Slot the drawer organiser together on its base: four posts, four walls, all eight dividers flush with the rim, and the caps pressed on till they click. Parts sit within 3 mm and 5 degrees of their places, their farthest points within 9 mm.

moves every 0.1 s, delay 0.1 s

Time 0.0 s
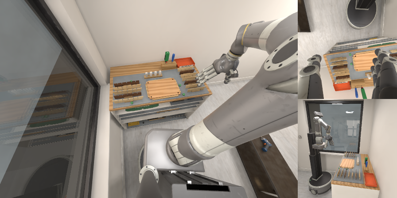C559 R605623360500600500400500505152t500408676i530590678m500590678r470590678e561523278 E502559

hold
Ri500503499r500503499
Ri500513494r500513494
Ri500520490r500520490
Ri500528483r500528483
Ri500521485r500521485
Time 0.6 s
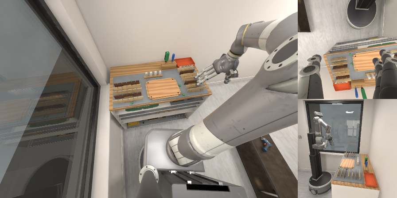C559 R605623360500600500400500505152t500408676i530606671m500590678r470606671e561523278 E502559

Ri500511491r500511491
Ri500505496r500505496
hold
Rt500501500i500507494m500499500r500507494
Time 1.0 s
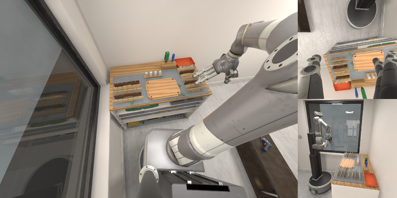C559 R605623360500600500400500505152t500407676i530619662m500590678r470619662e561523278 E502559

R496500505t500509500m500491500
R491500512t500512500m500488500
R491500512t500511499m500489499
R495500506t500509499m500490499
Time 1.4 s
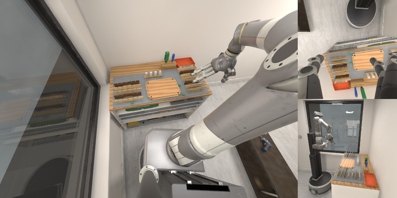C559 R603623364500600500400500505139t500417677i530625657m500579679r470625657e561523279 E502559

Rt500507500m500489500
Rt500507500m500488500
Rt500507500m500488500
Rt500507500m500488500
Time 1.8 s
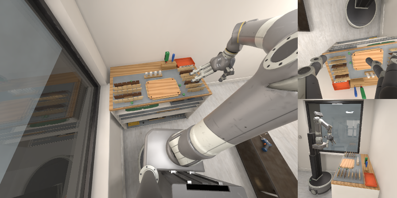C559 R602623364500600500400500505117t500426676i530625657m500566678r470625657e562524279 E502559

Rt500508500m500488500 B502500494
Rt500508499m500488500 B507500481
R501500500t500509500m500488500 B513500466
R502501501t500509500m500488500 B518499453
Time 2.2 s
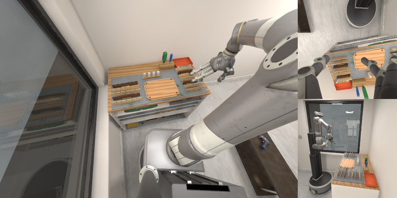C558 R602623365500600500400500505094t500435676i530625657m500551678r470625657e562524279 E502559

Rt500510500m500488500 B521499442
Rt500510500m500488500 B524499435
R501500499t500510500m500488500 B526498431
Rt500510500m500495500 B526498430
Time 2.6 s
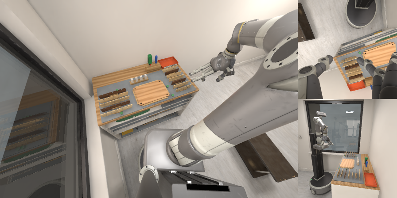C559 R603623364500600500400500505066t500446676i530625657m500535678r470625657e562524279 E502559

Rt500511500m500495500 B524498436
Rt500512500m500497500 B521499443
Rt500512500m500497500 B518499453
R499500500t500512500 B514499464
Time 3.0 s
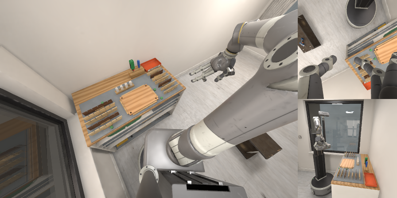C559 R603623364500600500400500505050t500457676i530625657m500531678r470625657e561524279 E502559

Rt500506499i500499501m500490498r500499501 B508500478
R499499500t500504500i500500499m500499500r500500499 B504500492
R498498499t500508498i500499501m500490497r500499501 B509500500
Rt500503500i500501499m500504501r500501499 B517500501
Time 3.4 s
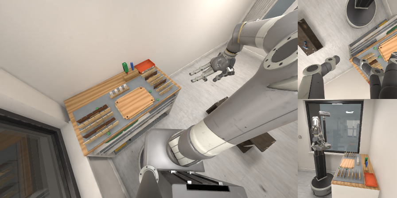C558 R602623364500600500400500505037t500465676i530623659m500526677r470623659e562524279 E502559

Ri500504497r500504497 B519500501
Ri500502498r500502498
B503500508
B504500519
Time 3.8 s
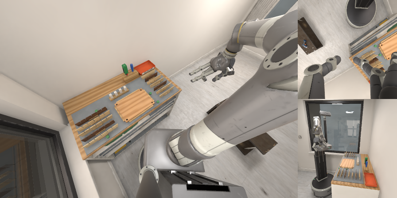C559 R602623364500600500400500505037t500468676i530624657m500528678r470624657e562524278 E502559

R499500500 B508500532
B511500543
R499501502 B513500553
B515501562
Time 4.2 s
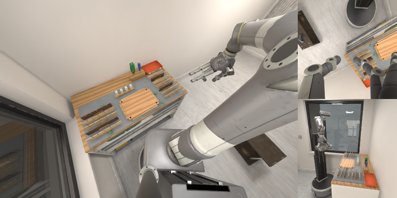C559 R602623364500600500400500505038t500468676i530624657m500529678r470624657e562524278 E502559

B517501568
R499500502 B519501571
B519501574
B519501575
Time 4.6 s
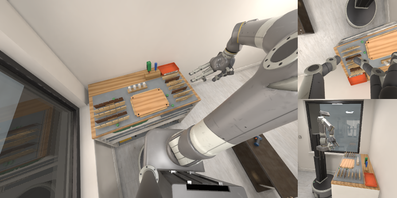C559 R602623365500600500400500505038t500468676i530624657m500529678r470624657e563524277 E502559

B518501572
B517501568
B516501562
B514501553
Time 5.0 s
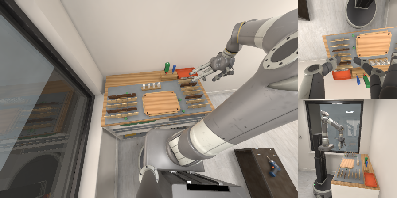C559 R602623365500600500400500505038t500468676i530624657m500529678r470624657e563524278 E502559

R500500499 B511500542
B508500530
B505500519
R501500499
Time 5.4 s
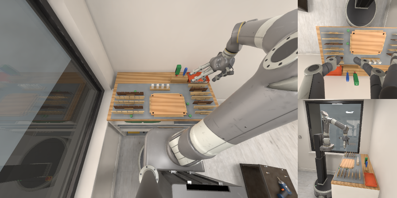C559 R602623365500600500400500505038t500468676i530624657m500529678r470624657e562524279 E502559

R502500499
hold
hold
hold
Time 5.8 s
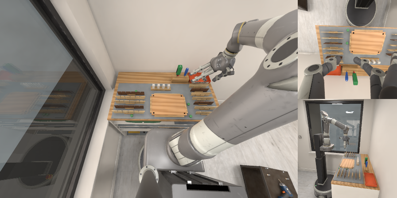C559 R602623364500600500400500505038t500468676i530624657m500529678r470624657e562524280 E502559

hold
hold
E490501
E466502
E439504
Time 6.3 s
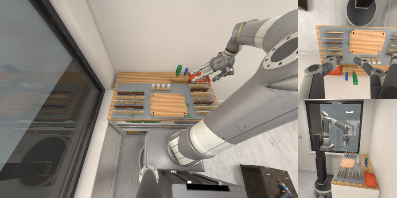C559 R601623365500600500400500504038t500468676i530624657m500529678r470624657e562524280 E502559

E423505
E429504
E454503
hold
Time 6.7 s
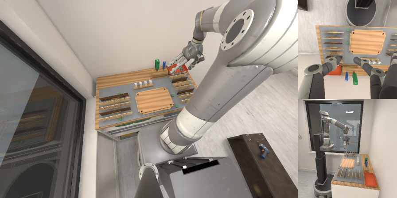C560 R560623389500600500403500476038t500468676i530624657m500529678r470624657e546523296 E485560

hold
hold
hold
hold
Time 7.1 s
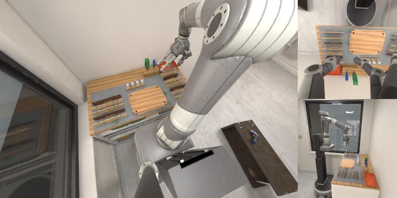C560 R548623393500600500405500468038t500468676i530624657m500529678r470624657e541523299 E481560

hold
R496505502500503500500
R491510505500506500500
R485517509500510500500
R480523511500513500500
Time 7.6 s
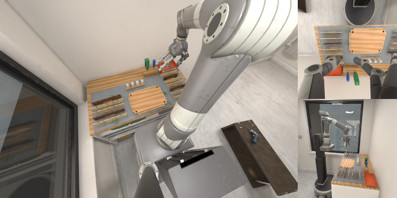C560 R546626395500600500403500475038t500468676i530624657m500529678r470624657e542524301 E481560

R476528513500516500500
R474530515500517500500
R473531515501518500500
R473530515501518500500
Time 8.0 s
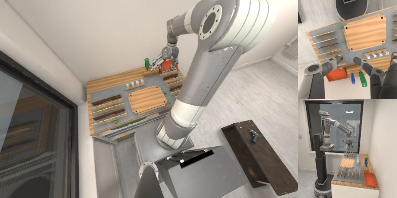C560 R533640402500600499400500504038t500468676i530624657m500529678r470624657e544529314 E481560

R473530514501518500500
R474531515501518500500
R474530516501518500500
R473530516501518500500
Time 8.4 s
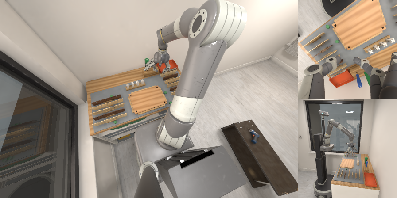C560 R523653408500600499404501528038t500468676i530624657m500529678r470624657e543533323 E481560

R473530515501517500500
R473530515501517500500
R474531515501518501500
R474531515501518501500
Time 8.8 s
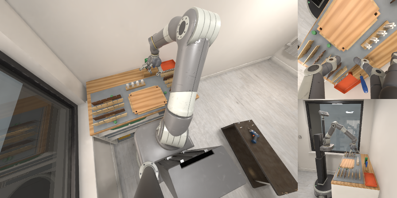C560 R510668415500600499417501556038t500468676i530624657m500529678r470624657e536543339 E481560

R473530516501518500500
R473530516501518500500
R473530515501518500500
R474530515501518500500
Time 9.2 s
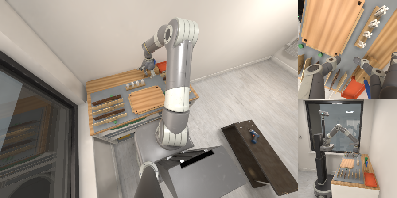C560 R499680422500600499434501575038t500468676i530624657m500529678r470624657e530551347 E481560

R474531515501518500500
R474531515501517500500
R478530513501516500500e484526515
R483529510501514501500
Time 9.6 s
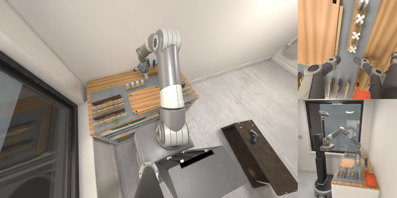C560 R487694428501600499457501590038t500468676i530624657m500529678r470624657e519563356 E481560

R489527507501508501500
R495524504
R498519501
R500514500
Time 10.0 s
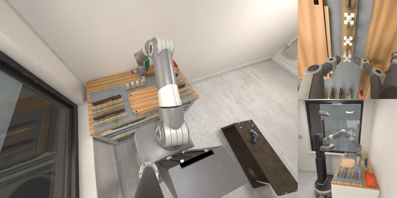C560 R483706431500600499467501594038t500468676i530624657m500529678r470624657e515573362 E481560

R500507500
hold
hold
hold
Rt500504500m500496500
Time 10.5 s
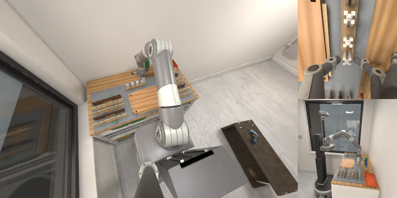C560 R483709431500600500466500594038t500468676i530624657m500529678r470624657e515576363 E481560

Rt500505500m500495500
Rt500505500m500495500
Rt500505500m500495500
Rt500505500m500495500
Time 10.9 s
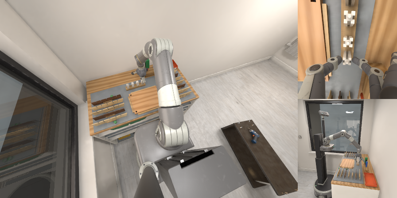C560 R483709431500600500466500594027t500473676i530624657m500523678r470624657e515575363 E481560

Rt500505500m500495500
Rt500505500m500495500
Rt500501500m500498500
Rt500508497i500497503m500486495r500497503
Rt500516493i500493506m500474488r500493506
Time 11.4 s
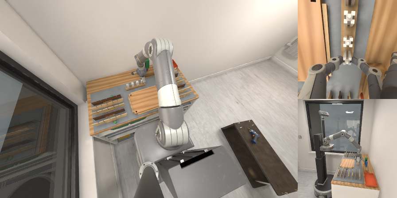C560 R483709431500600500466500594021t500477676i530624657m500520679r470624657e515575363 E481560

R501499500t500523489i500493506m500465481r500493506
R501492500i500492506r500492506
R501485500t500523490i500492506m500464481r500492506
R507480497t500523490i500492506r500492506
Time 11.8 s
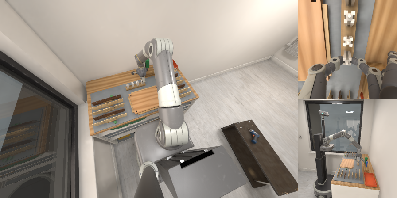C560 R483707431500600500466500594016t500479675i530617663m500518677r470617663e515574362 E481560

R515481494t500524490i500492505m500463480r500492505
R528488491i500492505m500462480r500492505
R541496487501500500500i500493504r500493504
R547500485i500493504r500493504
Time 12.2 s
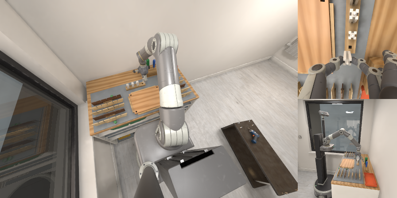C560 R491700429500600500466500594016t500479675i530607670m500518677r470607670e520567359 E481560

R548500484i500494503r500494503
R547500484
R544500486500500500500i500496502r500496502
R536502488
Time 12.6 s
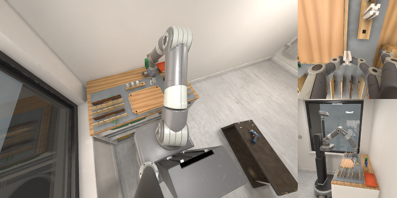C560 R511700421500600501466499594016t500479675i530600674m500518677r470600674e531560354 E481560

R526504491t500524489i500496501r500496501
R514509495
R505510499
R501507500
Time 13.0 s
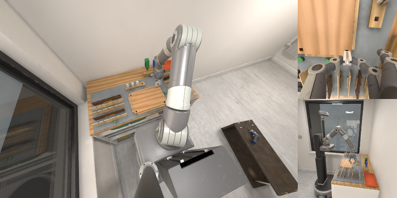C560 R523702417500600502466498594016t500479675i530595676m500518677r470595676e538559353 E481560

hold
hold
hold
hold
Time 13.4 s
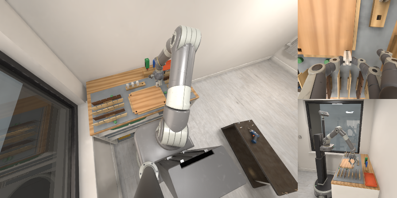C560 R524704417500600501466499594016t500479675i530595676m500518677r470595676e538560354 E481560

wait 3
R501501500501500500500
R501503500502499500500
R500504499
R500505499
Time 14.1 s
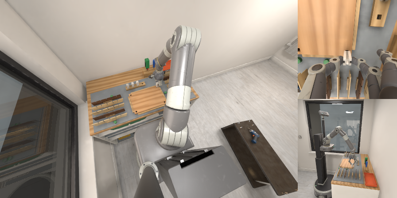C560 R524705417500600503465497594016t500479675i530595676m500518677r470595676e537560354 E481560

R500506500
R500507500
R500506499
hold
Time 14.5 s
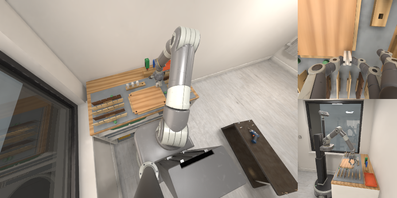C560 R524707418500600503465497594016t500479675i530595676m500518677r470595676e537561355 E481560

hold
R500509499t500529486i500500501m500454472r500500501
R500515499t500531485m500453470
R499517499m500452470
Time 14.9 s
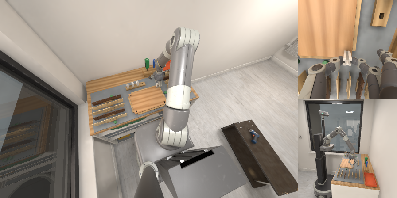C560 R524708418500600503465497594016t500479674i530596676m500518677r470596676e537561355 E481560

R499517499i500499500r500499500
R500516499t500531485m500453471
hold
R500513499
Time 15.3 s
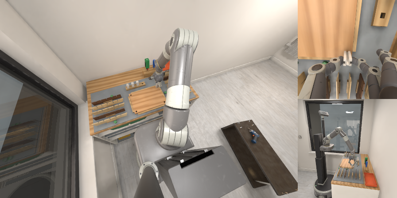C560 R524709418500600504466496594015t500480674i530594676m500518677r470594676e537563357 E481560

R500509500
R500507500
R500505500
hold
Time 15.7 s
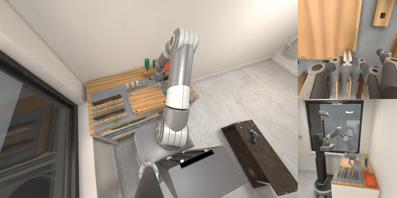C560 R524709418500600503465497594015t500480674i530595676m500518677r470595676e537562356 E481560

R500505500
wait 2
R500504500t500516494m500474489
R500502500t500501500m500499500
R500501500t500499500m500501500
R500500500t500498500m500502500
R500496500t500497500m500502500e505498498
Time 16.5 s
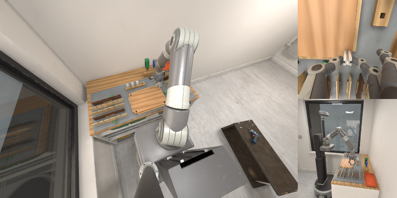C560 R524709417500600503465497594019t500478675i530595676m500521678r470595676e537562355 E481560

R499491500t500492500i500509496m500507500r500509496
R496480501t500490500i500517491m500508500r500517491
R488474501t500494501i500517490m500506500r500517490
R472481504i500516489r500516489
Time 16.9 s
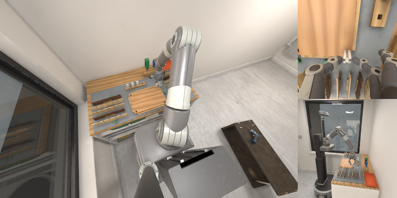C560 R523704417500600503465497594032t500471675i530603673m500527678r470603673e538559353 E481560

R459492506499500500500i500514490r500514490
R453498508i500511492r500511492
R452500508499500500500i500506495r500506495
R452500507i500502498r500502498
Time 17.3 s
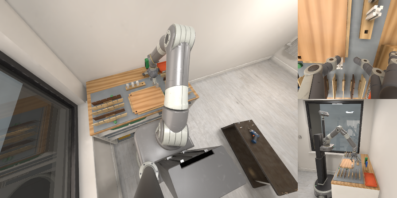C560 R507699420500600503465498594037t500469676i530622659m500529678r470622659e529558353 E481560

R453500507499501500500i500501499r500501499
R452500508i500504496r500504496
R453501508i500504496r500504496
R458506506500500500500
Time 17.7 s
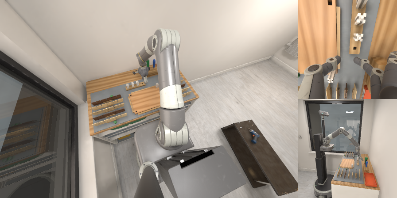C560 R486699424500600501467499594037t500469676i530622660m500529678r470622660e517564356 E481560

R465511505499500500500i500504496r500504496
R479516504
R492518502
R499516500
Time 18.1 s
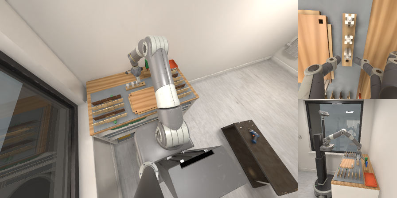C560 R471703426501600499466501594037t500469676i530622660m500529678r470622660e508572359 E481560

R500512500
R500507500
hold
hold
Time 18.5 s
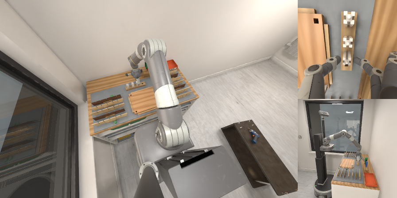C560 R470709426500600500466501594037t500469676i530622660m500529678r470622660e507575361 E481560

hold
hold
Rt500505500i500503497m500496500r500503497
hold
Rm500496500
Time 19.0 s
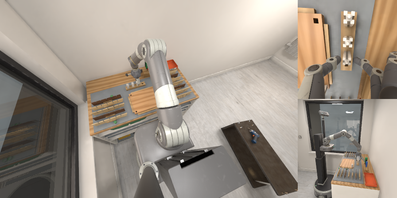C560 R470709426500600500466500594036t500470676i530622660m500529678r470622660e507575361 E481560

Rt500505500m500496500
Rt500504500m500496500
Rt500504500m500496500
Rt500504500m500496500
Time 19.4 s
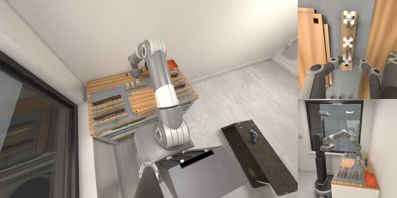C560 R470709426500600500466500594025t500475676i530621660m500523678r470621660e507575361 E481560

Rt500504500m500496500
Rt500504499i500503497m500494498r500503497
Rt500512495i500500499m500481492r500500499
Rt500519491i500497503m500470485r500497503
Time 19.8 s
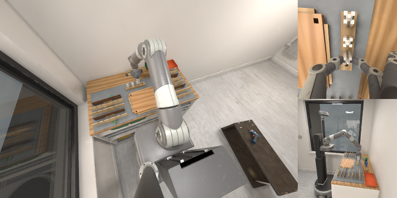C560 R470708426500600500466500594020t500478676i530620661m500521678r470620661e507575361 E481560

Rt500522490i500494505m500467484r500494505
R500496500t500522490i500494505m500466483r500494505
R500488500t500522490i500493505m500465483r500493505
R504482497t500523490i500495504r500495504
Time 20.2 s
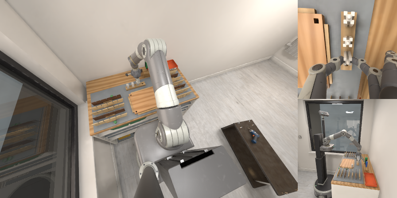C560 R470706426500600500466500594016t500480675i530612667m500519677r470612667e507573360 E481560

R510480492i500496503m500464482r500496503
R519484486t500524489
R530492477500500500500e521475489
R538498471e525475488
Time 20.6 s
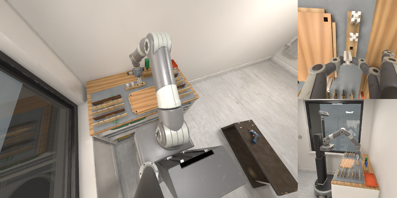C560 R476700421500600500466500594016t500480675i530608670m500519677r470608670e510566357 E481560

R540500469
R540500468500500500500
R540500468
R541500468
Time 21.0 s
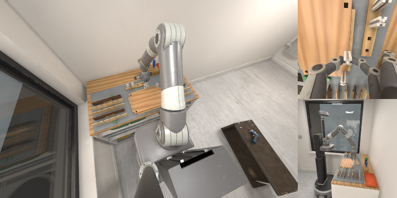C560 R494700407500600501466499594016t500480675i530608670m500519677r470608670e520555351 E481560

R541500468
R540500469
R540500469500500500500
R541500468
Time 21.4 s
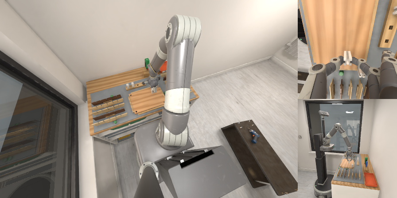C560 R512700393500600501466499594016t500480675i530608670m500519677r470608670e529548344 E481560

R542500468
R540500469
R539500470
R534501473
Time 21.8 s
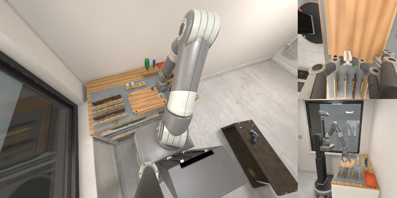C560 R530700378499600502466498594016t500480675i530608670m500519677r470608670e539542337 E481560

R526503479
R517507487
R508510494
R502509498
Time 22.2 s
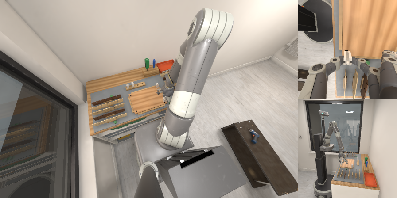C560 R540702370499600502466498594016t500480675i530608670m500519677r470608670e545541334 E481560

R500504500
hold
hold
hold
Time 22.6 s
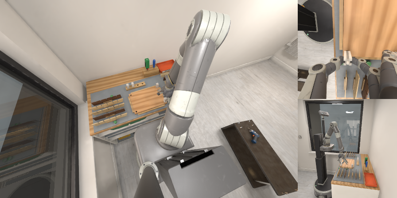C560 R541704370500600501466499594016t500480675i530608670m500519677r470608670e545542335 E481560

hold
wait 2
R500501500502500501500
R500503500503500501500
R501504499502500501500
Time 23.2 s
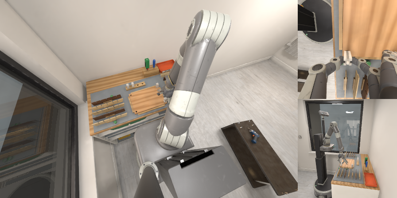C560 R541704370499600503466497594016t500480675i530608670m500519677r470608670e545542335 E481560

R500505499
R500506500
R500507500
hold
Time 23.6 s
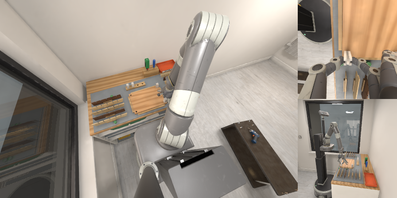C560 R541707370498600504466495594016t500480675i530608670m500519677r470608670e546543337 E481560

hold
R500503500
hold
R500504500t500527487m500458477
R500508500t500529485m500455473
R500513499t500530485m500454472
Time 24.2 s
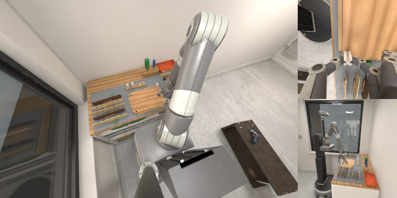C560 R541707370498600504466495594016t500480674i530608670m500519677r470608670e546544338 E481560

R499516499
R499517499
R500515500500500500500
hold
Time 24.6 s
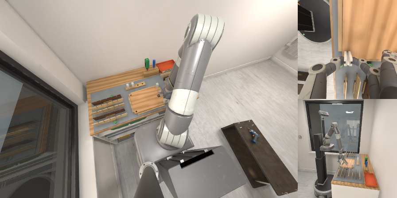C560 R541710371499600505466495594015t500482673i530608670m500520676r470608670e545546341 E481560

R499511501
R499508501
R499506501
R499504501
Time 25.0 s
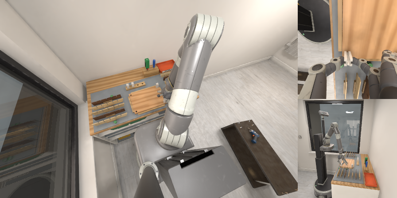C560 R541709371499600505466495594015t500482673i530608670m500520676r470608670e545545340 E481560

hold
R499504500
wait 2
R499503501t500515494m500474490
R499502501t500500501m500499500
R499501500t500499500m500501500
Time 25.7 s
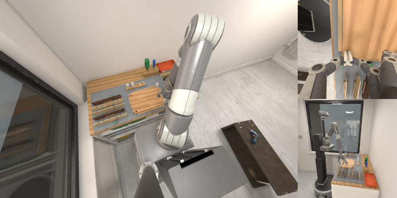C560 R541709370499600505466495594016t500481674i530608670m500520676r470608670e545545339 E481560

R500500500t500498500m500502500
R500495500t500497499m500503499
R498488501t500493500i500505497m500505500r500505497
R493479503t500491501i500507495m500506501r500507495
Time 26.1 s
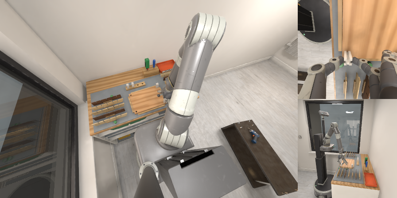C560 R541708370498600505466495594022t500477674i530608670m500523676r470608670e545544338 E481560

R485474507
R471482514i500511491r500511491
R458493520499500500500t500498501i500509492m500501501r500509492
R453500522i500509492m500501501r500509492e476507514
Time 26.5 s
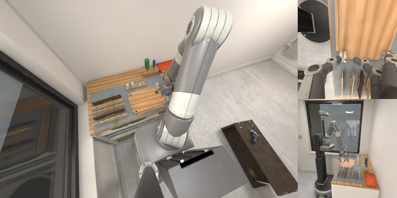C560 R534699374499600505466495594036t500470675i530615665m500528677r470615665e541539333 E481560

R453501522499500499500i500509492r500509492e476508514
R454500522i500507494r500507494e475509513
R454500522i500503497r500503497e475510512
R454500522i500503497r500503497e476511512
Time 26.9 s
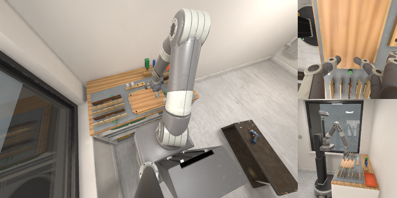C560 R513699384500600503466497594038t500469676i530622660m500530678r470622660e530542338 E481560

R454500522499500501500i500503497r500503497e476512512
R454500522e476513512
R453500522500499500500e477515512
R454500522i500505496r500505496
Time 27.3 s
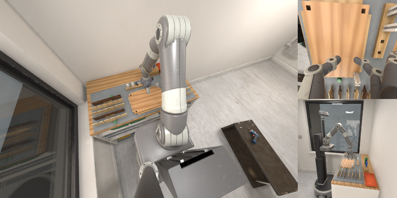C560 R492699394499600502467498594038t500469676i530621660m500530678r470621660e519548344 E481560

R454500522500500500500
R454500522i500502498r500502498
R453500522500500500500
R453500522
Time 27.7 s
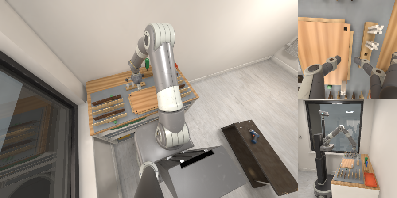C560 R469699405500600501466499594038t500469676i530625657m500530678r470625657e506558350 E481560

R454501522
R458504521500500500500
R463509518
R476515511
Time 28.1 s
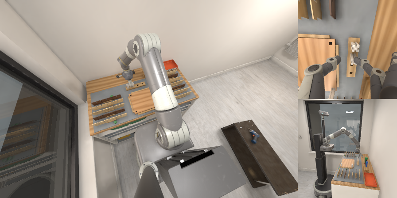C560 R451699414501600500466500594038t500469676i530625657m500530678r470624657e497567354 E481560

R489519505
R498517502
R500514500
R500507500
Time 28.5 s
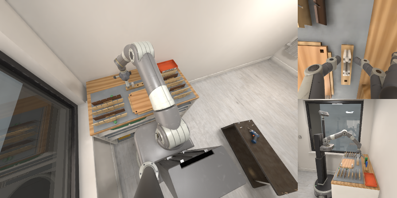C560 R444707417501600500466501594038t500469676i530625657m500530678r470624657e492576356 E481560

hold
hold
hold
Rt500504500m500496500
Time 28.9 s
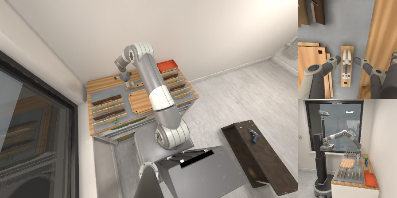C560 R444709417500600500466500594038t500469676i530625657m500530678r470624657e491577357 E481560

Rt500505500m500495500
Rt500505500m500495500
Rt500505500m500495500
Rt500505500m500495500
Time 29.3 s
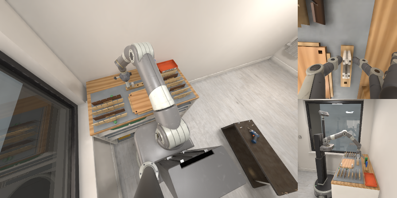C560 R444709417500600500466500594028t500473676i530625657m500525678r470624657e492577357 E481560

Rt500505500m500495500
Rt500505500m500495500
Rt500501500m500498500
Rt500509497i500496503m500484494r500497503
R500501500t500519492i500493506m500470486r500493506
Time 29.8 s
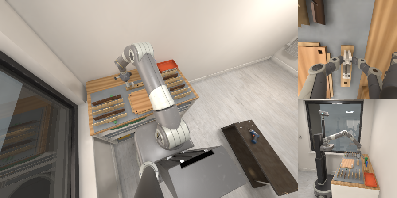C560 R444709417500600500466500594021t500477676i530625657m500521679r470624657e492577357 E481560

R500499500t500526488i500493506m500462479r500493506
R500492500t500525488i500492506r500492506
R500485499t500526488i500492506m500462480r500492506
R503481493t500525489i500492506r500492506
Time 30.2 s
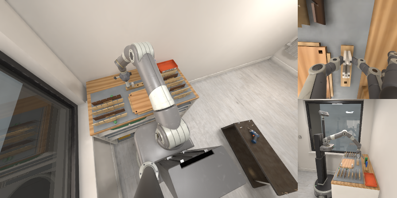C560 R444707417500600500466500594016t500479675i530617663m500519677r470617663e492576356 E481560

R506480485i500492505r500492505
R510487472i500492505r500492505
R515496461i500492505r500493504
R517500454i500492505r500493504
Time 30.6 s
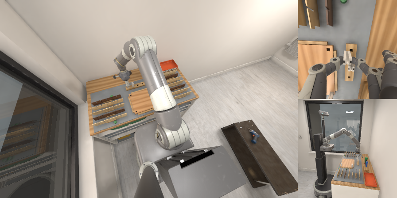C560 R447700410500600501466499594016t500479675i530607670m500519677r470607670e494566352 E481560

R518500453500500500500
R518500452i500497501r500495502e509476483
R518500452e508478483
R518500452i500499500r500496501
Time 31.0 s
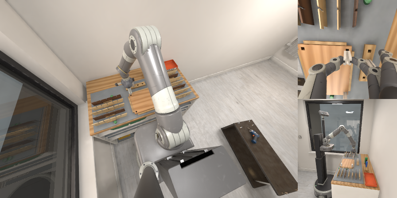C560 R454700389500600501466499594016t500479675i530599675m500519677r470600674e497554344 E481560

R517500452i500497501r500496502
R517500453500500500500i500496502
R518500453
R518500454
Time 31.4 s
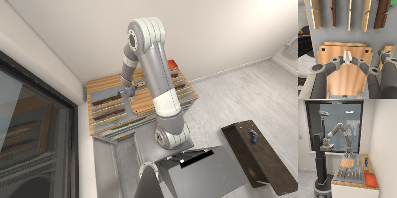C560 R462700368499600502466498594016t500479675i530597675m500519677r470595676e498545334 E481560

R516500457
R512502465
R509504475
R505508486
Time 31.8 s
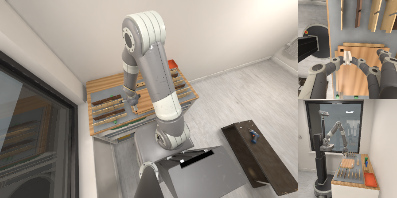C560 R469700349499600502466498594016t500479675i530595676m500519677r470594677e496539325 E481560

R502510495
R501507499
hold
hold
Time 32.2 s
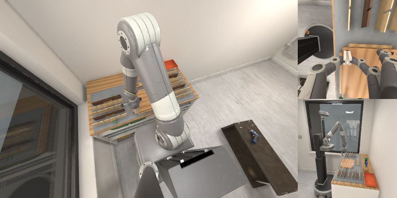C560 R470704345500600501466499594016t500479675i530595676m500519677r470594677e493540325 E481560

R500500500
hold
hold
hold
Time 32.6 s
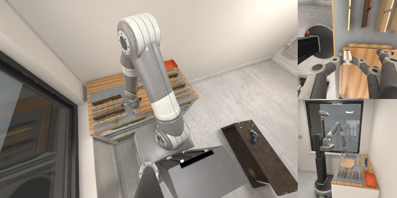C560 R470704345500600501466499594016t500479675i530595676m500519677r470594677e493540326 E481560

R500501500502500501500
R500503499503500501500
R500504499
R501505500
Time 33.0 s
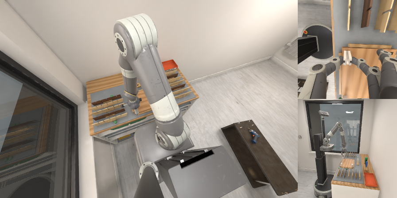C560 R470705345499600504466496594016t500479675i530595676m500519677r470594677e491540324 E481560

R501506500
R500507500
R500505500
hold
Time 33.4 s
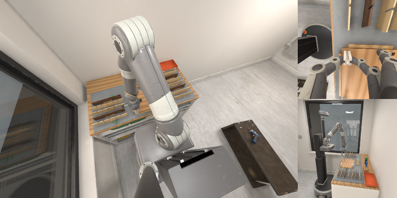C560 R470707345499600504466496594016t500479675i530595676m500519677r470594677e489542325 E481560

hold
R500508500t500530485m500455473
R500514499t500532484m500453471
R500516499m500452471
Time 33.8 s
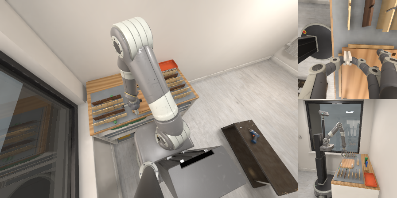C560 R470708345499600504466496594016t500480675i530595676m500519677r470594677e488543326 E481560

R500515500t500531484
R500516500
hold
R500512500
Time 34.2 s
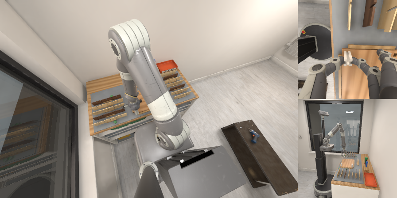C560 R470710345499600505466495594015t500481673i530595676m500519676r470594677e485544327 E481560

R500508501
R500506501
R500504501
hold
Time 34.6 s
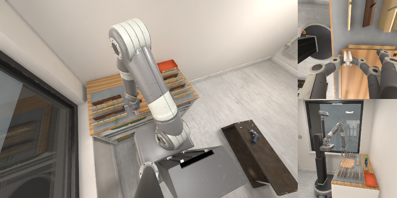C560 R470709345499600505466495594015t500480674i530595676m500519677r470594677e486544326 E481560

R500504500
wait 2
R500503500t500516494m500473489
R500502500t500499500m500499500
R500501500t500499500m500501500
R500500500t500498500m500502500
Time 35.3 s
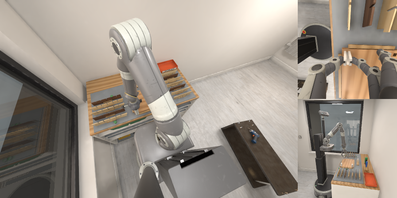C560 R470709345499600504466495594019t500478674i530595676m500520677r470594677e487544326 E481560

R500496500t500497500m500503500
R500490501t500493500i500508496m500507500r500509496
R499480505t500491501i500517491m500507500r500517491
R498473513t500494501i500519489r500522486
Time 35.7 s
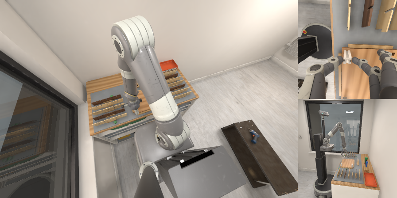C560 R470706345499600504466496594028t500474674i530599675m500526677r470599675e489542325 E481560

R495481528i500516489r500519487
R493493542t500498501i500511491r500513490
R491499549498500499500i500510492r500508494
R491500549i500507494m500500501r500503497
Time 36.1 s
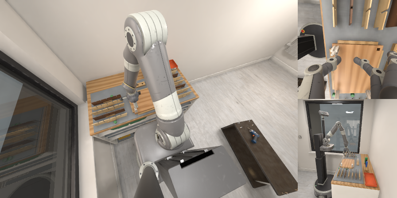C560 R468699359499600504466496594037t500469676i530618662m500529678r470621660e498539327 E481560

R492500548r500503497e509516526
R491500547i500501499e508517524
R492501549500500500500e505519522
R492501548i500503497e503520521
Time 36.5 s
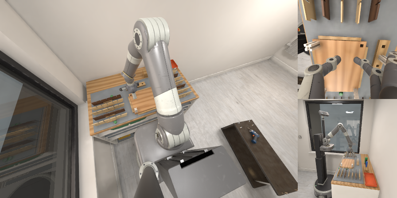C560 R464699381500600502466498594038t500468676i530621660m500529678r470624657e502546338 E481560

R491500548500500500500i500504497e501521521
R491500548e500522520
R491500548500500501500i500503497e499524520
R491501547
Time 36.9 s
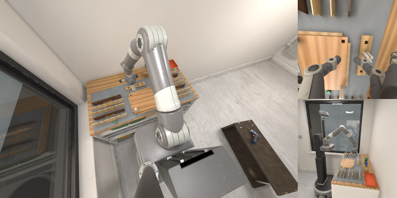C560 R460699403500600501466499594037t500468676i530624657m500529678r470624657e503556348 E481560

R493505543500500500500
R494511536
R496516523500500500500
R498518510
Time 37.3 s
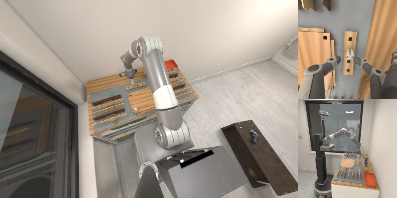C560 R458702420500600499466501594037t500468676i530625657m500529678r470624657e501569356 E481560

R499516502
R500512500
R500507499
hold
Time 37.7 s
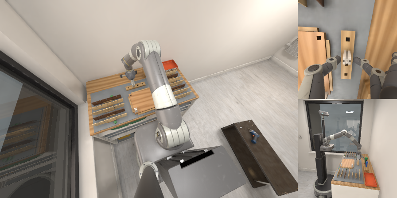C560 R457709422500600499466501594037t500468676i530625657m500529678r470624657e500576359 E481560

hold
hold
Rt500504500m500495500
Rt500505500m500494500
Rt500505500m500494500
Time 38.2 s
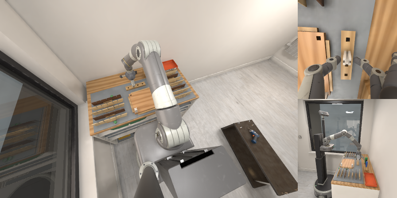C560 R457709421500600500466500594036t500469676i530625657m500528678r470624657e500576359 E481560

Rt500505500m500494500
Rt500505500m500494500
Rt500505500m500494500
Rt500505500m500494499
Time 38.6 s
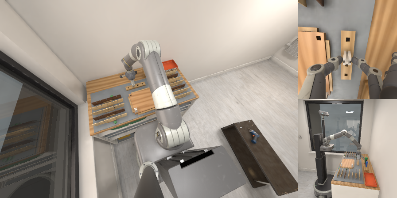C560 R457709421500600500466500594022t500475676i530625657m500521679r470624657e500576359 E481560

Rt500505498i500499501m500491496r500499501
Rt500514494i500493506m500476489r500494505
Rt500523489m500464480r500493506
R500499500t500525488i500492506m500462479r500492506
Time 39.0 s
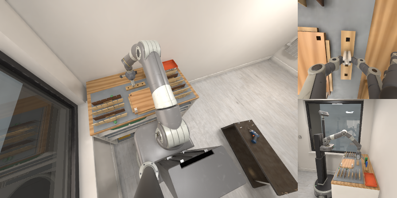C560 R457709421500600500466500594017t500477675i530621660m500518678r470621660e500576359 E481560

R500492500t500525489i500492506m500462479r500492506
R500485499i500492506r500492506
R500480494i500492505r500492505
R499481485i500492505r500492505
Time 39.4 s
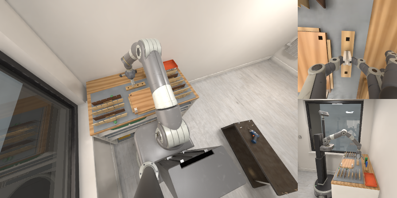C560 R457705421500600500466500594016t500478675i530612667m500518677r470612667e500573358 E481560

R496488472501500500500i500492505r500492505
R494496459i500492505r500492505
R494500454i500492505r500492505
R495501456500500500500
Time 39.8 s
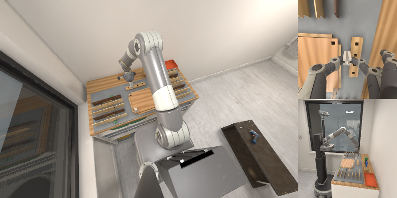C560 R455700407500600501466499594016t500478675i530602673m500518677r470602673e500563352 E481560

R496502464
R497504475500500500500
R498508486
R500510494
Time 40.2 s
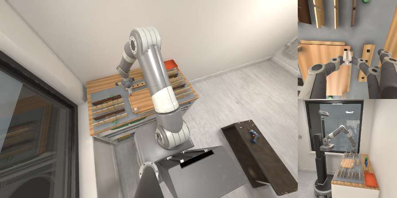C560 R453702393500600502466498594016t500478675i530598676m500518677r470598676e497556346 E481560

R500507498
hold
hold
hold
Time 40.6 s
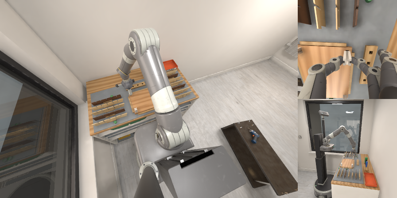C560 R453704392500600502466498594016t500478675i530598676m500518677r470598676e496558346 E481560

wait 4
R500502501
R499503501
R499504500
R500505499
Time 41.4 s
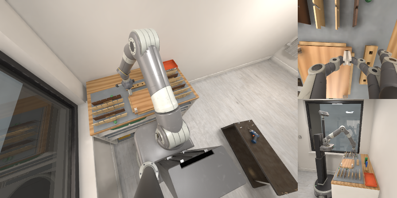C560 R453705392500600502466498594016t500478675i530598676m500518677r470598676e495558347 E481560

R501506500501500500500
R500507500
R500505500
hold
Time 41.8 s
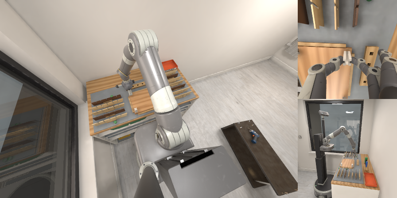C560 R453707392500600502466498594016t500479675i530598676m500518677r470598676e494559347 E481560

hold
R501509500t500527487i500500499m500457475r500500499
R501514500t500530485m500453471
R501516500t500530485i500499500m500452470r500499500
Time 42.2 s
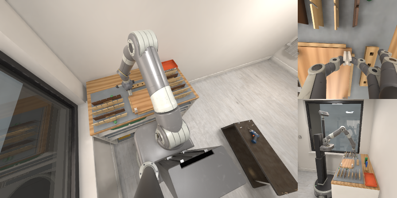C560 R453708392500600502466498594016t500479674i530598676m500518677r470598676e494560348 E481560

R501517499i500497501r500497501
R501517499t500530485
R500515500499500500500
R500512500e503508506
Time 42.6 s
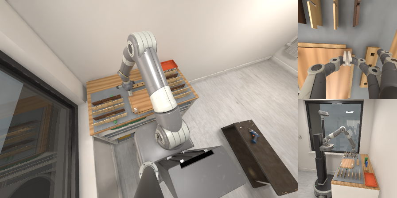C560 R452710393499600503466497594015t500479673i530595676m500518677r470595676e493561349 E481560

R500509500
R500507500
R500505500
hold
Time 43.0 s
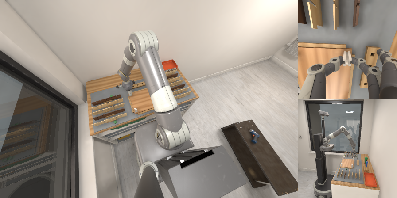C560 R453709393499600503466497594015t500479674i530595676m500518677r470595676e495561349 E481560

R500505500
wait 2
R500504500t500516494m500474488
R500502500t500501500m500499500
R500501500t500499500m500501500
R500500500t500498500m500502500
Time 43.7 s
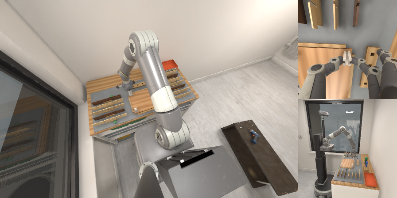C560 R453709392499600502466498594018t500477674i530595676m500519677r470595676e495561348 E481560

R500495500t500497500m500502500
R500488500t500493500i500509496m500508500r500509496
R500477500t500490501i500519490m500509500r500519490
R501470500t500494501i500520488m500507500r500520488
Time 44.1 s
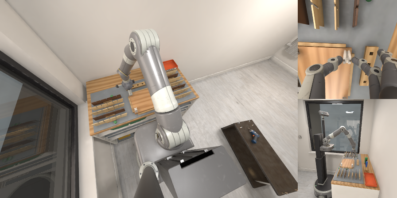C560 R453705392499600502466498594029t500473674i530599674m500524677r470599674e496559347 E481560

R501473500t500498501i500516489r500516489
R500482500t500500501i500512490m500501501r500512490
R500492500i500509493r500509493
Ri500506495r500506495
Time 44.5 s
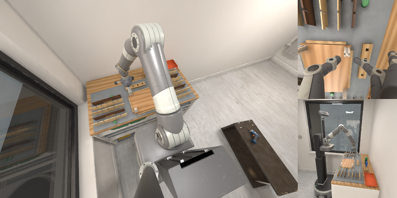C560 R453695392499600502466498594038t500468676i530621659m500530678r470621659e499552343 E481560

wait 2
Rt500497501i500499501m500503501r500499501
Rt500482505i500491507m500517504r500491507
Rt500460506i500479515m500539504r500479515
Rt500447500i500471518m500546501r500472518
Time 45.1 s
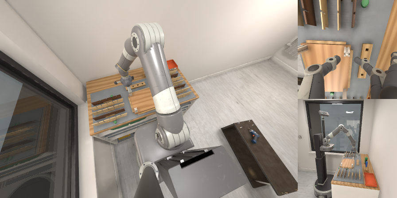C560 R453695392499600502466498594057t500460679i530619661m500540681r470619661e499552343 E481560

Ri500475514m500542496r500475514
Rm500525495
Rt500486495m500513496r500493503
Rt500492497
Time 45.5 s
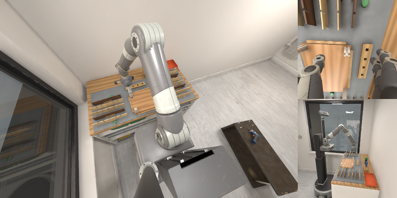C560 R453695392499600502466498594147t500415679i530593677m500586680r470593677e499552343 E481560

hold
R496500499t500505499i500491500m500492500r500491500
R488500497t500511500i500488500m500488500r500488500
R478500494t500511499i500489499m500489499r500489499
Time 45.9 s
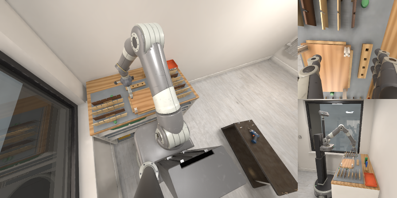C560 R452695392499600502466498594152t500410676i530588679m500588678r470588679e498552343 E481560

R468500491t500509499i500490499m500490499r500490499
R459500488t500507500i500489500m500489500r500489500
R453500486499500500500t500507500i500488500m500488500r500488500
R450500486t500507500i500488500m500488500r500488500
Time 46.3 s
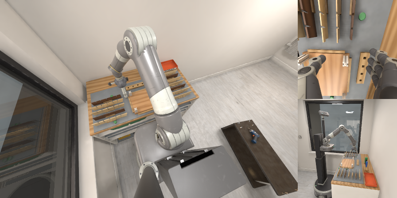C560 R439695388500600502466498594127t500422676i530572678m500572678r470573678e491555341 E481560

R450500486t500507499i500488500m500488500r500488500
R450500486500500500500t500508499i500488500m500488500r500488500
R450500486t500508499i500488500m500488500r500488500
R453500487t500509500i500488500m500488500r500488500
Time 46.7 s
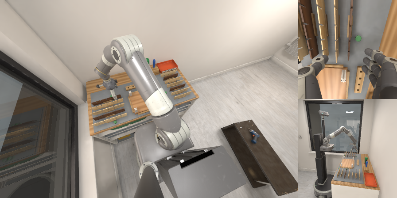C560 R413695381500600501466499594100t500432676i530556678m500556678r470556678e475563338 E481560

R459500488500500500500t500510500i500488500m500488500r500488500
R468500491t500511500i500488500m500488500r500488500e485515498
R478500494t500512500i500488500m500488500r500488500e491511500
R489500497t500511500i500488500m500488500r500488500e495505499
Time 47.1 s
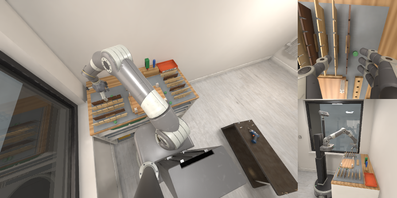C560 R398695377501600500466500594079t500441676i530543678m500543678r470543678e468569336 E481560

R496499499t500512500i500488500m500488500r500488500e498501499
Rt500512500i500488500m500488500r500488500
Rt500512500i500488500m500488500r500488500
Rt500512500i500495500m500495500r500495500
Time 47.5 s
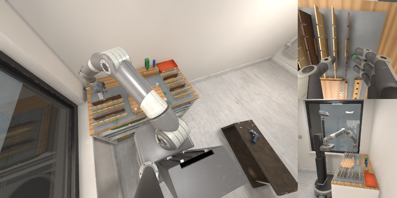C560 R395695376500600501466500594051t500454676i530529678m500529678r470529678e466571336 E481560

Rt500512500i500495500m500496500r500495500
Rt500512500i500498500m500498500
Rt500512500
Rt500504499i500497499m500496499r500497499
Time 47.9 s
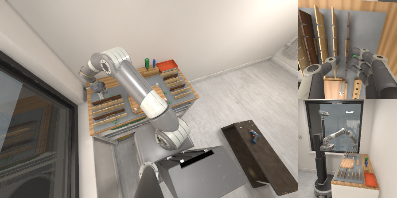C560 R395695376500600501466500594031t500468676i530521678m500522678r470521678e466570336 E481560

Rt500501500i500499500m500499500r500499500
Rt500504499i500498500m500498500r500498500
R500500500499500500500t500515495i500493498m500494498r500493498
Rt500504500i500501500m500501500r500501500
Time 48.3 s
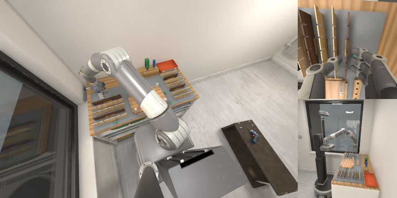C560 R395695376500600501466500594023t500473676i530520678m500520678r470519678e466570336 E481560

hold
hold
R500505500
R500513500
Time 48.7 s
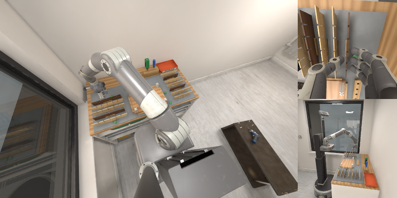C560 R395695376500600500466500594018t500478675i530520678m500520678r470520678e466571336 E481560

R500522500
R500528500
R500527499
R500522499
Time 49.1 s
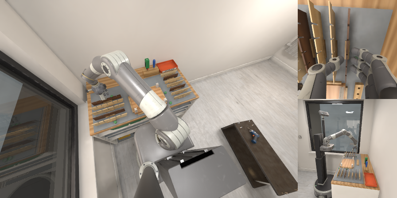C560 R395705376501600499466501594019t500478675i530520678m500520678r470520678e463578338 E481560

R500516500
R501513500
R501508500
R500503500
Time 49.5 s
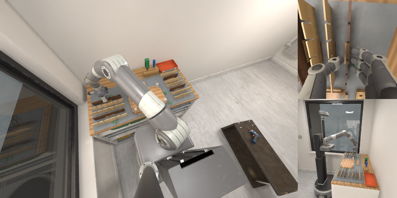C560 R395713376500600500466501594019t500478675i530520678m500520678r470520678e462582339 E481560

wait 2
Rt500501500i500499500m500499500r500499500
Rt500504500i500496500m500496500r500496500
hold
Rt500504500i500496500m500496500r500496500
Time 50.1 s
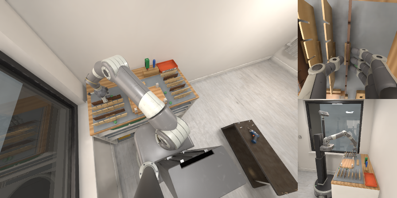C560 R395713376500600500466500594017t500479675i530519678m500519678r470519678e462582339 E481560

Rt500504500i500495500m500496500r500496500
Rt500504500m500496500r500496500
Rt500504500i500495500m500496500r500496500
Rt500504500i500495500m500495500r500495500
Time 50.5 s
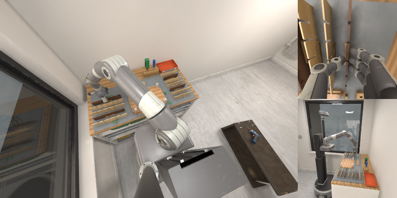C560 R395713376500600500466500594007t500483675i530514678m500514678r470514678e462582339 E481560

Rt500504500i500495500m500495500r500495500
Rt500499500i500501500m500499500r500501500
Rt500506498i500497499m500498499r500498499
Rt500515494i500493497m500494497r500493497
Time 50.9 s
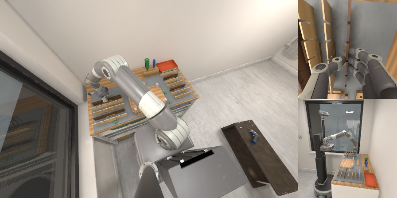C560 R395713376500600500466500594004t500484676i530511678m500511678r470512678e462582339 E481560

Rt500522489i500488495m500489495r500488495
R500495500
R500487500t500521490i500487495m500488495r500487495
R500477500
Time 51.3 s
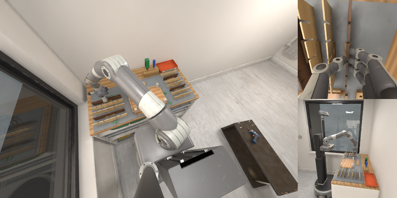C560 R395711376500600500466500594000t500487675i530511678m500511678r470511678e462581339 E481560

R501470500t500520490
R503462501
R507456502
R521464506
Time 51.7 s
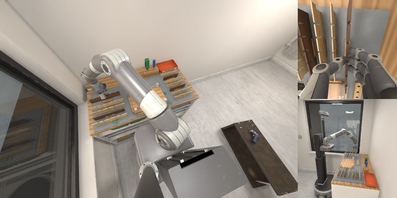C560 R396697376500600500466500594000t500487675i530510678m500510678r470511678e465573337 E481560

R538481512501500500500
R548493516
R550498516
R550500515500500500500
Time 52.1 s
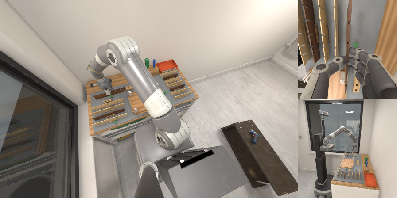C560 R412689382500600501466499594000t500487675i530510678m500510678r470511678e476560336 E481560

R550500516501500500500
R551499516501500500500e530486507
R550500516
R550500516
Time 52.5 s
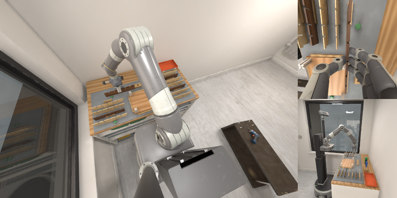C560 R435689389499600503466497594000t500487675i530510678m500510678r470511678e489553339 E481560

R550500515501500500500
R550500515
R550499516
R550500516501500500500
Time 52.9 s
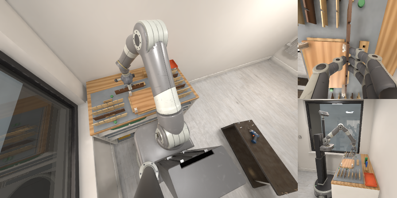C560 R458689395498600504466496594000t500487675i530510678m500510678r470511678e501549341 E481560

R550500516
R547499514
R543500513501500500500
R534502511
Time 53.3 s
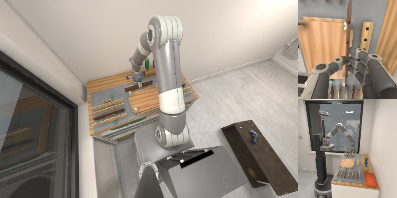C560 R479689402498600505466495594000t500487675i530510678m500510678r470511678e513547342 E481560

R523504507
R512507504
R505509502
R501507500
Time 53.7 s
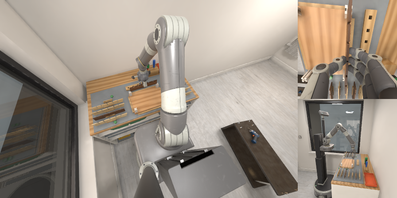C560 R488692405498600506466494594000t500487675i530510678m500510678r470511678e519547343 E481560

R500502500
hold
hold
hold
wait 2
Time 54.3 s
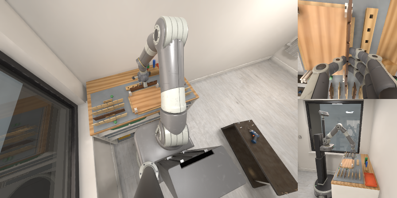C560 R489693405498600506466494594000t500487675i530510678m500510678r470511678e519548344 E481560

R500500499501501501500
R500501499502501501500
R500502499
R500503500
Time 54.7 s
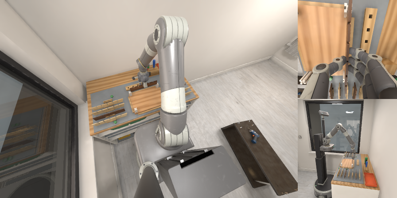C560 R488693405497600507467492594000t500487675i530510678m500510678r470511678e519548344 E481560

R500504500
R500505500
R500505500
R499505499
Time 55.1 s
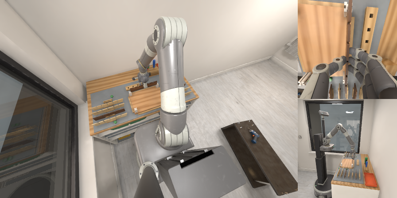C560 R488695405497600508467492594000t500487675i530510678m500510678r470511678e518549345 E481560

R498505499
hold
hold
hold
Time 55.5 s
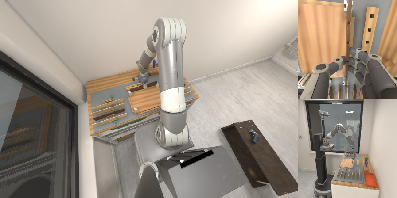C560 R488696405498600508467492594000t500487675i530510678m500510678r470511678e518550345 E481560

hold
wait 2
R499505499i500487494r500487494
R498510499
R497515499
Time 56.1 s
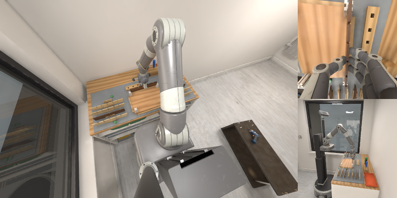C560 R488698405498600508467492594000t500487675i530510678m500510678r470511678e517550346 E481560

R497517499
R498518498
R498517499
R498516499
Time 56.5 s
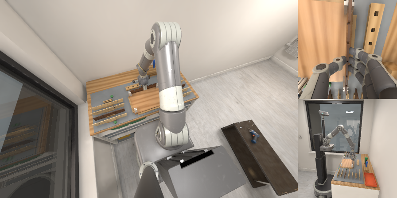C560 R487704404498600508467492594000t500487675i530510678m500510678r470511678e516554349 E481560

R498514499
R497512498
R496510498
hold
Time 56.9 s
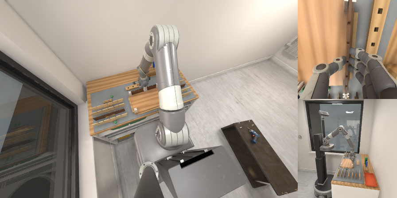C560 R488709405497600508467492594000t500488675i530510678m500510678r470511678e515557352 E481560

hold
R498504499
R500502500e506502502
hold
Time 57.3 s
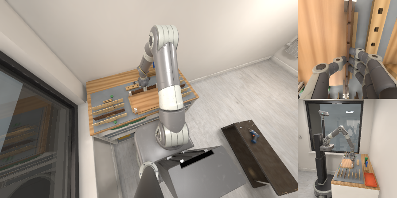C560 R488709405498600508467492594000t500488675i530510678m500510678r470511678e514557352 E481560

R500502500
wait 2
Rt500511496i500494498m500494498r500494498
R500501500t500501500i500499500m500499500r500499500
Rt500498500i500501500m500501500r500501500
R500499500t500497500i500502500m500503500r500503500
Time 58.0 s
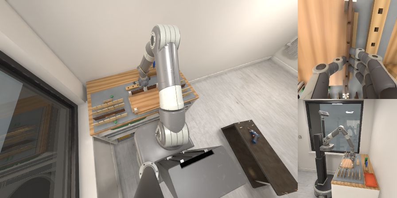C560 R488709405497600508467492594001t500487675i530511678m500511678r470511678e516557352 E481560

R500494500t500497499i500504499m500504499r500504499
R499486499t500493500i500509500m500508500r500508500
R493478493t500493500i500508500
R484476486i500505500
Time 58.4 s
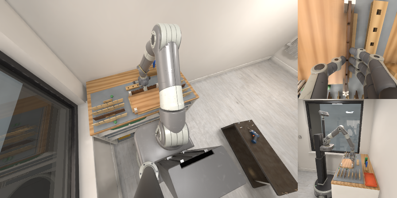C560 R488706404497600508467492594009t500483675i530515678m500515678r470516678e517555350 E481560

R472485477499500500500
R464495469
R461500467499500499500
R460500466498500499500
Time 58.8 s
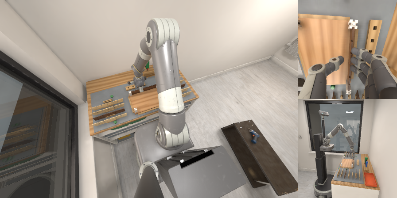C560 R477699395497600507467492594019t500478675i530520678m500520678r470521678e510549343 E481560

R461500466
R462500466
R461500466499499500500
R460500466498499499500
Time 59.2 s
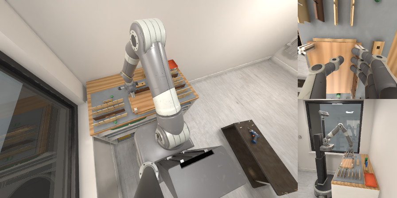C560 R457699378498600505467494594020t500477675i530520678m500520678r470521678e495547335 E481560

R460500466
R461500467499500500500
R461500467499500500500
R461500466498500500500
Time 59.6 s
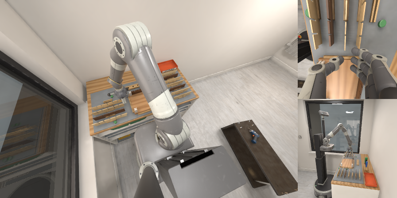C560 R441699365499600504466496594020t500477675i530520678m500520678r470521678e486547330 E481560

R461500466e480505488
R461500467499500500500e480506488
R461500466
R462503468499499500500
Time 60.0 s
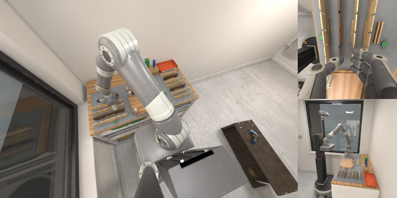C560 R423699350500600502467498594020t500477675i530520678m500520678r470521678e476550324 E481560

R470513474
R480523482499500500500
R490524492
R497520498
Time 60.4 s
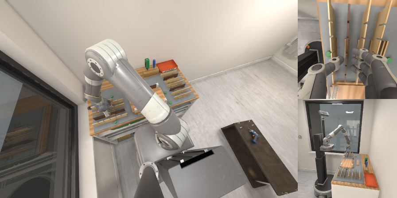C560 R410704338501600500466500594020t500477675i530520678m500520678r470521678e465556320 E481560

R500516500
R501513500
R501507500
R500502500
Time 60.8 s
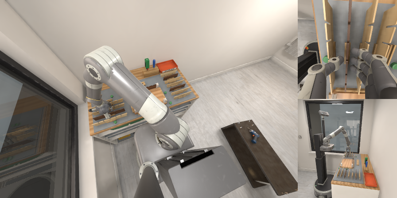C560 R409712337500600500466500594020t500477675i530520678m500520678r470521678e461561321 E481560

R500500500
hold
Rt500503501i500496500m500495500r500495500
Rt500504501i500495500r500494500
Rt500504500i500495500m500495500
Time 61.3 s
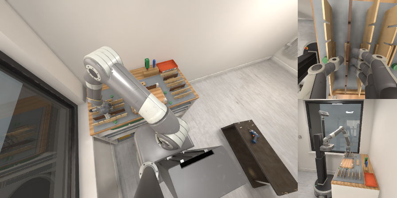C560 R409713337500600500466500594018t500478676i530520678m500519678r470520678e461561321 E481560

Rt500505500i500495500m500494500r500494500
Rt500506500i500495500m500494500r500494500
Ri500495500m500494500r500494500
Rt500505500i500495500m500494500r500494500
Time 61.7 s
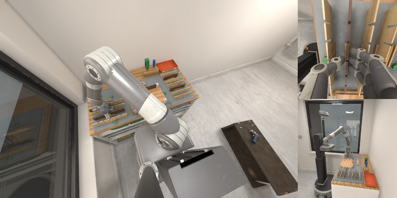C560 R409713337500600500466500594006t500483676i530513678m500512678r470512679e461561321 E481560

Rt500500499i500495500m500499500r500499500
Rt500509496i500497498m500495497r500495497
Rt500518491i500493496m500491495r500491495
R500499500t500524488i500490495m500488494r500488494
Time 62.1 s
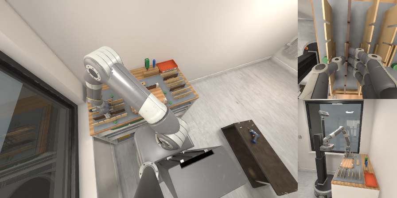C560 R409713337500600500466500594003t500484676i530510678m500510679r470510679e461561321 E481560

R500492500
R500484500r500488495
R501475500
R501468500
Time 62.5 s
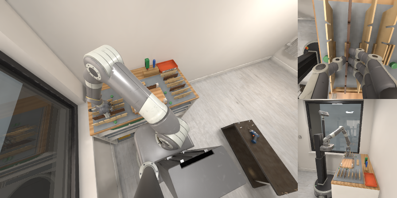C560 R409710337500600500466500594000t500486675i530510678m500509678r470510678e463559320 E481560

R504460501
R511457502
R528469506
R544486510500500500500
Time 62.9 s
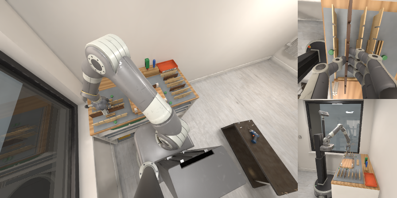C560 R411693338500600500466499594000t500486675i530510678m500509678r470509678e472548317 E481560

R550496511501500500500
R551499511
R551500511
R552500512501500500500
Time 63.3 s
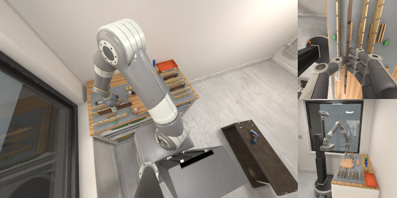C560 R432689342499600502466498594000t500486675i530510678m500509678r470509678e484539316 E481560

R552500512
R552500511
R551500511
R551500511501500500500
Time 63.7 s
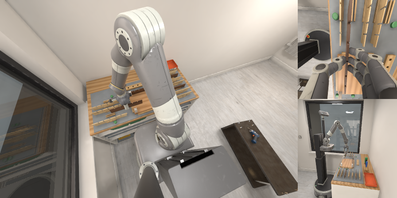C560 R458689348499600503466497594000t500486675i530510678m500509678r470509678e499533317 E481560

R552500511
R552499511
R551499511501501499500
R550500511e529496502
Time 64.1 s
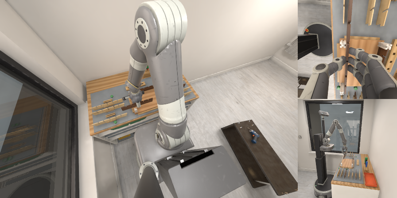C560 R478689352498600504466496594000t500486675i530510678m500509678r470509678e508531318 E481560

R547500510501500500500e529497503
R543500510
R532502507
R521505504
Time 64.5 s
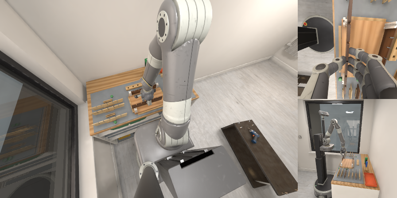C560 R499689356497600505466494594000t500486675i530510678m500509678r470509678e520530319 E481560

R510508502501500499500
R504509501
hold
R500501500500500500500
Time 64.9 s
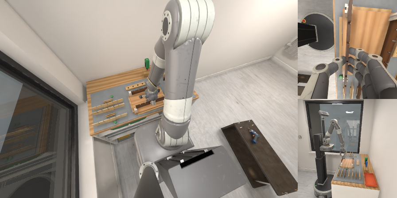C560 R505692358498600506466494594000t500486675i530510678m500509678r470509678e522531322 E481560

Rt500521490i500489495
hold
hold
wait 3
R500500501
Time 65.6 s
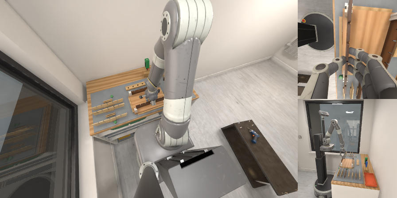C560 R505693358498600506466494594000t500486675i530510678m500509678r470509678e522531322 E481560

R499501501501499500500
R499502500
R500503500
R501504500
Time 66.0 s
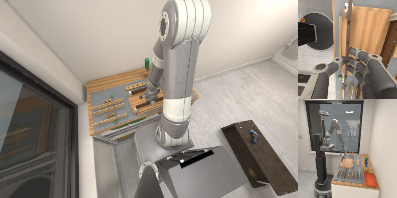C560 R505694358498600507465493594000t500486675i530510678m500509678r470509678e521532323 E481560

R500505500
R499505500
R499505500
hold
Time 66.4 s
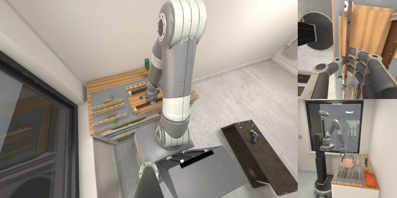C560 R505695358498600507465493594000t500486675i530510678m500509678r470509678e520533324 E481560

hold
R499501499
hold
hold
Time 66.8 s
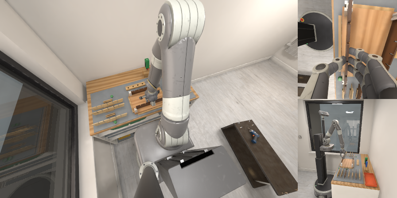C560 R505696358498600507466493594000t500487675i530510677m500509678r470510678e520533325 E481560

hold
hold
hold
R498505499
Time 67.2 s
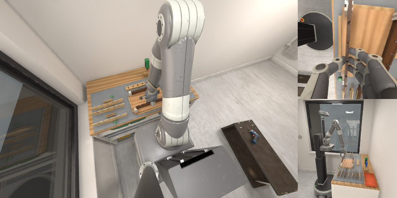C560 R505696358498600507465493594000t500486675i530510677m500509678r470510678e519533325 E481560

R497510499
R497514499
R497516499
R498518499
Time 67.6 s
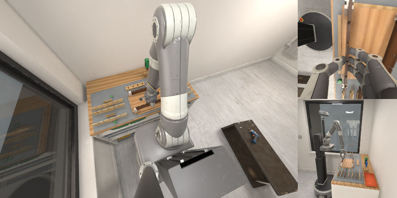C560 R505701358498600507466493594000t500487675i530510677m500509678r470510678e516536329 E481560

R497518499500499501500
R497515499
R497513499
R496512499
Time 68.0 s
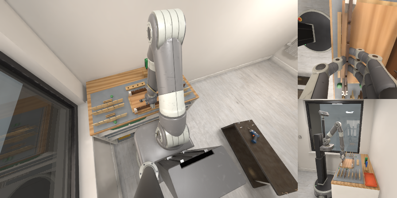C560 R504707358497600507465493593000t500487675i530510677m500509678r470509678e512541335 E481560

R496511499
hold
hold
R499504500
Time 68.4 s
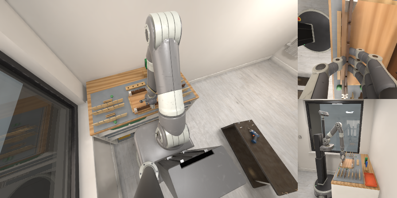C560 R504709358497600507465493593000t500487675i530510677m500509678r470509678e511543337 E481560

R500502500
R500501500
hold
hold
R500501500t500511496i500494498m500494498r500494498
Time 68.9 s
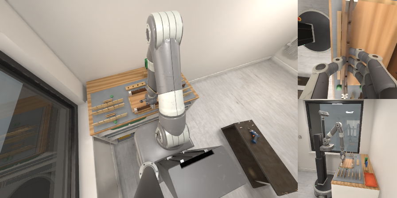C560 R505709358497600507465493593000t500487675i530510678m500510678r470510678e512543337 E481560

Rt500499500i500499500m500499500r500499500
R500500500t500499500i500501500m500501500r500501500
R500499500t500498500i500503500m500503500r500503500
R500493500t500497500i500504500m500504500r500504500
R502486501t500493500i500508500m500509500r500510500
R509479507t500491500r500508500
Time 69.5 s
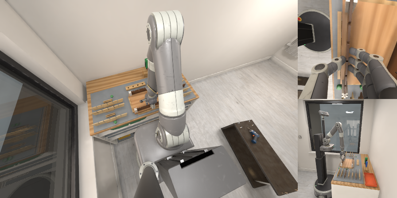C560 R505707358497600507465493593006t500484676i530513678m500513678r470512678e513541335 E481560

R517476514499500500500t500495500
R529484522
R538495529499500500500i500501500
R541500532
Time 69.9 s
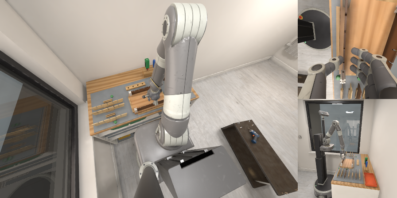C560 R515699365498600506465494593020t500477676i530520678m500520678r470520678e531537331 E481560

R541501532499501499500
R542500531499501499500
R542500532499500499500
R542500532499500499500
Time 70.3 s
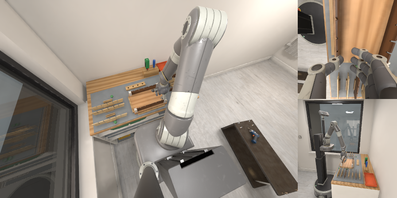C560 R531699378498600504465495594020t500477676i530520678m500520678r470520678e542540334 E481560

R541500532
R541500532499500500500
R541500531
R541500531500501499500
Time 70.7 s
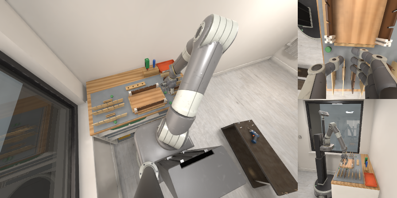C560 R550699392499600502465498594020t500477676i530520678m500520678r470520678e555547337 E481560

R541500532500501499500
R541501532499500499500
R540504530499500499500e520524510
R532513525
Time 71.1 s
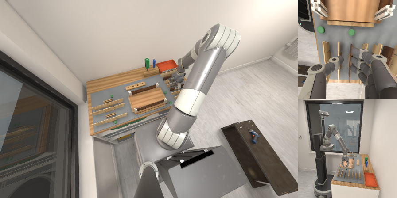C560 R569699406499600500466499594020t500477676i530520678m500520678r470520678e565555341 E481560

R522522517
R511524509
R503521503
R499517500
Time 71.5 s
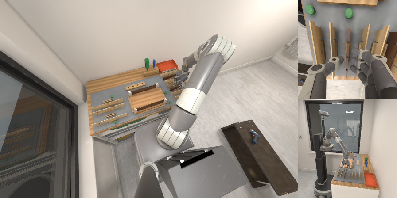C560 R580707413499600500466500594020t500477676i530520678m500520678r470520678e571566346 E481560

R499513499
R499507499
hold
hold
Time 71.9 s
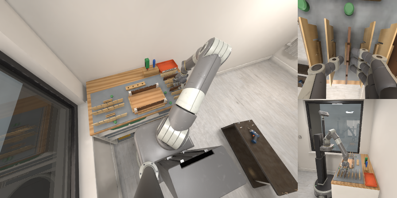C560 R580713413500600500466500594020t500477676i530520678m500520678r470520678e571570348 E481560

R500500500
hold
Rt500504500i500495500m500495500r500494500
hold
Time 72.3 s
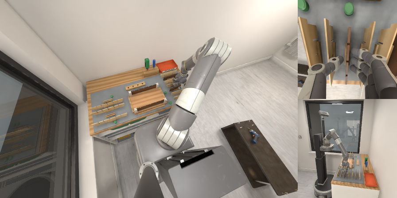C560 R580713413500600500466500594020t500477676i530520678m500520678r470520678e571570348 E481560

Rt500504500i500495500m500495500r500494500
Rt500504500i500495500m500494500r500494500
Rt500504500i500495500m500495500r500494500
Rt500504500i500495500m500494500r500494500
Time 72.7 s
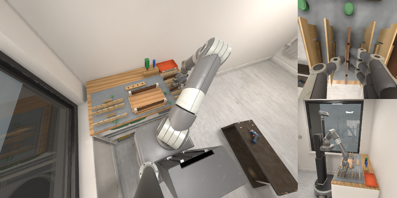C560 R580713414500600500466500594010t500481676i530515678m500515678r470514679e571570348 E481560

Rt500504500i500495500m500494500r500495499
Rt500499500i500498500m500498500r500498499
Rt500508497i500497498m500496498r500495498
Rt500516492i500493496m500493496r500491496
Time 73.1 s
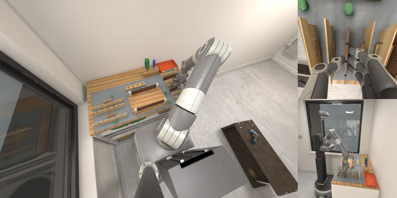C560 R580713414500600501466499594003t500483676i530510678m500510679r470510679e571569348 E481560

Rt500523489i500490495m500490495r500488495
Rt500521490m500490495
R500496500i500490496m500489495r500487494
R500489500
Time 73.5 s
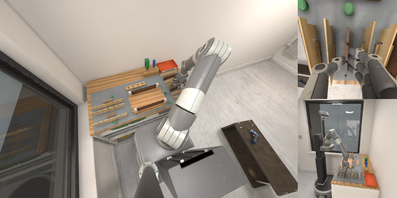C560 R580713414500600501466499594000t500486675i530509677m500509678r470509678e571570348 E481560

R500480499
R500473499
R499465499
R497458499
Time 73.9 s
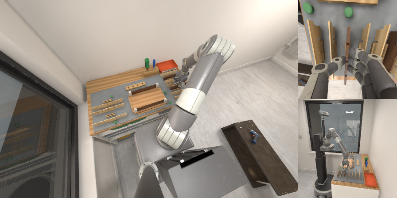C560 R580705414500600501466499594000t500486675i530510678m500509678r470509678e570564345 E481560

R488461495499496500500
R475474489499490500500
R464488484500485501500
R458497481500483501500e491485491
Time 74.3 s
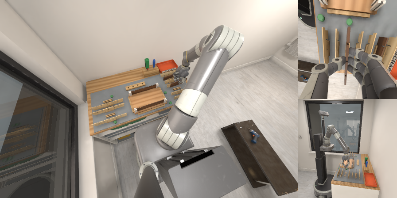C560 R574689411500600500459500591000t500486675i530510678m500509678r470509678e565553338 E481560

R456500480500483501500e490488493
R455500480500483501500e488489494
R455500480500482501500
R455499480500482501500
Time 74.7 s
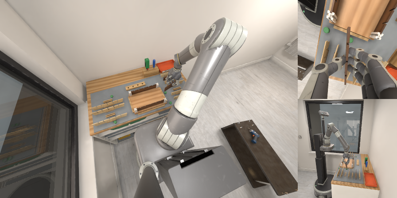C560 R554689402499600501437498577000t500486675i530510678m500509678r470509678e560547335 E481560

R455500479500483501500
R455500479500483501500
R455500480499483501500
R456499480500483501500
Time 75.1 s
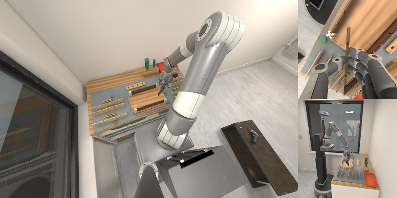C560 R534688393498600501418497557000t500486675i530510678m500509678r470509678e553543333 E481560

R456500480500482501500
R456500480500482501500
R455500480500483501500
R455500480500483501500e486499503
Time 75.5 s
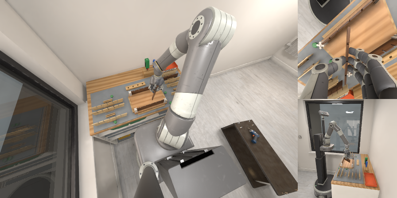C560 R514688385496600500405497532000t500486675i530510678m500509678r470509678e546540333 E481560

R455500480500483501500
R456500480500483501500
R456500479500482501500
R455499480500482501500
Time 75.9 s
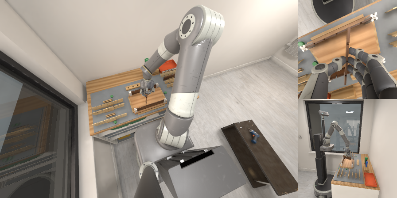C560 R494689376496600500400496506000t500486675i530510678m500509678r470509678e537540334 E481560

R456499480500483502500
R457500481500484502500
R462501483500485501500
R470500487500488501500
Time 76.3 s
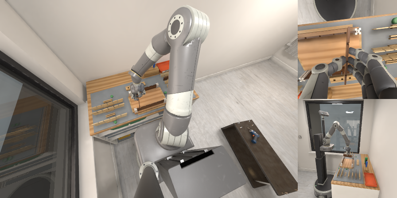C560 R474689367494600499402494480000t500486675i530510678m500509678r470509678e529541336 E481560

R480502491500492501500
R490505495500496500500
R496506498
hold
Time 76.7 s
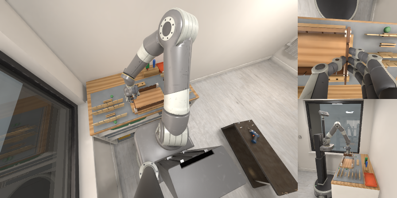C560 R464690363494600498406494466000t500486675i530510678m500509678r470509678e523543339 E481560

hold
hold
hold
hold
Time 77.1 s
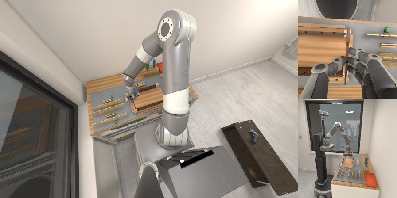C560 R464691363494600498406494467000t500486675i530510678m500509678r470509678e522543339 E481560

hold
R497501506500499500500
R494502512500498500500
R494502513
R495502511
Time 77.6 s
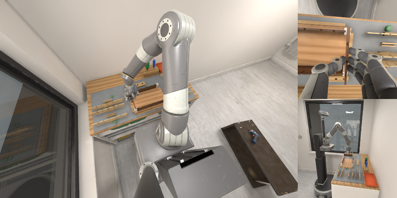C560 R462691365494600498406494465000t500486675i530510678m500509678r470509678e522545341 E481560

R497503506
R499504502
R500504500
R501505499
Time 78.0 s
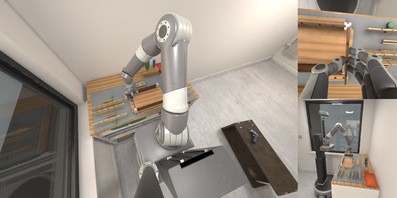C560 R461692368494600498407494465000t500486675i530510678m500509678r470509678e521547343 E481560

R501505499
R500505500
R500505500
R500506499
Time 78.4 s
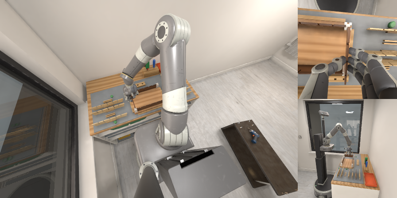C560 R461695368494600498407494465000t500486675i530510677m500509678r470509678e520548344 E481560

hold
hold
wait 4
R501502499
R500501500
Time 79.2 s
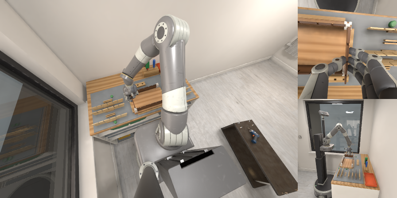C560 R461695369494600498407494465000t500486674i530510677m500509678r470509678e520549345 E481560

R500502500
R500503500
R500504499
R500505499
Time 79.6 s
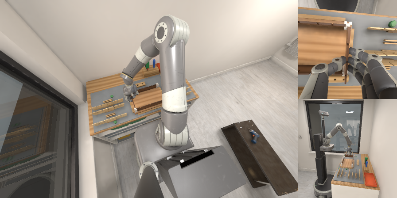C560 R461696369495600497406494465000t500486674i530510678m500509678r470509678e520549345 E481560

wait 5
Rt500518492i500488495m500488495
hold
hold
R501508499
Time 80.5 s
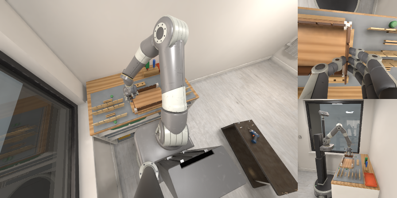C560 R461696368494600498407494465000t500486674i530510678m500509678r470509678e519549345 E481560

R501515497e497509508
R501519497e495512510
R501520498e491512509
R501520498
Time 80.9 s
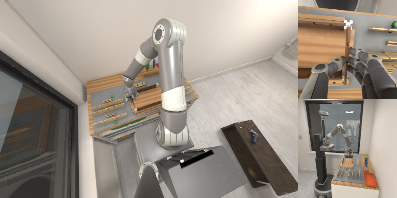C560 R461701368494600498407494465000t500486674i530510678m500509678r470509678e518552347 E481560

R500519498
R500517497
R501514497
R501509497
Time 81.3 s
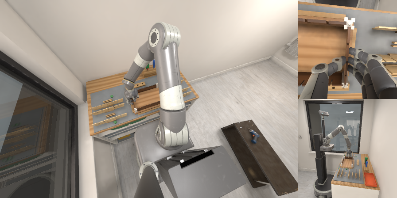C560 R461708368494600498407494465000t500486675i530510678m500509678r470509678e515556350 E481560

R500506497t500519491i500489495m500489495r500488495
R500504499
R500502500
R499501500
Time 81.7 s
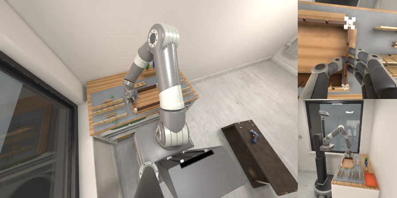C560 R461709368494600498407494465000t500486674i530510678m500509678r470508678e514556351 E481560

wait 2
Rt500510496i500494498m500494498r500494498
Rt500499500i500499500m500499500r500499500
R500500500t500499500i500502500m500502500r500501500
R500499500t500498500i500503500m500503500r500503500
R500493500t500497500i500504500m500504500r500504500
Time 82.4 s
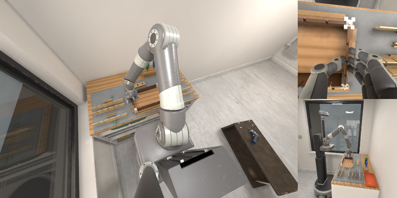C560 R461709368494600498407494465003t500484675i530511678m500510678r470510678e515556351 E481560

R501486501t500493500i500508500m500509500r500510500
R506479505500502500500t500492500i500508500
R513477510499506499500t500496501m500506500r500507500
R525484520499511499500t500499501m500503500
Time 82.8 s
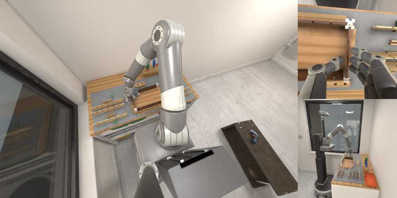C560 R464700370495600498405494469019t500477675i530519678m500519678r470519678e520551347 E481560

R535494529500515500500
R539500533500517500500
R540501533499518499500
R539501532499518499500
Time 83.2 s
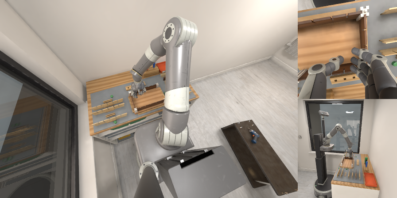C560 R478699382495600499401495490020t500477676i530520678m500520678r470520678e528551347 E481560

R540500532500517499500
R540500533500517499500
R540500532500517499500
R539500532500517499500e519508504
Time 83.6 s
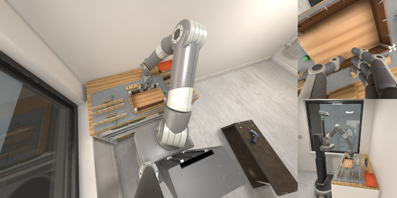C560 R496699397496600499402496518020t500477676i530520678m500520678r470520678e537553348 E481560

R539500532500518499500e518510504
R540500533500517499500e515510505
R540500533500517499500e514511505
R539500533501517499500e513512506
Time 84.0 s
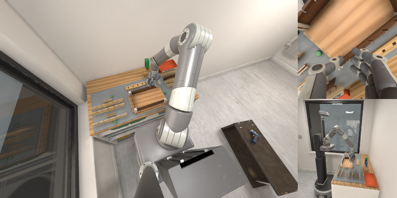C560 R514699411497600499410497543020t500477676i530520678m500520678r470520678e545557350 E481560

R540501532500517499500
R539500533500517499500
R539500533500518499500
R539500532501518499500
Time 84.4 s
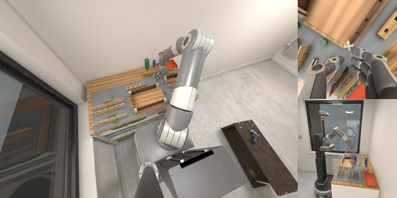C560 R532699426498600500425498566020t500477676i530520678m500520678r470520678e551563353 E481560

R540500532501517499500
R540500533500517499500
R539500533500517499500
R537501532500517499500
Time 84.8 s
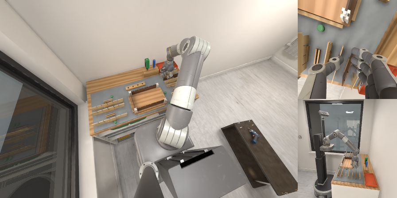C560 R550699440498600500446500584020t500477676i530520678m500520678r470520678e555573358 E481560

R535504529501516498500
R527514522501512499500
R517523515501507499500
R509524507501503499500
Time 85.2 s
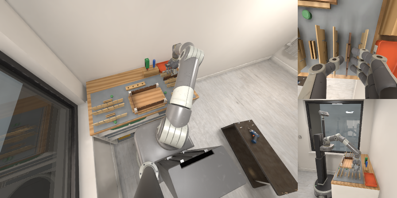C560 R564703451499600500465500594020t500477676i530520678m500520678r470521678e556587363 E481560

R502520502
R500516500
R500513500
R500507500500500500500
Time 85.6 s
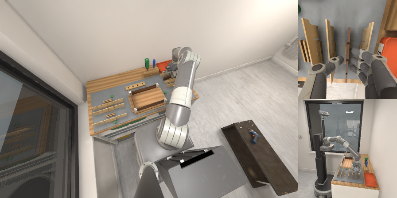C560 R566712452500600500466500594020t500477676i530520678m500520678r470521678e556595366 E481560

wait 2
R500500500
hold
Rt500505500i500495500m500495500r500495500
hold
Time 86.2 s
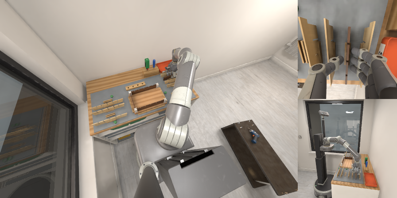C560 R566713452500600500466500594020t500477676i530520678m500520678r470521678e556597366 E481560

Rt500505500i500495500r500495500
Rt500505500i500495500m500495500r500495500
Rt500505500i500495500m500495500r500495500
Rt500505500i500495500m500495500r500494500
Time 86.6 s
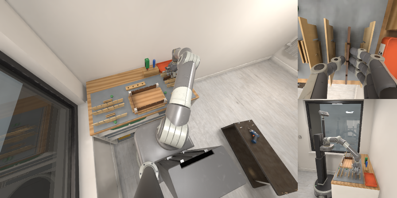C560 R566713452500600500466500594009t500483676i530515678m500515678r470515678e556597366 E481560

Rt500505500i500495500m500495500r500494500
Rt500501500i500499500m500499500r500499500
Rt500509496i500496498m500496498r500496498
Rt500518491i500492496m500492496r500492495
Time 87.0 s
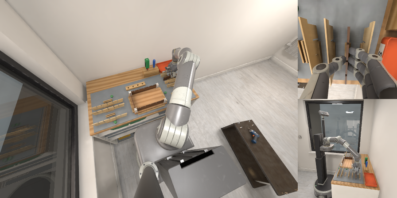C560 R566713452500600500466500594003t500485677i530511679m500511679r470511679e556597366 E481560

Rt500523488i500488495m500489495r500488494
Ri500489495
R500496500i500488495m500489495r500488495
R500489500
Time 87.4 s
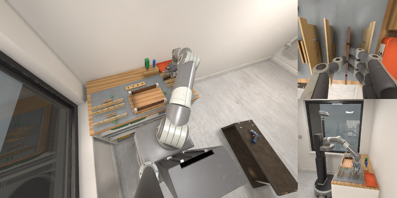C560 R566713452500600500466500594000t500487675i530511678m500510678r470511678e556597366 E481560

R500480499
R500473499e503483495
R499466498
R499457498
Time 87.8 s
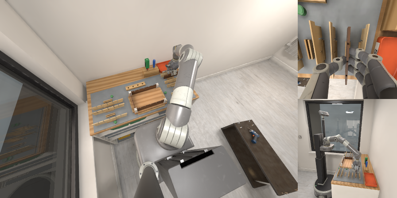C560 R565703452500600500466500594000t500487675i530511678m500510678r470511678e557591364 E481560

R496460492500496500500
R493474486500490500500
R491489481499485501500
R489496478499483501500
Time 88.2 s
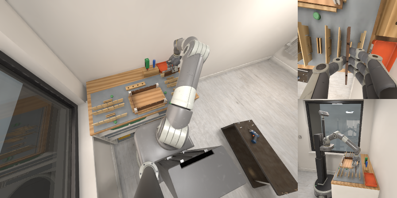C560 R563689448500600501456499590000t500487675i530511678m500510678r470511678e557578360 E481560

R489499475500483501500
R488499474500483501500
R489500475500483501500
R487500476500482501500
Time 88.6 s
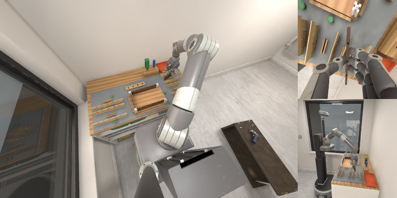C560 R558689437499600501434498575000t500487675i530511678m500510678r470511678e559568353 E481560

R488500475500482501500
R488499474500483501500
R489500474499483501500
R488500476499483501500e506490488
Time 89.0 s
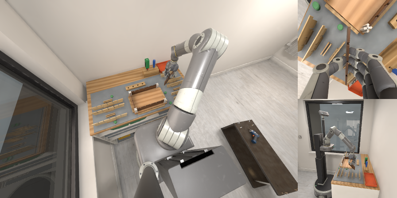C560 R553689426497600501416497554000t500487675i530511678m500510678r470511678e561561347 E481560

R488500475500483501500e507490487
R488499474500483501500
R488499475500483501500
R488500476500482501500
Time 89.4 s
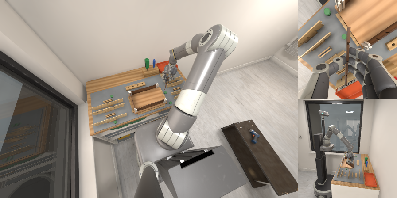C560 R547688414496600500405496530000t500487675i530511678m500510678r470511678e563555342 E481560

R488500475500482501500
R488500474500483501500
R488500474500483500500
R488500476500483501500
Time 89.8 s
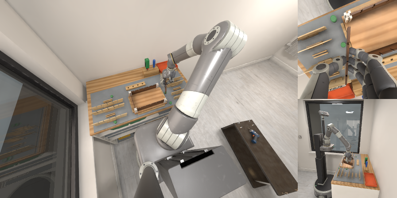C560 R541688402495600500400495499000t500487675i530511678m500510678r470511678e564549335 E481560

R489500476499483501500
R489499476499483501500
R490500479500485501500
R492501484500488501500
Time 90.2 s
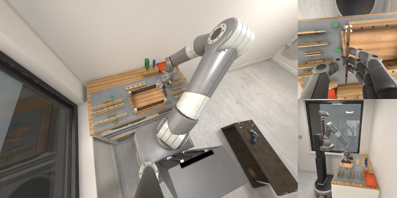C560 R536688392494600498403494476000t500487675i530511678m500510678r470511678e564547332 E481560

R495503489500492500500
R497505494
R498505496499499500500
hold
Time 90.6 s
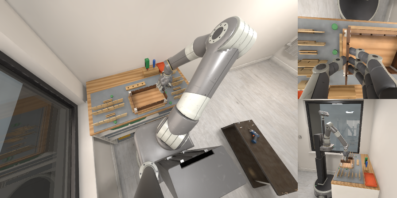C560 R534690388494600498406494467000t500487675i530511678m500510678r470511678e564546331 E481560

hold
hold
hold
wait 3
R497501507
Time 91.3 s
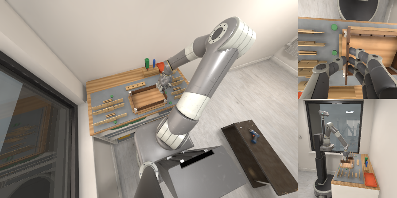C560 R534690388494600497406494467000t500487675i530511678m500510678r470511678e564546331 E481560

R495502513501500499500
R495503514
R496502511
R497503506
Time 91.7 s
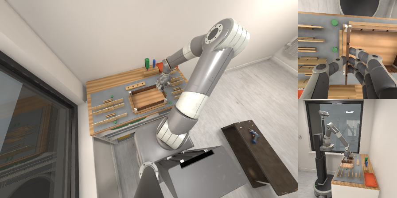C560 R532691393495600498406495466000t500487675i530511678m500510678r470511678e563548334 E481560

R499504502
R500504500
R500505500
R500505500
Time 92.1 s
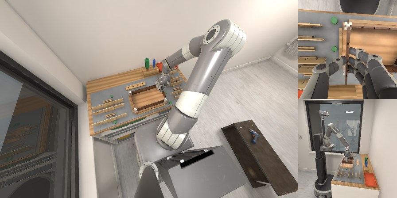C560 R532693394495600498406495467000t500487675i530511678m500510678r470511678e563550336 E481560

R500505499
R500506499
R500507499
hold
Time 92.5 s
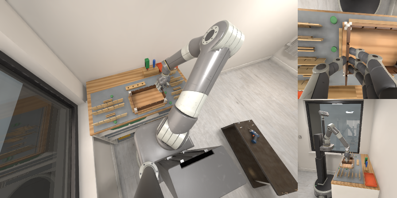C560 R532695394495600499406495466000t500487675i530511678m500510677r470510678e563551338 E481560

Rt500520490i500487494m500488495
hold
hold
hold
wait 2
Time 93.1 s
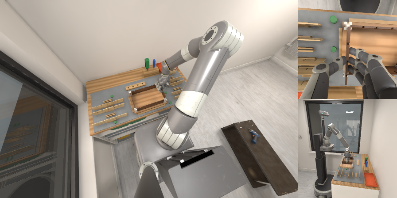C560 R532696394495600499406495466000t500487675i530510678m500510677r470510678e563551338 E481560

R501508497
R502515496
R502521496
R502523496
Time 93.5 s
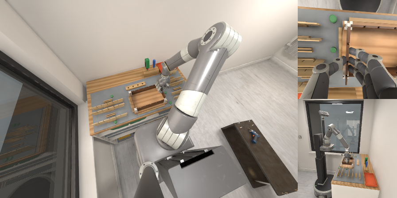C560 R532699394495600499406495466000t500487675i530510678m500510677r470510678e563552339 E481560

R502522496
R501519497
R501517497e503512509
R501514497
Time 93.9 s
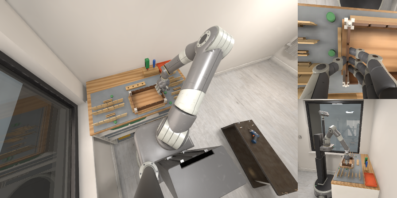C560 R532707394495600498406495466000t500487675i530510677m500510677r470511678e563557344 E481560

R501509497
Rt500521490i500489496m500489496
R500504499
R500502500
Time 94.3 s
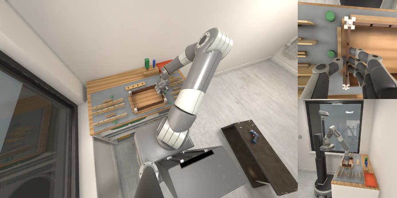C560 R532709394495600499406495466000t500488675i530511678m500510677r470511678e564559345 E481560

hold
R500502500
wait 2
Rt500511496i500494498m500494498r500494498
R500501500t500501500i500499500m500499500r500499500
R500500500t500499500i500501500m500501500r500501500
R500499500t500497500i500503500m500503500r500503500
R500494500t500497499i500504499m500504499r500504499
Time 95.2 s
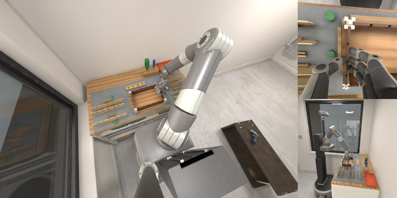C560 R532709394495600498406495466003t500486676i530512678m500512678r470512678e564559345 E481560

R499486499t500497500
R493479495500503500500t500498500i500503500m500503500r500503500
R484476490500506500500t500498500
R471484483500511500500t500498500
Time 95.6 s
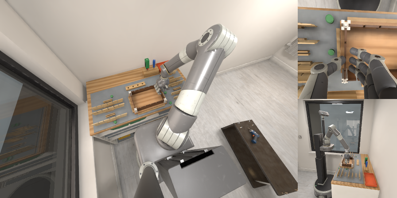C560 R530702392495600499405495470009t500483675i530516678m500515677r470516678e563555342 E481560

R460495476499515499500i500501500m500501500
R456500474499516499500r500501500
R455500474500517500500
R455500473500517500500
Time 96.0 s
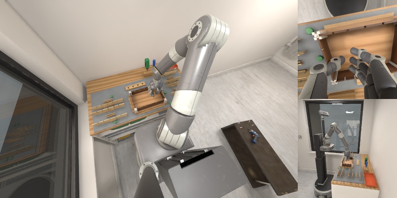C560 R512699382496600499400496492012t500481675i530517678m500516678r470517678e550547340 E481560

R456500473499517499500
R455500473499517499500
R455500473499517500500
R456499473500517500500
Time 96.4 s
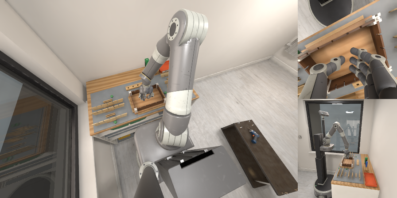C560 R492699370497600500402497518012t500481675i530517678m500517678r470517678e531543339 E481560

R456500473500517500500
R455500473499517500500
R456500474499517500500
R456500474500517499500
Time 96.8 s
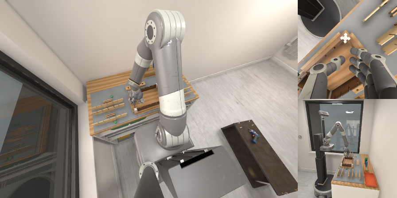C560 R469699357497600500412498547012t500481675i530517678m500517678r470517678e508541334 E481560

R456500474500517499500e465501486
R455500473500517500500
R456500473500517500500
R455499474500517500500
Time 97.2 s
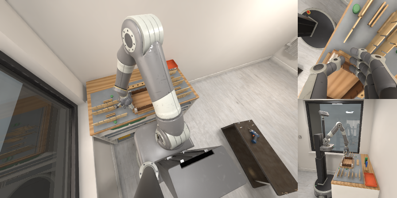C560 R452699347499600501425498566012t500481675i530517678m500517678r470517678e495541328 E481560

R455500473499517500500
R456500473499517500500
R457500474500517500500
R456500474500516500500
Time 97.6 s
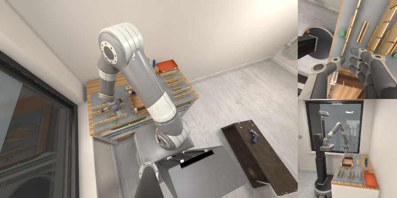C560 R432699335500600500445500584012t500481675i530517678m500517678r470517678e481544321 E481560

R458503475500516500500
R467512481500513500500
R478520487500508500500
R489522494
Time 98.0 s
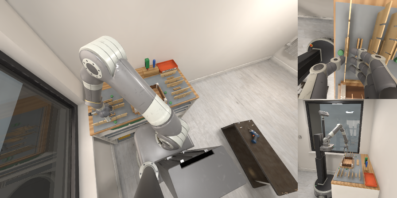C560 R415702326501600500464500593012t500481675i530517678m500517678r470517678e468549313 E481560

R497520499
R501516500500500501500
R501513500
R500507500
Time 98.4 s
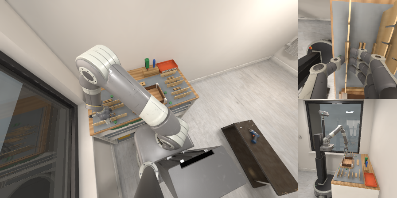C560 R413711324500600500466500594012t500481675i530517678m500517678r470517678e461556314 E481560

hold
hold
hold
hold
Rt500504500i500496500m500496500r500496500
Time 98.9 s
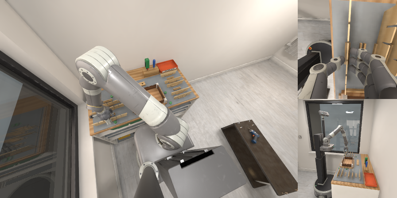C560 R413712324500600500466500594012t500481675i530517678m500517678r470517678e461557314 E481560

hold
Rt500504500i500496500r500495500
Rt500504500i500496500m500496500r500495500
Rt500504500i500496500r500495500
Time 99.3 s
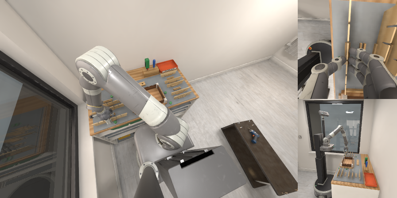C560 R413712324500600500466500594004t500485675i530512678m500512678r470512678e461556314 E481560

Rt500504500i500496500m500496500r500495500
Rt500499500i500500501m500496500r500501500
Rt500501500i500499500m500501500r500499500
Rt500510495i500495497m500496498r500494497
Rt500520490i500489495m500492496r500489495
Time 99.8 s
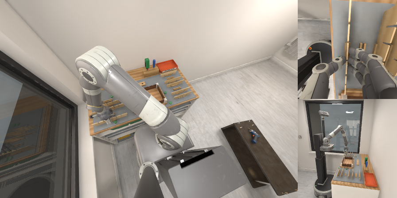C560 R413712324500600500466500594002t500485676i530511679m500510678r470511678e461556314 E481560

Rt500526486i500486493m500487494r500486493
Rt500524487i500487494r500486494
R500496500
R500489500
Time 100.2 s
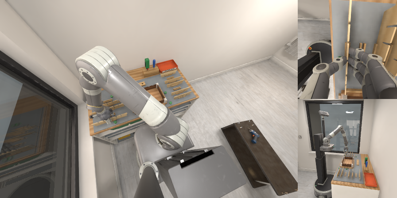C560 R413712324500600500466500594000t500488675i530509677m500509677r470509678e461557314 E481560

R501480500
R501473499
R501465500e521479497
R501456501e526475496
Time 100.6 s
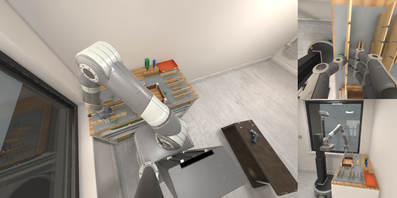C560 R413704324500600500466500594000t500488675i530509677m500509677r470509678e465551312 E481560

R511459506
R528471514500500501500
R540485520
R545495524500500501500
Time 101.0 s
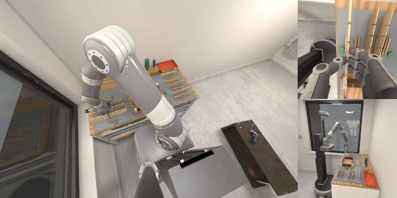C560 R419688327499600501466499594000t500488675i530509677m500509677r470509678e478540311 E481560

R546500524500500502500
R546500523
R546499523500500501500
R546500524501500501500
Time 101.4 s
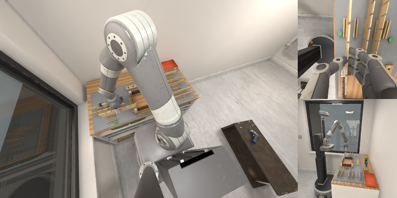C560 R440686338496600501466498594000t500489675i530509677m500509677r470509678e491534313 E481560

R547500524501500501500
R546500523500501501500
R546500523500501501500
R546500524501500502500
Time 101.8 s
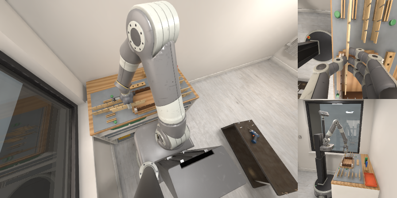C560 R460686348494600502466496594000t500489675i530509677m500509677r470509678e504532317 E481560

R546500524
R546500523501500501500
R545500523501500501500
R545500523500500501500
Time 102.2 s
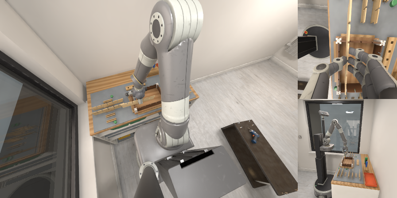C560 R481686359491600503466494594000t500489675i530509677m500509677r470509678e517531320 E481560

R540500520500501502500
R532500516
R522502512501500500500
R512505507
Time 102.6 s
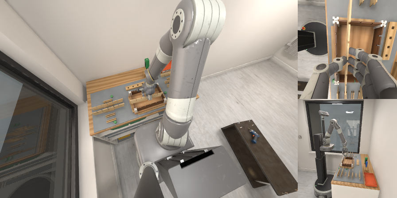C560 R498686367488599503467493594000t500489675i530509677m500509677r470509678e530532322 E481560

R506506503
R502503500500500500500
hold
hold
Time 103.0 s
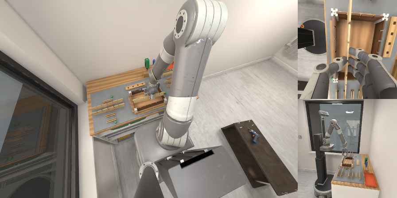C560 R502688369488599503467493594000t500489675i530509677m500509677r470509678e532533325 E481560

Rt500523488i500488495m500487494
hold
hold
hold
hold
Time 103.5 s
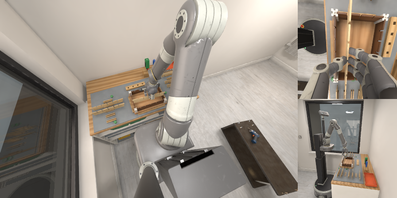C560 R502688369488599504467493594000t500489675i530510677m500509677r470509678e532533325 E481560

R500501500
R500503500501500501500
R500506500
R501508500
R500510500
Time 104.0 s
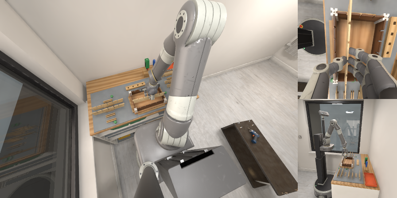C560 R502690369487599504467492594000t500489675i530510677m500509677r470509678e532533326 E481560

R500510501
R500510500
R500509500
R502507500
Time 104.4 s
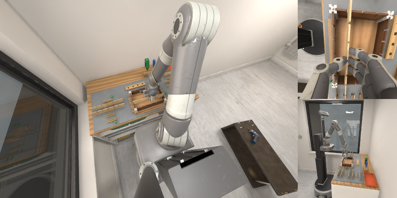C560 R502695369487599504467492594000t500489675i530510677m500509677r470509678e532536330 E481560

R502506500500500499500
R500507500501500497500
R498508500502500495500
R497508498502500495500
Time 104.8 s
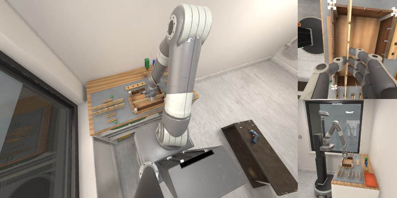C560 R502698369490599505467492594000t500489675i530510678m500509677r470509678e528538333 E481560

R498508499502500495500
R499507499
R498504499501500498500
R499502500
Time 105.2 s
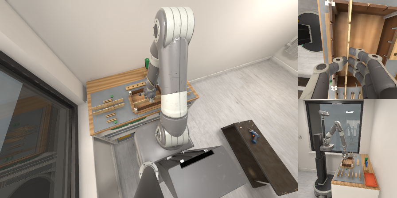C560 R502701369496600508466492594000t500489675i530510677m500509677r470509678e518539333 E481560

Rr500485493
hold
hold
hold
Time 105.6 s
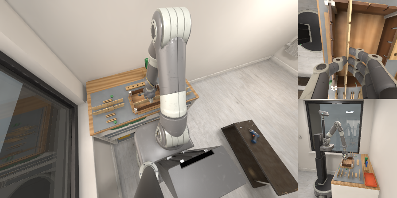C560 R501701369497600508466491594000t500489675i530510677m500509677r470509678e516539333 E481560

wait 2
R500506500
R500511500
R500513500
R500513499
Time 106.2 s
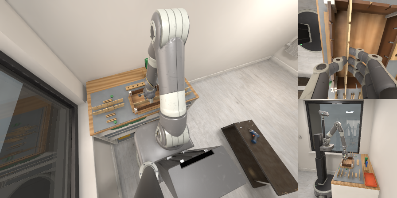C560 R501704369497600508466491594000t500489675i530510677m500509677r470509678e515541335 E481560

R500512499
R500510500
R500506500
hold
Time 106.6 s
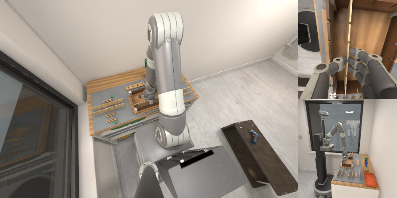C560 R501708369497600508466491594000t500489674i530510677m500509677r470509677e513544339 E481560

R500503500
R500502500
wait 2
R500501500t500511495i500494498m500493497r500492497
Rt500499500i500499500m500499500r500499500
R500500500t500499500i500501500m500501500r500501500
R500499500t500498500i500503500m500503500r500503500
R500494500t500497500i500504500m500504500r500504500
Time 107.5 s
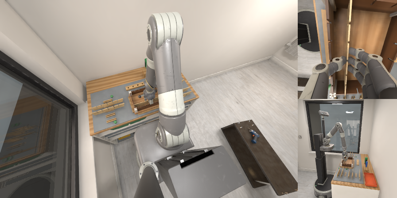C560 R501708369497600508466491594001t500486675i530511678m500511677r470511678e513544338 E481560

R499487500i500504500m500504500
R491481498t500497500
R480478495i500503500r500503500
R466485493499500499500t500498500m500502500r500503500
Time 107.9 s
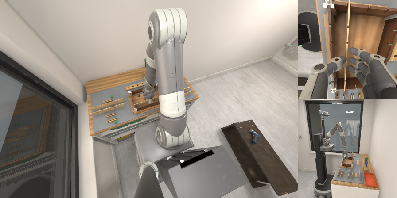C560 R498701368497600508466491594008t500483675i530515678m500515677r470514678e513540334 E481560

R455495491498500499500e475500492
R450501491t500498501m500502501
R451501491499500500500r500501500
R452500490499500500500
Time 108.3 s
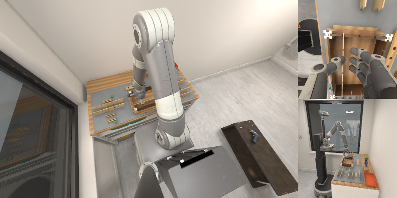C560 R479699364498600506466493594012t500482675i530517678m500517678r470517678e503539328 E481560

R451500490499500500500
R451500491499500500500
R451500491498500500500
R452500490
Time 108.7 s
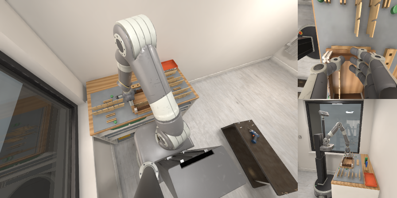C560 R457699360499600505466495594013t500481676i530517678m500517678r470517678e490541325 E481560

R452500490499500500500
R452500490
R451500491499500500500
R452500491
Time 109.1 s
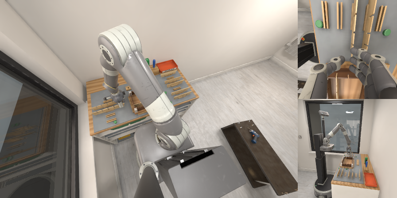C560 R435699356500600503466497594013t500481676i530517678m500517678r470517678e479546322 E481560

R452500491499500500500
R452500490499500500500
R454503491499500500500
R464513493
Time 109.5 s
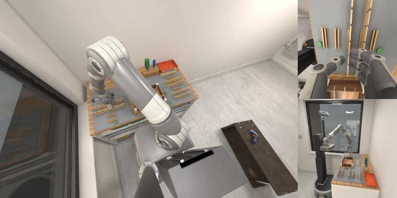C560 R413699352500600501466499594013t500481676i530517678m500517678r470517678e468553320 E481560

R476522495
R489522498
R497519500
R500515500
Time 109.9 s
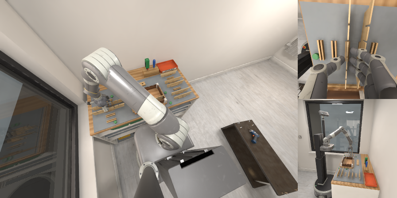C560 R404708350501600500466500594013t500481676i530517678m500517678r470517678e460562320 E481560

R501512500
R501507500
hold
hold
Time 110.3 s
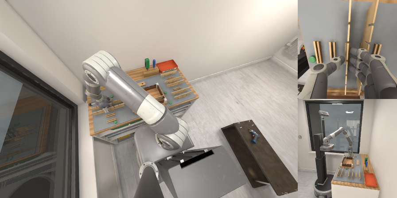C560 R404712350500600501466500594013t500481676i530517678m500517678r470517678e458565321 E481560

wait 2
Rt500505500i500495500m500494500r500495500
hold
Rt500505500i500495500m500494500r500495500
R500500500t500505500i500495500m500494500r500495500
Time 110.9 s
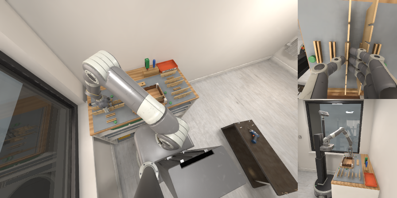C560 R404712350500600501466499594005t500484676i530513678m500513678r470513678e458565321 E481560

Rt500505500i500495500m500495500r500495500
R500500500499500500500t500501500i500495500m500499500r500495500
Rt500510495i500496498m500495497r500496498
Rt500519490i500492496m500490495r500492496
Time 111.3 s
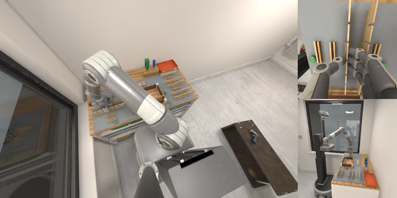C560 R404712350500600500466500594001t500486677i530510679m500510679r470510679e458565321 E481560

Rt500527485i500488493m500486493r500488493
Rt500525486r500488494
R500496500t500525487i500487494m500486494r500487494
R500489500
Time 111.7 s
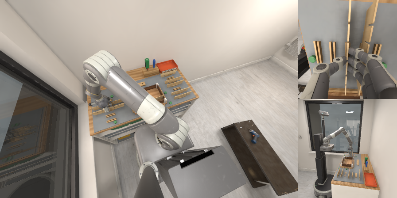C560 R404712350500600500466500594000t500488675i530509677m500509678r470509677e458565321 E481560

R500480500
R501473499
R502465500
R502456501
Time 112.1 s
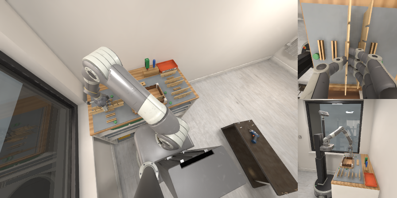C560 R404704350500600500466500594000t500488675i530509677m500509678r470509677e461560320 E481560

R511459504500500500500
R529471509500500501500
R542485514500500501500
R547494517500500501500
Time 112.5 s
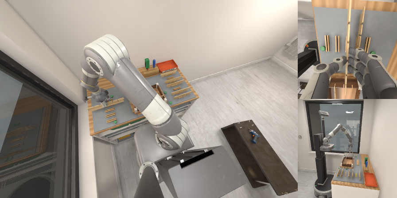C560 R413687353498600501466499594000t500488675i530509677m500509678r470509677e475546317 E481560

R548499517500500501500
R549500516500500501500
R550500517501500502500
R550500517
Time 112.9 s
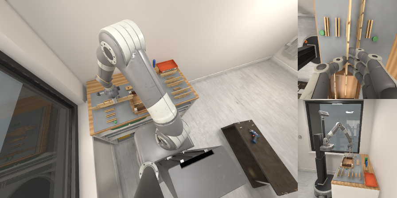C560 R432686359496600501466498594000t500488675i530509677m500509678r470509677e484541319 E481560

R549500516500500501500
R548500516500500501500
R549500517500501501500
R550500517500501502500
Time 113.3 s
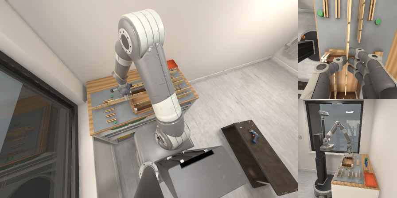C560 R454686367493600502466496594000t500488675i530509677m500509678r470509677e497537322 E481560

R549499517501500502500e535496509
R548500516e534497508
R548500516500500501500e531498506
R547500516500500502500e530499505
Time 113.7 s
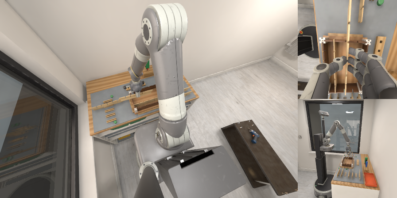C560 R476686374491600503467494594000t500488675i530509677m500509678r470509677e512535326 E481560

R543500514
R534500511501500501500
R523502508
R513506505
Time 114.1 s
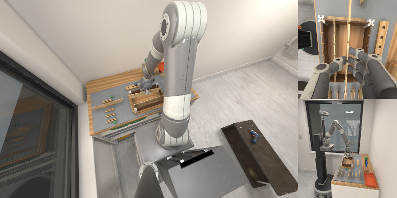C560 R494686380488599504467493594000t500488675i530509677m500509678r470509677e523535328 E481560

R506506503
hold
hold
hold
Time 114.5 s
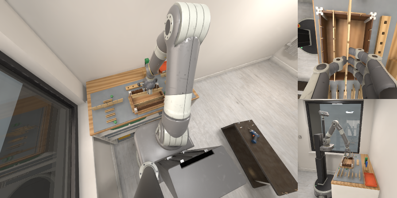C560 R498688381488599504467493594000t500488675i530509677m500509678r470509677e526536330 E481560

hold
hold
R500500500500500501500
hold
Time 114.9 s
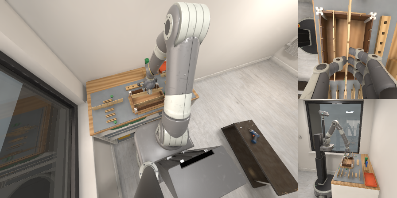C560 R498688381488599504467492594000t500488675i530509677m500509678r470509677e525536330 E481560

hold
hold
R499502500496500498500
R500504500494499496500
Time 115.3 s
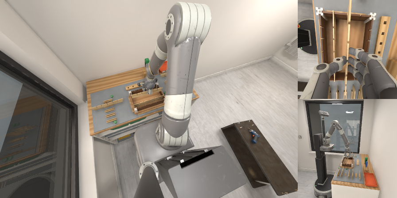C560 R498688381488599503467493594000t500488675i530509677m500509678r470509677e526536330 E481560

R500506501496499497500
R500508500
R500509500
R500510500
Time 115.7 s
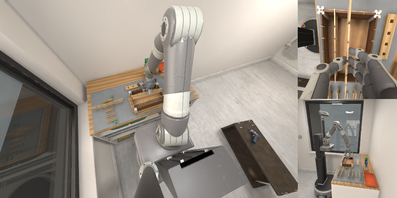C560 R498691381491600498466499594000t500488675i530509677m500509678r470509677e523539334 E481560

R500511500
R500509500
R501507500
R502506501
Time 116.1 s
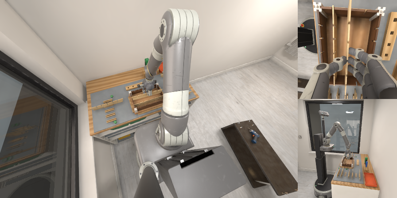C560 R498696381491600498466499594000t500488675i530509677m500509678r470509677e523541337 E481560

R501507500501501498500
R499508499502501495500
R497508499502500494500
R497508499502500495500
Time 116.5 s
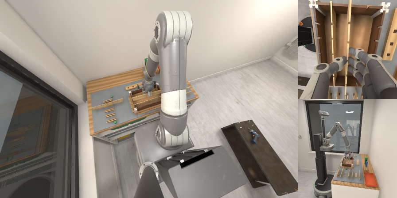C560 R498699381496600500467499594000t500488675i530509677m500509678r470509678e519543338 E481560

R498507499501500496500
R499506499501500498500
R499503500501500499500
hold
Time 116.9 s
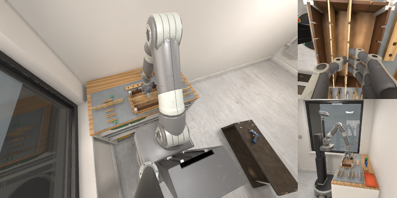C560 R497702381500600501467499594000t500488675i530509677m500509678r470509678e512544338 E481560

hold
hold
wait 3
R500505500
R499511500
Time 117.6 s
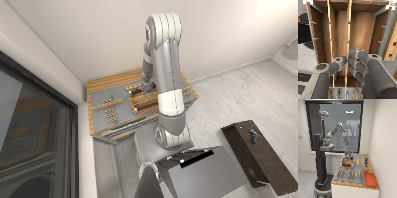C560 R497702381501600502466499594000t500488675i530509677m500509678r470509678e511544338 E481560

R499514499
R500514499
R501512499
R500511499
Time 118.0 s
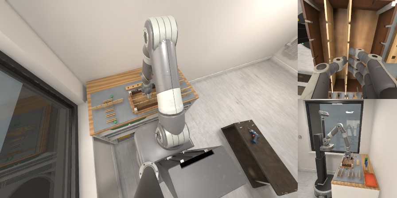C560 R497707381501600502466499594000t500488675i530509677m500509678r470510678e510548342 E481560

hold
hold
R500504499
R500503499
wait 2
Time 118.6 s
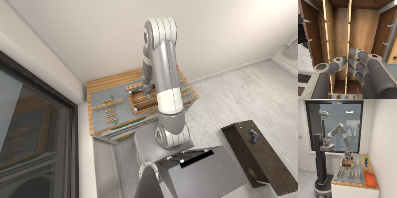C560 R497708381500600502467498594000t500488675i530510677m500510678r470510678e510548343 E481560

R500502499t500513494i500493497m500493497r500493497
R500501499t500499500i500499500m500499500r500499500
Rt500498500i500501500m500501500r500501500
R500499499t500498500i500503500m500503500r500503500
R500494499t500497500i500504500m500504500r500504500
R499488499t500495500i500505500m500506500r500505500
R491481498i500505500
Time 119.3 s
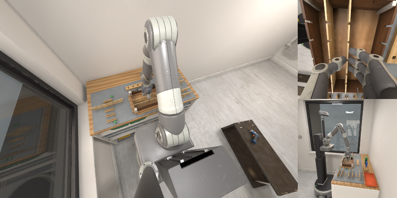C560 R497706381501600502466499594005t500485675i530513678m500513678r470513678e510547341 E481560

R480478496r500503500
R466485493
R455495492
R451500491499500500500
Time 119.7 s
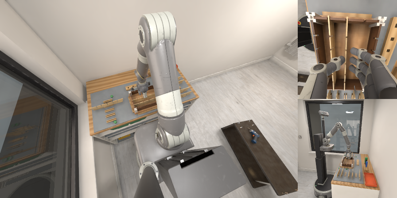C560 R485698379501600502467499594013t500481675i530517678m500517678r470517678e506543335 E481560

R451501491
R452500490
R451500490
R451500491
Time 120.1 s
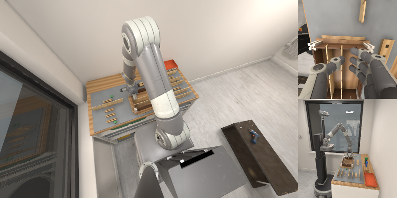C560 R463699375501600501467499594013t500481675i530517678m500517678r470517678e494545332 E481560

R451500491
R452500491
R452500490
R451500491
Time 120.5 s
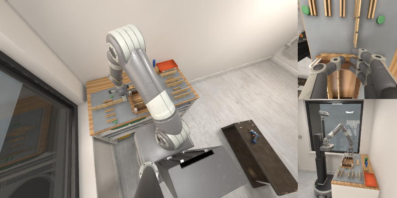C560 R441699371501600501467500594013t500481675i530517678m500517678r470517678e482549329 E481560

R452500491
R452500491
R451500491499499501500
R451501490
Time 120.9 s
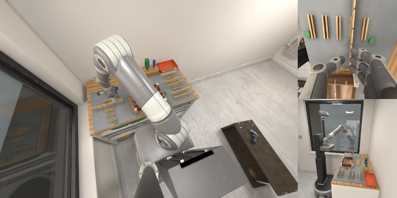C560 R419699367501600500466500594013t500481675i530517678m500517678r470517678e471555325 E481560

R454504491
R464512493
R476521496
R489523499
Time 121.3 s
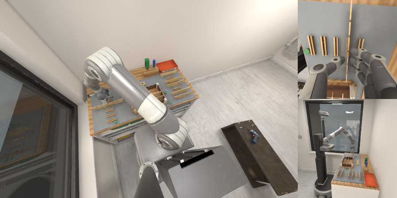C560 R401703363501600500466501594013t500481675i530517678m500517678r470517678e461564324 E481560

R497519500
R500515500
R501512499
R501507500
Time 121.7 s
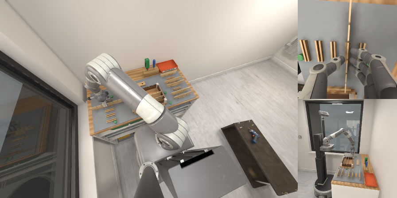C560 R399711363500600500466501594013t500481675i530517678m500517678r470517678e457571325 E481560

hold
hold
hold
Rt500503500i500497500m500495500r500496500
Rt500504500i500496500m500494500r500495500
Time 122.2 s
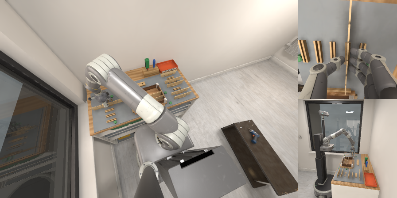C560 R399712363500600500466500594013t500481675i530517678m500517678r470517678e457572325 E481560

Ri500496500r500495500
Rt500504500i500496500m500494499r500495500
Rt500504500i500496500m500494499r500495500
Rt500504500i500496500m500496500r500495500
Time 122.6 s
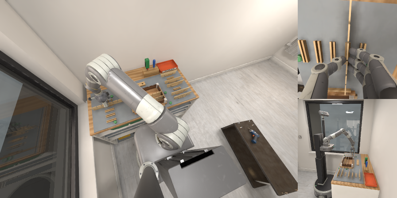C560 R399712363500600500466500594003t500485675i530513678m500511678r470512678e457572325 E481560

Rt500499500i500496500m500500499r500499500
R500500500t500504499i500499500m500497499r500497499
Rt500514493i500494497m500492496r500492496
Rt500524488i500490495m500487495r500488494
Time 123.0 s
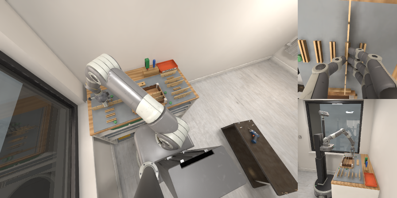C560 R399712363500600500466500594002t500485676i530510678m500510678r470510679e457572325 E481560

R500499500t500525486i500488494m500486493r500486493
R500492500t500524487m500486494
R500484500
R501476499
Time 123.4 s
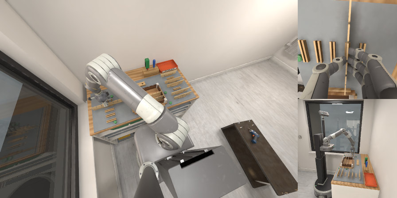C560 R399711363500600500466500594000t500487675i530509677m500508678r470508678e457571325 E481560

R501469500
R501460501
R505456502
R520465506500500500500
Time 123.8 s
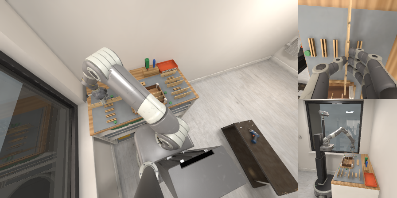C560 R400697363500600500466500594000t500488675i530509677m500508678r470508678e461562322 E481560

R536478512500501501500
R546490516500501502500
R549497516500500502500
R549500516
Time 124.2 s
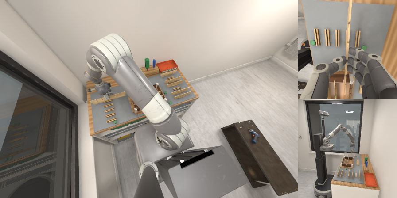C560 R416686368497600501466498594000t500488675i530509677m500508678r470508678e475549323 E481560

R549500516500500501500
R549500516500500502500
R549500516
R549500516501500501500
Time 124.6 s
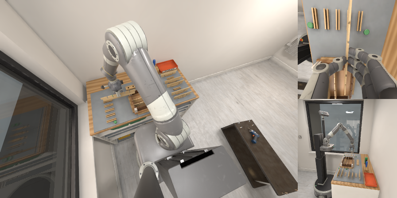C560 R435686375495600501466497594000t500488675i530509677m500508678r470508678e485544325 E481560

R549500517501500501500
R549499516500501501500
R549499516500501502500
R549500516
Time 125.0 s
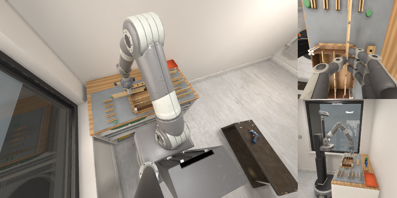C560 R457686382493600502467496594000t500488675i530509677m500508678r470508678e498541329 E481560

R549500516501500501500
R548500516501500502500
R546500515
R539500512500500501500
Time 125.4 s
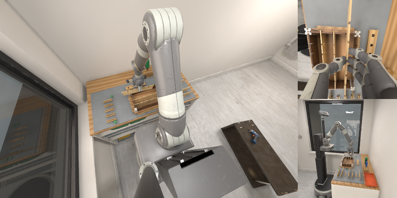C560 R479686389490599503467493594000t500488675i530509677m500508678r470508678e512539332 E481560

R529501510500500501500
R518504506
R509506503
R503505501
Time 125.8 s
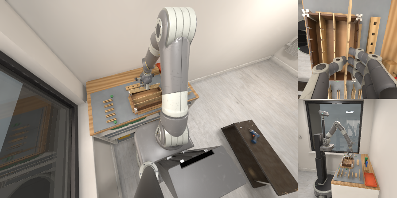C560 R493687393488599503467493594000t500488675i530509677m500508678r470508678e520540335 E481560

hold
hold
hold
hold
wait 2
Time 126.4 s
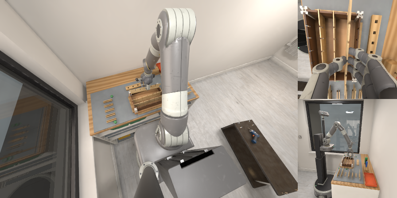C560 R494688393488599503467493594000t500488675i530509677m500508678r470508678e520540335 E481560

R500501500500499501500
R499503501
R500506501501499500500
R500508500
R500510499500500500500
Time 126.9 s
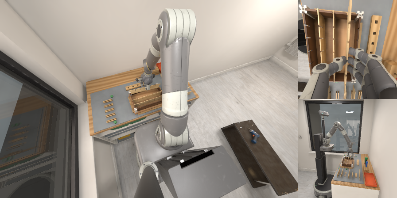C560 R493690394488599504466492594000t500488675i530509677m500508678r470508678e520541336 E481560

R500510500
R500510501
R500509500
R501508500
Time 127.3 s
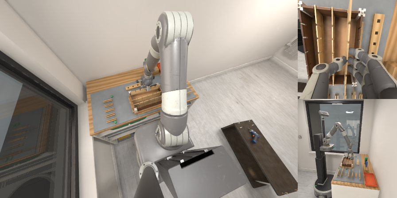C560 R493694394488599504466492594000t500488675i530509677m500508678r470508678e520543339 E481560

R502506501
R501506500501500498500
R498507499502500495500
R496508498502500494500
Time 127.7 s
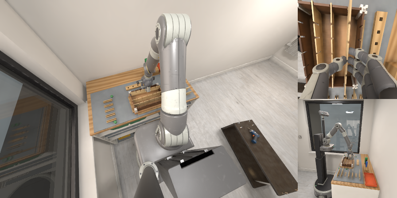C560 R494697394489599504466492594000t500488675i530509677m500508678r470508678e519545341 E481560

R497508499502500495500
R498507499502500496500
R498505499501500497500
R497503499
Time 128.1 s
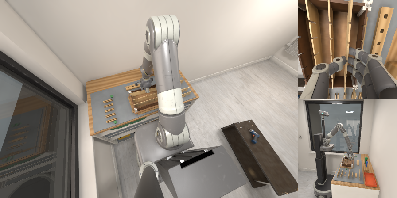C560 R493701394496600507465492593000t500488675i530509677m500508678r470508678e510547341 E481560

hold
hold
hold
hold
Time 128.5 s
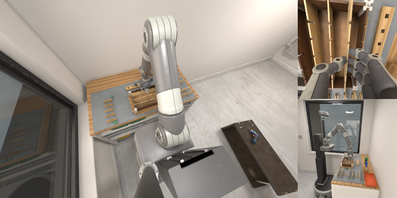C560 R492701394496600507465492593000t500488675i530509677m500508678r470508678e510547341 E481560

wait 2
R500500500t500512495i500494498m500493497r500493497
Rt500499500i500499500m500499500r500499500
R500499500t500498500i500501500m500501500r500501500
R500497499t500498500i500503500m500503500r500503500
R500492499t500498500i500504500m500504500r500504500
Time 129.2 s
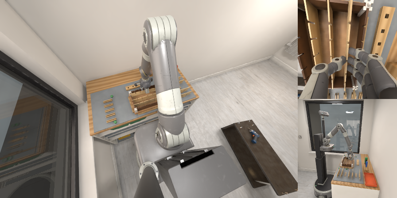C560 R492701393497600507465492593002t500485675i530511677m500510678r470510678e509546340 E481560

R500487500t500498500
R497483499i500502500m500505500r500505500
R491483495499500499500i500503500
R479489488497500499500t500498500i500503501
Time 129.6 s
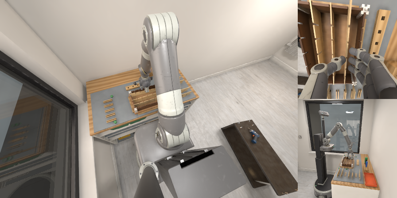C560 R491695393497600507465492593008t500483675i530514677m500514678r470514678e509544337 E481560

R468497481496501498500
R466500481496501498500m500501500r500501500
R469501483497501499500
R480505488498500499500
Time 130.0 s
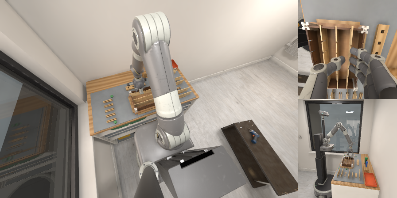C560 R478693385499600502466498594012t500481675i530516678m500516678r470516678e502542333 E481560

R490509493
R496512498499500500500
R499516498i500502501
R500521497
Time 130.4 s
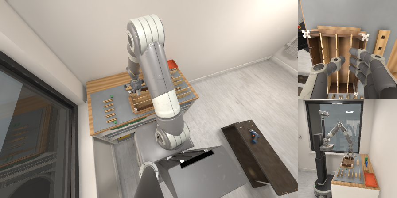C560 R473696384499600501466498594012t500481675i530512674m500517678r470517678e497545334 E481560

R501525495i500506505
R500528493i500507507
R500528494i500508507
R501511497i500501502
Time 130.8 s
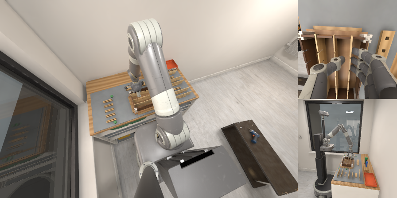C560 R473703383499600500466500594015t500481675i530520679m500519679r470519679e497548337 E481560

Ri500500501m500497499r500497499
Ri500497498m500496499r500496499
Ri500495498m500495499r500494499
Ri500495497m500494498r500494498
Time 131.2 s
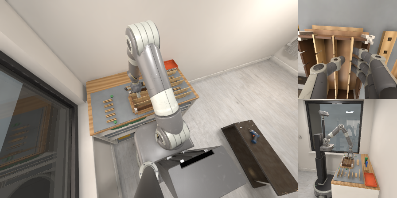C560 R473705383500600500466500594015t500481675i530520680m500520679r470520679e495550338 E481560

Ri500495498m500494499r500494498
R503500498i500495498r500494498
R503496498i500495498m500494498r500494498
R503491497m500494498r500494498
R503489498
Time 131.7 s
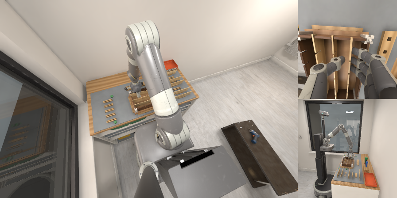C560 R473704383500600500466500594013t500481675i530518678m500518678r470518678e495549338 E481560

R502490498i500496499
R501494499i500497499
hold
hold
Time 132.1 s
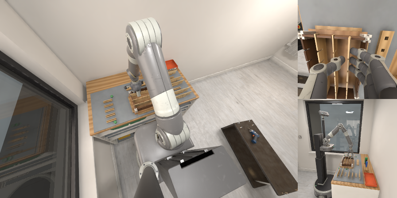C560 R473700383500600500466500594011t500481675i530515677m500515678r470515678e496547336 E481560

Rm500498499
Ri500499499r500498499
Ri500499500
Ri500500501m500499499
Rm500499500r500499500
hold
Rt500503500m500501500r500501500
R501500501t500504500m500501500r500501500
R500500503
R499500504t500504500
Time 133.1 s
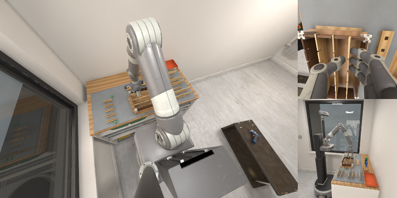C560 R473700383500600500466500594010t500483675i530516678m500516678r470516678e496547336 E481560

R499500504t500504500
R499500503501500500500t500504500
R499500502502500500500t500504500
R498501501503500499500t500499500i500499499
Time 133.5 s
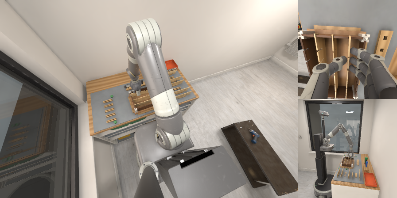C560 R473700385500600500466500594006t500487675i530516678m500517678r470516678e496548336 E481560

R497501500504500498500t500505497i500495498m500496499r500496499
R497501500505500498500t500514493i500491497m500492497r500492497
R498501501504500499500t500522488i500487495m500487495r500487495
R499501501503499499500t500522488i500487495
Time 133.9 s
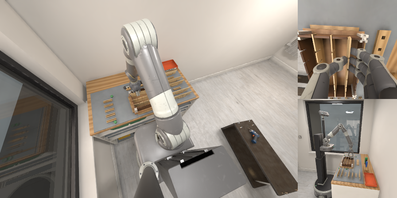C560 R472701385502600506466495594000t500490674i530513677m500514677r470514677e492547334 E481560

R499501501502499499500
hold
R499500501501500500500
hold
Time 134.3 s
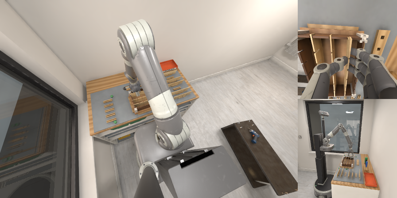C560 R472701385503600509465493594000t500491674i530512677m500513677r470513677e490547333 E481560

hold
hold
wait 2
R500500499503500501500
R501500498505500501500
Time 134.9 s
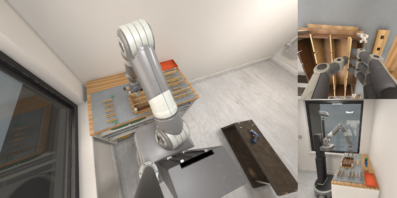C560 R472701385503600509466492594000t500491674i530512677m500513677r470513677e490547333 E481560

R501499498504500500500
R499498499502500498500
R499497499502500496500
R499497499502499496500
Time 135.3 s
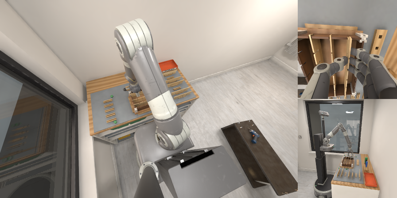C560 R472701385503599515466487593000t500491674i530512677m500513677r470513677e488546330 E481560

R500498500501500497500
R502499501500500498500
R503500501
R504500500
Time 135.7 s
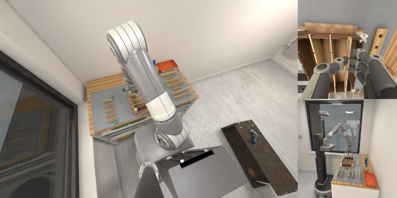C560 R472700385507598516465487593000t500491674i530512677m500513677r470513677e484546327 E481560

R503501500501500499500
R501502500501500498500
R500504500
R499505500500500498500
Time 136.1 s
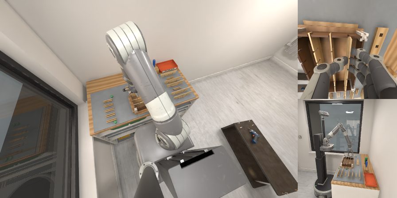C560 R473700385508598517465487593000t500491674i530512677m500513677r470513677e483546326 E481560

Rt500520490i500487495r500489496
hold
hold
hold
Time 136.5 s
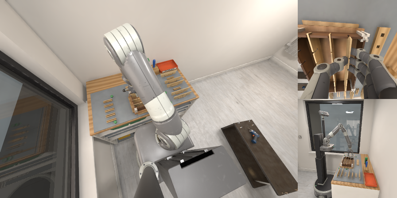C560 R472701385510598517465488593000t500492674i530512677m500513677r470513677e481548327 E481560

R500500500
hold
hold
R500504500501500500500
R500509499
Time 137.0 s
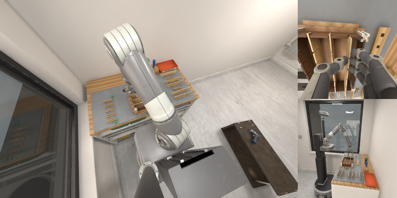C560 R472701385510598517465487593000t500492674i530512677m500513677r470513677e481548326 E481560

R500511499
R501511499501500499500
R501511500
R501511500
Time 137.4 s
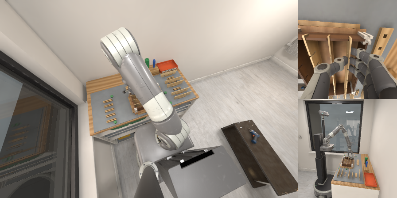C560 R472706385511598519465486592000t500492674i530513678m500513677r470513677e477551327 E481560

R501511500
R501510500t500519490i500485493m500489496r500488495
R501508500
Rt500520489i500487495r500489496
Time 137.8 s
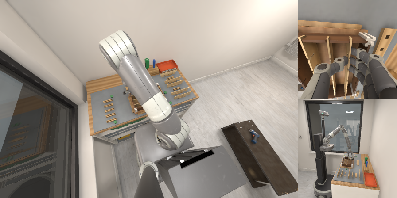C560 R472709385511598519465486592000t500492674i530513677m500513677r470514677e475553328 E481560

R500504500
R500502500500500499500
hold
Rr500488494
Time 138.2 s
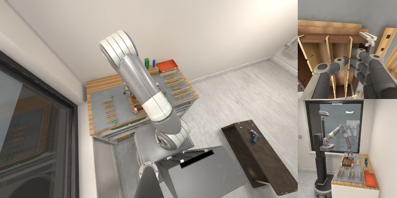C560 R472709385511598519465486593000t500493673i530513677m500514677r470514678e475553329 E481560

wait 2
R500501500t500510495i500493498m500494498r500494498
R500500500t500500501i500499500m500499500r500500501
Rt500499500i500501500m500501500r500502500
R500499500t500497500i500503500m500503500r500503500
R500493500t500497499i500503499m500503499r500503499
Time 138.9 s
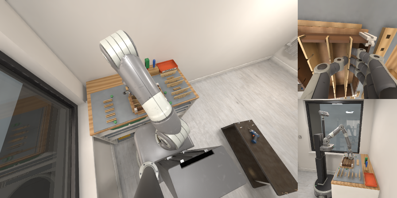C560 R472709385511598519465486593001t500491674i530514678m500515678r470516679e475553328 E481560

R501486501
R510478501i500501500m500501500r500500499
R521475500499500501500t500495501m500499501r500499500
R536483501498500502500t500494502m500499501
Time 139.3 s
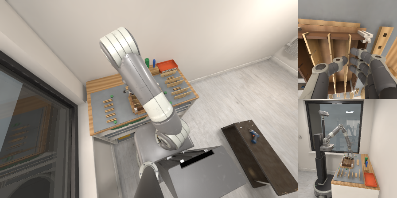C560 R474703385511598519465486593006t500489673i530517677m500518677r470518677e479549326 E481560

R548495502t500494502
R553500503498500501500t500495501
R552500502498500502500t500497501
R553500502498500502500
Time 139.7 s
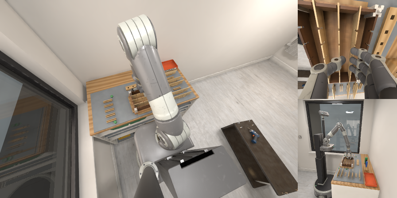C560 R496699385509598516465488593011t500482675i530517678m500517678r470517678e499542331 E481560

R553500502498500502500
R552500502m500501500
R552500502498500502500
R552500502498500502500
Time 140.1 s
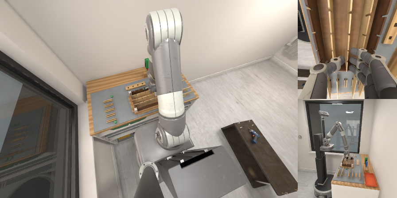C560 R519699386506599514465489593013t500481676i530517678m500517678r470517678e519540335 E481560

R553500503499500502500
R552500502499500502500
R552500502498500501500
R553500502498501501500
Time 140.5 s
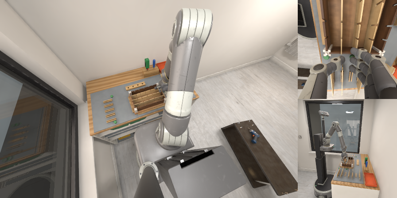C560 R540699386503599512465490593013t500481676i530517678m500518678r470517678e535541336 E481560

R553500502498501502500
R553500502499500502500
R552500502499500502500
R552500502498500502500
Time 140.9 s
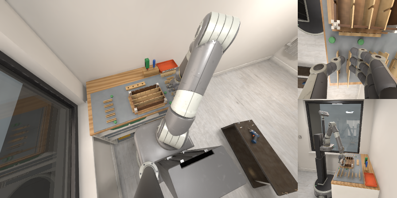C560 R566699387500600509466491594013t500481676i530517678m500518678r470517678e558544333 E481560

R550502502
R541512501499500501500
R529521501499500501500
R515523501
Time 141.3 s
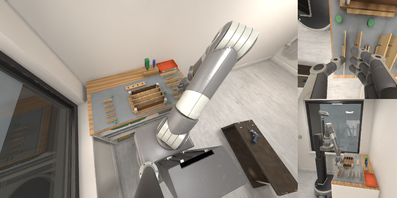C560 R585701388498600507466493594013t500481676i530517678m500518678r470517678e569549332 E481560

R505520501
R500516500
R499513499
hold
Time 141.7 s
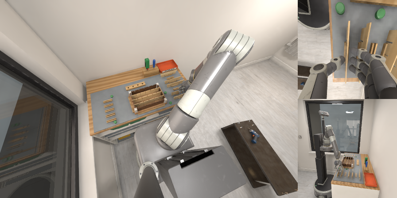C560 R589710388497600506466493594013t500481676i530517678m500518678r470517678e574556335 E481560

R500502500
hold
hold
Rt500504500i500496500m500497500r500497500
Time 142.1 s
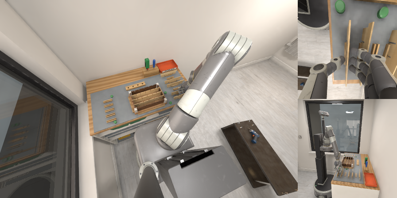C560 R589712388498600507466493594013t500481676i530517678m500518678r470517678e574558336 E481560

Rt500505500m500496500r500496500
Ri500496500m500496500
Rt500505500i500495500m500496500r500496500
Rt500505500m500496500r500496500
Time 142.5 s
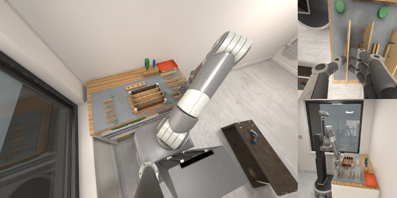C560 R589712388498600507466493594004t500486676i530513678m500513678r470513678e574557336 E481560

Rt500505500i500495500m500496500r500496500
Rt500499500i500501500m500495500r500501500
Rt500505498i500497499m500498499r500498499
Rt500515493i500492497m500494497r500493497
R500500500t500525487i500487495m500489495r500488495
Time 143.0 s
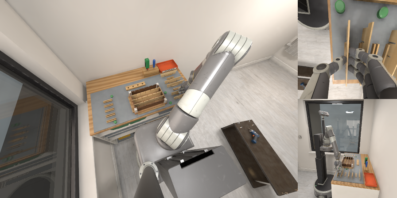C560 R589712388498600507466493594001t500487676i530511678m500511678r470512678e574557336 E481560

R500498500t500526486i500487494m500487494r500487494
R500492500i500486494r500486494
R500485500m500487494
R500478500
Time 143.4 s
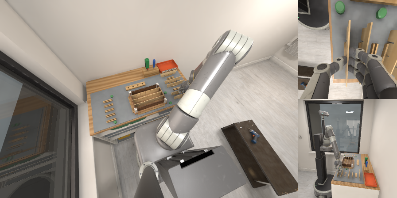C560 R589710388498600507466493594000t500489675i530510678m500511678r470511677e574556336 E481560

R500471500
R498461500
R493457499500499500500e489474477
R481468497499493501500
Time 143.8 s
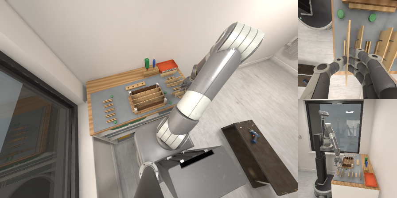C560 R588695388498600507466493594000t500489675i530510678m500510678r470511677e570548329 E481560

R469483496499487501500
R460494495499484501500
R456499495499482501500
R455500494499482501500
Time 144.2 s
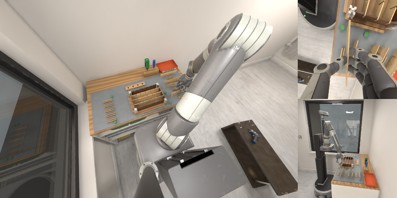C560 R574688386496600505448493585000t500489675i530510678m500510678r470511677e565541323 E481560

R455500494499483501500
R456500494499483501500
R455500494499482501500
R455500494499482501500
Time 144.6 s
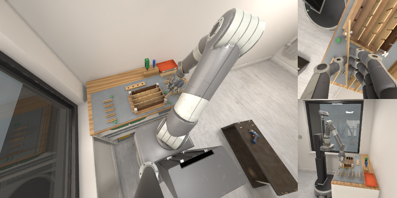C560 R554688383494600503427494568000t500489675i530510678m500510678r470511677e559539324 E481560

R455500494499483501500
R456500494498483501500
R456500494499483501500
R456500495499483501500
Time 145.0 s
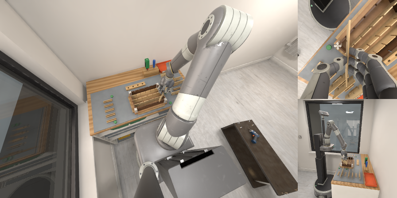C560 R533688381493600499411494545000t500489675i530510678m500510678r470511677e552538327 E481560

R455499495499483501500
R455500494499482502500
R456500493499483502500
R456500494499483501500
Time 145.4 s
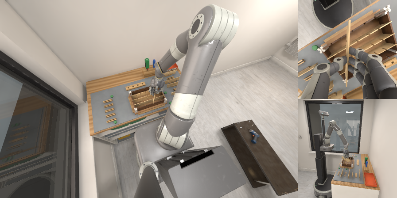C560 R513688378492600495402493520000t500489675i530510678m500510678r470511677e545538330 E481560

R455500495499483501500
R454500495499483501500
R455500494499482501500
R457500494499483502500
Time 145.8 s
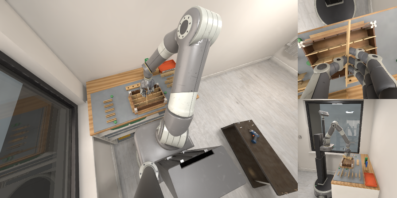C560 R493688376493599492401492493000t500489675i530510678m500510678r470511677e538540335 E481560

R459500495499484502500
R466500495500486501500
R475501496500490501500
R485504498500494501500
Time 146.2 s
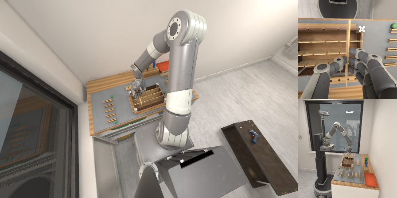C560 R476689373493599489405490470000t500489675i530510678m500510678r470511677e531544340 E481560

R493506500
R497504500
hold
R501500499500500500500
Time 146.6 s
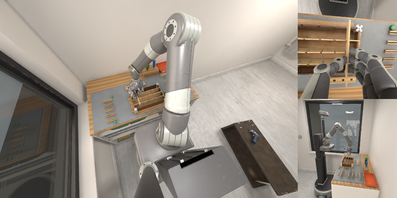C560 R473690373493599489406490467000t500489675i530510678m500510678r470511677e528546342 E481560

R501500500
hold
hold
hold
hold
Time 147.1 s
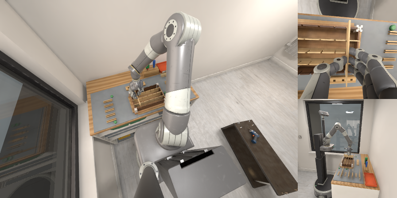C560 R473690373493599489406490467000t500489675i530510678m500510678r470511677e528546342 E481560

R500503500500501499500
R500506500
R500509500
R501509500
R501508500
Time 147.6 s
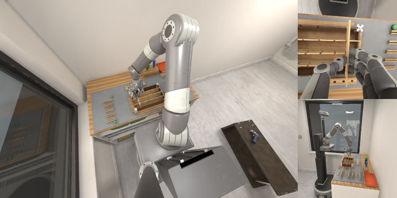C560 R473693373494599489406491468000t500489675i530510678m500510678r470511677e527547344 E481560

R500508499t500524487i500485493m500486494r500488495
R500508500
R500507500e501507506
R499505501
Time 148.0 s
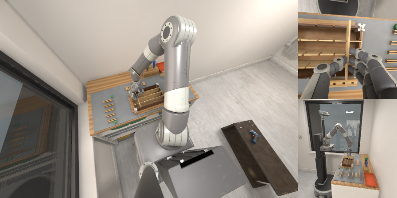C560 R473696373494599489406491468000t500489675i530510678m500510678r470511677e526549346 E481560

R500505502
R499505501
R499505501502500500500
R501506500504500501500
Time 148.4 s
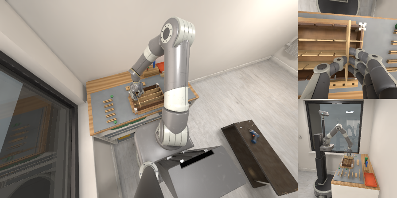C560 R473698374494599489406491468000t500489675i530510678m500510678r470511677e526551347 E481560

R501506498505500502500
R501507498505500502500
R501507498504500501500
R500506499
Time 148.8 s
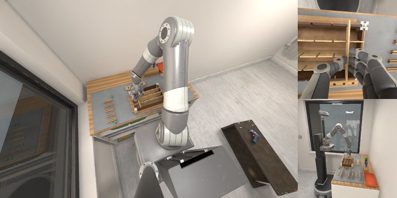C560 R473701373492600495406491468000t500489675i530510678m500510678r470511677e524549346 E481560

R500505499
hold
hold
R500502499
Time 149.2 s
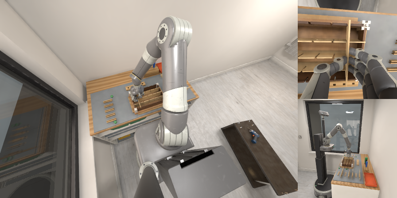C560 R473702373492600496406491468000t500489675i530510678m500510678r470511678e523550346 E481560

hold
R500502499500499501500
hold
hold
hold
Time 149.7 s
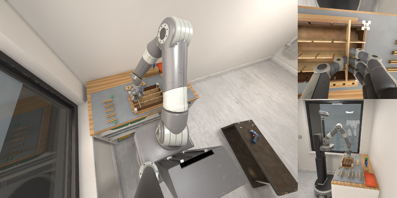C560 R473702373491600496406491467000t500489675i530510678m500510678r470511678e523550346 E481560

R500501499t500512494i500493497m500493497r500493497
R500501499500500500500t500501500i500499500m500499500r500499500
R500500499t500499500i500501500m500501500r500502500
R501499499t500497500i500502500m500503500r500503500
R501494500t500497500i500504500m500504500r500504500
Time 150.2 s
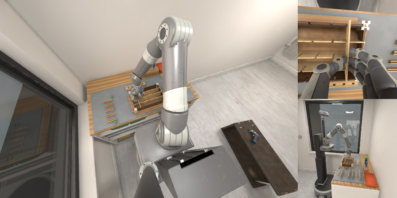C560 R473702373492600496406491467001t500488676i530511678m500512678r470512678e523550346 E481560

R501488500t500495500i500505500m500505500r500504500
R503485499501500498500t500495500m500503500r500502500
R506486497502499496500i500502500r500501500
R508492496502499495500
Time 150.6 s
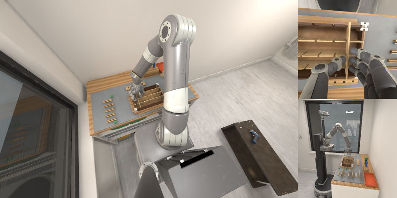C560 R474698372493600497406492467010t500483676i530516678m500516678r470516678e524547343 E481560

R509500496502499494500
R507508497
R502513499501500499500
R501515500
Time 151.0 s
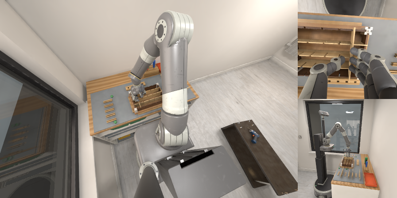C560 R478697371500600500406499466012t500481676i530516678m500516678r470516678e520544340 E481560

R500515500
R499515500i500502501r500501500
R499514500m500501501
R499509500r500502501
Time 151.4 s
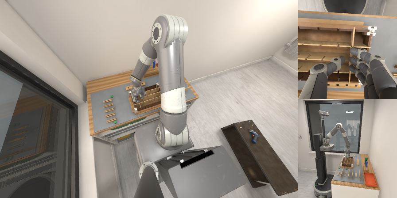C560 R478703371499600500406499466011t500481676i530515677m500515677r470515677e517547343 E481560

R501508500500500499500i500505502r500504502
Ri500506503m500504503
Rm500505503r500505503
Ri500507503m500506503r500506503
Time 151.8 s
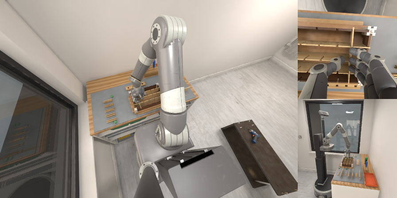C560 R477703371499600500406499466009t500481676i530514676m500514676r470514676e517548344 E481560

Ri500507503m500506503r500506503
R501507500t500499500i500508504m500507503r500507503
R502501501i500509504r500508503
R505494502500501499500i500509504m500507503r500508503
R513490504500506500500m500505502
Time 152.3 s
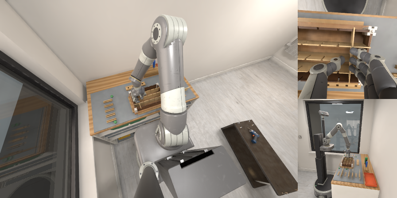C560 R478702371500600500406500466013t500481676i530517678m500517678r470517678e517547343 E481560

R523490506500511500500i500500499m500499500r500499500
R534494510501515501500i500496498m500496499r500496499
R540498512501517501500i500495498m500496498r500495498
R543500512500518501500
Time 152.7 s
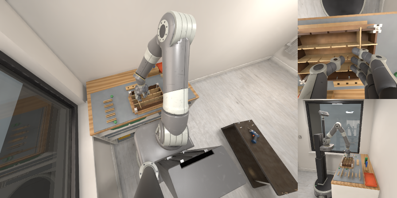C560 R490699374499600501401499484015t500481676i530520679m500519679r470520679e526543339 E481560

R543500513500518501500i500498499
R543500513500518500500
R543500513500518500500
R543500512501518501500
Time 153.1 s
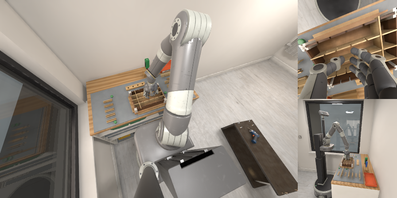C560 R507699379498600501400498508013t500480676i530518678m500517678r470517678e534543339 E481560

R543500512501518501500
R542500512500518500500
R542500512500518500500
R542500513501518500500
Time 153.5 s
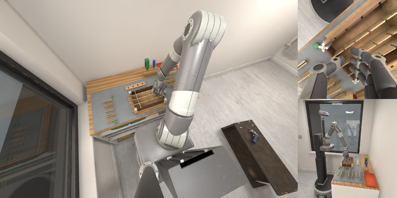C560 R526699384497600502407497536013t500480676i530517678m500517678r470517678e544544337 E481560

R543500512501518501500
R543500512500518501500
R542500512500518500500
R542500512501518500500
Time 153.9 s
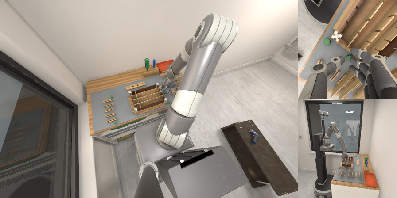C560 R545699390497600504421495561013t500480676i530517678m500517678r470517678e554545336 E481560

R542500512501518501500
R543500512500518501500
R543501513500518500500
R541501513501518500500
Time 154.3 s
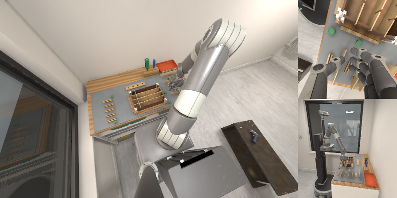C560 R565699395497600505441494580013t500480676i530517678m500517678r470517678e562549336 E481560

R538503511501517500500
R531511508501513500500
R522520506500508500500
R510522504500504500500
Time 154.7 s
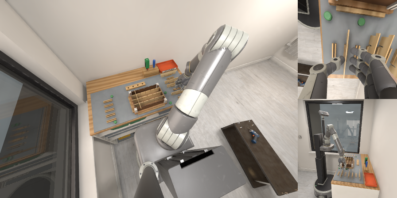C560 R582703400497600506464493593013t500480676i530517678m500517678r470517678e570556339 E481560

R503520501
R500516500
R499513499
R500508500
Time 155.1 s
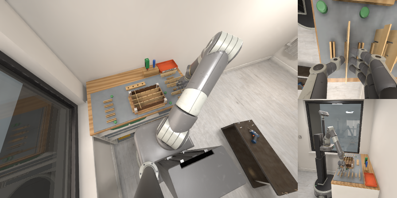C560 R584710401497600506466494594013t500480676i530517678m500517678r470517678e571561342 E481560

hold
hold
hold
Rt500504500i500496500m500496500r500496500
Rt500505500i500495500m500495500r500495500
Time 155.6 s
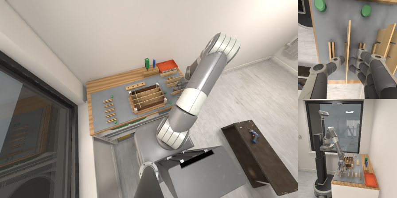C560 R584712401498600506466493594013t500480676i530517678m500517678r470517678e571562342 E481560

Rr500495500
Rt500505500i500495500m500495500r500495500
Rt500505500i500495500m500495500r500495500
Rt500505500i500495500m500495500r500495500
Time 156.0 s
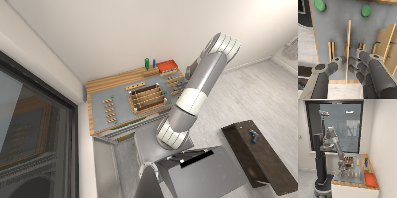C560 R584712401498600506466493594004t500485676i530512678m500512678r470512678e571562342 E481560

Rt500504498i500498499m500498499r500498499
Rt500514493i500494496m500494496r500493496
Rt500523487i500489494m500489494r500488494
Rt500525486i500487494m500487494r500487494
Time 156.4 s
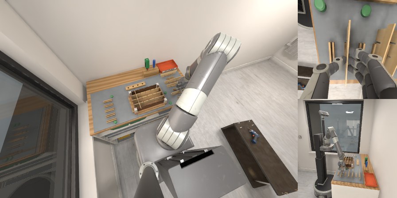C560 R584712401498600506466493594000t500488675i530510678m500510678r470510678e571562342 E481560

R500498500t500524487r500487494
R500492500
R500485500
R499477499
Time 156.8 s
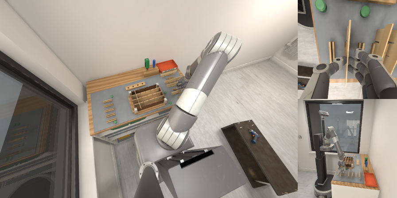C560 R584710401498600506466493594000t500488675i530510677m500510677r470510678e571561341 E481560

R499470500
R498462500e495478481
R494458498500499500500
R484468495500493501500
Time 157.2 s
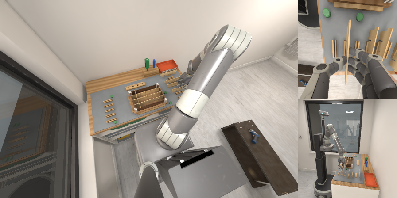C560 R583695400498600507466493594000t500488675i530510677m500510677r470509677e569552335 E481560

R473482494499487501500
R466494493498484501500
R462499492499483501500
R461500490499482501500
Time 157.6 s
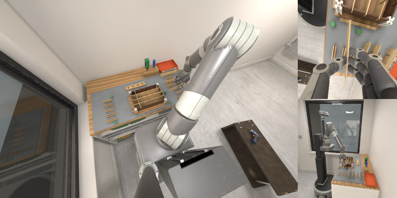C560 R571688397496600505448493585000t500488675i530510677m500510677r470509677e564545330 E481560

R461500490499482501500
R462500491499483501500
R462500491499483501500
R461500491499483501500
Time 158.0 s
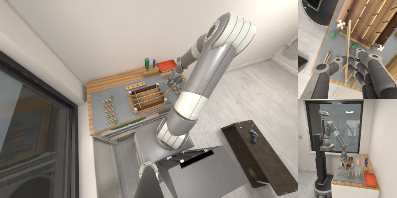C560 R554688393494600503427494568000t500488675i530510677m500510677r470509677e560543329 E481560

R461500490498483501500
R461500490498482501500
R461500491499482502500
R461500491499483502500
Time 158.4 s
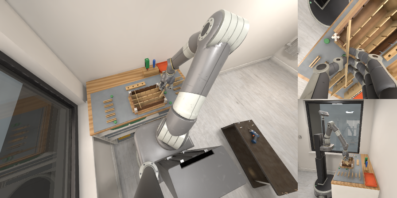C560 R536688389492600499411494545000t500488675i530510677m500510677r470509677e555541331 E481560

R462500491499483501500
R461500491499483501500
R461500491499483501500
R462500490499483501500
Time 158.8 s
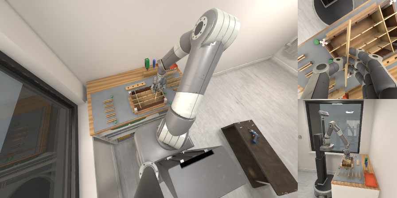C560 R518688385492600495402493520000t500488675i530510677m500510677r470509677e550541333 E481560

R461499490499483501500
R461500491499482501500
R461500491499482502500
R462500491499483501500
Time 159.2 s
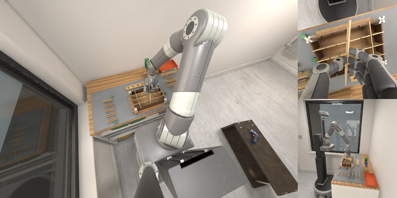C560 R501688381492599491401492493000t500488675i530510677m500510677r470509677e543542336 E481560

R464500491500485501500
R471500493500487501500
R478501495499490501500
R487504497499494501500
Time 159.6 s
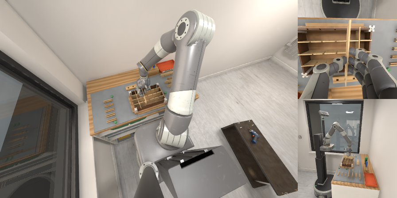C560 R487688378494599489405491471000t500488675i530510677m500510677r470509677e537544340 E481560

R494506499e500506506
R498504500e501504504
Re501501501
R500500500501499500500
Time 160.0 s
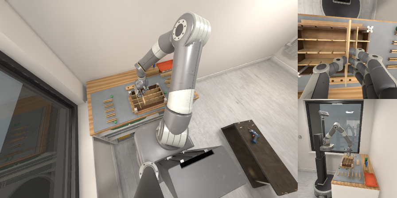C560 R484690377493599488406490468000t500488675i530510677m500510677r470509677e536546342 E481560

hold
R500499499500500500500
hold
R501500500
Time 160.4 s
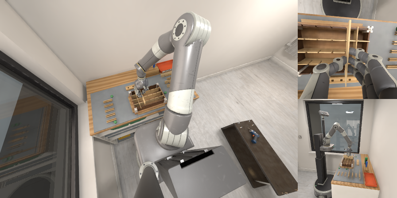C560 R484690377493599489406490467000t500488675i530510677m500510677r470509677e536546342 E481560

hold
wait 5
R500503500
R500507500500499499500
R500509500
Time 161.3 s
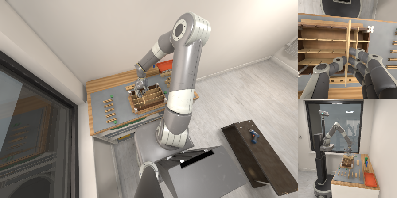C560 R484691377494599489406490467000t500488675i530510677m500510677r470509677e536547342 E481560

R500509500
R500508500
R500508500
R500508500
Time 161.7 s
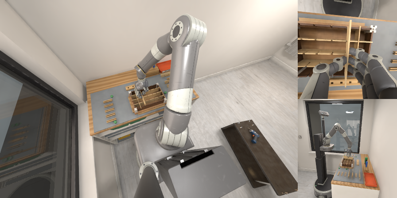C560 R484695377494599489406491466000t500489675i530510677m500510677r470509677e534549345 E481560

R500507500
R500505501
R499505502
R499505502501500501500
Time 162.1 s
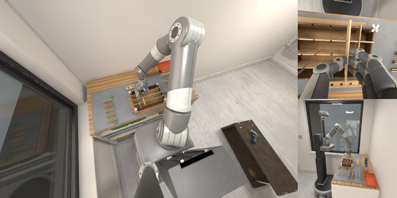C560 R484697377494599489406491466000t500489675i530510677m500510677r470509677e534550346 E481560

R499505501502500501500
R500506500504500501500
R500507499505499502500
R501507498504500502500
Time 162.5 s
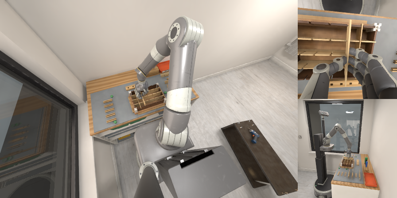C560 R484699377493599492407491466000t500489675i530510677m500510677r470509677e533550347 E481560

R501506498504500501500
R500506498
R500505499
R500504499500500501500
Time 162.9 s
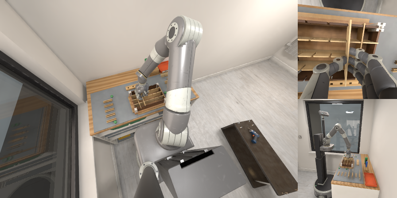C560 R484702377492600496407491465000t500489675i530510677m500510677r470509677e531550346 E481560

hold
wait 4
R500501499t500512495i500493498m500493498r500493498
R500500499t500499500i500499500m500499500r500499500
Rt500498500i500501500m500501500r500501500
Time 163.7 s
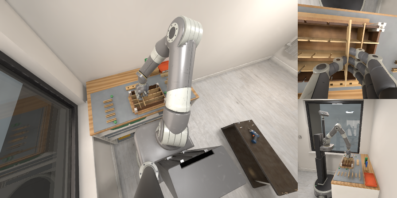C560 R484702377491600496407490465000t500488675i530510678m500510678r470510678e532550346 E481560

R500499500t500498500i500503500m500503500r500503500
R500493500t500497499i500504499m500504499r500504499
R501488500
R503485498501500498500t500498500i500502500m500502500
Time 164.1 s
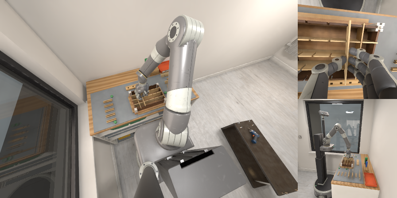C560 R484700376491600497407490465005t500485675i530514677m500513677r470513677e532549345 E481560

R506486497501501496500t500498501i500502501m500502501r500503501
R509493497502501494500t500498501m500502501
R510500496503500494500t500498501
R507507497502500496500i500501500
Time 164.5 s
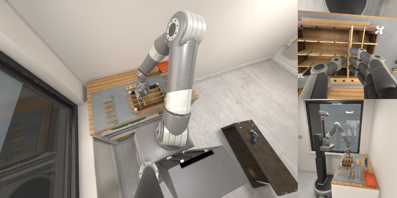C560 R487696375497600499406497466009t500483675i530516678m500515678r470516678e530544340 E481560

R503512499m500501500r500501500
R500515500t500499500
R500517501
R500518500m500503501r500503502
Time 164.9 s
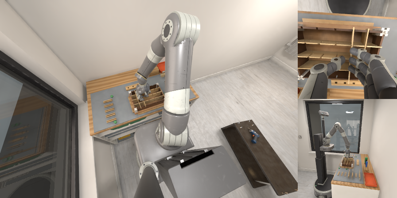C560 R488700375499600501406500466010t500482676i530515677m500515677r470515677e526545342 E481560

R499515500
R500509500i500502501m500502501
Ri500504502m500503502
Ri500504503m500504503r500503502
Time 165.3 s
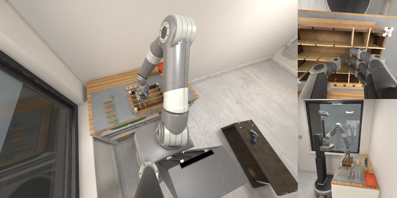C560 R488703375499600501406499466010t500481676i530514676m500514676r470514677e524547344 E481560

Ri500505503m500505503r500504502
hold
Ri500506504m500506503r500505503
R501507501t500499500i500507504m500507503r500506503
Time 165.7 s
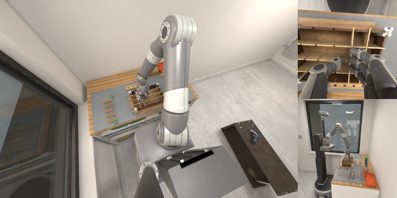C560 R488703375499600500406499466010t500481676i530514677m500514677r470515677e525547344 E481560

R502501501
R504494503500501499500i500507503m500507503r500506502
R510491507500506499500i500506502
R519490511501511500500i500500499m500499499r500499499
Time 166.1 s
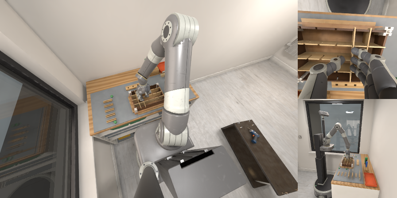C560 R490701375500600500405500467017t500481676i530521680m500521680r470520679e526546343 E481560

R528494517501515501500i500497498m500496498r500497499
R533498520500517501500i500496498r500497499
R534500521500518501500
R534500521501518501500
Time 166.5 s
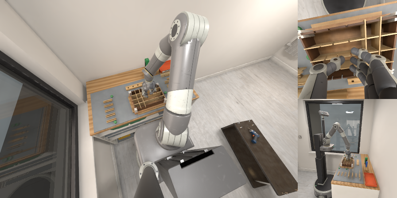C560 R502699383499600501400499491014t500480676i530518678m500518678r470518679e533545341 E481560

R535500521501518500500
R535500522500518500500
R534500521500518501500
R535500521501518501500
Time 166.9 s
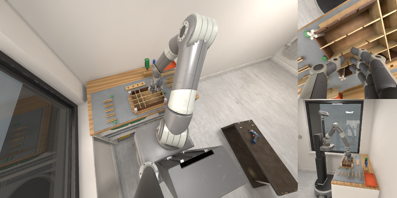C560 R518699393498600501402498519014t500480676i530518678m500518678r470518678e541547342 E481560

R535500521501518501500
R534500521501518501500
R534500521500518500500e517508503
R535500521500518500500
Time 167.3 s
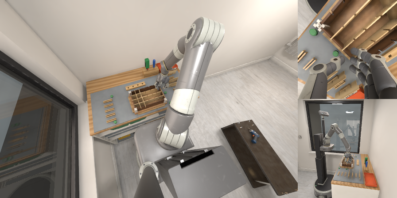C560 R535699403497600503413496549014t500480676i530518678m500518678r470518678e551551343 E481560

R535500521501518501500
R534501520501518501500
R534500521501518500500
R534500521501518500500
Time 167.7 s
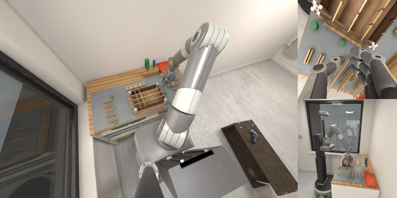C560 R549699411497600504428495569014t500480676i530518678m500518678r470518678e556554344 E481560

R534500521501517501500
R535500520500517501500
R534501520501518500500
R531504519501518500500
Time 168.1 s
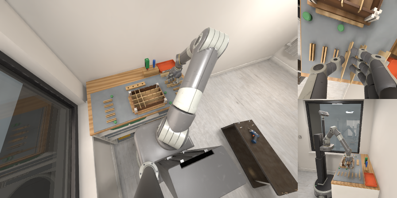C560 R566699421497600506452494588014t500480676i530518678m500518678r470518678e561561347 E481560

R524512515500513500500
R518519511501508500500
R509522506501504500500
R503520502
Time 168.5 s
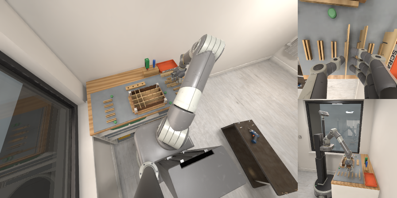C560 R575706426497600506466493594014t500480676i530518678m500518678r470518678e564569351 E481560

R500517500
R500513500
R499507500
hold
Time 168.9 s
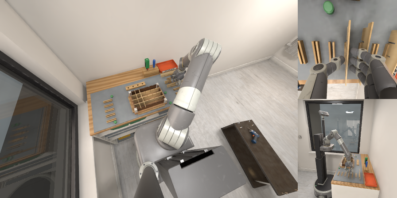C560 R575712426498600506466493594014t500480676i530518678m500518678r470518678e565573353 E481560

hold
R500500499
Rt500504500i500495500m500495500r500495500
Rt500505500r500494500
Ri500495500m500495500r500494500
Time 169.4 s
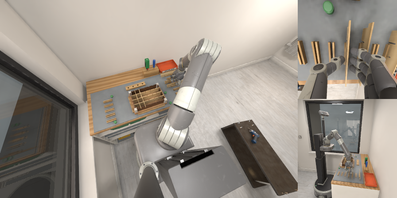C560 R575712426498600507466493594013t500481676i530517678m500517678r470517678e565573353 E481560

Rt500505500i500494500m500494500r500494500
Rt500505500i500495500m500495500r500494500
Rt500505500i500495500m500495500
Rt500509496i500496498m500496498r500495498
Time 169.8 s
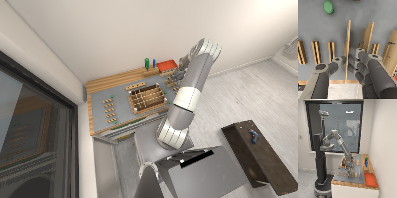C560 R575712427498600507466493594001t500486677i530510679m500510679r470510679e565573353 E481560

Rt500518491i500491495m500491495r500490495
R500499500t500525485i500487493m500487493r500486492
R500493500t500524486
R500485500t500525487i500486494m500486494r500485493
R500477500t500524487
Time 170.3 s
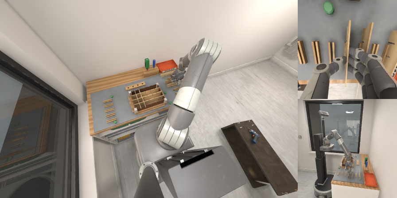C560 R575711426498600507466493594000t500488675i530510678m500509678r470509678e565572353 E481560

R500470500
R498461499
R494457497
R487468492499494500500
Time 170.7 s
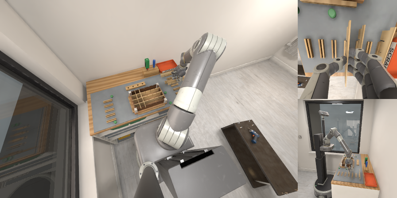C560 R575698426498600507466493594000t500488675i530510678m500509678r470509678e563563348 E481560

R480484488499486501500
R474494486499483501500
R471498484498483501500
R469500482498483501500
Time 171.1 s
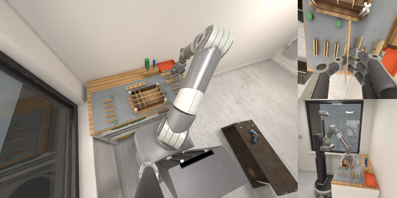C560 R566688422496600506450493587000t500488675i530510678m500509678r470509678e560555343 E481560

R470500482499482501500
R470500482499482501500
R471500483499483501500
R470500483499483501500
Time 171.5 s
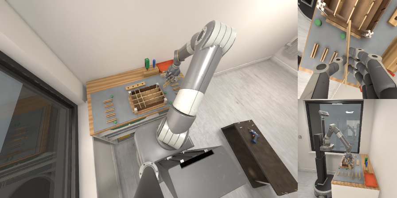C560 R553688414494600503429494570000t500488675i530510678m500509678r470509678e558551340 E481560

R470500483499483501500e498495496
R470499483499483501500
R470500482498483501500
R469500482498482501500
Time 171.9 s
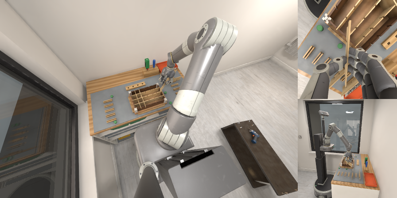C560 R539688406493600500413493549000t500488675i530510678m500509678r470509678e556548338 E481560

R469500483499483501500
R470500483499483501500
R471500482499483501500
R470500483499483501500
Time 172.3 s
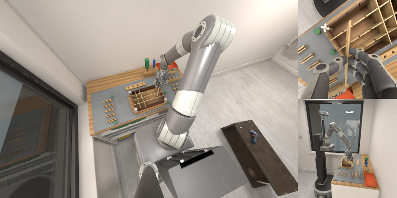C560 R525688398492600496403493523000t500488675i530510678m500509678r470509678e552546338 E481560

R470500483499483501500
R470500482498483502500
R470499483498483502500
R471500483499483501500
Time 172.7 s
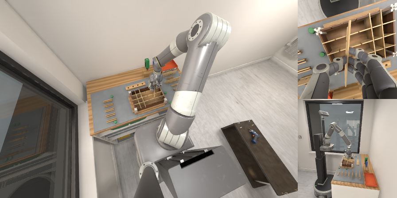C560 R510688389492599492401491493000t500488675i530510678m500509678r470509678e548546339 E481560

R472500484500484501500
R477500487499486501500
R483501490499489500500
R490504495500494500500
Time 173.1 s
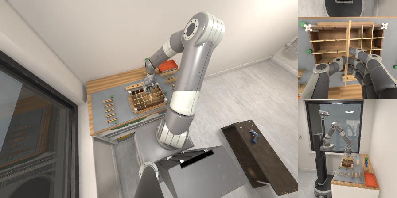C560 R500688384493599489404490472000t500488675i530510678m500509678r470509678e545545340 E481560

R495506497
R498504498
hold
hold
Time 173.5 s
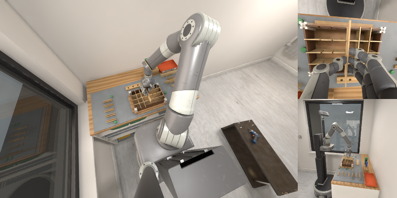C560 R497690382494599489406490467000t500488675i530510678m500509678r470509678e543546341 E481560

hold
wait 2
R500503500499499501500
R500507500499498501500
R501509500
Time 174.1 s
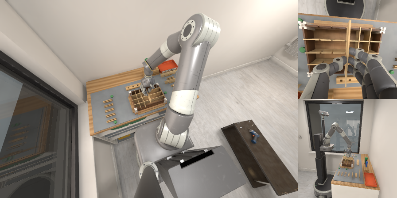C560 R497692382493599488407489466000t500488675i530510678m500509678r470509678e543548342 E481560

R500509500
R500509499
R500508500
R500507500i500485493r500486494
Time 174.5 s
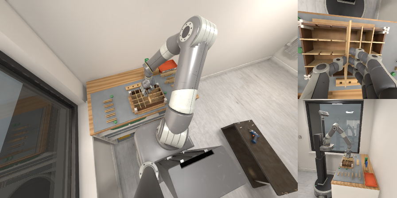C560 R497695382493599488407489466000t500488675i530510678m500509678r470509678e543549344 E481560

R500507500
R500506501
R499505501
R499505501501500500500
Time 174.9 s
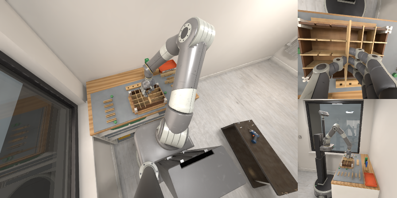C560 R497697382493599488407489466000t500488675i530510678m500509678r470509678e543551346 E481560

R499505501502500501500
R500505499504499501500
R501506498505499502500
R501506498505500502500
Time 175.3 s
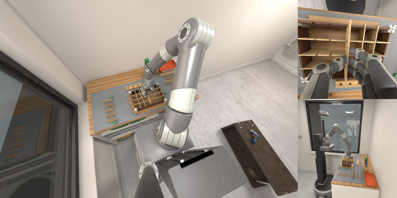C560 R497700382491599493407489465000t500488675i530510678m500509678r470509678e542551345 E481560

R501507498504500501500
R501507498
R500506499
hold
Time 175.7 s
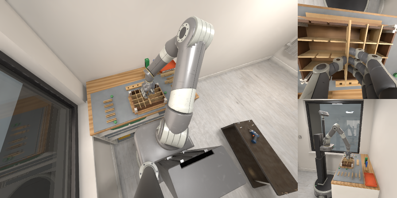C560 R497702381490599496407490465000t500488675i530509678m500509678r470509678e542550345 E481560

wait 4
R500501499t500512494i500492497m500493497r500493497
R500500499t500499500i500499500m500499500r500499500
Rt500499500i500501500m500501500r500502500
R501499500t500498500i500503500m500503500r500503500
R501493500t500497500i500504500m500504500r500504500
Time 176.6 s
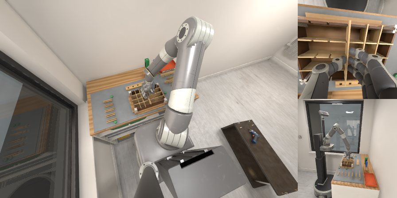C560 R497702381491599496407490465001t500486675i530511678m500511678r470511678e541551345 E481560

R501487499t500495500i500505500m500505500r500506500
R503485499501500499500
R505487498502501496500t500498500m500503500
R508493496502501494500t500499500
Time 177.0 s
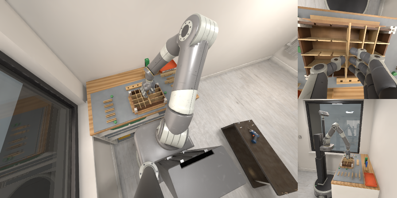C560 R498697381492600497407491465011t500482675i530516678m500516678r470516678e542547342 E481560

R509499496502501493500
R507507498502501495500
R502513499
R500515500
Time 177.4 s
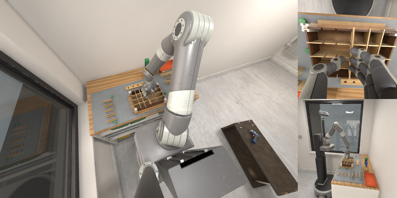C560 R501698380500600500406500466012t500481675i530516678m500516678r470517678e535544340 E481560

R501516500
R500515500i500501500
R499513499
R499509500i500502501
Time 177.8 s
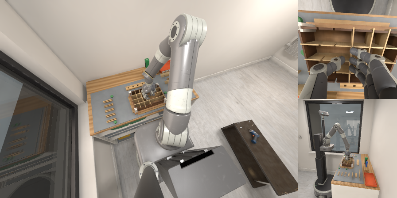C560 R501703380500600500406500466010t500481675i530515677m500515677r470515677e533547344 E481560

Rm500503502
Ri500505502r500503502
Ri500505503m500505503
Ri500506503r500504502
Rm500506503r500505502
R501507500t500499500i500507503m500507503r500506503
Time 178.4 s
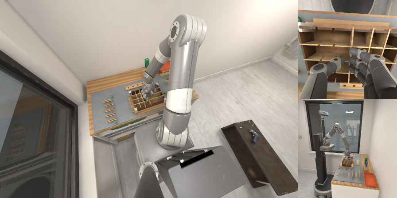C560 R501703380499600500406499466010t500481675i530514677m500514677r470515677e533548344 E481560

R502501501i500508504
R504494503i500508504m500507503r500506503
R508490508500505500500m500505502
R514489514500511500500i500500499m500499499r500499499
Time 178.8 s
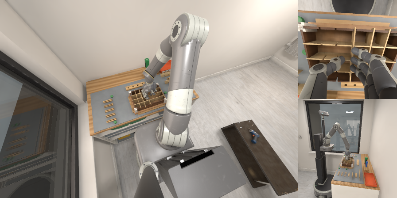C560 R502701380500600500406500467017t500481676i530521680m500521680r470520680e534547343 E481560

R522494519500515500500i500496498m500496499r500497499e516501499
R527498523501518501500r500497499
R528500524501518501500i500497499m500498499r500498499
R527500524500518501500
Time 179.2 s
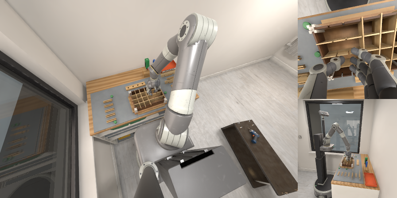C560 R512699389499600501400499491014t500481675i530519679m500518679r470518679e541547342 E481560

R527500525500518501500
R528500525501518500500
R528501524501518500500
R527500524501518501500
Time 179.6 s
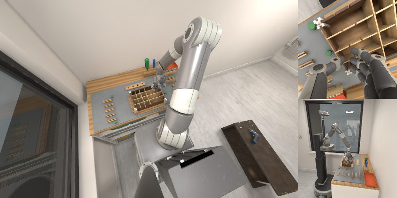C560 R525699400498600502402498519014t500481675i530518678m500517678r470517678e547550343 E481560

R527500524501518501500
R528500524501518500500
R528500525501518500500
R527500525500518501500
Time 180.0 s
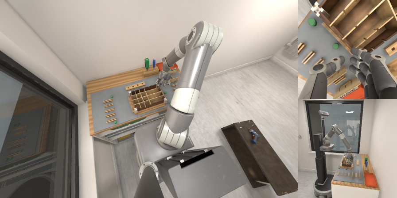C560 R537699411498600503411496546014t500481675i530518678m500517678r470517678e551554346 E481560

R528500524500517501500
R527500524501517501500
R527500524501518500500
R528500524501518500500
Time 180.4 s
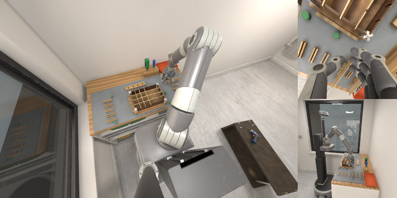C560 R550699422497600504427495568014t500481675i530518678m500518678r470517678e555559349 E481560

R527500525501518501500
R527500524501518501500
R526502523501518500500
R525504521501517500500
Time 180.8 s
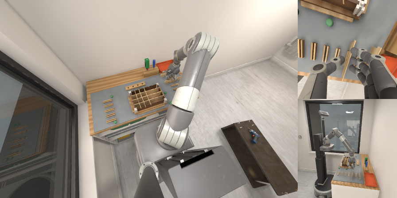C560 R562699432497600505450494586014t500481675i530518678m500518678r470517678e558566352 E481560

R519511517501513500500
R515519512501509500500
R507522507
R502520503
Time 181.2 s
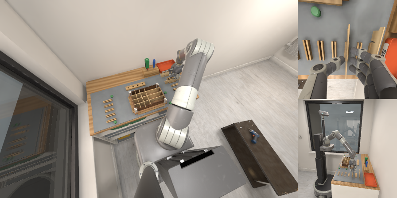C560 R570705439498600506466493594014t500481675i530518678m500518678r470517678e560575357 E481560

R500516501
R500513499500500500500
R500508499
hold
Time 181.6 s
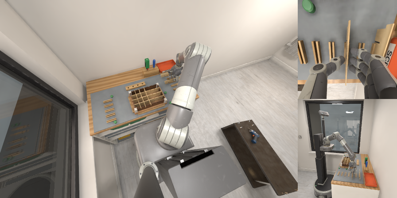C560 R570712439497600506466493594014t500481675i530518678m500518678r470517678e560580359 E481560

hold
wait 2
Rt500503500i500495499m500496500r500496500
Rt500504500i500494499m500495500r500495500
Ri500495500r500495500
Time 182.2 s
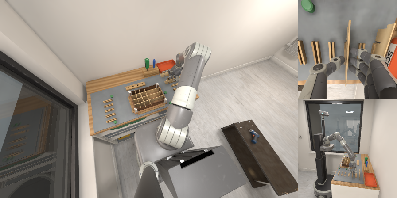C560 R570712439498600506466493594013t500481675i530517678m500517678r470517678e560580359 E481560

Rt500504500i500496500m500495500r500495500
Rt500504500i500496500m500495500r500495500
Rt500504500i500495500m500495500r500495500
Rt500503499i500498499m500498499r500498499
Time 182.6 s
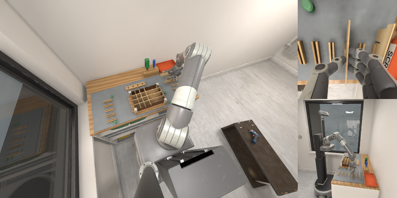C560 R570712439498600506466493594002t500485676i530511678m500511678r470511678e560580359 E481560

Rt500513494i500494497m500494497r500494497
Rt500522489i500490495m500490495r500489495
Rt500524487i500488494m500488494r500487494
R500499500t500524487i500487494m500487494r500486494
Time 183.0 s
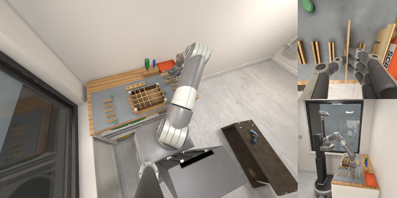C560 R570712439498600506466493594000t500488675i530509677m500509678r470509678e560580359 E481560

R500493500
R500485500t500523488
R500476500
R500470500
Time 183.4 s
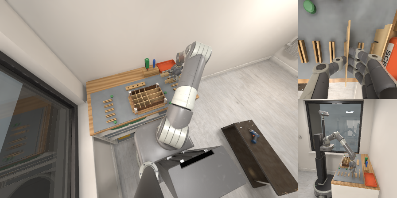C560 R570709439498600507466493594000t500488675i530509677m500509677r470509678e560578358 E481560

R498461498
R495457496500499500500e498473485
R490467491499493500500
R485483486499487501500
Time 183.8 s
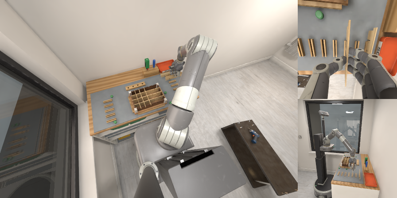C560 R569693439498600507465493593000t500488675i530509677m500509677r470509678e559568353 E481560

R480494483499484501500
R478498481499483501500
R477500479498482501500
R477500479498482501500
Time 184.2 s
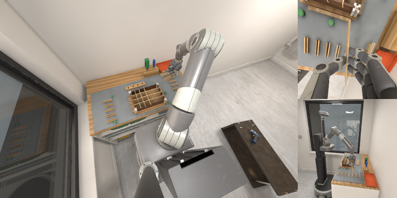C560 R561688431495600505445493583000t500488675i530509677m500509677r470509678e559560348 E481560

R477500480499483501500
R477500479499483501500
R476500480499483501500
R477500480499483501500
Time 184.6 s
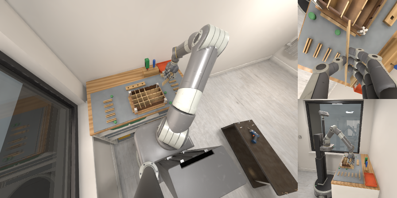C560 R550688422493600502424493565000t500488675i530509677m500509677r470509678e558556345 E481560

R477500479498483501500
R477499479498482501500
R476500480499482501500
R477500480499483501500
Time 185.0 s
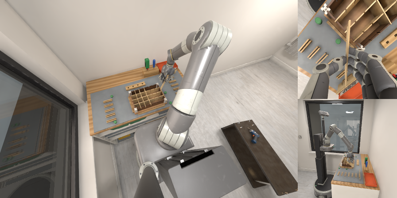C560 R540688413492600498409494542000t500488675i530509677m500509677r470509678e556552342 E481560

R477500480499483501500
R477500480499483501500
R476500479498483501500
R476499479498483501500
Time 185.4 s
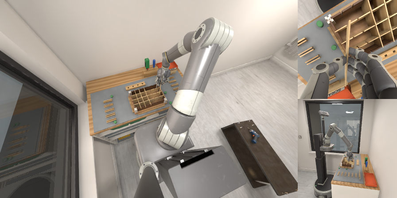C560 R529688404492600495402493516000t500488675i530509677m500509677r470509678e554549340 E481560

R477500479499483501500
R476500480499483501500
R477500480499483501500
R479500481499484501500e498498499
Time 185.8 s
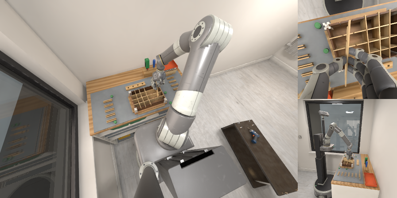C560 R518688394492599491401492490000t500488675i530509677m500509677r470509678e551547339 E481560

R483500485499487501500
R488501489499490501500
R492504493499494501500
R495506496500497500500
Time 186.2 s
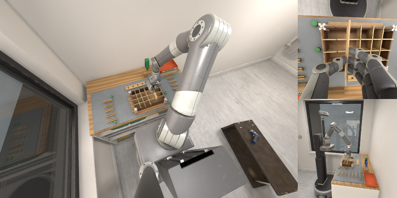C560 R511688388493599489405490470000t500488675i530509677m500509677r470509678e550547339 E481560

R498504499500499500500
hold
hold
hold
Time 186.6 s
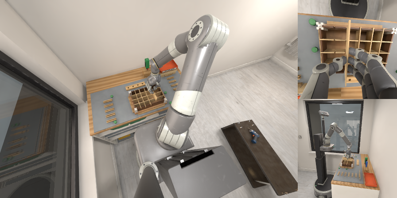C560 R509690387493599488406490467000t500488675i530509677m500509677r470509678e550547340 E481560

hold
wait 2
R500503499501500499500
R500507498502499499500
R500509499
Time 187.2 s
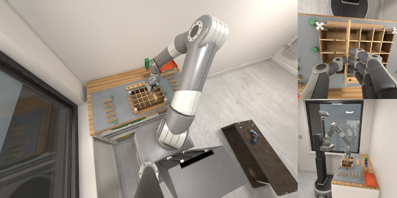C560 R509691386494599489406491466000t500488675i530509677m500509677r470509678e549547340 E481560

R500509500
R500509500
R500508500
R500507500
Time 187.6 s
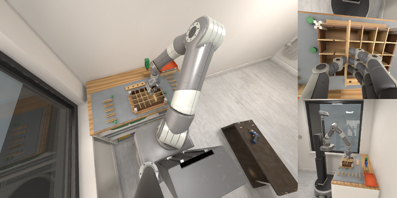C560 R509695386494599490406491466000t500488675i530509677m500509677r470509678e549549342 E481560

R500506500
R500506501
R499505501
R499505501501500500500
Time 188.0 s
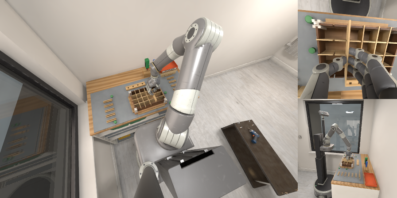C560 R509697387494599490406491466000t500488675i530509677m500509677r470509678e548551344 E481560

R500505501502500501500
R501506499503500501500
R501506498505500502500
R501506497505500502500
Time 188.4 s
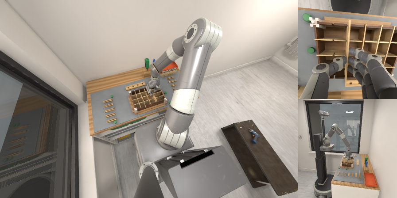C560 R509699387493600493406491466000t500488675i530509677m500509677r470509678e548551344 E481560

R501507497504500501500
R501507498
R501505499
R500503499
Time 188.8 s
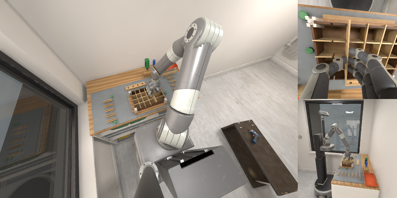C560 R510702386492600498406492466000t500488675i530509677m500509677r470509678e548550343 E481560

R500502499
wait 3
Ri500488495m500488495r500485493
hold
hold
Rt500512495i500494498m500494498r500492497
R500500499t500499500i500499500m500499500r500499500
R500499499t500498500i500501500m500501500r500501500
R500498499t500498500i500503500m500503500r500503500
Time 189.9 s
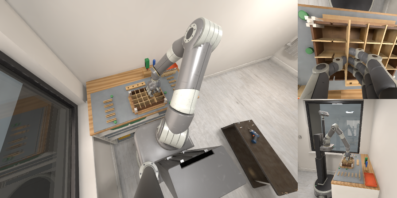C560 R510702386492600498407492465000t500487675i530510678m500510678r470509678e548551344 E481560

R500494499t500497499i500504499m500504499r500504499
R501488499
R503485499501500499500i500502500
R506486498501500497500t500499501i500502501m500503501r500504501
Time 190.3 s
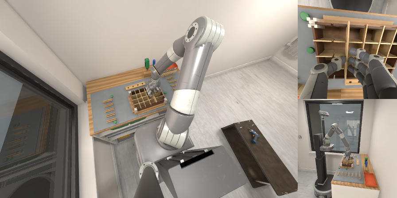C560 R510699385492600498407492465006t500484675i530513677m500513677r470513678e548549342 E481560

R509493497501500495500t500499501i500503501
R511501497501501494500t500499501r500503500
R507508498501501496500r500501500
R502512500t500499500m500501500
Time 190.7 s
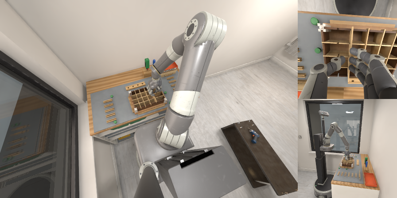C560 R514697384499600500406499466010t500482675i530516678m500515678r470516678e544545339 E481560

R500514500
R501516500m500502500
R499515500i500501501
R499513499i500502501m500502501
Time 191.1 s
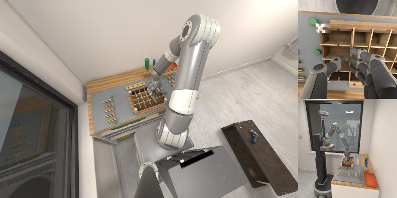C560 R514702384499600500406500466011t500481675i530516677m500516678r470516678e543547342 E481560

R500509500
Rr500503501
Ri500504502m500504502
R501508500500500499500i500505503m500505502r500504502
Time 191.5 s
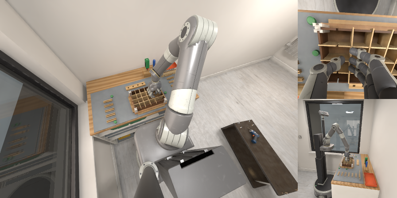C560 R514703384499600500406499466010t500481675i530514677m500514677r470515677e543549344 E481560

hold
Ri500506503m500505503r500504503
R500507500i500507503m500506503r500505503
R501501502m500507503
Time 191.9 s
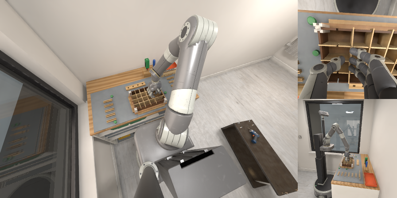C560 R514703384499600500406499466011t500481675i530515677m500516677r470516677e542548343 E481560

R503494504500501499500i500507503r500505502
R506490511500506500500m500505502r500504502
R510489518500511500500i500499499m500499499r500500499
R514494526500515500500i500496499m500496499r500498499
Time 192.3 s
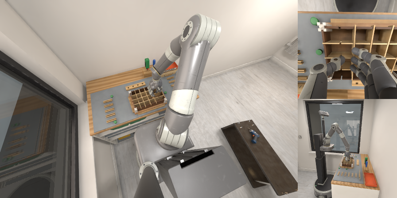C560 R516699387499600500404500472017t500481675i530521680m500522680r470520680e544547342 E481560

R517499531501517501500i500496498
R518500533501518501500m500498499r500498499
R519500532500518501500m500499499
R519500532501518501500
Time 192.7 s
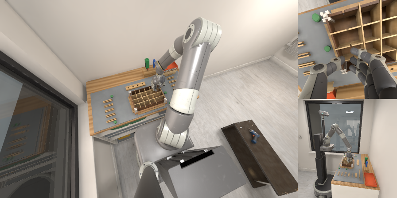C560 R525699403498600501400498502013t500481675i530517678m500517678r470518678e548552345 E481560

R519501533501518500500
R519500533501518500500
R518500533501518501500
R518500532501518501500
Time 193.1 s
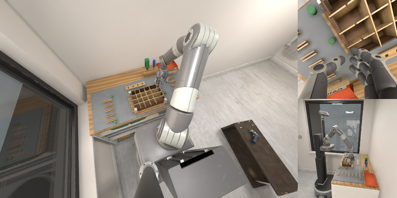C560 R532699416498600502403498526013t500481675i530517678m500517678r470517678e550556348 E481560

R519500532501517501500
R518500533501518501500
R519500532501518500500
R518500532501518500500
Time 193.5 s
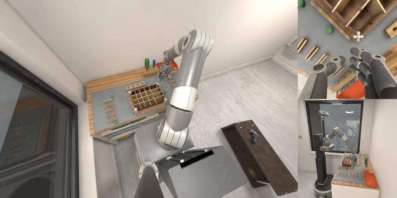C560 R541699430497600503415496552013t500481675i530517678m500517678r470517678e552564353 E481560

R518500533501518501500
R518500533501517501500
R519500533501517500500
R518500532501518500500
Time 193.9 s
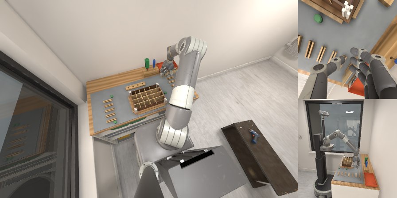C560 R549699445497600504432495573013t500481675i530517678m500517678r470517678e551573359 E481560

R518501532501518501500
R517502531501518501500
R517504529501517500500
R513511524501513500500
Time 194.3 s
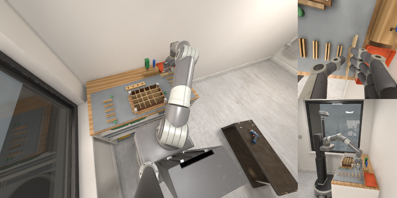C560 R557699459497600505456494589013t500481675i530517678m500517678r470517678e550587365 E481560

R510519518501509500500
R506522510
R502520503
R500516500
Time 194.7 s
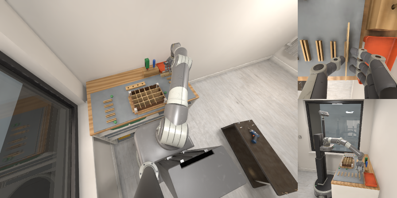C560 R561708465497600506466494594013t500481675i530517678m500517678r470517678e549605369 E481560

R500513500
R500508501
hold
R500499500
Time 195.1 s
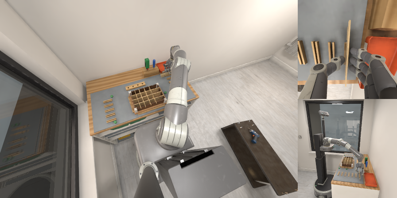C560 R561712465498600506466493594013t500481675i530517678m500517678r470517678e549608370 E481560

hold
Rt500503500i500497500m500496500r500496500
Rt500504500i500496500r500495500
Ri500496500m500496500
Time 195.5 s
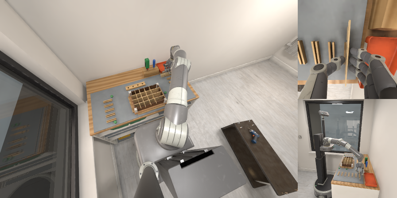C560 R561712465498600506466493594008t500483675i530515678m500515678r470515678e549607370 E481560

Rt500504500i500496500m500495500r500495500
Rt500504500i500496500r500495500
Rt500504500i500496500m500495500r500495500
Rt500499500i500495500m500495500r500499500
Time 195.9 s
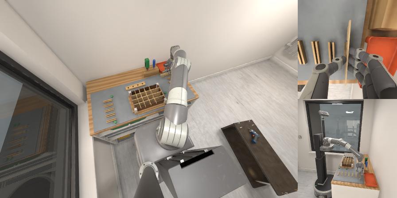C560 R561712465498600506466493594002t500486676i530511678m500511678r470510678e549607370 E481560

Rt500505498i500498499m500498499r500498499
Rt500515493i500494497m500494497r500493497
Rt500524487i500490494m500490494r500488494
R500499500t500525487i500488495m500488494r500487494
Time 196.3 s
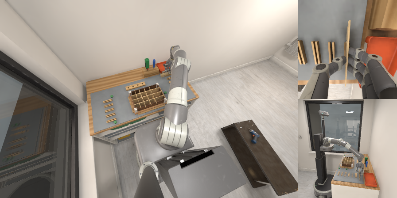C560 R561712465498600506466493594000t500487675i530510678m500510678r470509678e549607370 E481560

R500493500i500488495m500487494r500486494
R500485500
R500476500
R500470499
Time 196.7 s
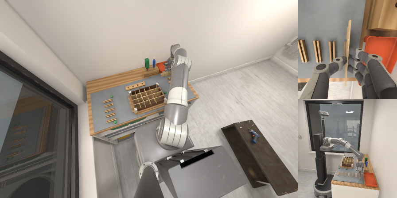C560 R561708465498600507466493594000t500488675i530510677m500509677r470509678e549605369 E481560

R499461497
R497457494e504465491
R494467488499494500500e506466488
R490483480499487501500e505468489
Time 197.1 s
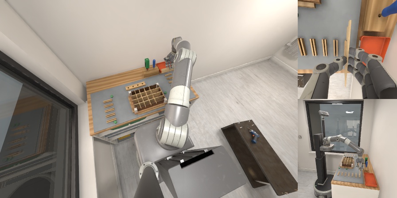C560 R560690463498600507462493592000t500488675i530510677m500509677r470509678e551588366 E481560

R486494475499483501500
R485498472499482501500
R484499471498483501500
R485499471498483501500
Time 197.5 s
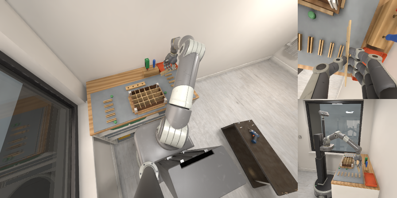C560 R554688452495600505442493581000t500488675i530510677m500509677r470509678e552577361 E481560

R485500471499482501500
R485500470499482501500
R484499470498483501500
R484500471498483501500
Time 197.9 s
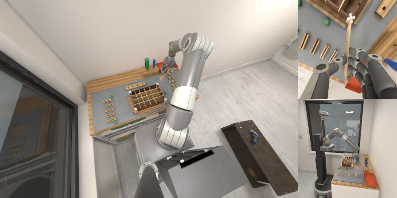C560 R547688439493600502422493562000t500488675i530510677m500509677r470509678e554567355 E481560

R484500472499483501500
R485500472499483501500
R485500471498483501500
R485500471498483501500
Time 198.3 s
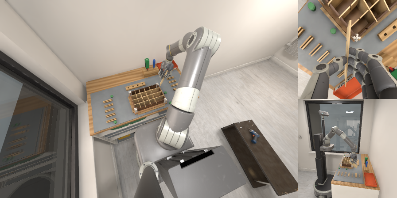C560 R539688426492600499408493539000t500488675i530510677m500509677r470509678e555560350 E481560

R485499471499483501500
R484499471499482501500
R484500471498482501500
R484500471498483501500
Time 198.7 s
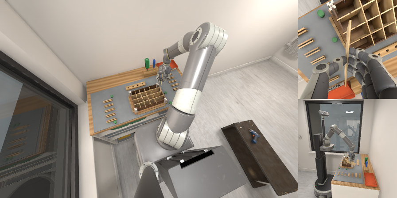C560 R532688413492600495401492513000t500488675i530510677m500509677r470509678e555554345 E481560

R485500471499483501500
R485500471499483501500
R485500472499483501500
R485500473498484501500
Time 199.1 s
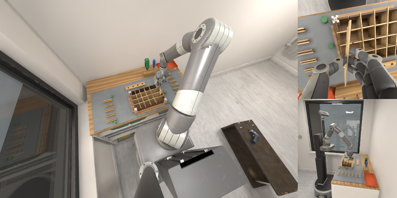C560 R524688398492599491402491483000t500488675i530510677m500509677r470509678e554549340 E481560

R488500478498487500500
R491501484499490500500
R495504490500494501500
R498506495
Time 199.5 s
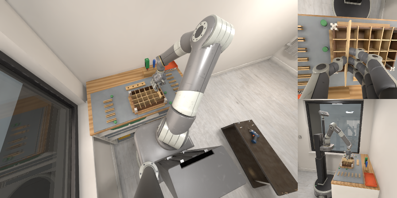C560 R520689391494599489406491468000t500488675i530510677m500509677r470509678e553547338 E481560

R499504498499500500500
Ri500487494r500487494
R500500500
hold
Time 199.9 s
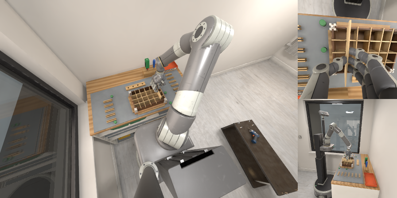C560 R520690390494599489406490467000t500488675i530510677m500509677r470509678e553548339 E481560

hold
hold
hold
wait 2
R500503500501498501500
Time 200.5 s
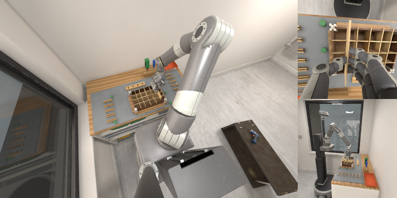C560 R520690390494599488406490467000t500488675i530510677m500509677r470509678e553548339 E481560

R500506499
R500509499
R500509500
R500508500
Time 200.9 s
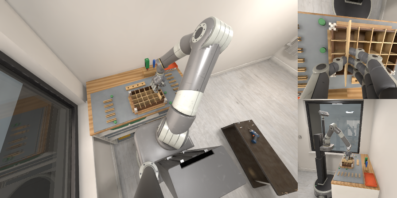C560 R520693390493599489407489466000t500488675i530510677m500509677r470509677e554549340 E481560

R500508500500499500500e504506504
R500508500
R500507500500500500500
R499505501
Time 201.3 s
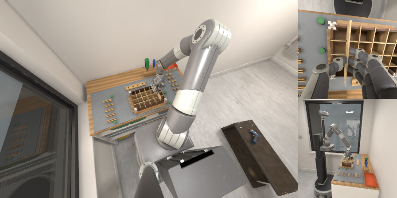C560 R520696390493599489407490465000t500488675i530510677m500509677r470509677e555551342 E481560

R499505501
R499505501501500500500
R499505501502500501500
R500506499504500502500
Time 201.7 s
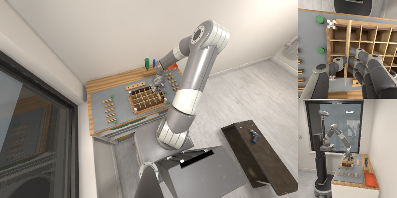C560 R520698390493599490407490465000t500488675i530510677m500509677r470509678e555552343 E481560

R501507498505500502500
R501507497505499502500
R501507497
R501506498502500501500
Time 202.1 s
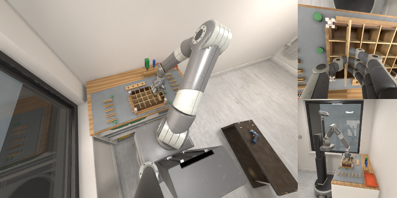C560 R520701390490599496407490464000t500488675i530510677m500509677r470509678e556552342 E481560

R500505498
hold
R500502499
R500502499
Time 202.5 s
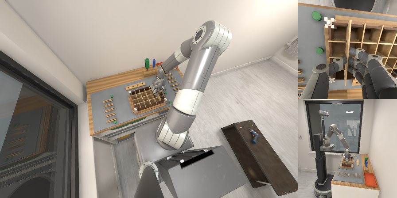C560 R520702390490599497407489465000t500488675i530510677m500509677r470509678e556552342 E481560

hold
hold
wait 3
R500501499t500512495i500493498m500493498r500494498
R500500499t500501500i500499500m500499500r500499500
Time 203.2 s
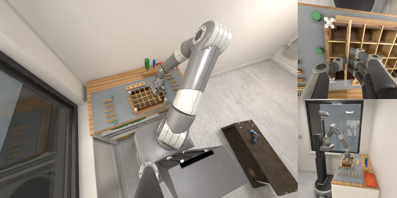C560 R520702390490599497407490465000t500488675i530510677m500509677r470509678e556552342 E481560

Rt500499500i500501500m500501500r500501500
R500499499t500498500i500503500m500503500r500503500
R500493499t500497499i500504499m500504499r500504499
R501487499t500497499
R503484499501500498500i500502500
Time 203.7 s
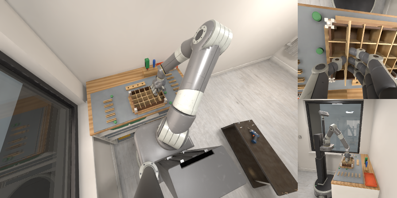C560 R520701389490599497407489464004t500485675i530513677m500512678r470512678e556551341 E481560

R505486498501501496500t500499500i500502500m500503500r500503500
R508493497501501493500t500499501i500502501m500502501r500503501
R510500497502501492500t500498501m500502501
R507507499
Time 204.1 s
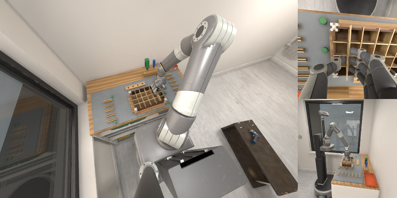C560 R523695388496600499406496465009t500483675i530515677m500515677r470515678e552546338 E481560

R503512500
R501515500i500501500
R500517499m500501500
R499516499r500501500
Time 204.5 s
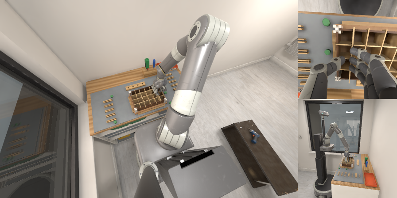C560 R525700388499600500406500466011t500482675i530516678m500516678r470516678e549547340 E481560

R499513499
R499509499m500502501r500502501
Ri500503502m500503502r500503502
Rr500504502
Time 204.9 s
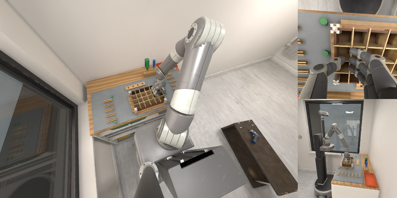C560 R524703388499600500406499466009t500482676i530514676m500514676r470514676e549549343 E481560

Ri500504503m500505503r500505503
Ri500505503r500506503
Rm500506503
R500507500i500506503m500506503r500507503
R500503500i500506503m500507503
R500497500i500506503m500507503r500507503
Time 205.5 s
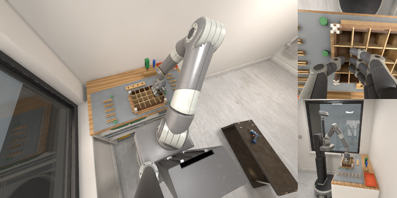C560 R524703388499600500406499466010t500482676i530515677m500515677r470515677e549549343 E481560

R499488499i500505503m500506503r500506503
R499481499i500501501m500501501r500501501
R500482500i500497499m500497499r500497499
R500488500i500496498m500496498r500496498
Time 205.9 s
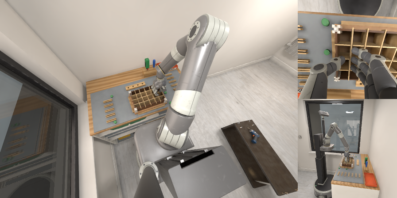C560 R524698388500600500406500466017t500482676i530521680m500521680r470521680e549546339 E481560

hold
R500499500m500498499
hold
hold
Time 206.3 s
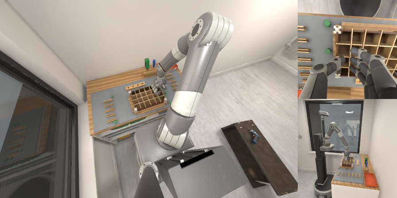C560 R524695388500600500406500466013t500481676i530517678m500517678r470517678e549544337 E481560

Rt500499501i500501500
Rt500489504i500516504m500510503r500515504
Rt500468508i500553505m500534507r500544506
Rt500442504i500580494m500557504r500577496
Rt500441498i500584477m500560496r500582481
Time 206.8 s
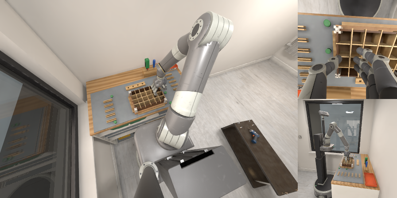C560 R524695388500600500406500466051t500464682i530550685m500538684r470546685e549544337 E481560

Rt500454493i500556475m500542493r500555479
Rt500473492i500525485m500521494r500527485
Ri500511491r500516489
Ri500507495r500512491
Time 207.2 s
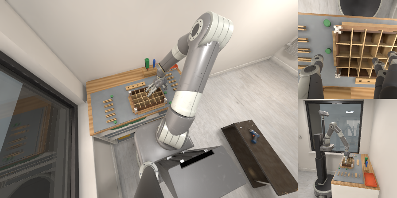C560 R524695388500600500406500466152t500411677i530618662m500589679r470615665e549544337 E481560

Rt500502499m500497499
R496500497t500511500m500488500
R491500494t500512500
R484500490t500511500m500489500
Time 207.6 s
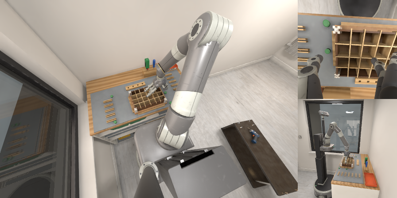C560 R523695387500600500406500466143t500415676i530624657m500582679r470624657e549544337 E481560

R479501486t500508499m500489499
R473501482t500507499m500489499
R469500479t500506500m500489500
R467501477500499500500t500506500m500488500
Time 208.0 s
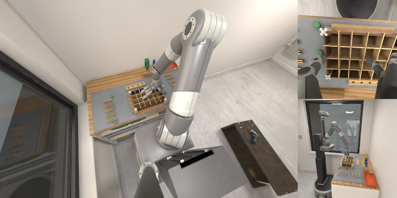C560 R512695380500600500406500466119t500426676i530624658m500568678r470625657e542542336 E481560

R467501477t500507500m500487500
R467501477t500508500m500488500
R466501477t500509500m500488500
R466501477t500509500m500488494
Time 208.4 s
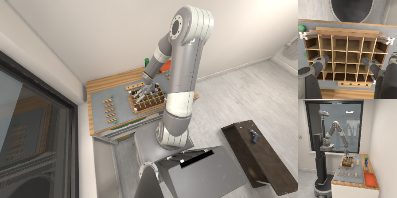C560 R498695370500600500406500465097t500433676i530624658m500553678r470625657e532540335 E481560

R466501478500499500500t500509500m500488490
R466501477t500510500m500487484
R466501477t500510500m500489488
R466501477t500510500m500497493
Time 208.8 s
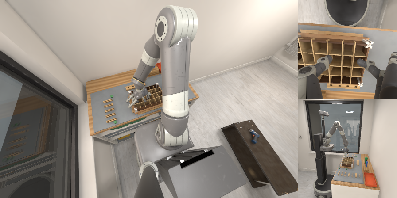C560 R482696360500600501407501464069t500443676i530624658m500536665r470625657e520539333 E481560

R467501477t500511493m500497497
R467501477499499501500t500512488m500498499
R466501477t500512484
R466501477t500511488m500499500
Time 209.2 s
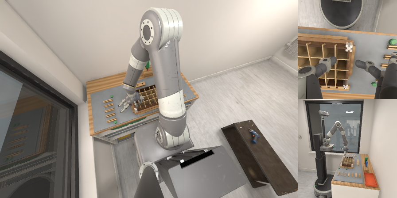C560 R467696350500600500407500464051t500458668i530624658m500532660r470625657e509539331 E481560

R466501477500499500500t500507499i500499500m500493498r500499501
R466501477t500496504i500501499m500499500r500500499
R467501477t500498499e479505496
R467501478t500500495m500503501
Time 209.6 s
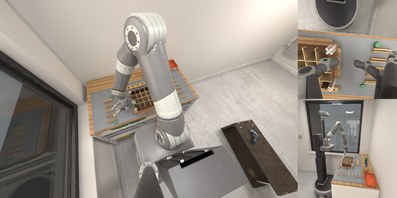C560 R452697340500600500407500463041t500463663i530621660m500528659r470623659e498540328 E481560

R466501478t500503495r500503497
R466501477t500501499i500502498m500500499
R467502477500499500500t500505499i500499500m500490496r500503498
R467504478t500501500i500502498m500501500r500505496
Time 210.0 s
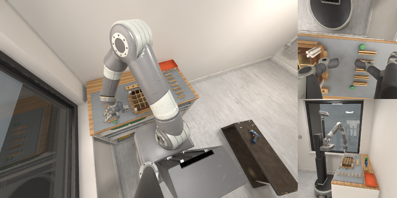C560 R434698328501600500407501463039t500466658i530622660m500528659r470620661e485544325 E481560

R469507479t500502500i500504496
R475514483i500503497m500505502
R483521489i500505496
R491526494i500503497
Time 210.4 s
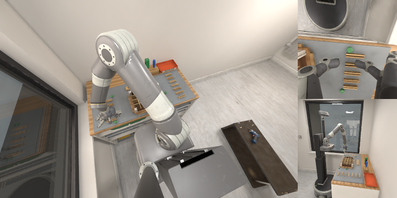C560 R423704321501600500407501462040t500467658i530620661m500530660r470623658e474550323 E481560

R496529497
R499527499500499501500i500505496
R500523500i500503497
R501517500i500504496
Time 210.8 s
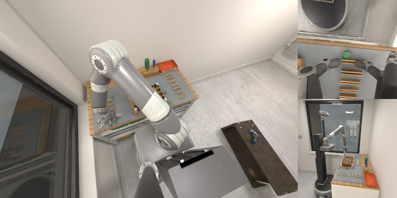C560 R422715320501600500408500462039t500468658i530623659m500530660r470623658e467557324 E481560

R501511500
R500505501
hold
hold
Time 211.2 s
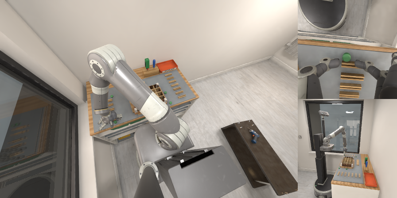C560 R422719320500600500408500462039t500468658i530625657m500530660r470623658e464561324 E481560

hold
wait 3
R501505499
R501510499
R500512499
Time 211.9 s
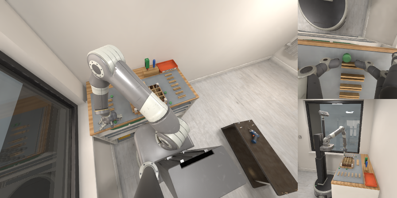C560 R422721320500600500408500462039t500468658i530625656m500530660r470623658e462562324 E481560

R500510500
hold
R500501500
hold
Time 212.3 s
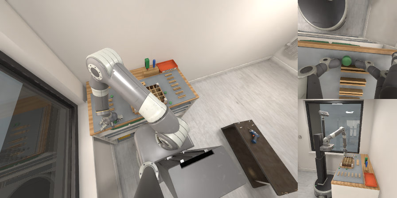C560 R422724320500600500408500462039t500468658i530625657m500530660r470623658e461564324 E481560

R500500500
Rt500505500m500496500
Rm500495500
Rt500505500
Rt500503500m500495500
Rt500503500m500495501
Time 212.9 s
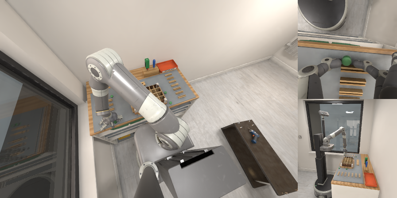C560 R422724320500600500408500462031t500472658i530625657m500526660r470623658e461564324 E481560

hold
Rt500503500m500495500
Rt500504500m500494500
Rm500494500
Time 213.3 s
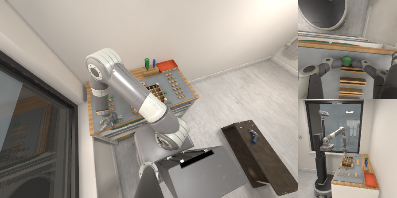C560 R422724320500600500408500462023t500474658i530625657m500521660r470623658e461564324 E481560

Rt500500499i500500501m500498499
Rt500502497i500496504m500495496r500499501
Ri500493506r500497503
R500499500t500505498m500493497r500495504
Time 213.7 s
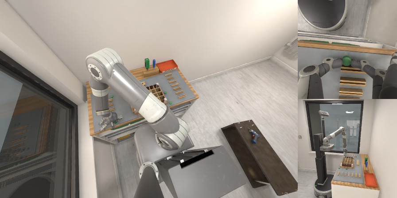C560 R422724320500600500408500462021t500475659i530625657m500519660r470623658e461564324 E481560

R500494500i500495504r500494505
R500487500t500506498i500498502m500492497r500494505
R500478500t500506497i500498501m500491496r500492506
R501470501t500507497i500498501m500490496r500494504
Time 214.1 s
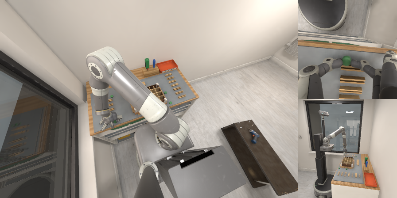C560 R422721320500600500408500462021t500475658i530614666m500519660r470617664e462562323 E481560

R501460500i500496502m500489495r500496503
R504455502i500492505r500494504
R518463510500503500500i500492505r500494504
R533476518500505500500i500492505r500497502
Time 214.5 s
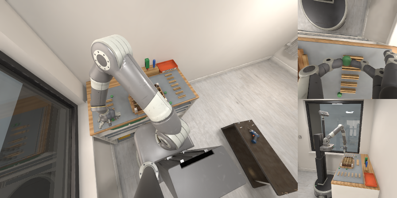C560 R423704320500600501408500462021t500475659i530609669m500519661r470610669e473550322 E481560

R543489523499506499500i500493504r500498501
R546497525499506499500
R547500525500506500500i500496502r500498501
R547500524500506500500r500497502
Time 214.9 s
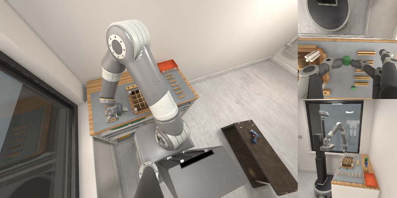C560 R440698329500600500405500470021t500475659i530600674m500519661r470606672e487542324 E481560

R546500524500506499500
R544501524500506499500i500498501r500497501
R537501520500506499500r500499500
R529502515500504499500
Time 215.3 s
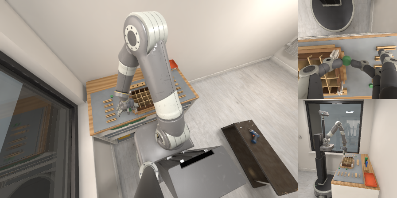C560 R461698340500600500402500479021t500475659i530598675m500519661r470602673e499539327 E481560

R518507509500502499500i500499500r500497501
R508510504
R501507502i500499500r500496502
Ri500498501r500495502
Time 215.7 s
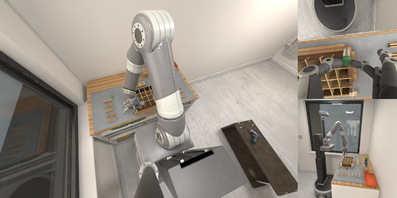C560 R470701344500600500402500483021t500475659i530596676m500519661r470599674e503540330 E481560

hold
hold
hold
hold
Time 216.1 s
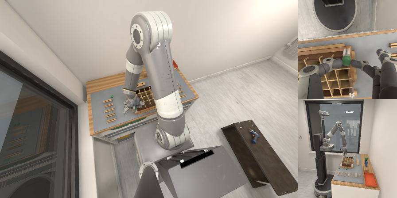C560 R469701345501600500402501483021t500475659i530595677m500519661r470595676e502540330 E481560

hold
R501501500
R500502500
R500503500
R500504500
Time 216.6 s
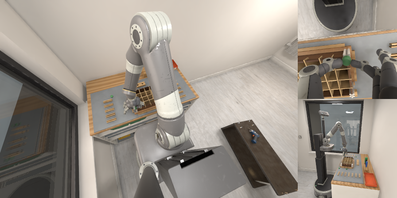C560 R469702345501600500402501483021t500475659i530594677m500519661r470594676e501540330 E481560

R500506499500500501500
R499506499
R500504500
hold
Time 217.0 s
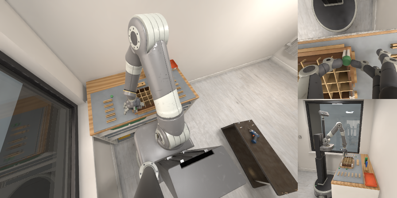C560 R469704345500600500402500483021t500475659i530594677m500519660r470594676e500542331 E481560

hold
Rt500504498m500494497
Rt500499500m500499500
Rt500498500m500502500
Rt500497500m500503500
Rt500496500m500505500
Rt500495500i500511494m500508500r500511494
Rt500497500i500517491r500517491
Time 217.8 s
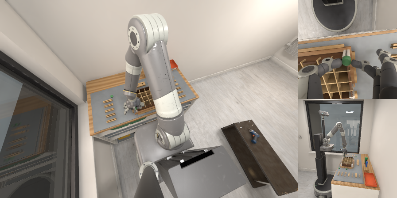C560 R469704345500600500402500483026t500472659i530594677m500521660r470594676e499542332 E481560

Ri500519489r500517490
Ri500516489r500515490
Ri500512490r500513491
Rt500501500i500510492r500510493
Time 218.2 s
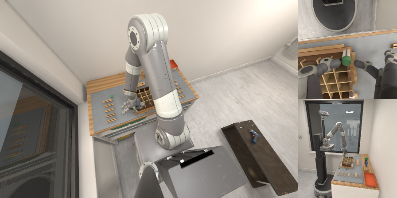C560 R469704345500600500402500483035t500469658i530614666m500528660r470613666e499542332 E481560

Rr500507495
hold
Ri500501499
Rr500502498
R500497500t500505500m500494500
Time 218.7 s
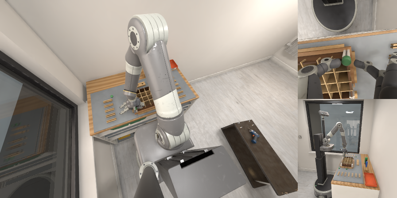C560 R469704345500600500402500483034t500470658i530624658m500528661r470623658e499542332 E481560

R500492500
R500491500r500502498
R501495500t500503500m500494500
R500499500t500503500m500494500r500502498
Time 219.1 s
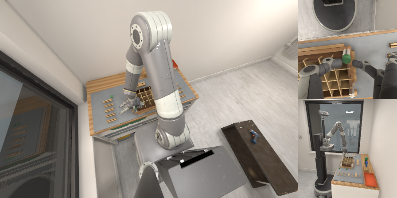C560 R469702345500600500402500483024t500475658i530623659m500522660r470623659e501540330 E481560

Rm500494500
Rt500504499m500494499
Rt500504499
Rt500504500m500497500
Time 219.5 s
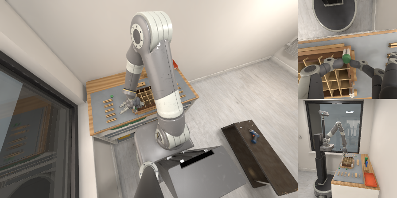C560 R469702345500600500402500483014t500478658i530623659m500515660r470622659e502540330 E481560

Rt500504500
R500502500t500504500
R500505500t500502500
R500509500t500504498i500500499m500493497r500501499
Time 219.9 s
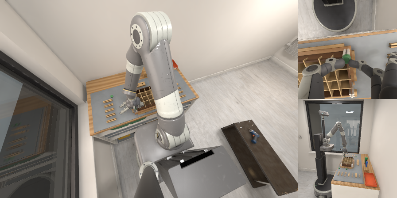C560 R469702345500600500402500483008t500482658i530623659m500513660r470622659e502540330 E481560

R500511500t500503500i500502498m500499500r500503497
R500514499t500503499i500501499m500495498r500502498
R501517499t500506498i500499501m500491496r500499501
R501519498t500508497i500495504m500485493r500494504
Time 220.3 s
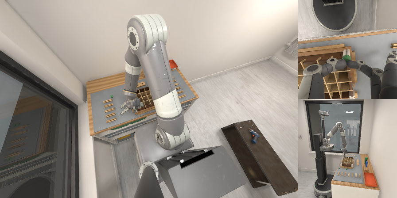C560 R469705345500600501402500483000t500486653i530620661m500507655r470621661e498543332 E481560

R500520498t500511497i500493506m500483491r500492506
R498519497i500492506m500484494r500492506
Rt500510500i500493505r500492505
Ri500495503r500492505
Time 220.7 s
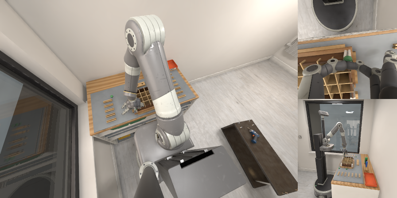C560 R469706345500600501401500483000t500488650i530610669m500505651r470611668e496543332 E481560

Rm500483494r500492505
Ri500501499r500492505
Rr500492504
Rr500495502
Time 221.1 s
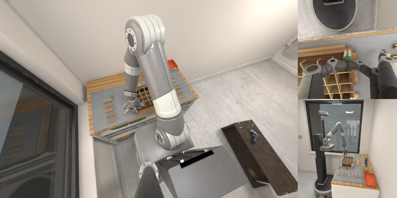C560 R469706345500600501401500483000t500488650i530603673m500505651r470601674e496543332 E481560

R498514497t500508501i500507496m500487496r500501500
R498507497t500497505i500509494m500502503r500513493
R496496499499500500500t500486507i500516489m500519507r500520487
R492482502499501500500t500482506m500526508r500519486
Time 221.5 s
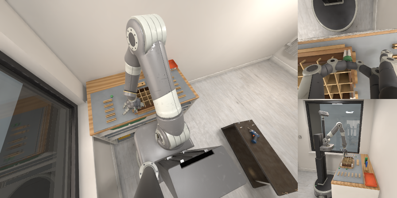C560 R470705345500600500402500483000t500486652i530607671m500506653r470607671e498542331 E481560

R483477510500504500500t500481505r500514488
R471485520500509500500t500489503m500511502r500508493e504501505
R461495527500512500500i500505496e493512514
R458500529500512500500t500498500i500505496e486516515
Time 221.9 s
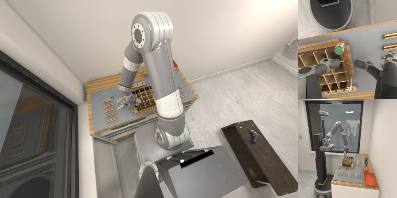C560 R460698351500600500400500492038t500468658i530617664m500530660r470624657e502541331 E481560

R458500528500511500500i500505496e482517513
R459500527500511501500i500505495
R459500528501511501500
R459501529501511500500i500504496
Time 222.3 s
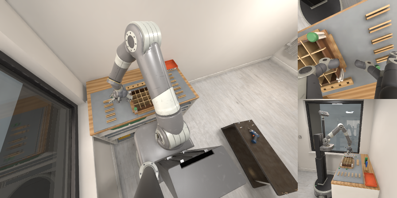C560 R439698365500600500401500513040t500467657i530621661m500530660r470625657e493551338 E481560

R458500528500511500500i500503497
R459500528500511501500i500503497
R459500528501511501500
R459501528501511501500i500503497
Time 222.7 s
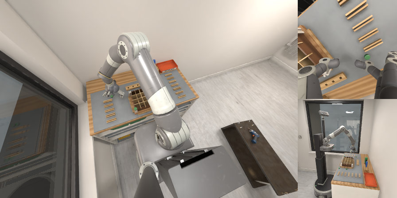C560 R423698377501600499404501528040t500467657i530619662m500530660r470625657e486559342 E481560

R459503527501512501500i500503497
R462508526501512500500i500506494
R470517521501509501500i500507494
R481527513501504501500
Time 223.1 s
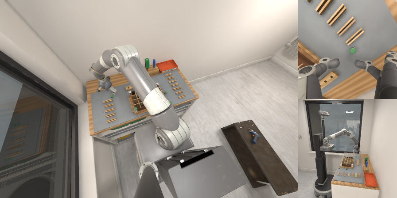C560 R405700388501600499410501544040t500467657i530618663m500530660r470625657e474573345 E481560

R491533507i500504497
R497534503i500503497
R500529501
R501521500
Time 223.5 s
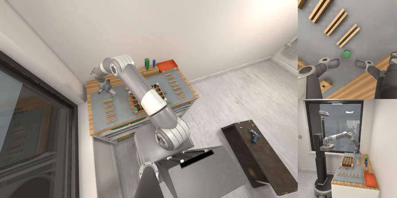C560 R402715391501600499411501546040t500467657i530624658m500530660r470625657e468587347 E481560

R501512499
R501504500
hold
R501500500
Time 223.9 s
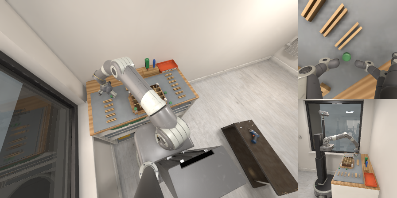C560 R402719391500600500411500546040t500467657i530625657m500530660r470625657e468590348 E481560

hold
R500500500
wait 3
R500505499
R499510498
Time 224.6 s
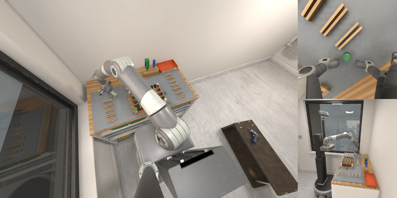C560 R402719391500600500411500546040t500467657i530625657m500530660r470625657e468590348 E481560

R499512499
R500510500
R500505500
hold
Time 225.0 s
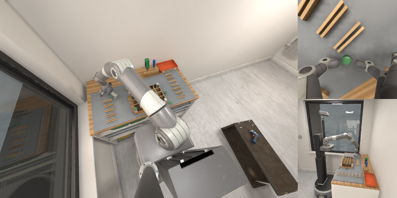C560 R402724391500600500411500546040t500467657i530625657m500530660r470625657e467593348 E481560

R500500500
hold
Rt500505500m500496500
Rt500506500m500495500
Rm500495500
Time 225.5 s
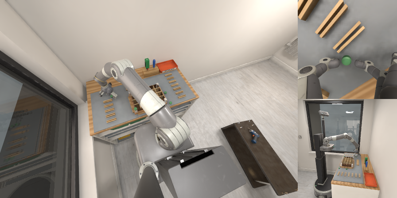C560 R402724391500600500411500546037t500469657i530625657m500529660r470625657e466594348 E481560

Rt500504500m500495500
Rm500495500
Rt500502500m500495500
Rt500503500m500495500
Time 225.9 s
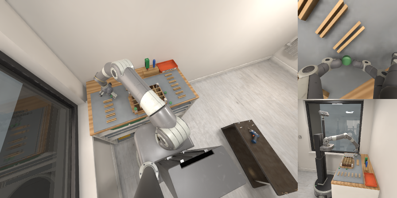C560 R402724391500600500411500546026t500473658i530625657m500522660r470625657e467594348 E481560

Rt500504500m500495500
Rt500504500m500495500
Rt500499500m500499500
Rt500501499i500498502m500496498r500498502
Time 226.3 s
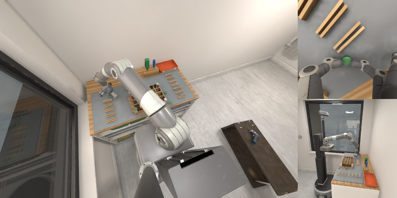C560 R401724391500600500411500546020t500475659i530625657m500519661r470625657e466594348 E481560

Rt500504498i500493506m500493496r500493506
R500499500t500506497i500493506m500491495r500493506
R500494500i500492506r500492506
R500488500t500507496i500492506m500490495r500492506
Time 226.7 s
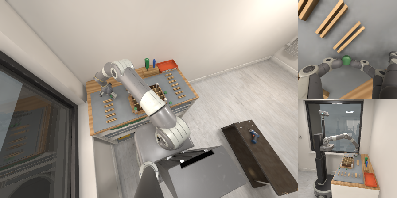C560 R402724391500600500411500546020t500475658i530619662m500518660r470619662e467594348 E481560

R500479500i500492506r500492506
R500471500t500507497i500492505r500492505
R501461500i500492505r500492505
R504455500500501500500i500492505r500492505
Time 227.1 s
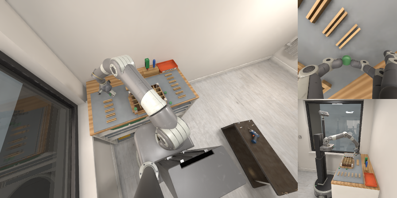C560 R401713391500600500411500546020t500475658i530609669m500518660r470609669e468587347 E481560

R519462501500504500500i500492505r500492505e519467498
R535474501499507499500i500492505r500492504e526468501
R546487502499509499500
R550496502499510500500i500497501r500496502
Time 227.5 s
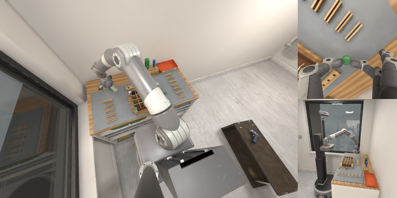C560 R412698391500600501415500552020t500475658i530600675m500518660r470599674e476572345 E481560

R551500501499510500500i500499500r500496502
R552500502500510499500
R551500502500510499500i500498501
R549500502499510500500
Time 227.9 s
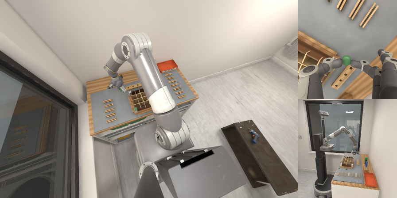C560 R435698392500600501424500565020t500475658i530598675m500518660r470595676e488561345 E481560

R541501502499508500500
R531503501500506499500
R518507500500504499500
R508510500
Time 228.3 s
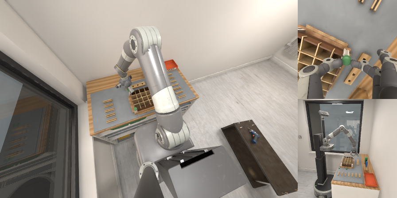C560 R451699392500600500432500573020t500475658i530596676m500518660r470595677e497556345 E481560

R503507500
hold
hold
hold
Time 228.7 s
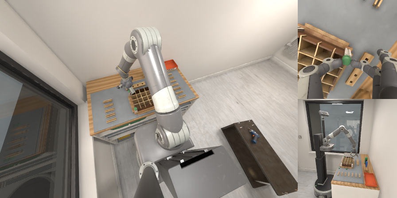C560 R453701392500600500433500574020t500475658i530596676m500518660r470595677e497557346 E481560

hold
hold
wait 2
R500501502
R501503503
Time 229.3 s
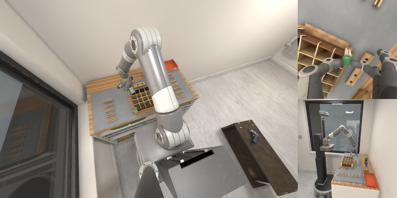C560 R453701392500600500432500574020t500475658i530596676m500518660r470595677e497557346 E481560

R501504502
R501504500
R500505500
R500507500
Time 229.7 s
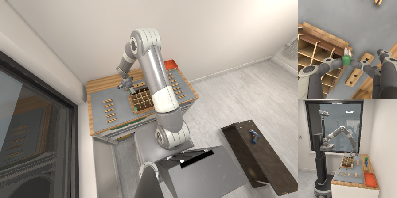C560 R453703393500600500433500574020t500475658i530596676m500518660r470595677e497558347 E481560

hold
hold
hold
Rt500506497i500499500m500493497
Rt500502499m500497499
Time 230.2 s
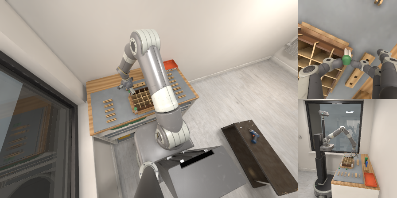C560 R453704393500600500432500574020t500475658i530596676m500518660r470595677e496559348 E481560

Rt500499500i500501500m500501500
Rt500497500i500501500m500502500
Rt500496500m500504500
Rt500493500i500508496m500509500r500509496
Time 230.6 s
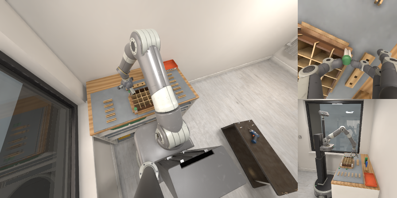C560 R453704393500600500432500574021t500474658i530596676m500519660r470595677e496559348 E481560

Rt500496500i500516491r500517491
Rt500498500i500517490m500505500r500521487
Ri500514490r500518487
Rt500501500i500511492r500512491
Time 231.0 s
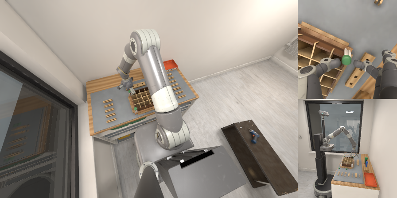C560 R453705393500600500432500574034t500469658i530610669m500527660r470610669e496559348 E481560

Ri500510492r500509493
Ri500508493
hold
Rr500501499
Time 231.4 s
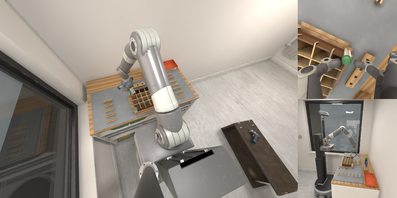C560 R453704393500600500432500574034t500470658i530623659m500527660r470624658e496559348 E481560

hold
Rt500504500m500496500
R500495500t500505500m500495500
R500490500m500495500
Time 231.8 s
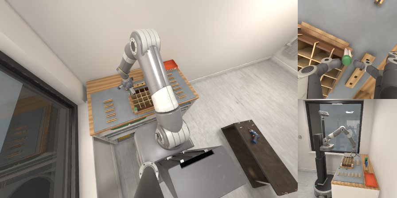C560 R453704393500600500432500574030t500472658i530620661m500526660r470623658e496559348 E481560

R500491499t500504500m500495500
R499496499m500495500
Rt500503500m500495500
Rt500503500m500495500
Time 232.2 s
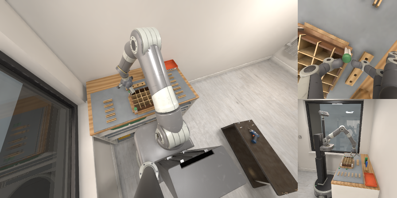C560 R453701393500600500432500574020t500476658i530620661m500519660r470623659e497557346 E481560

Rt500504500m500495500
Rt500504500m500495500
Rt500504499
R500501500t500505499
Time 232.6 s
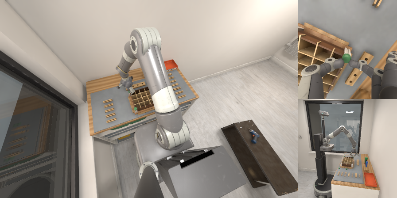C560 R453701393500600500432500574010t500480658i530620661m500513660r470623659e497557346 E481560

R500504500
R500507500t500501499m500497499
R500510500t500504497i500501499m500490495r500499501
R500512499t500501500i500504496m500498499r500501499
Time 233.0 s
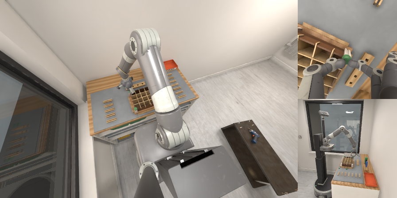C560 R453703393500600500433500574004t500484657i530620661m500511659r470623659e497558347 E481560

R500515498t500503499i500502499m500495498r500499501
R500518498t500505500i500498501m500494498r500495504
R500520498t500505500i500494505m500493498r500491507
R499521498t500506500i500492506m500491497r500491507
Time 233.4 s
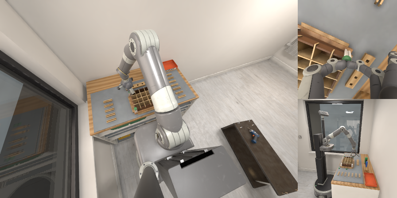C560 R452705393500600501433500574000t500487652i530618662m500506654r470619662e495560349 E481560

Rt500507500i500492506m500488496r500492506
Rt500508500m500487495r500492505
Rt500509500i500498501m500486495r500493504
Rr500494504
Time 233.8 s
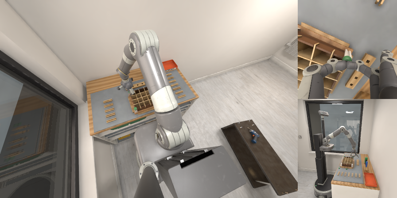C560 R452706393500600500433500574000t500488650i530606671m500505652r470608670e494560349 E481560

Rm500487496r500493504
hold
R499518499t500508501m500488497r500497501
R499512499t500502503i500510494m500496500r500506496
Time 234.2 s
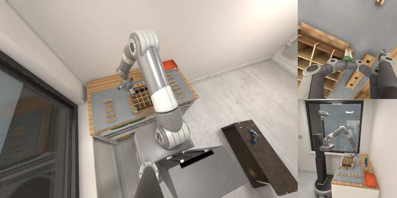C560 R452705393500600500433500574000t500488650i530603673m500505652r470601674e494560349 E481560

R499503499t500489507i500517488m500513506r500516490
R504490499500501500500t500482506i500515490m500524507r500520486
R512478500500502500500t500479507i500515488m500524506r500516489
R529479502500505501500m500516503r500510492
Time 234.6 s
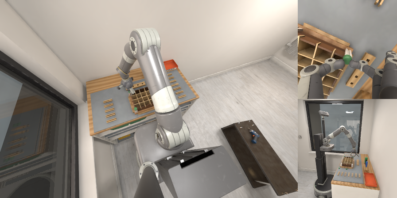C560 R454702391501600500433501574020t500477656i530617664m500520658r470617663e497558346 E481560

R544490505500508501500t500492502
R550499506500509500500t500497501m500502500
R550500506500509500500t500499500r500501499
R550500505500509500500t500501499
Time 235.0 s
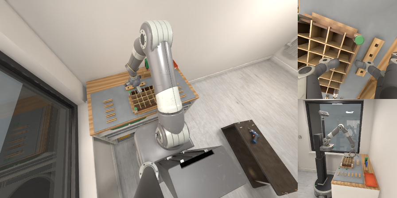C560 R473698393500600500442500582041t500466658i530624657m500530660r470624658e506551344 E481560

R550500506500508500500
R550501506499508499500t500501500
R549500506499509499500e527497501
R550500505500509500500
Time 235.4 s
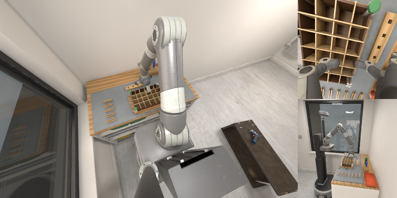C560 R495698396500600500454500589040t500467658i530624657m500530660r470623658e518548344 E481560

R550500506500508500500
R550500506500508500500
R549500506500509500500
R550500505500509499500
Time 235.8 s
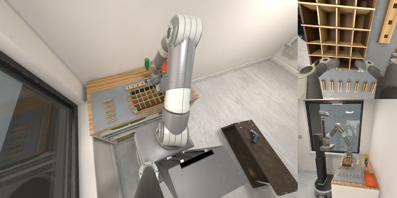C560 R518698398500600500466500594040t500467658i530624657m500530660r470623658e530547344 E481560

R550501505500509499500
R547506505500509500500
R542512505500509500500
R530522504
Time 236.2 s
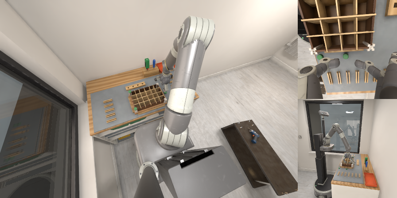C560 R539700400500600500480500598040t500467658i530624657m500530660r470623658e541549344 E481560

R517531502
R507534501
R502532501
R500525500
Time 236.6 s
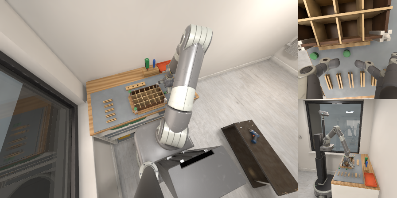C560 R546713401500600500482500598040t500467658i530624657m500530660r470623658e546557350 E481560

R499516499
R500507500
R500502500500501500500
hold
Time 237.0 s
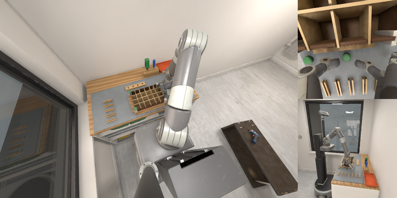C560 R546719401500600500482500598040t500467658i530624657m500530660r470623658e546563354 E481560

hold
hold
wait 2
R500505500
R500510500
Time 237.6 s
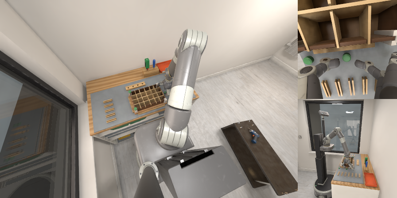C560 R546719401500600500483500599040t500467658i530624657m500530660r470623658e546563354 E481560

R500512500
R500510500
hold
hold
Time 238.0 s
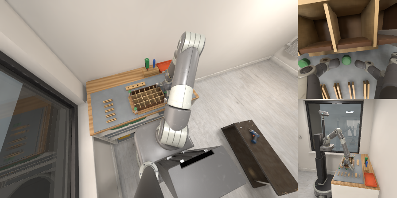C560 R546724401500600500483500599040t500467658i530624657m500530660r470623658e546566356 E481560

R500500500
hold
Rt500504500m500496500
Rt500505500m500495500
Rt500505500
Rt500504500m500495500
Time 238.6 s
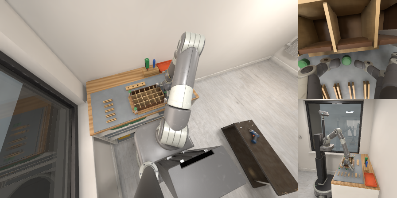C560 R546724401500600500483500599034t500470658i530624657m500528660r470623658e546567357 E481560

Rm500495500
Rt500503500m500495500
Rt500503499m500495500
Rt500504499m500495500
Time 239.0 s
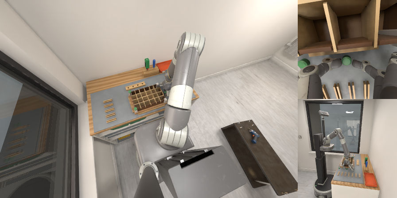C560 R546724401500600500483500599024t500474658i530624657m500521660r470623658e546567357 E481560

Rm500495500
Rt500499500m500500501
Rt500501499i500499500m500497499r500500499
Rt500502498i500497503m500496497r500498502
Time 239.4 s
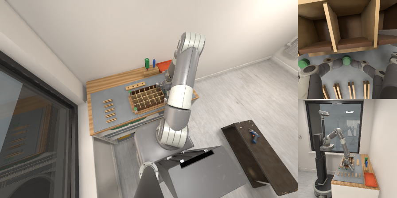C560 R546724401500600500483500599020t500475658i530624657m500518660r470623658e546567357 E481560

R500499499t500504499i500495504m500494498r500497503
R500494500i500492506r500498502
R500487500i500493506m500494498r500497502
R499479500t500505498i500492506m500493497r500496503
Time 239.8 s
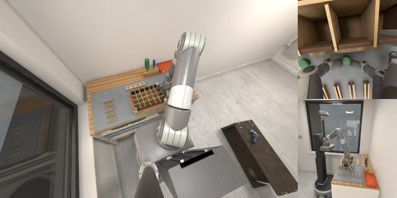C560 R546723401500600500483500599019t500475658i530619662m500518660r470619662e546566356 E481560

R500470500t500506497i500492506m500492496r500496503
R500460500t500507497i500495503m500491496r500498501
R497455502500501500500i500495503m500490495r500499501
R485463511500505500500t500508496i500495503m500489495r500499500
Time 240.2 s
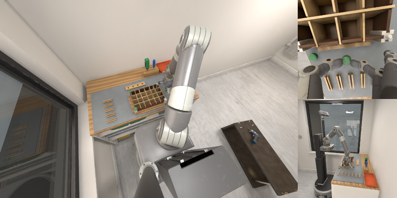C560 R546710401500600500483500599019t500476659i530610669m500518660r470611668e545556349 E481560

R473476520499510500500i500492504
R464489527499514500500i500493504r500500499
R461498529500515500500i500493504
R466502524500513500500i500493503r500504498e479512513
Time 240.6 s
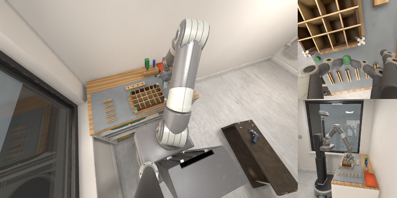C560 R536698409500600500497500600019t500476659i530602673m500518660r470604672e537552347 E481560

R475503518500510500500e485511510
R486506510500506500500e491509508
R494509504
R498507501i500499501r500499500
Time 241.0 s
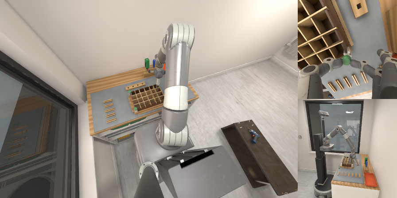C560 R524700417500600499513501599019t500476659i530595676m500518661r470607671e530557352 E481560

R500502501501500500500
Rr500497501
Rr500495503
R500500499r500494503
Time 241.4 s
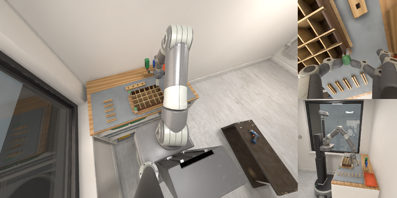C560 R524701418500600500513500599019t500476659i530595676m500518661r470605671e529558353 E481560

Rr500494503
hold
Rr500496502
hold
hold
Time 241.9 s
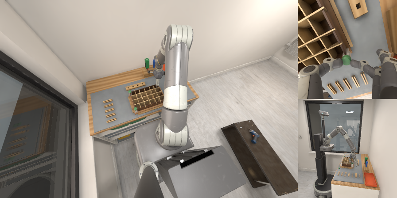C560 R524701418500600500513500599019t500476659i530594677m500518661r470598675e529558353 E481560

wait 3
R501501501
R502503501
R502504501
R501504500
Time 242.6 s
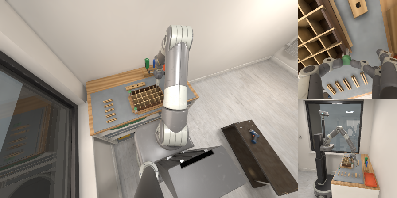C560 R524702418500600500513500599019t500476659i530594677m500518661r470596676e530558353 E481560

R500505499
R500507500
hold
hold
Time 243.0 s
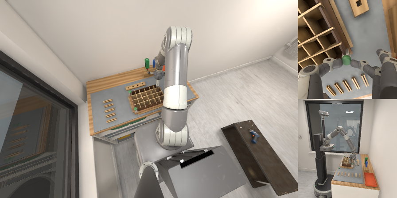C560 R524705418500600500513500599019t500476658i530594677m500518661r470596676e530560355 E481560

hold
R500501500t500504498m500494498
Rt500500501m500499500
Rt500498500m500501500
Rt500497500m500503500
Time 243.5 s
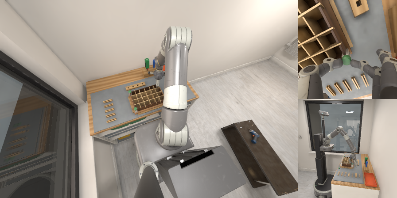C560 R524705418500600500513500599019t500476658i530594677m500518661r470596676e530560355 E481560

Rt500495500m500505500
Rt500492500i500509496m500510500r500508496
Rt500496500i500517491r500517490
Ri500517490m500505500r500517490
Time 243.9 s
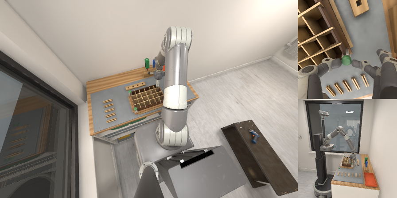C560 R524705418500600500513500599029t500471658i530596676m500523661r470598675e530560355 E481560

Rt500501500i500514490m500501500r500516489
Ri500513491r500513490
Ri500512491r500510492
hold
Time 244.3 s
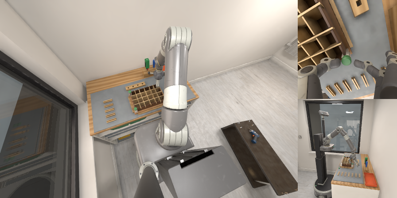C560 R524705418500600500513500599035t500470658i530616664m500528661r470618662e530560355 E481560

Ri500504496
Rr500501499
Ri500501499
R500497500t500505500m500494500
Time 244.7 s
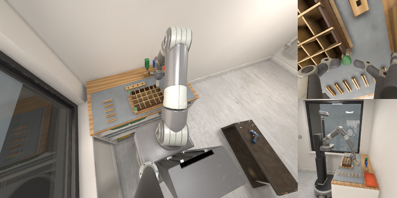C560 R524705418500600500513500599034t500470658i530623658m500528661r470624657e530560355 E481560

R500491500
R500490500m500494500
R499495500t500503500m500494500
R499499500t500503500m500494500
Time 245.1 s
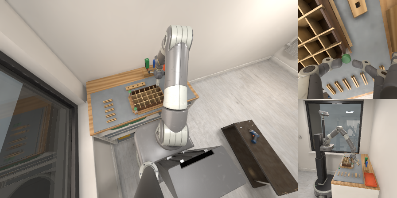C560 R524702418500600500513500599025t500474658i530625657m500522661r470623658e530558353 E481560

Rm500494500
Rt500504499m500494499
Rt500504499
Rt500505500
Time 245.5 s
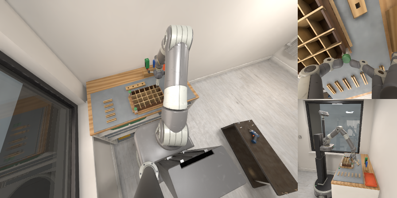C560 R524702418500600500513500599015t500477658i530625657m500515660r470623658e530558353 E481560

Rt500504500m500499500
R500502499t500505500
R500506499t500500499
R500509500t500504498i500497503m500493497r500499500
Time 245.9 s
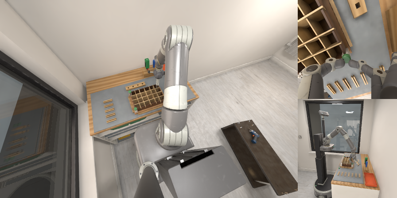C560 R524702418500600500513500599008t500482658i530625657m500513660r470623658e530558353 E481560

R499511500t500503500i500501500m500499500r500502498
R499513499t500503499i500498502m500495498r500501499
R499517498t500506498i500496503m500491495r500499500
R499520498t500509496i500492507m500485492r500495504
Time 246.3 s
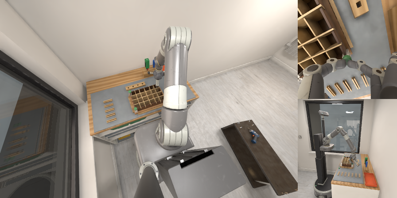C560 R524705419500600500513500599001t500485655i530624658m500510657r470621661e529560355 E481560

R499520499t500509498i500492506m500486494r500493506
R499520500i500492506m500487495r500495504
Rt500509500i500492506m500485495r500496503
Rt500510499i500497502m500484494r500496502
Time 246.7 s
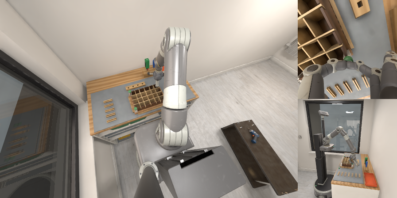C560 R523706419500600501513499599000t500488650i530612667m500506652r470613667e529561357 E481560

R500519500r500497502
Ri500500499r500498501
Rr500495503
Rr500496502
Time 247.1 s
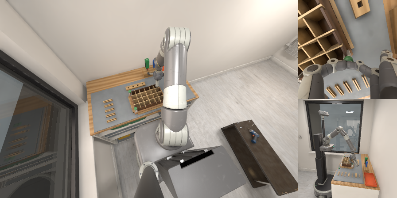C560 R523706419500600501513499599000t500488650i530605672m500506652r470609670e529561356 E481560

R500515500t500507500i500503498m500488496r500499500
R500508500t500496505i500514491m500502503r500509494
R501497498t500485506i500521485m500519507r500515489
R503483495t500480508i500517487m500525508r500516489
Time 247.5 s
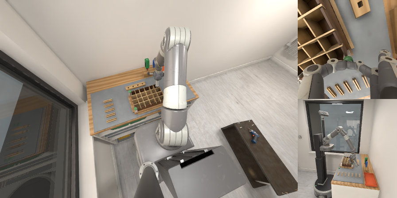C560 R523705418500600500513500599000t500488651i530604673m500505653r470607670e529560355 E481560

R511477485t500481507m500524506r500512490
R521483471t500489504i500505496m500512502
R527494463500499500500i500504497m500504500
R529499461t500498500i500505496
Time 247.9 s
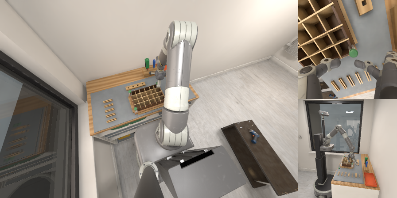C560 R528698410500600500513500599039t500468659i530617663m500530660r470623658e532552348 E481560

R529500460499499500500t500500499i500505495
R529500460499499500500
R529500460499499500500i500504497
R528500460499499500500
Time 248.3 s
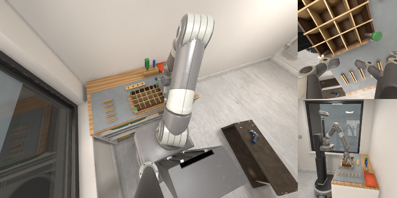C560 R541698392500600501511499599041t500467658i530621660m500531660r470624657e539545340 E481560

R527504461500499500500
R526510464500499500500i500501499
R520518472499499500500
R512527483
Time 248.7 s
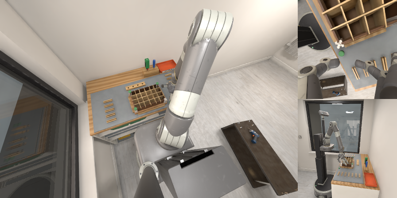C560 R553700375500600501509499600040t500467658i530625657m500531660r470624657e547541334 E481560

R506533492
R502534497
R500528500
R500519500
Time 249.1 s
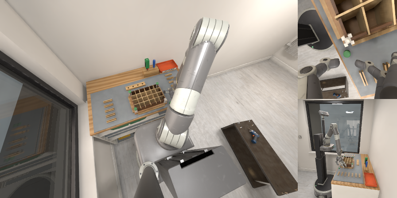C560 R556714369500600500509500600040t500467658i530624657m500531660r470624657e551550342 E481560

R500511499
R500504500
hold
hold
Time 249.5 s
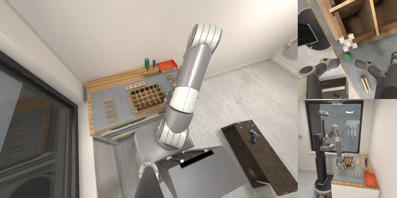C560 R556719369500600500509500600040t500467658i530624657m500531660r470624657e551554346 E481560

hold
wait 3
R500506500
R500511500
R500511501
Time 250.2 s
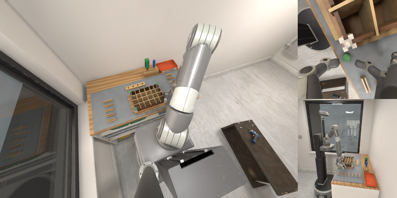C560 R557720370500600500509500600040t500467658i530624657m500531660r470624657e552555347 E481560

R500509500
R500506499
R500502500
hold
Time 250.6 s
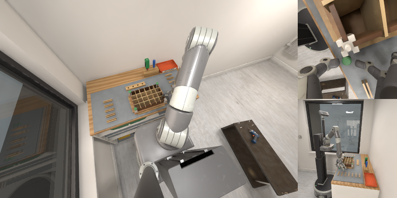C560 R556724370500600500509500600040t500467658i530624657m500531660r470624657e552559349 E481560

hold
Rt500505500m500496500
Rt500506500m500495500
Rm500495500
Rm500495500
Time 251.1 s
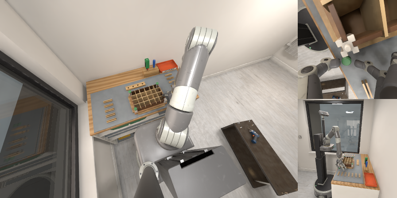C560 R556724370500600500509500600034t500470658i530624657m500528660r470624657e552559349 E481560

Rt500503500m500495500
Rm500495500
Rt500503499m500495500
Rt500504499m500495500
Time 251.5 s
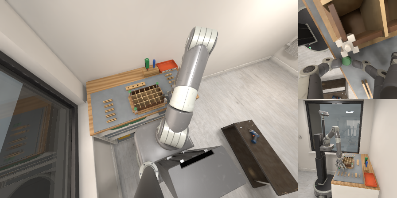C560 R556724370500600500509500600025t500474659i530624657m500522660r470624657e552559349 E481560

Rm500495500
Rt500499500m500499500
Rt500502498i500498502m500496497r500498502
Rt500504497i500493506m500492495r500495504
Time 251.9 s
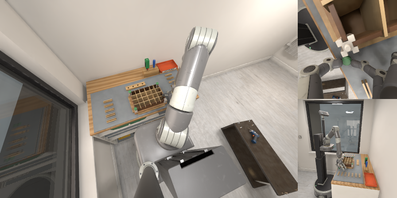C560 R556724370500600500509500600021t500475658i530624657m500519661r470624657e552558349 E481560

R500499500t500506497i500493506m500491495r500493506
R500494500i500492506r500492506
R500487500t500507497i500492506m500490496r500492506
R500479500i500492506r500492506
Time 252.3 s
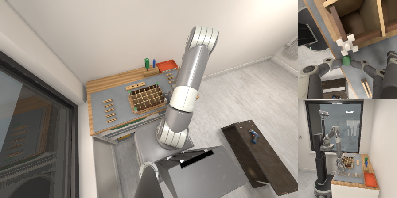C560 R556722370500600500509500600021t500475658i530616664m500519660r470616663e552558349 E481560

R500471500i500492505r500492505
R499461500i500492505r500492505
R496455500500501500500i500492505r500492505
R484462501500505500500i500492505r500492505
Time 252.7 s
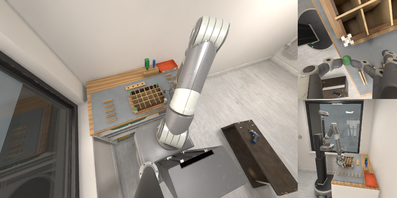C560 R556708370500600500509500600021t500475658i530606671m500519660r470607670e550547339 E481560

R471475501499509500500i500494503r500492504
R467490502499511500500i500497501r500491504
R471500502499510500500
R482507501500506500500i500497501
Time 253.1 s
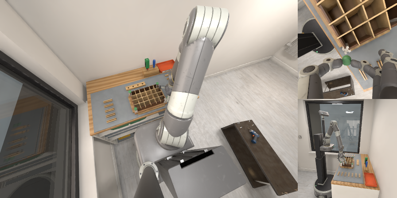C560 R545698370501600500523500597021t500475658i530599674m500519660r470597675e540538332 E481560

R492510501500502501500i500496502
R498507500
hold
hold
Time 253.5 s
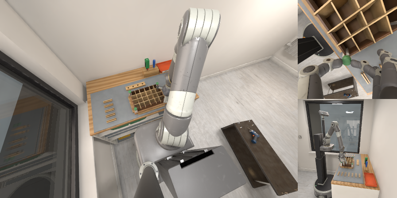C560 R541702371500600500526500597021t500475658i530596676m500519660r470595676e537540335 E481560

hold
hold
hold
hold
R500502500
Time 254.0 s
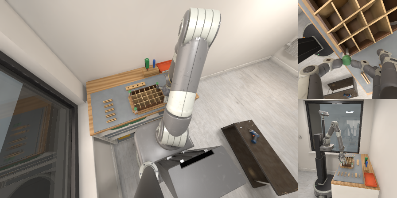C560 R541701371500600500526500597021t500475658i530595676m500519660r470595676e537540335 E481560

R500503501
R500504501
R500505500
R500506500
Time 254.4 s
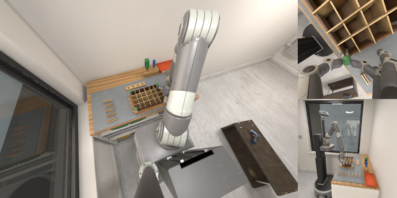C560 R541703371500600500526500597021t500475658i530595676m500519660r470595676e538541336 E481560

R500506500
hold
R500501500
hold
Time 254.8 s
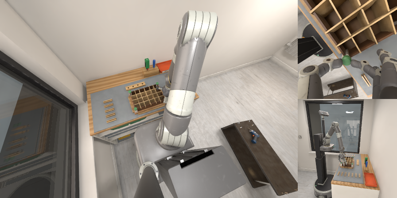C560 R541705371500600500526500597021t500475658i530595676m500519660r470595676e538543338 E481560

hold
Rt500503499m500495498
Rt500501500m500499500
Rt500498500m500502500
Rt500497500m500503500
Rt500495500m500505500
Rt500495500i500508496m500507500r500509496
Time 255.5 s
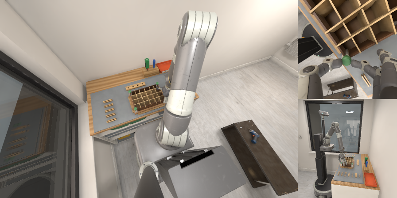C560 R541705371500600500526500597023t500474658i530595676m500520660r470595676e538543338 E481560

Rt500497500i500517491r500516492
Ri500520487r500517491
Ri500518487r500516489
Rr500514489
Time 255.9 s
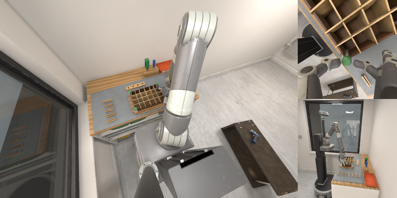C560 R541705371500600500526500597034t500470658i530610669m500527660r470609669e538543338 E481560

Ri500509493r500511491
hold
Rt500501500i500503497r500504497
hold
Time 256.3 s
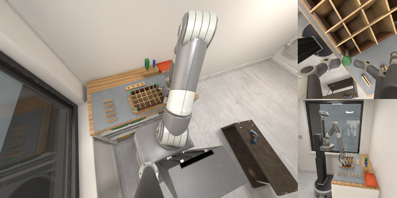C560 R541705371500600500526500597035t500470658i530624658m500527660r470623658e538543338 E481560

hold
R500494500t500505500m500495500
R500489500
R500491500m500495500
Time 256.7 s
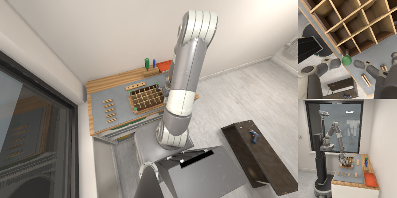C560 R541704371500600500526500597032t500471658i530624657m500526660r470625657e538542337 E481560

Rt500503500m500495500
R500500501t500503500m500495500
Rt500503500m500495500
Rt500504500m500495500
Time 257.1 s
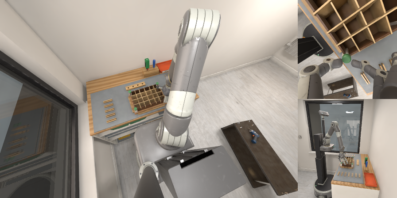C560 R541702371500600500526500597021t500475658i530624657m500520660r470625657e537541335 E481560

Rt500504500m500495500
Rt500504500m500495500
Rt500504499
R500504500t500505499
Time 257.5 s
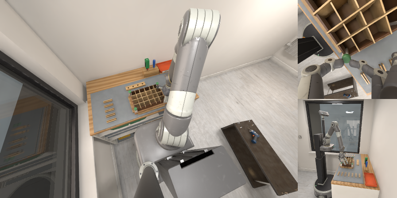C560 R541702371500600500526500597011t500479659i530624657m500514660r470625657e537541335 E481560

R500508500
R499510499t500502498i500499502m500495497r500498502
R499512499t500502500i500501500m500501500r500499500
R499516498t500501500i500498502m500496499r500498502
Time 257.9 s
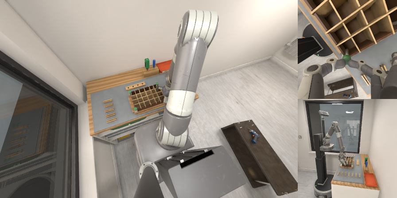C560 R541704371500600500526500597004t500484656i530624657m500511659r470625657e538542337 E481560

R500518498t500505499i500494505m500491497r500495504
R500520498t500510497i500492506m500483492r500492506
R500520499t500512497i500493505m500480491r500492506
R500518500i500495503m500483494r500492506
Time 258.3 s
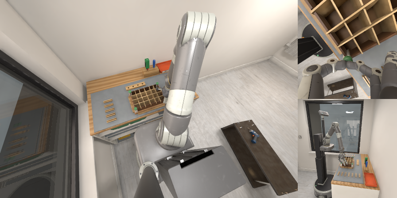C560 R540706371500600500526500597000t500487650i530616664m500505652r470619662e538544340 E481560

R500518500i500498502r500492505
Ri500501500r500492505
Ri500501499r500492505
Rr500492505
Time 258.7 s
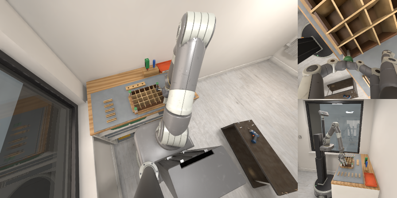C560 R540706371500600501526499597000t500487650i530609670m500505651r470609668e537543340 E481560

Rr500492505
R500517500t500510500i500504497m500484495r500493503
R500512500t500503507m500494506r500502499
R500504500t500484520i500513491m500516519r500516490
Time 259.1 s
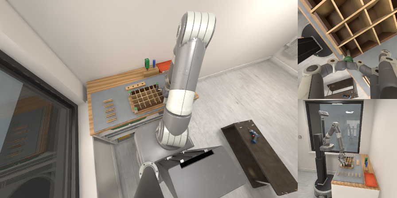C560 R540706371500600501526499597000t500487650i530604673m500505651r470600674e537543340 E481560

R500493500t500469523i500521483m500541525r500520487e502495493
R499483500t500465521i500519485m500545522r500516489e501488485
R492476499499498500500t500461515i500511491m500547515r500511491e495484479
R483471502500495500500t500482505i500507494m500534506r500507494e490482477
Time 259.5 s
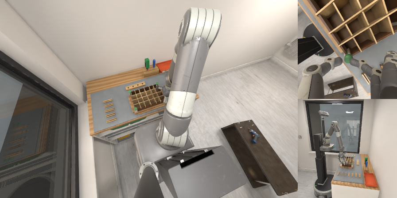C560 R540700370500600500526500597037t500467671i530618663m500527673r470617663e537539334 E481560

R470477502500492500500t500493501m500507500e485486483
R460488502500489500500t500501499i500502498m500495499e481494493
R456495503499487500500m500492499e480498499
R456496504499487500500m500495500e481500500
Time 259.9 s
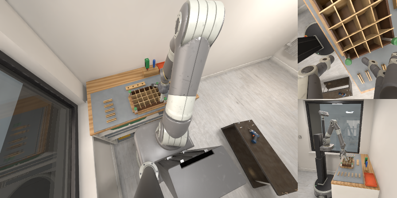C560 R528691371500600500514500599082t500448676i530624657m500553678r470624657e531533326 E481560

R456496503500488500500e482500500
R456496503500488500500
R456496502500488500500
R455496503500487501500
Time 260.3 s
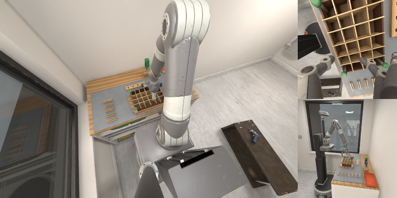C560 R508689372501600500495500600075t500450676i530625657m500548678r470624657e522534326 E481560

R457496503500487501500
R459497503500488500500
R464497502500490500500
R470497502500492501500
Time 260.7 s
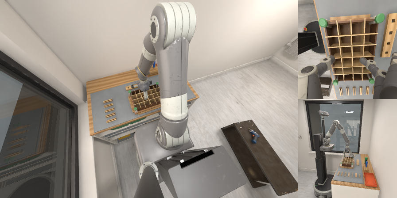C560 R489687374501600500475500597075t500450676i530625657m500548678r470624657e514535327 E481560

R479498501500494501500
R488499500500497500500
R494500501
hold
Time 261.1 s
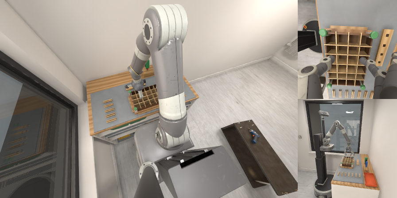C560 R479686374501600500466501594075t500450676i530625657m500548678r470624657e510536327 E481560

R501500500500500501500
hold
hold
hold
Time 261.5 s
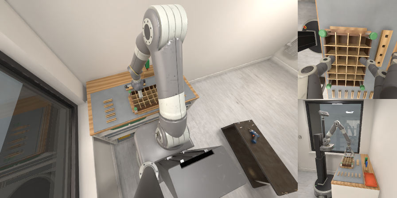C560 R478686374500600500466500594075t500450676i530625657m500548678r470624657e511536328 E481560

hold
R500500500
hold
hold
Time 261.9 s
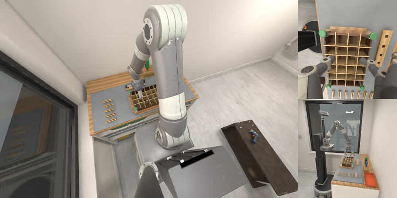C560 R478686374500600500466500594075t500450676i530625657m500548678r470624657e511536328 E481560

hold
hold
hold
hold
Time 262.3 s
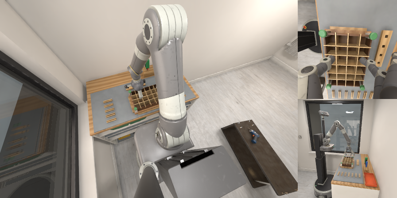C560 R478686374500600500466500594075t500450676i530625657m500548678r470624657e511536328 E481560

done
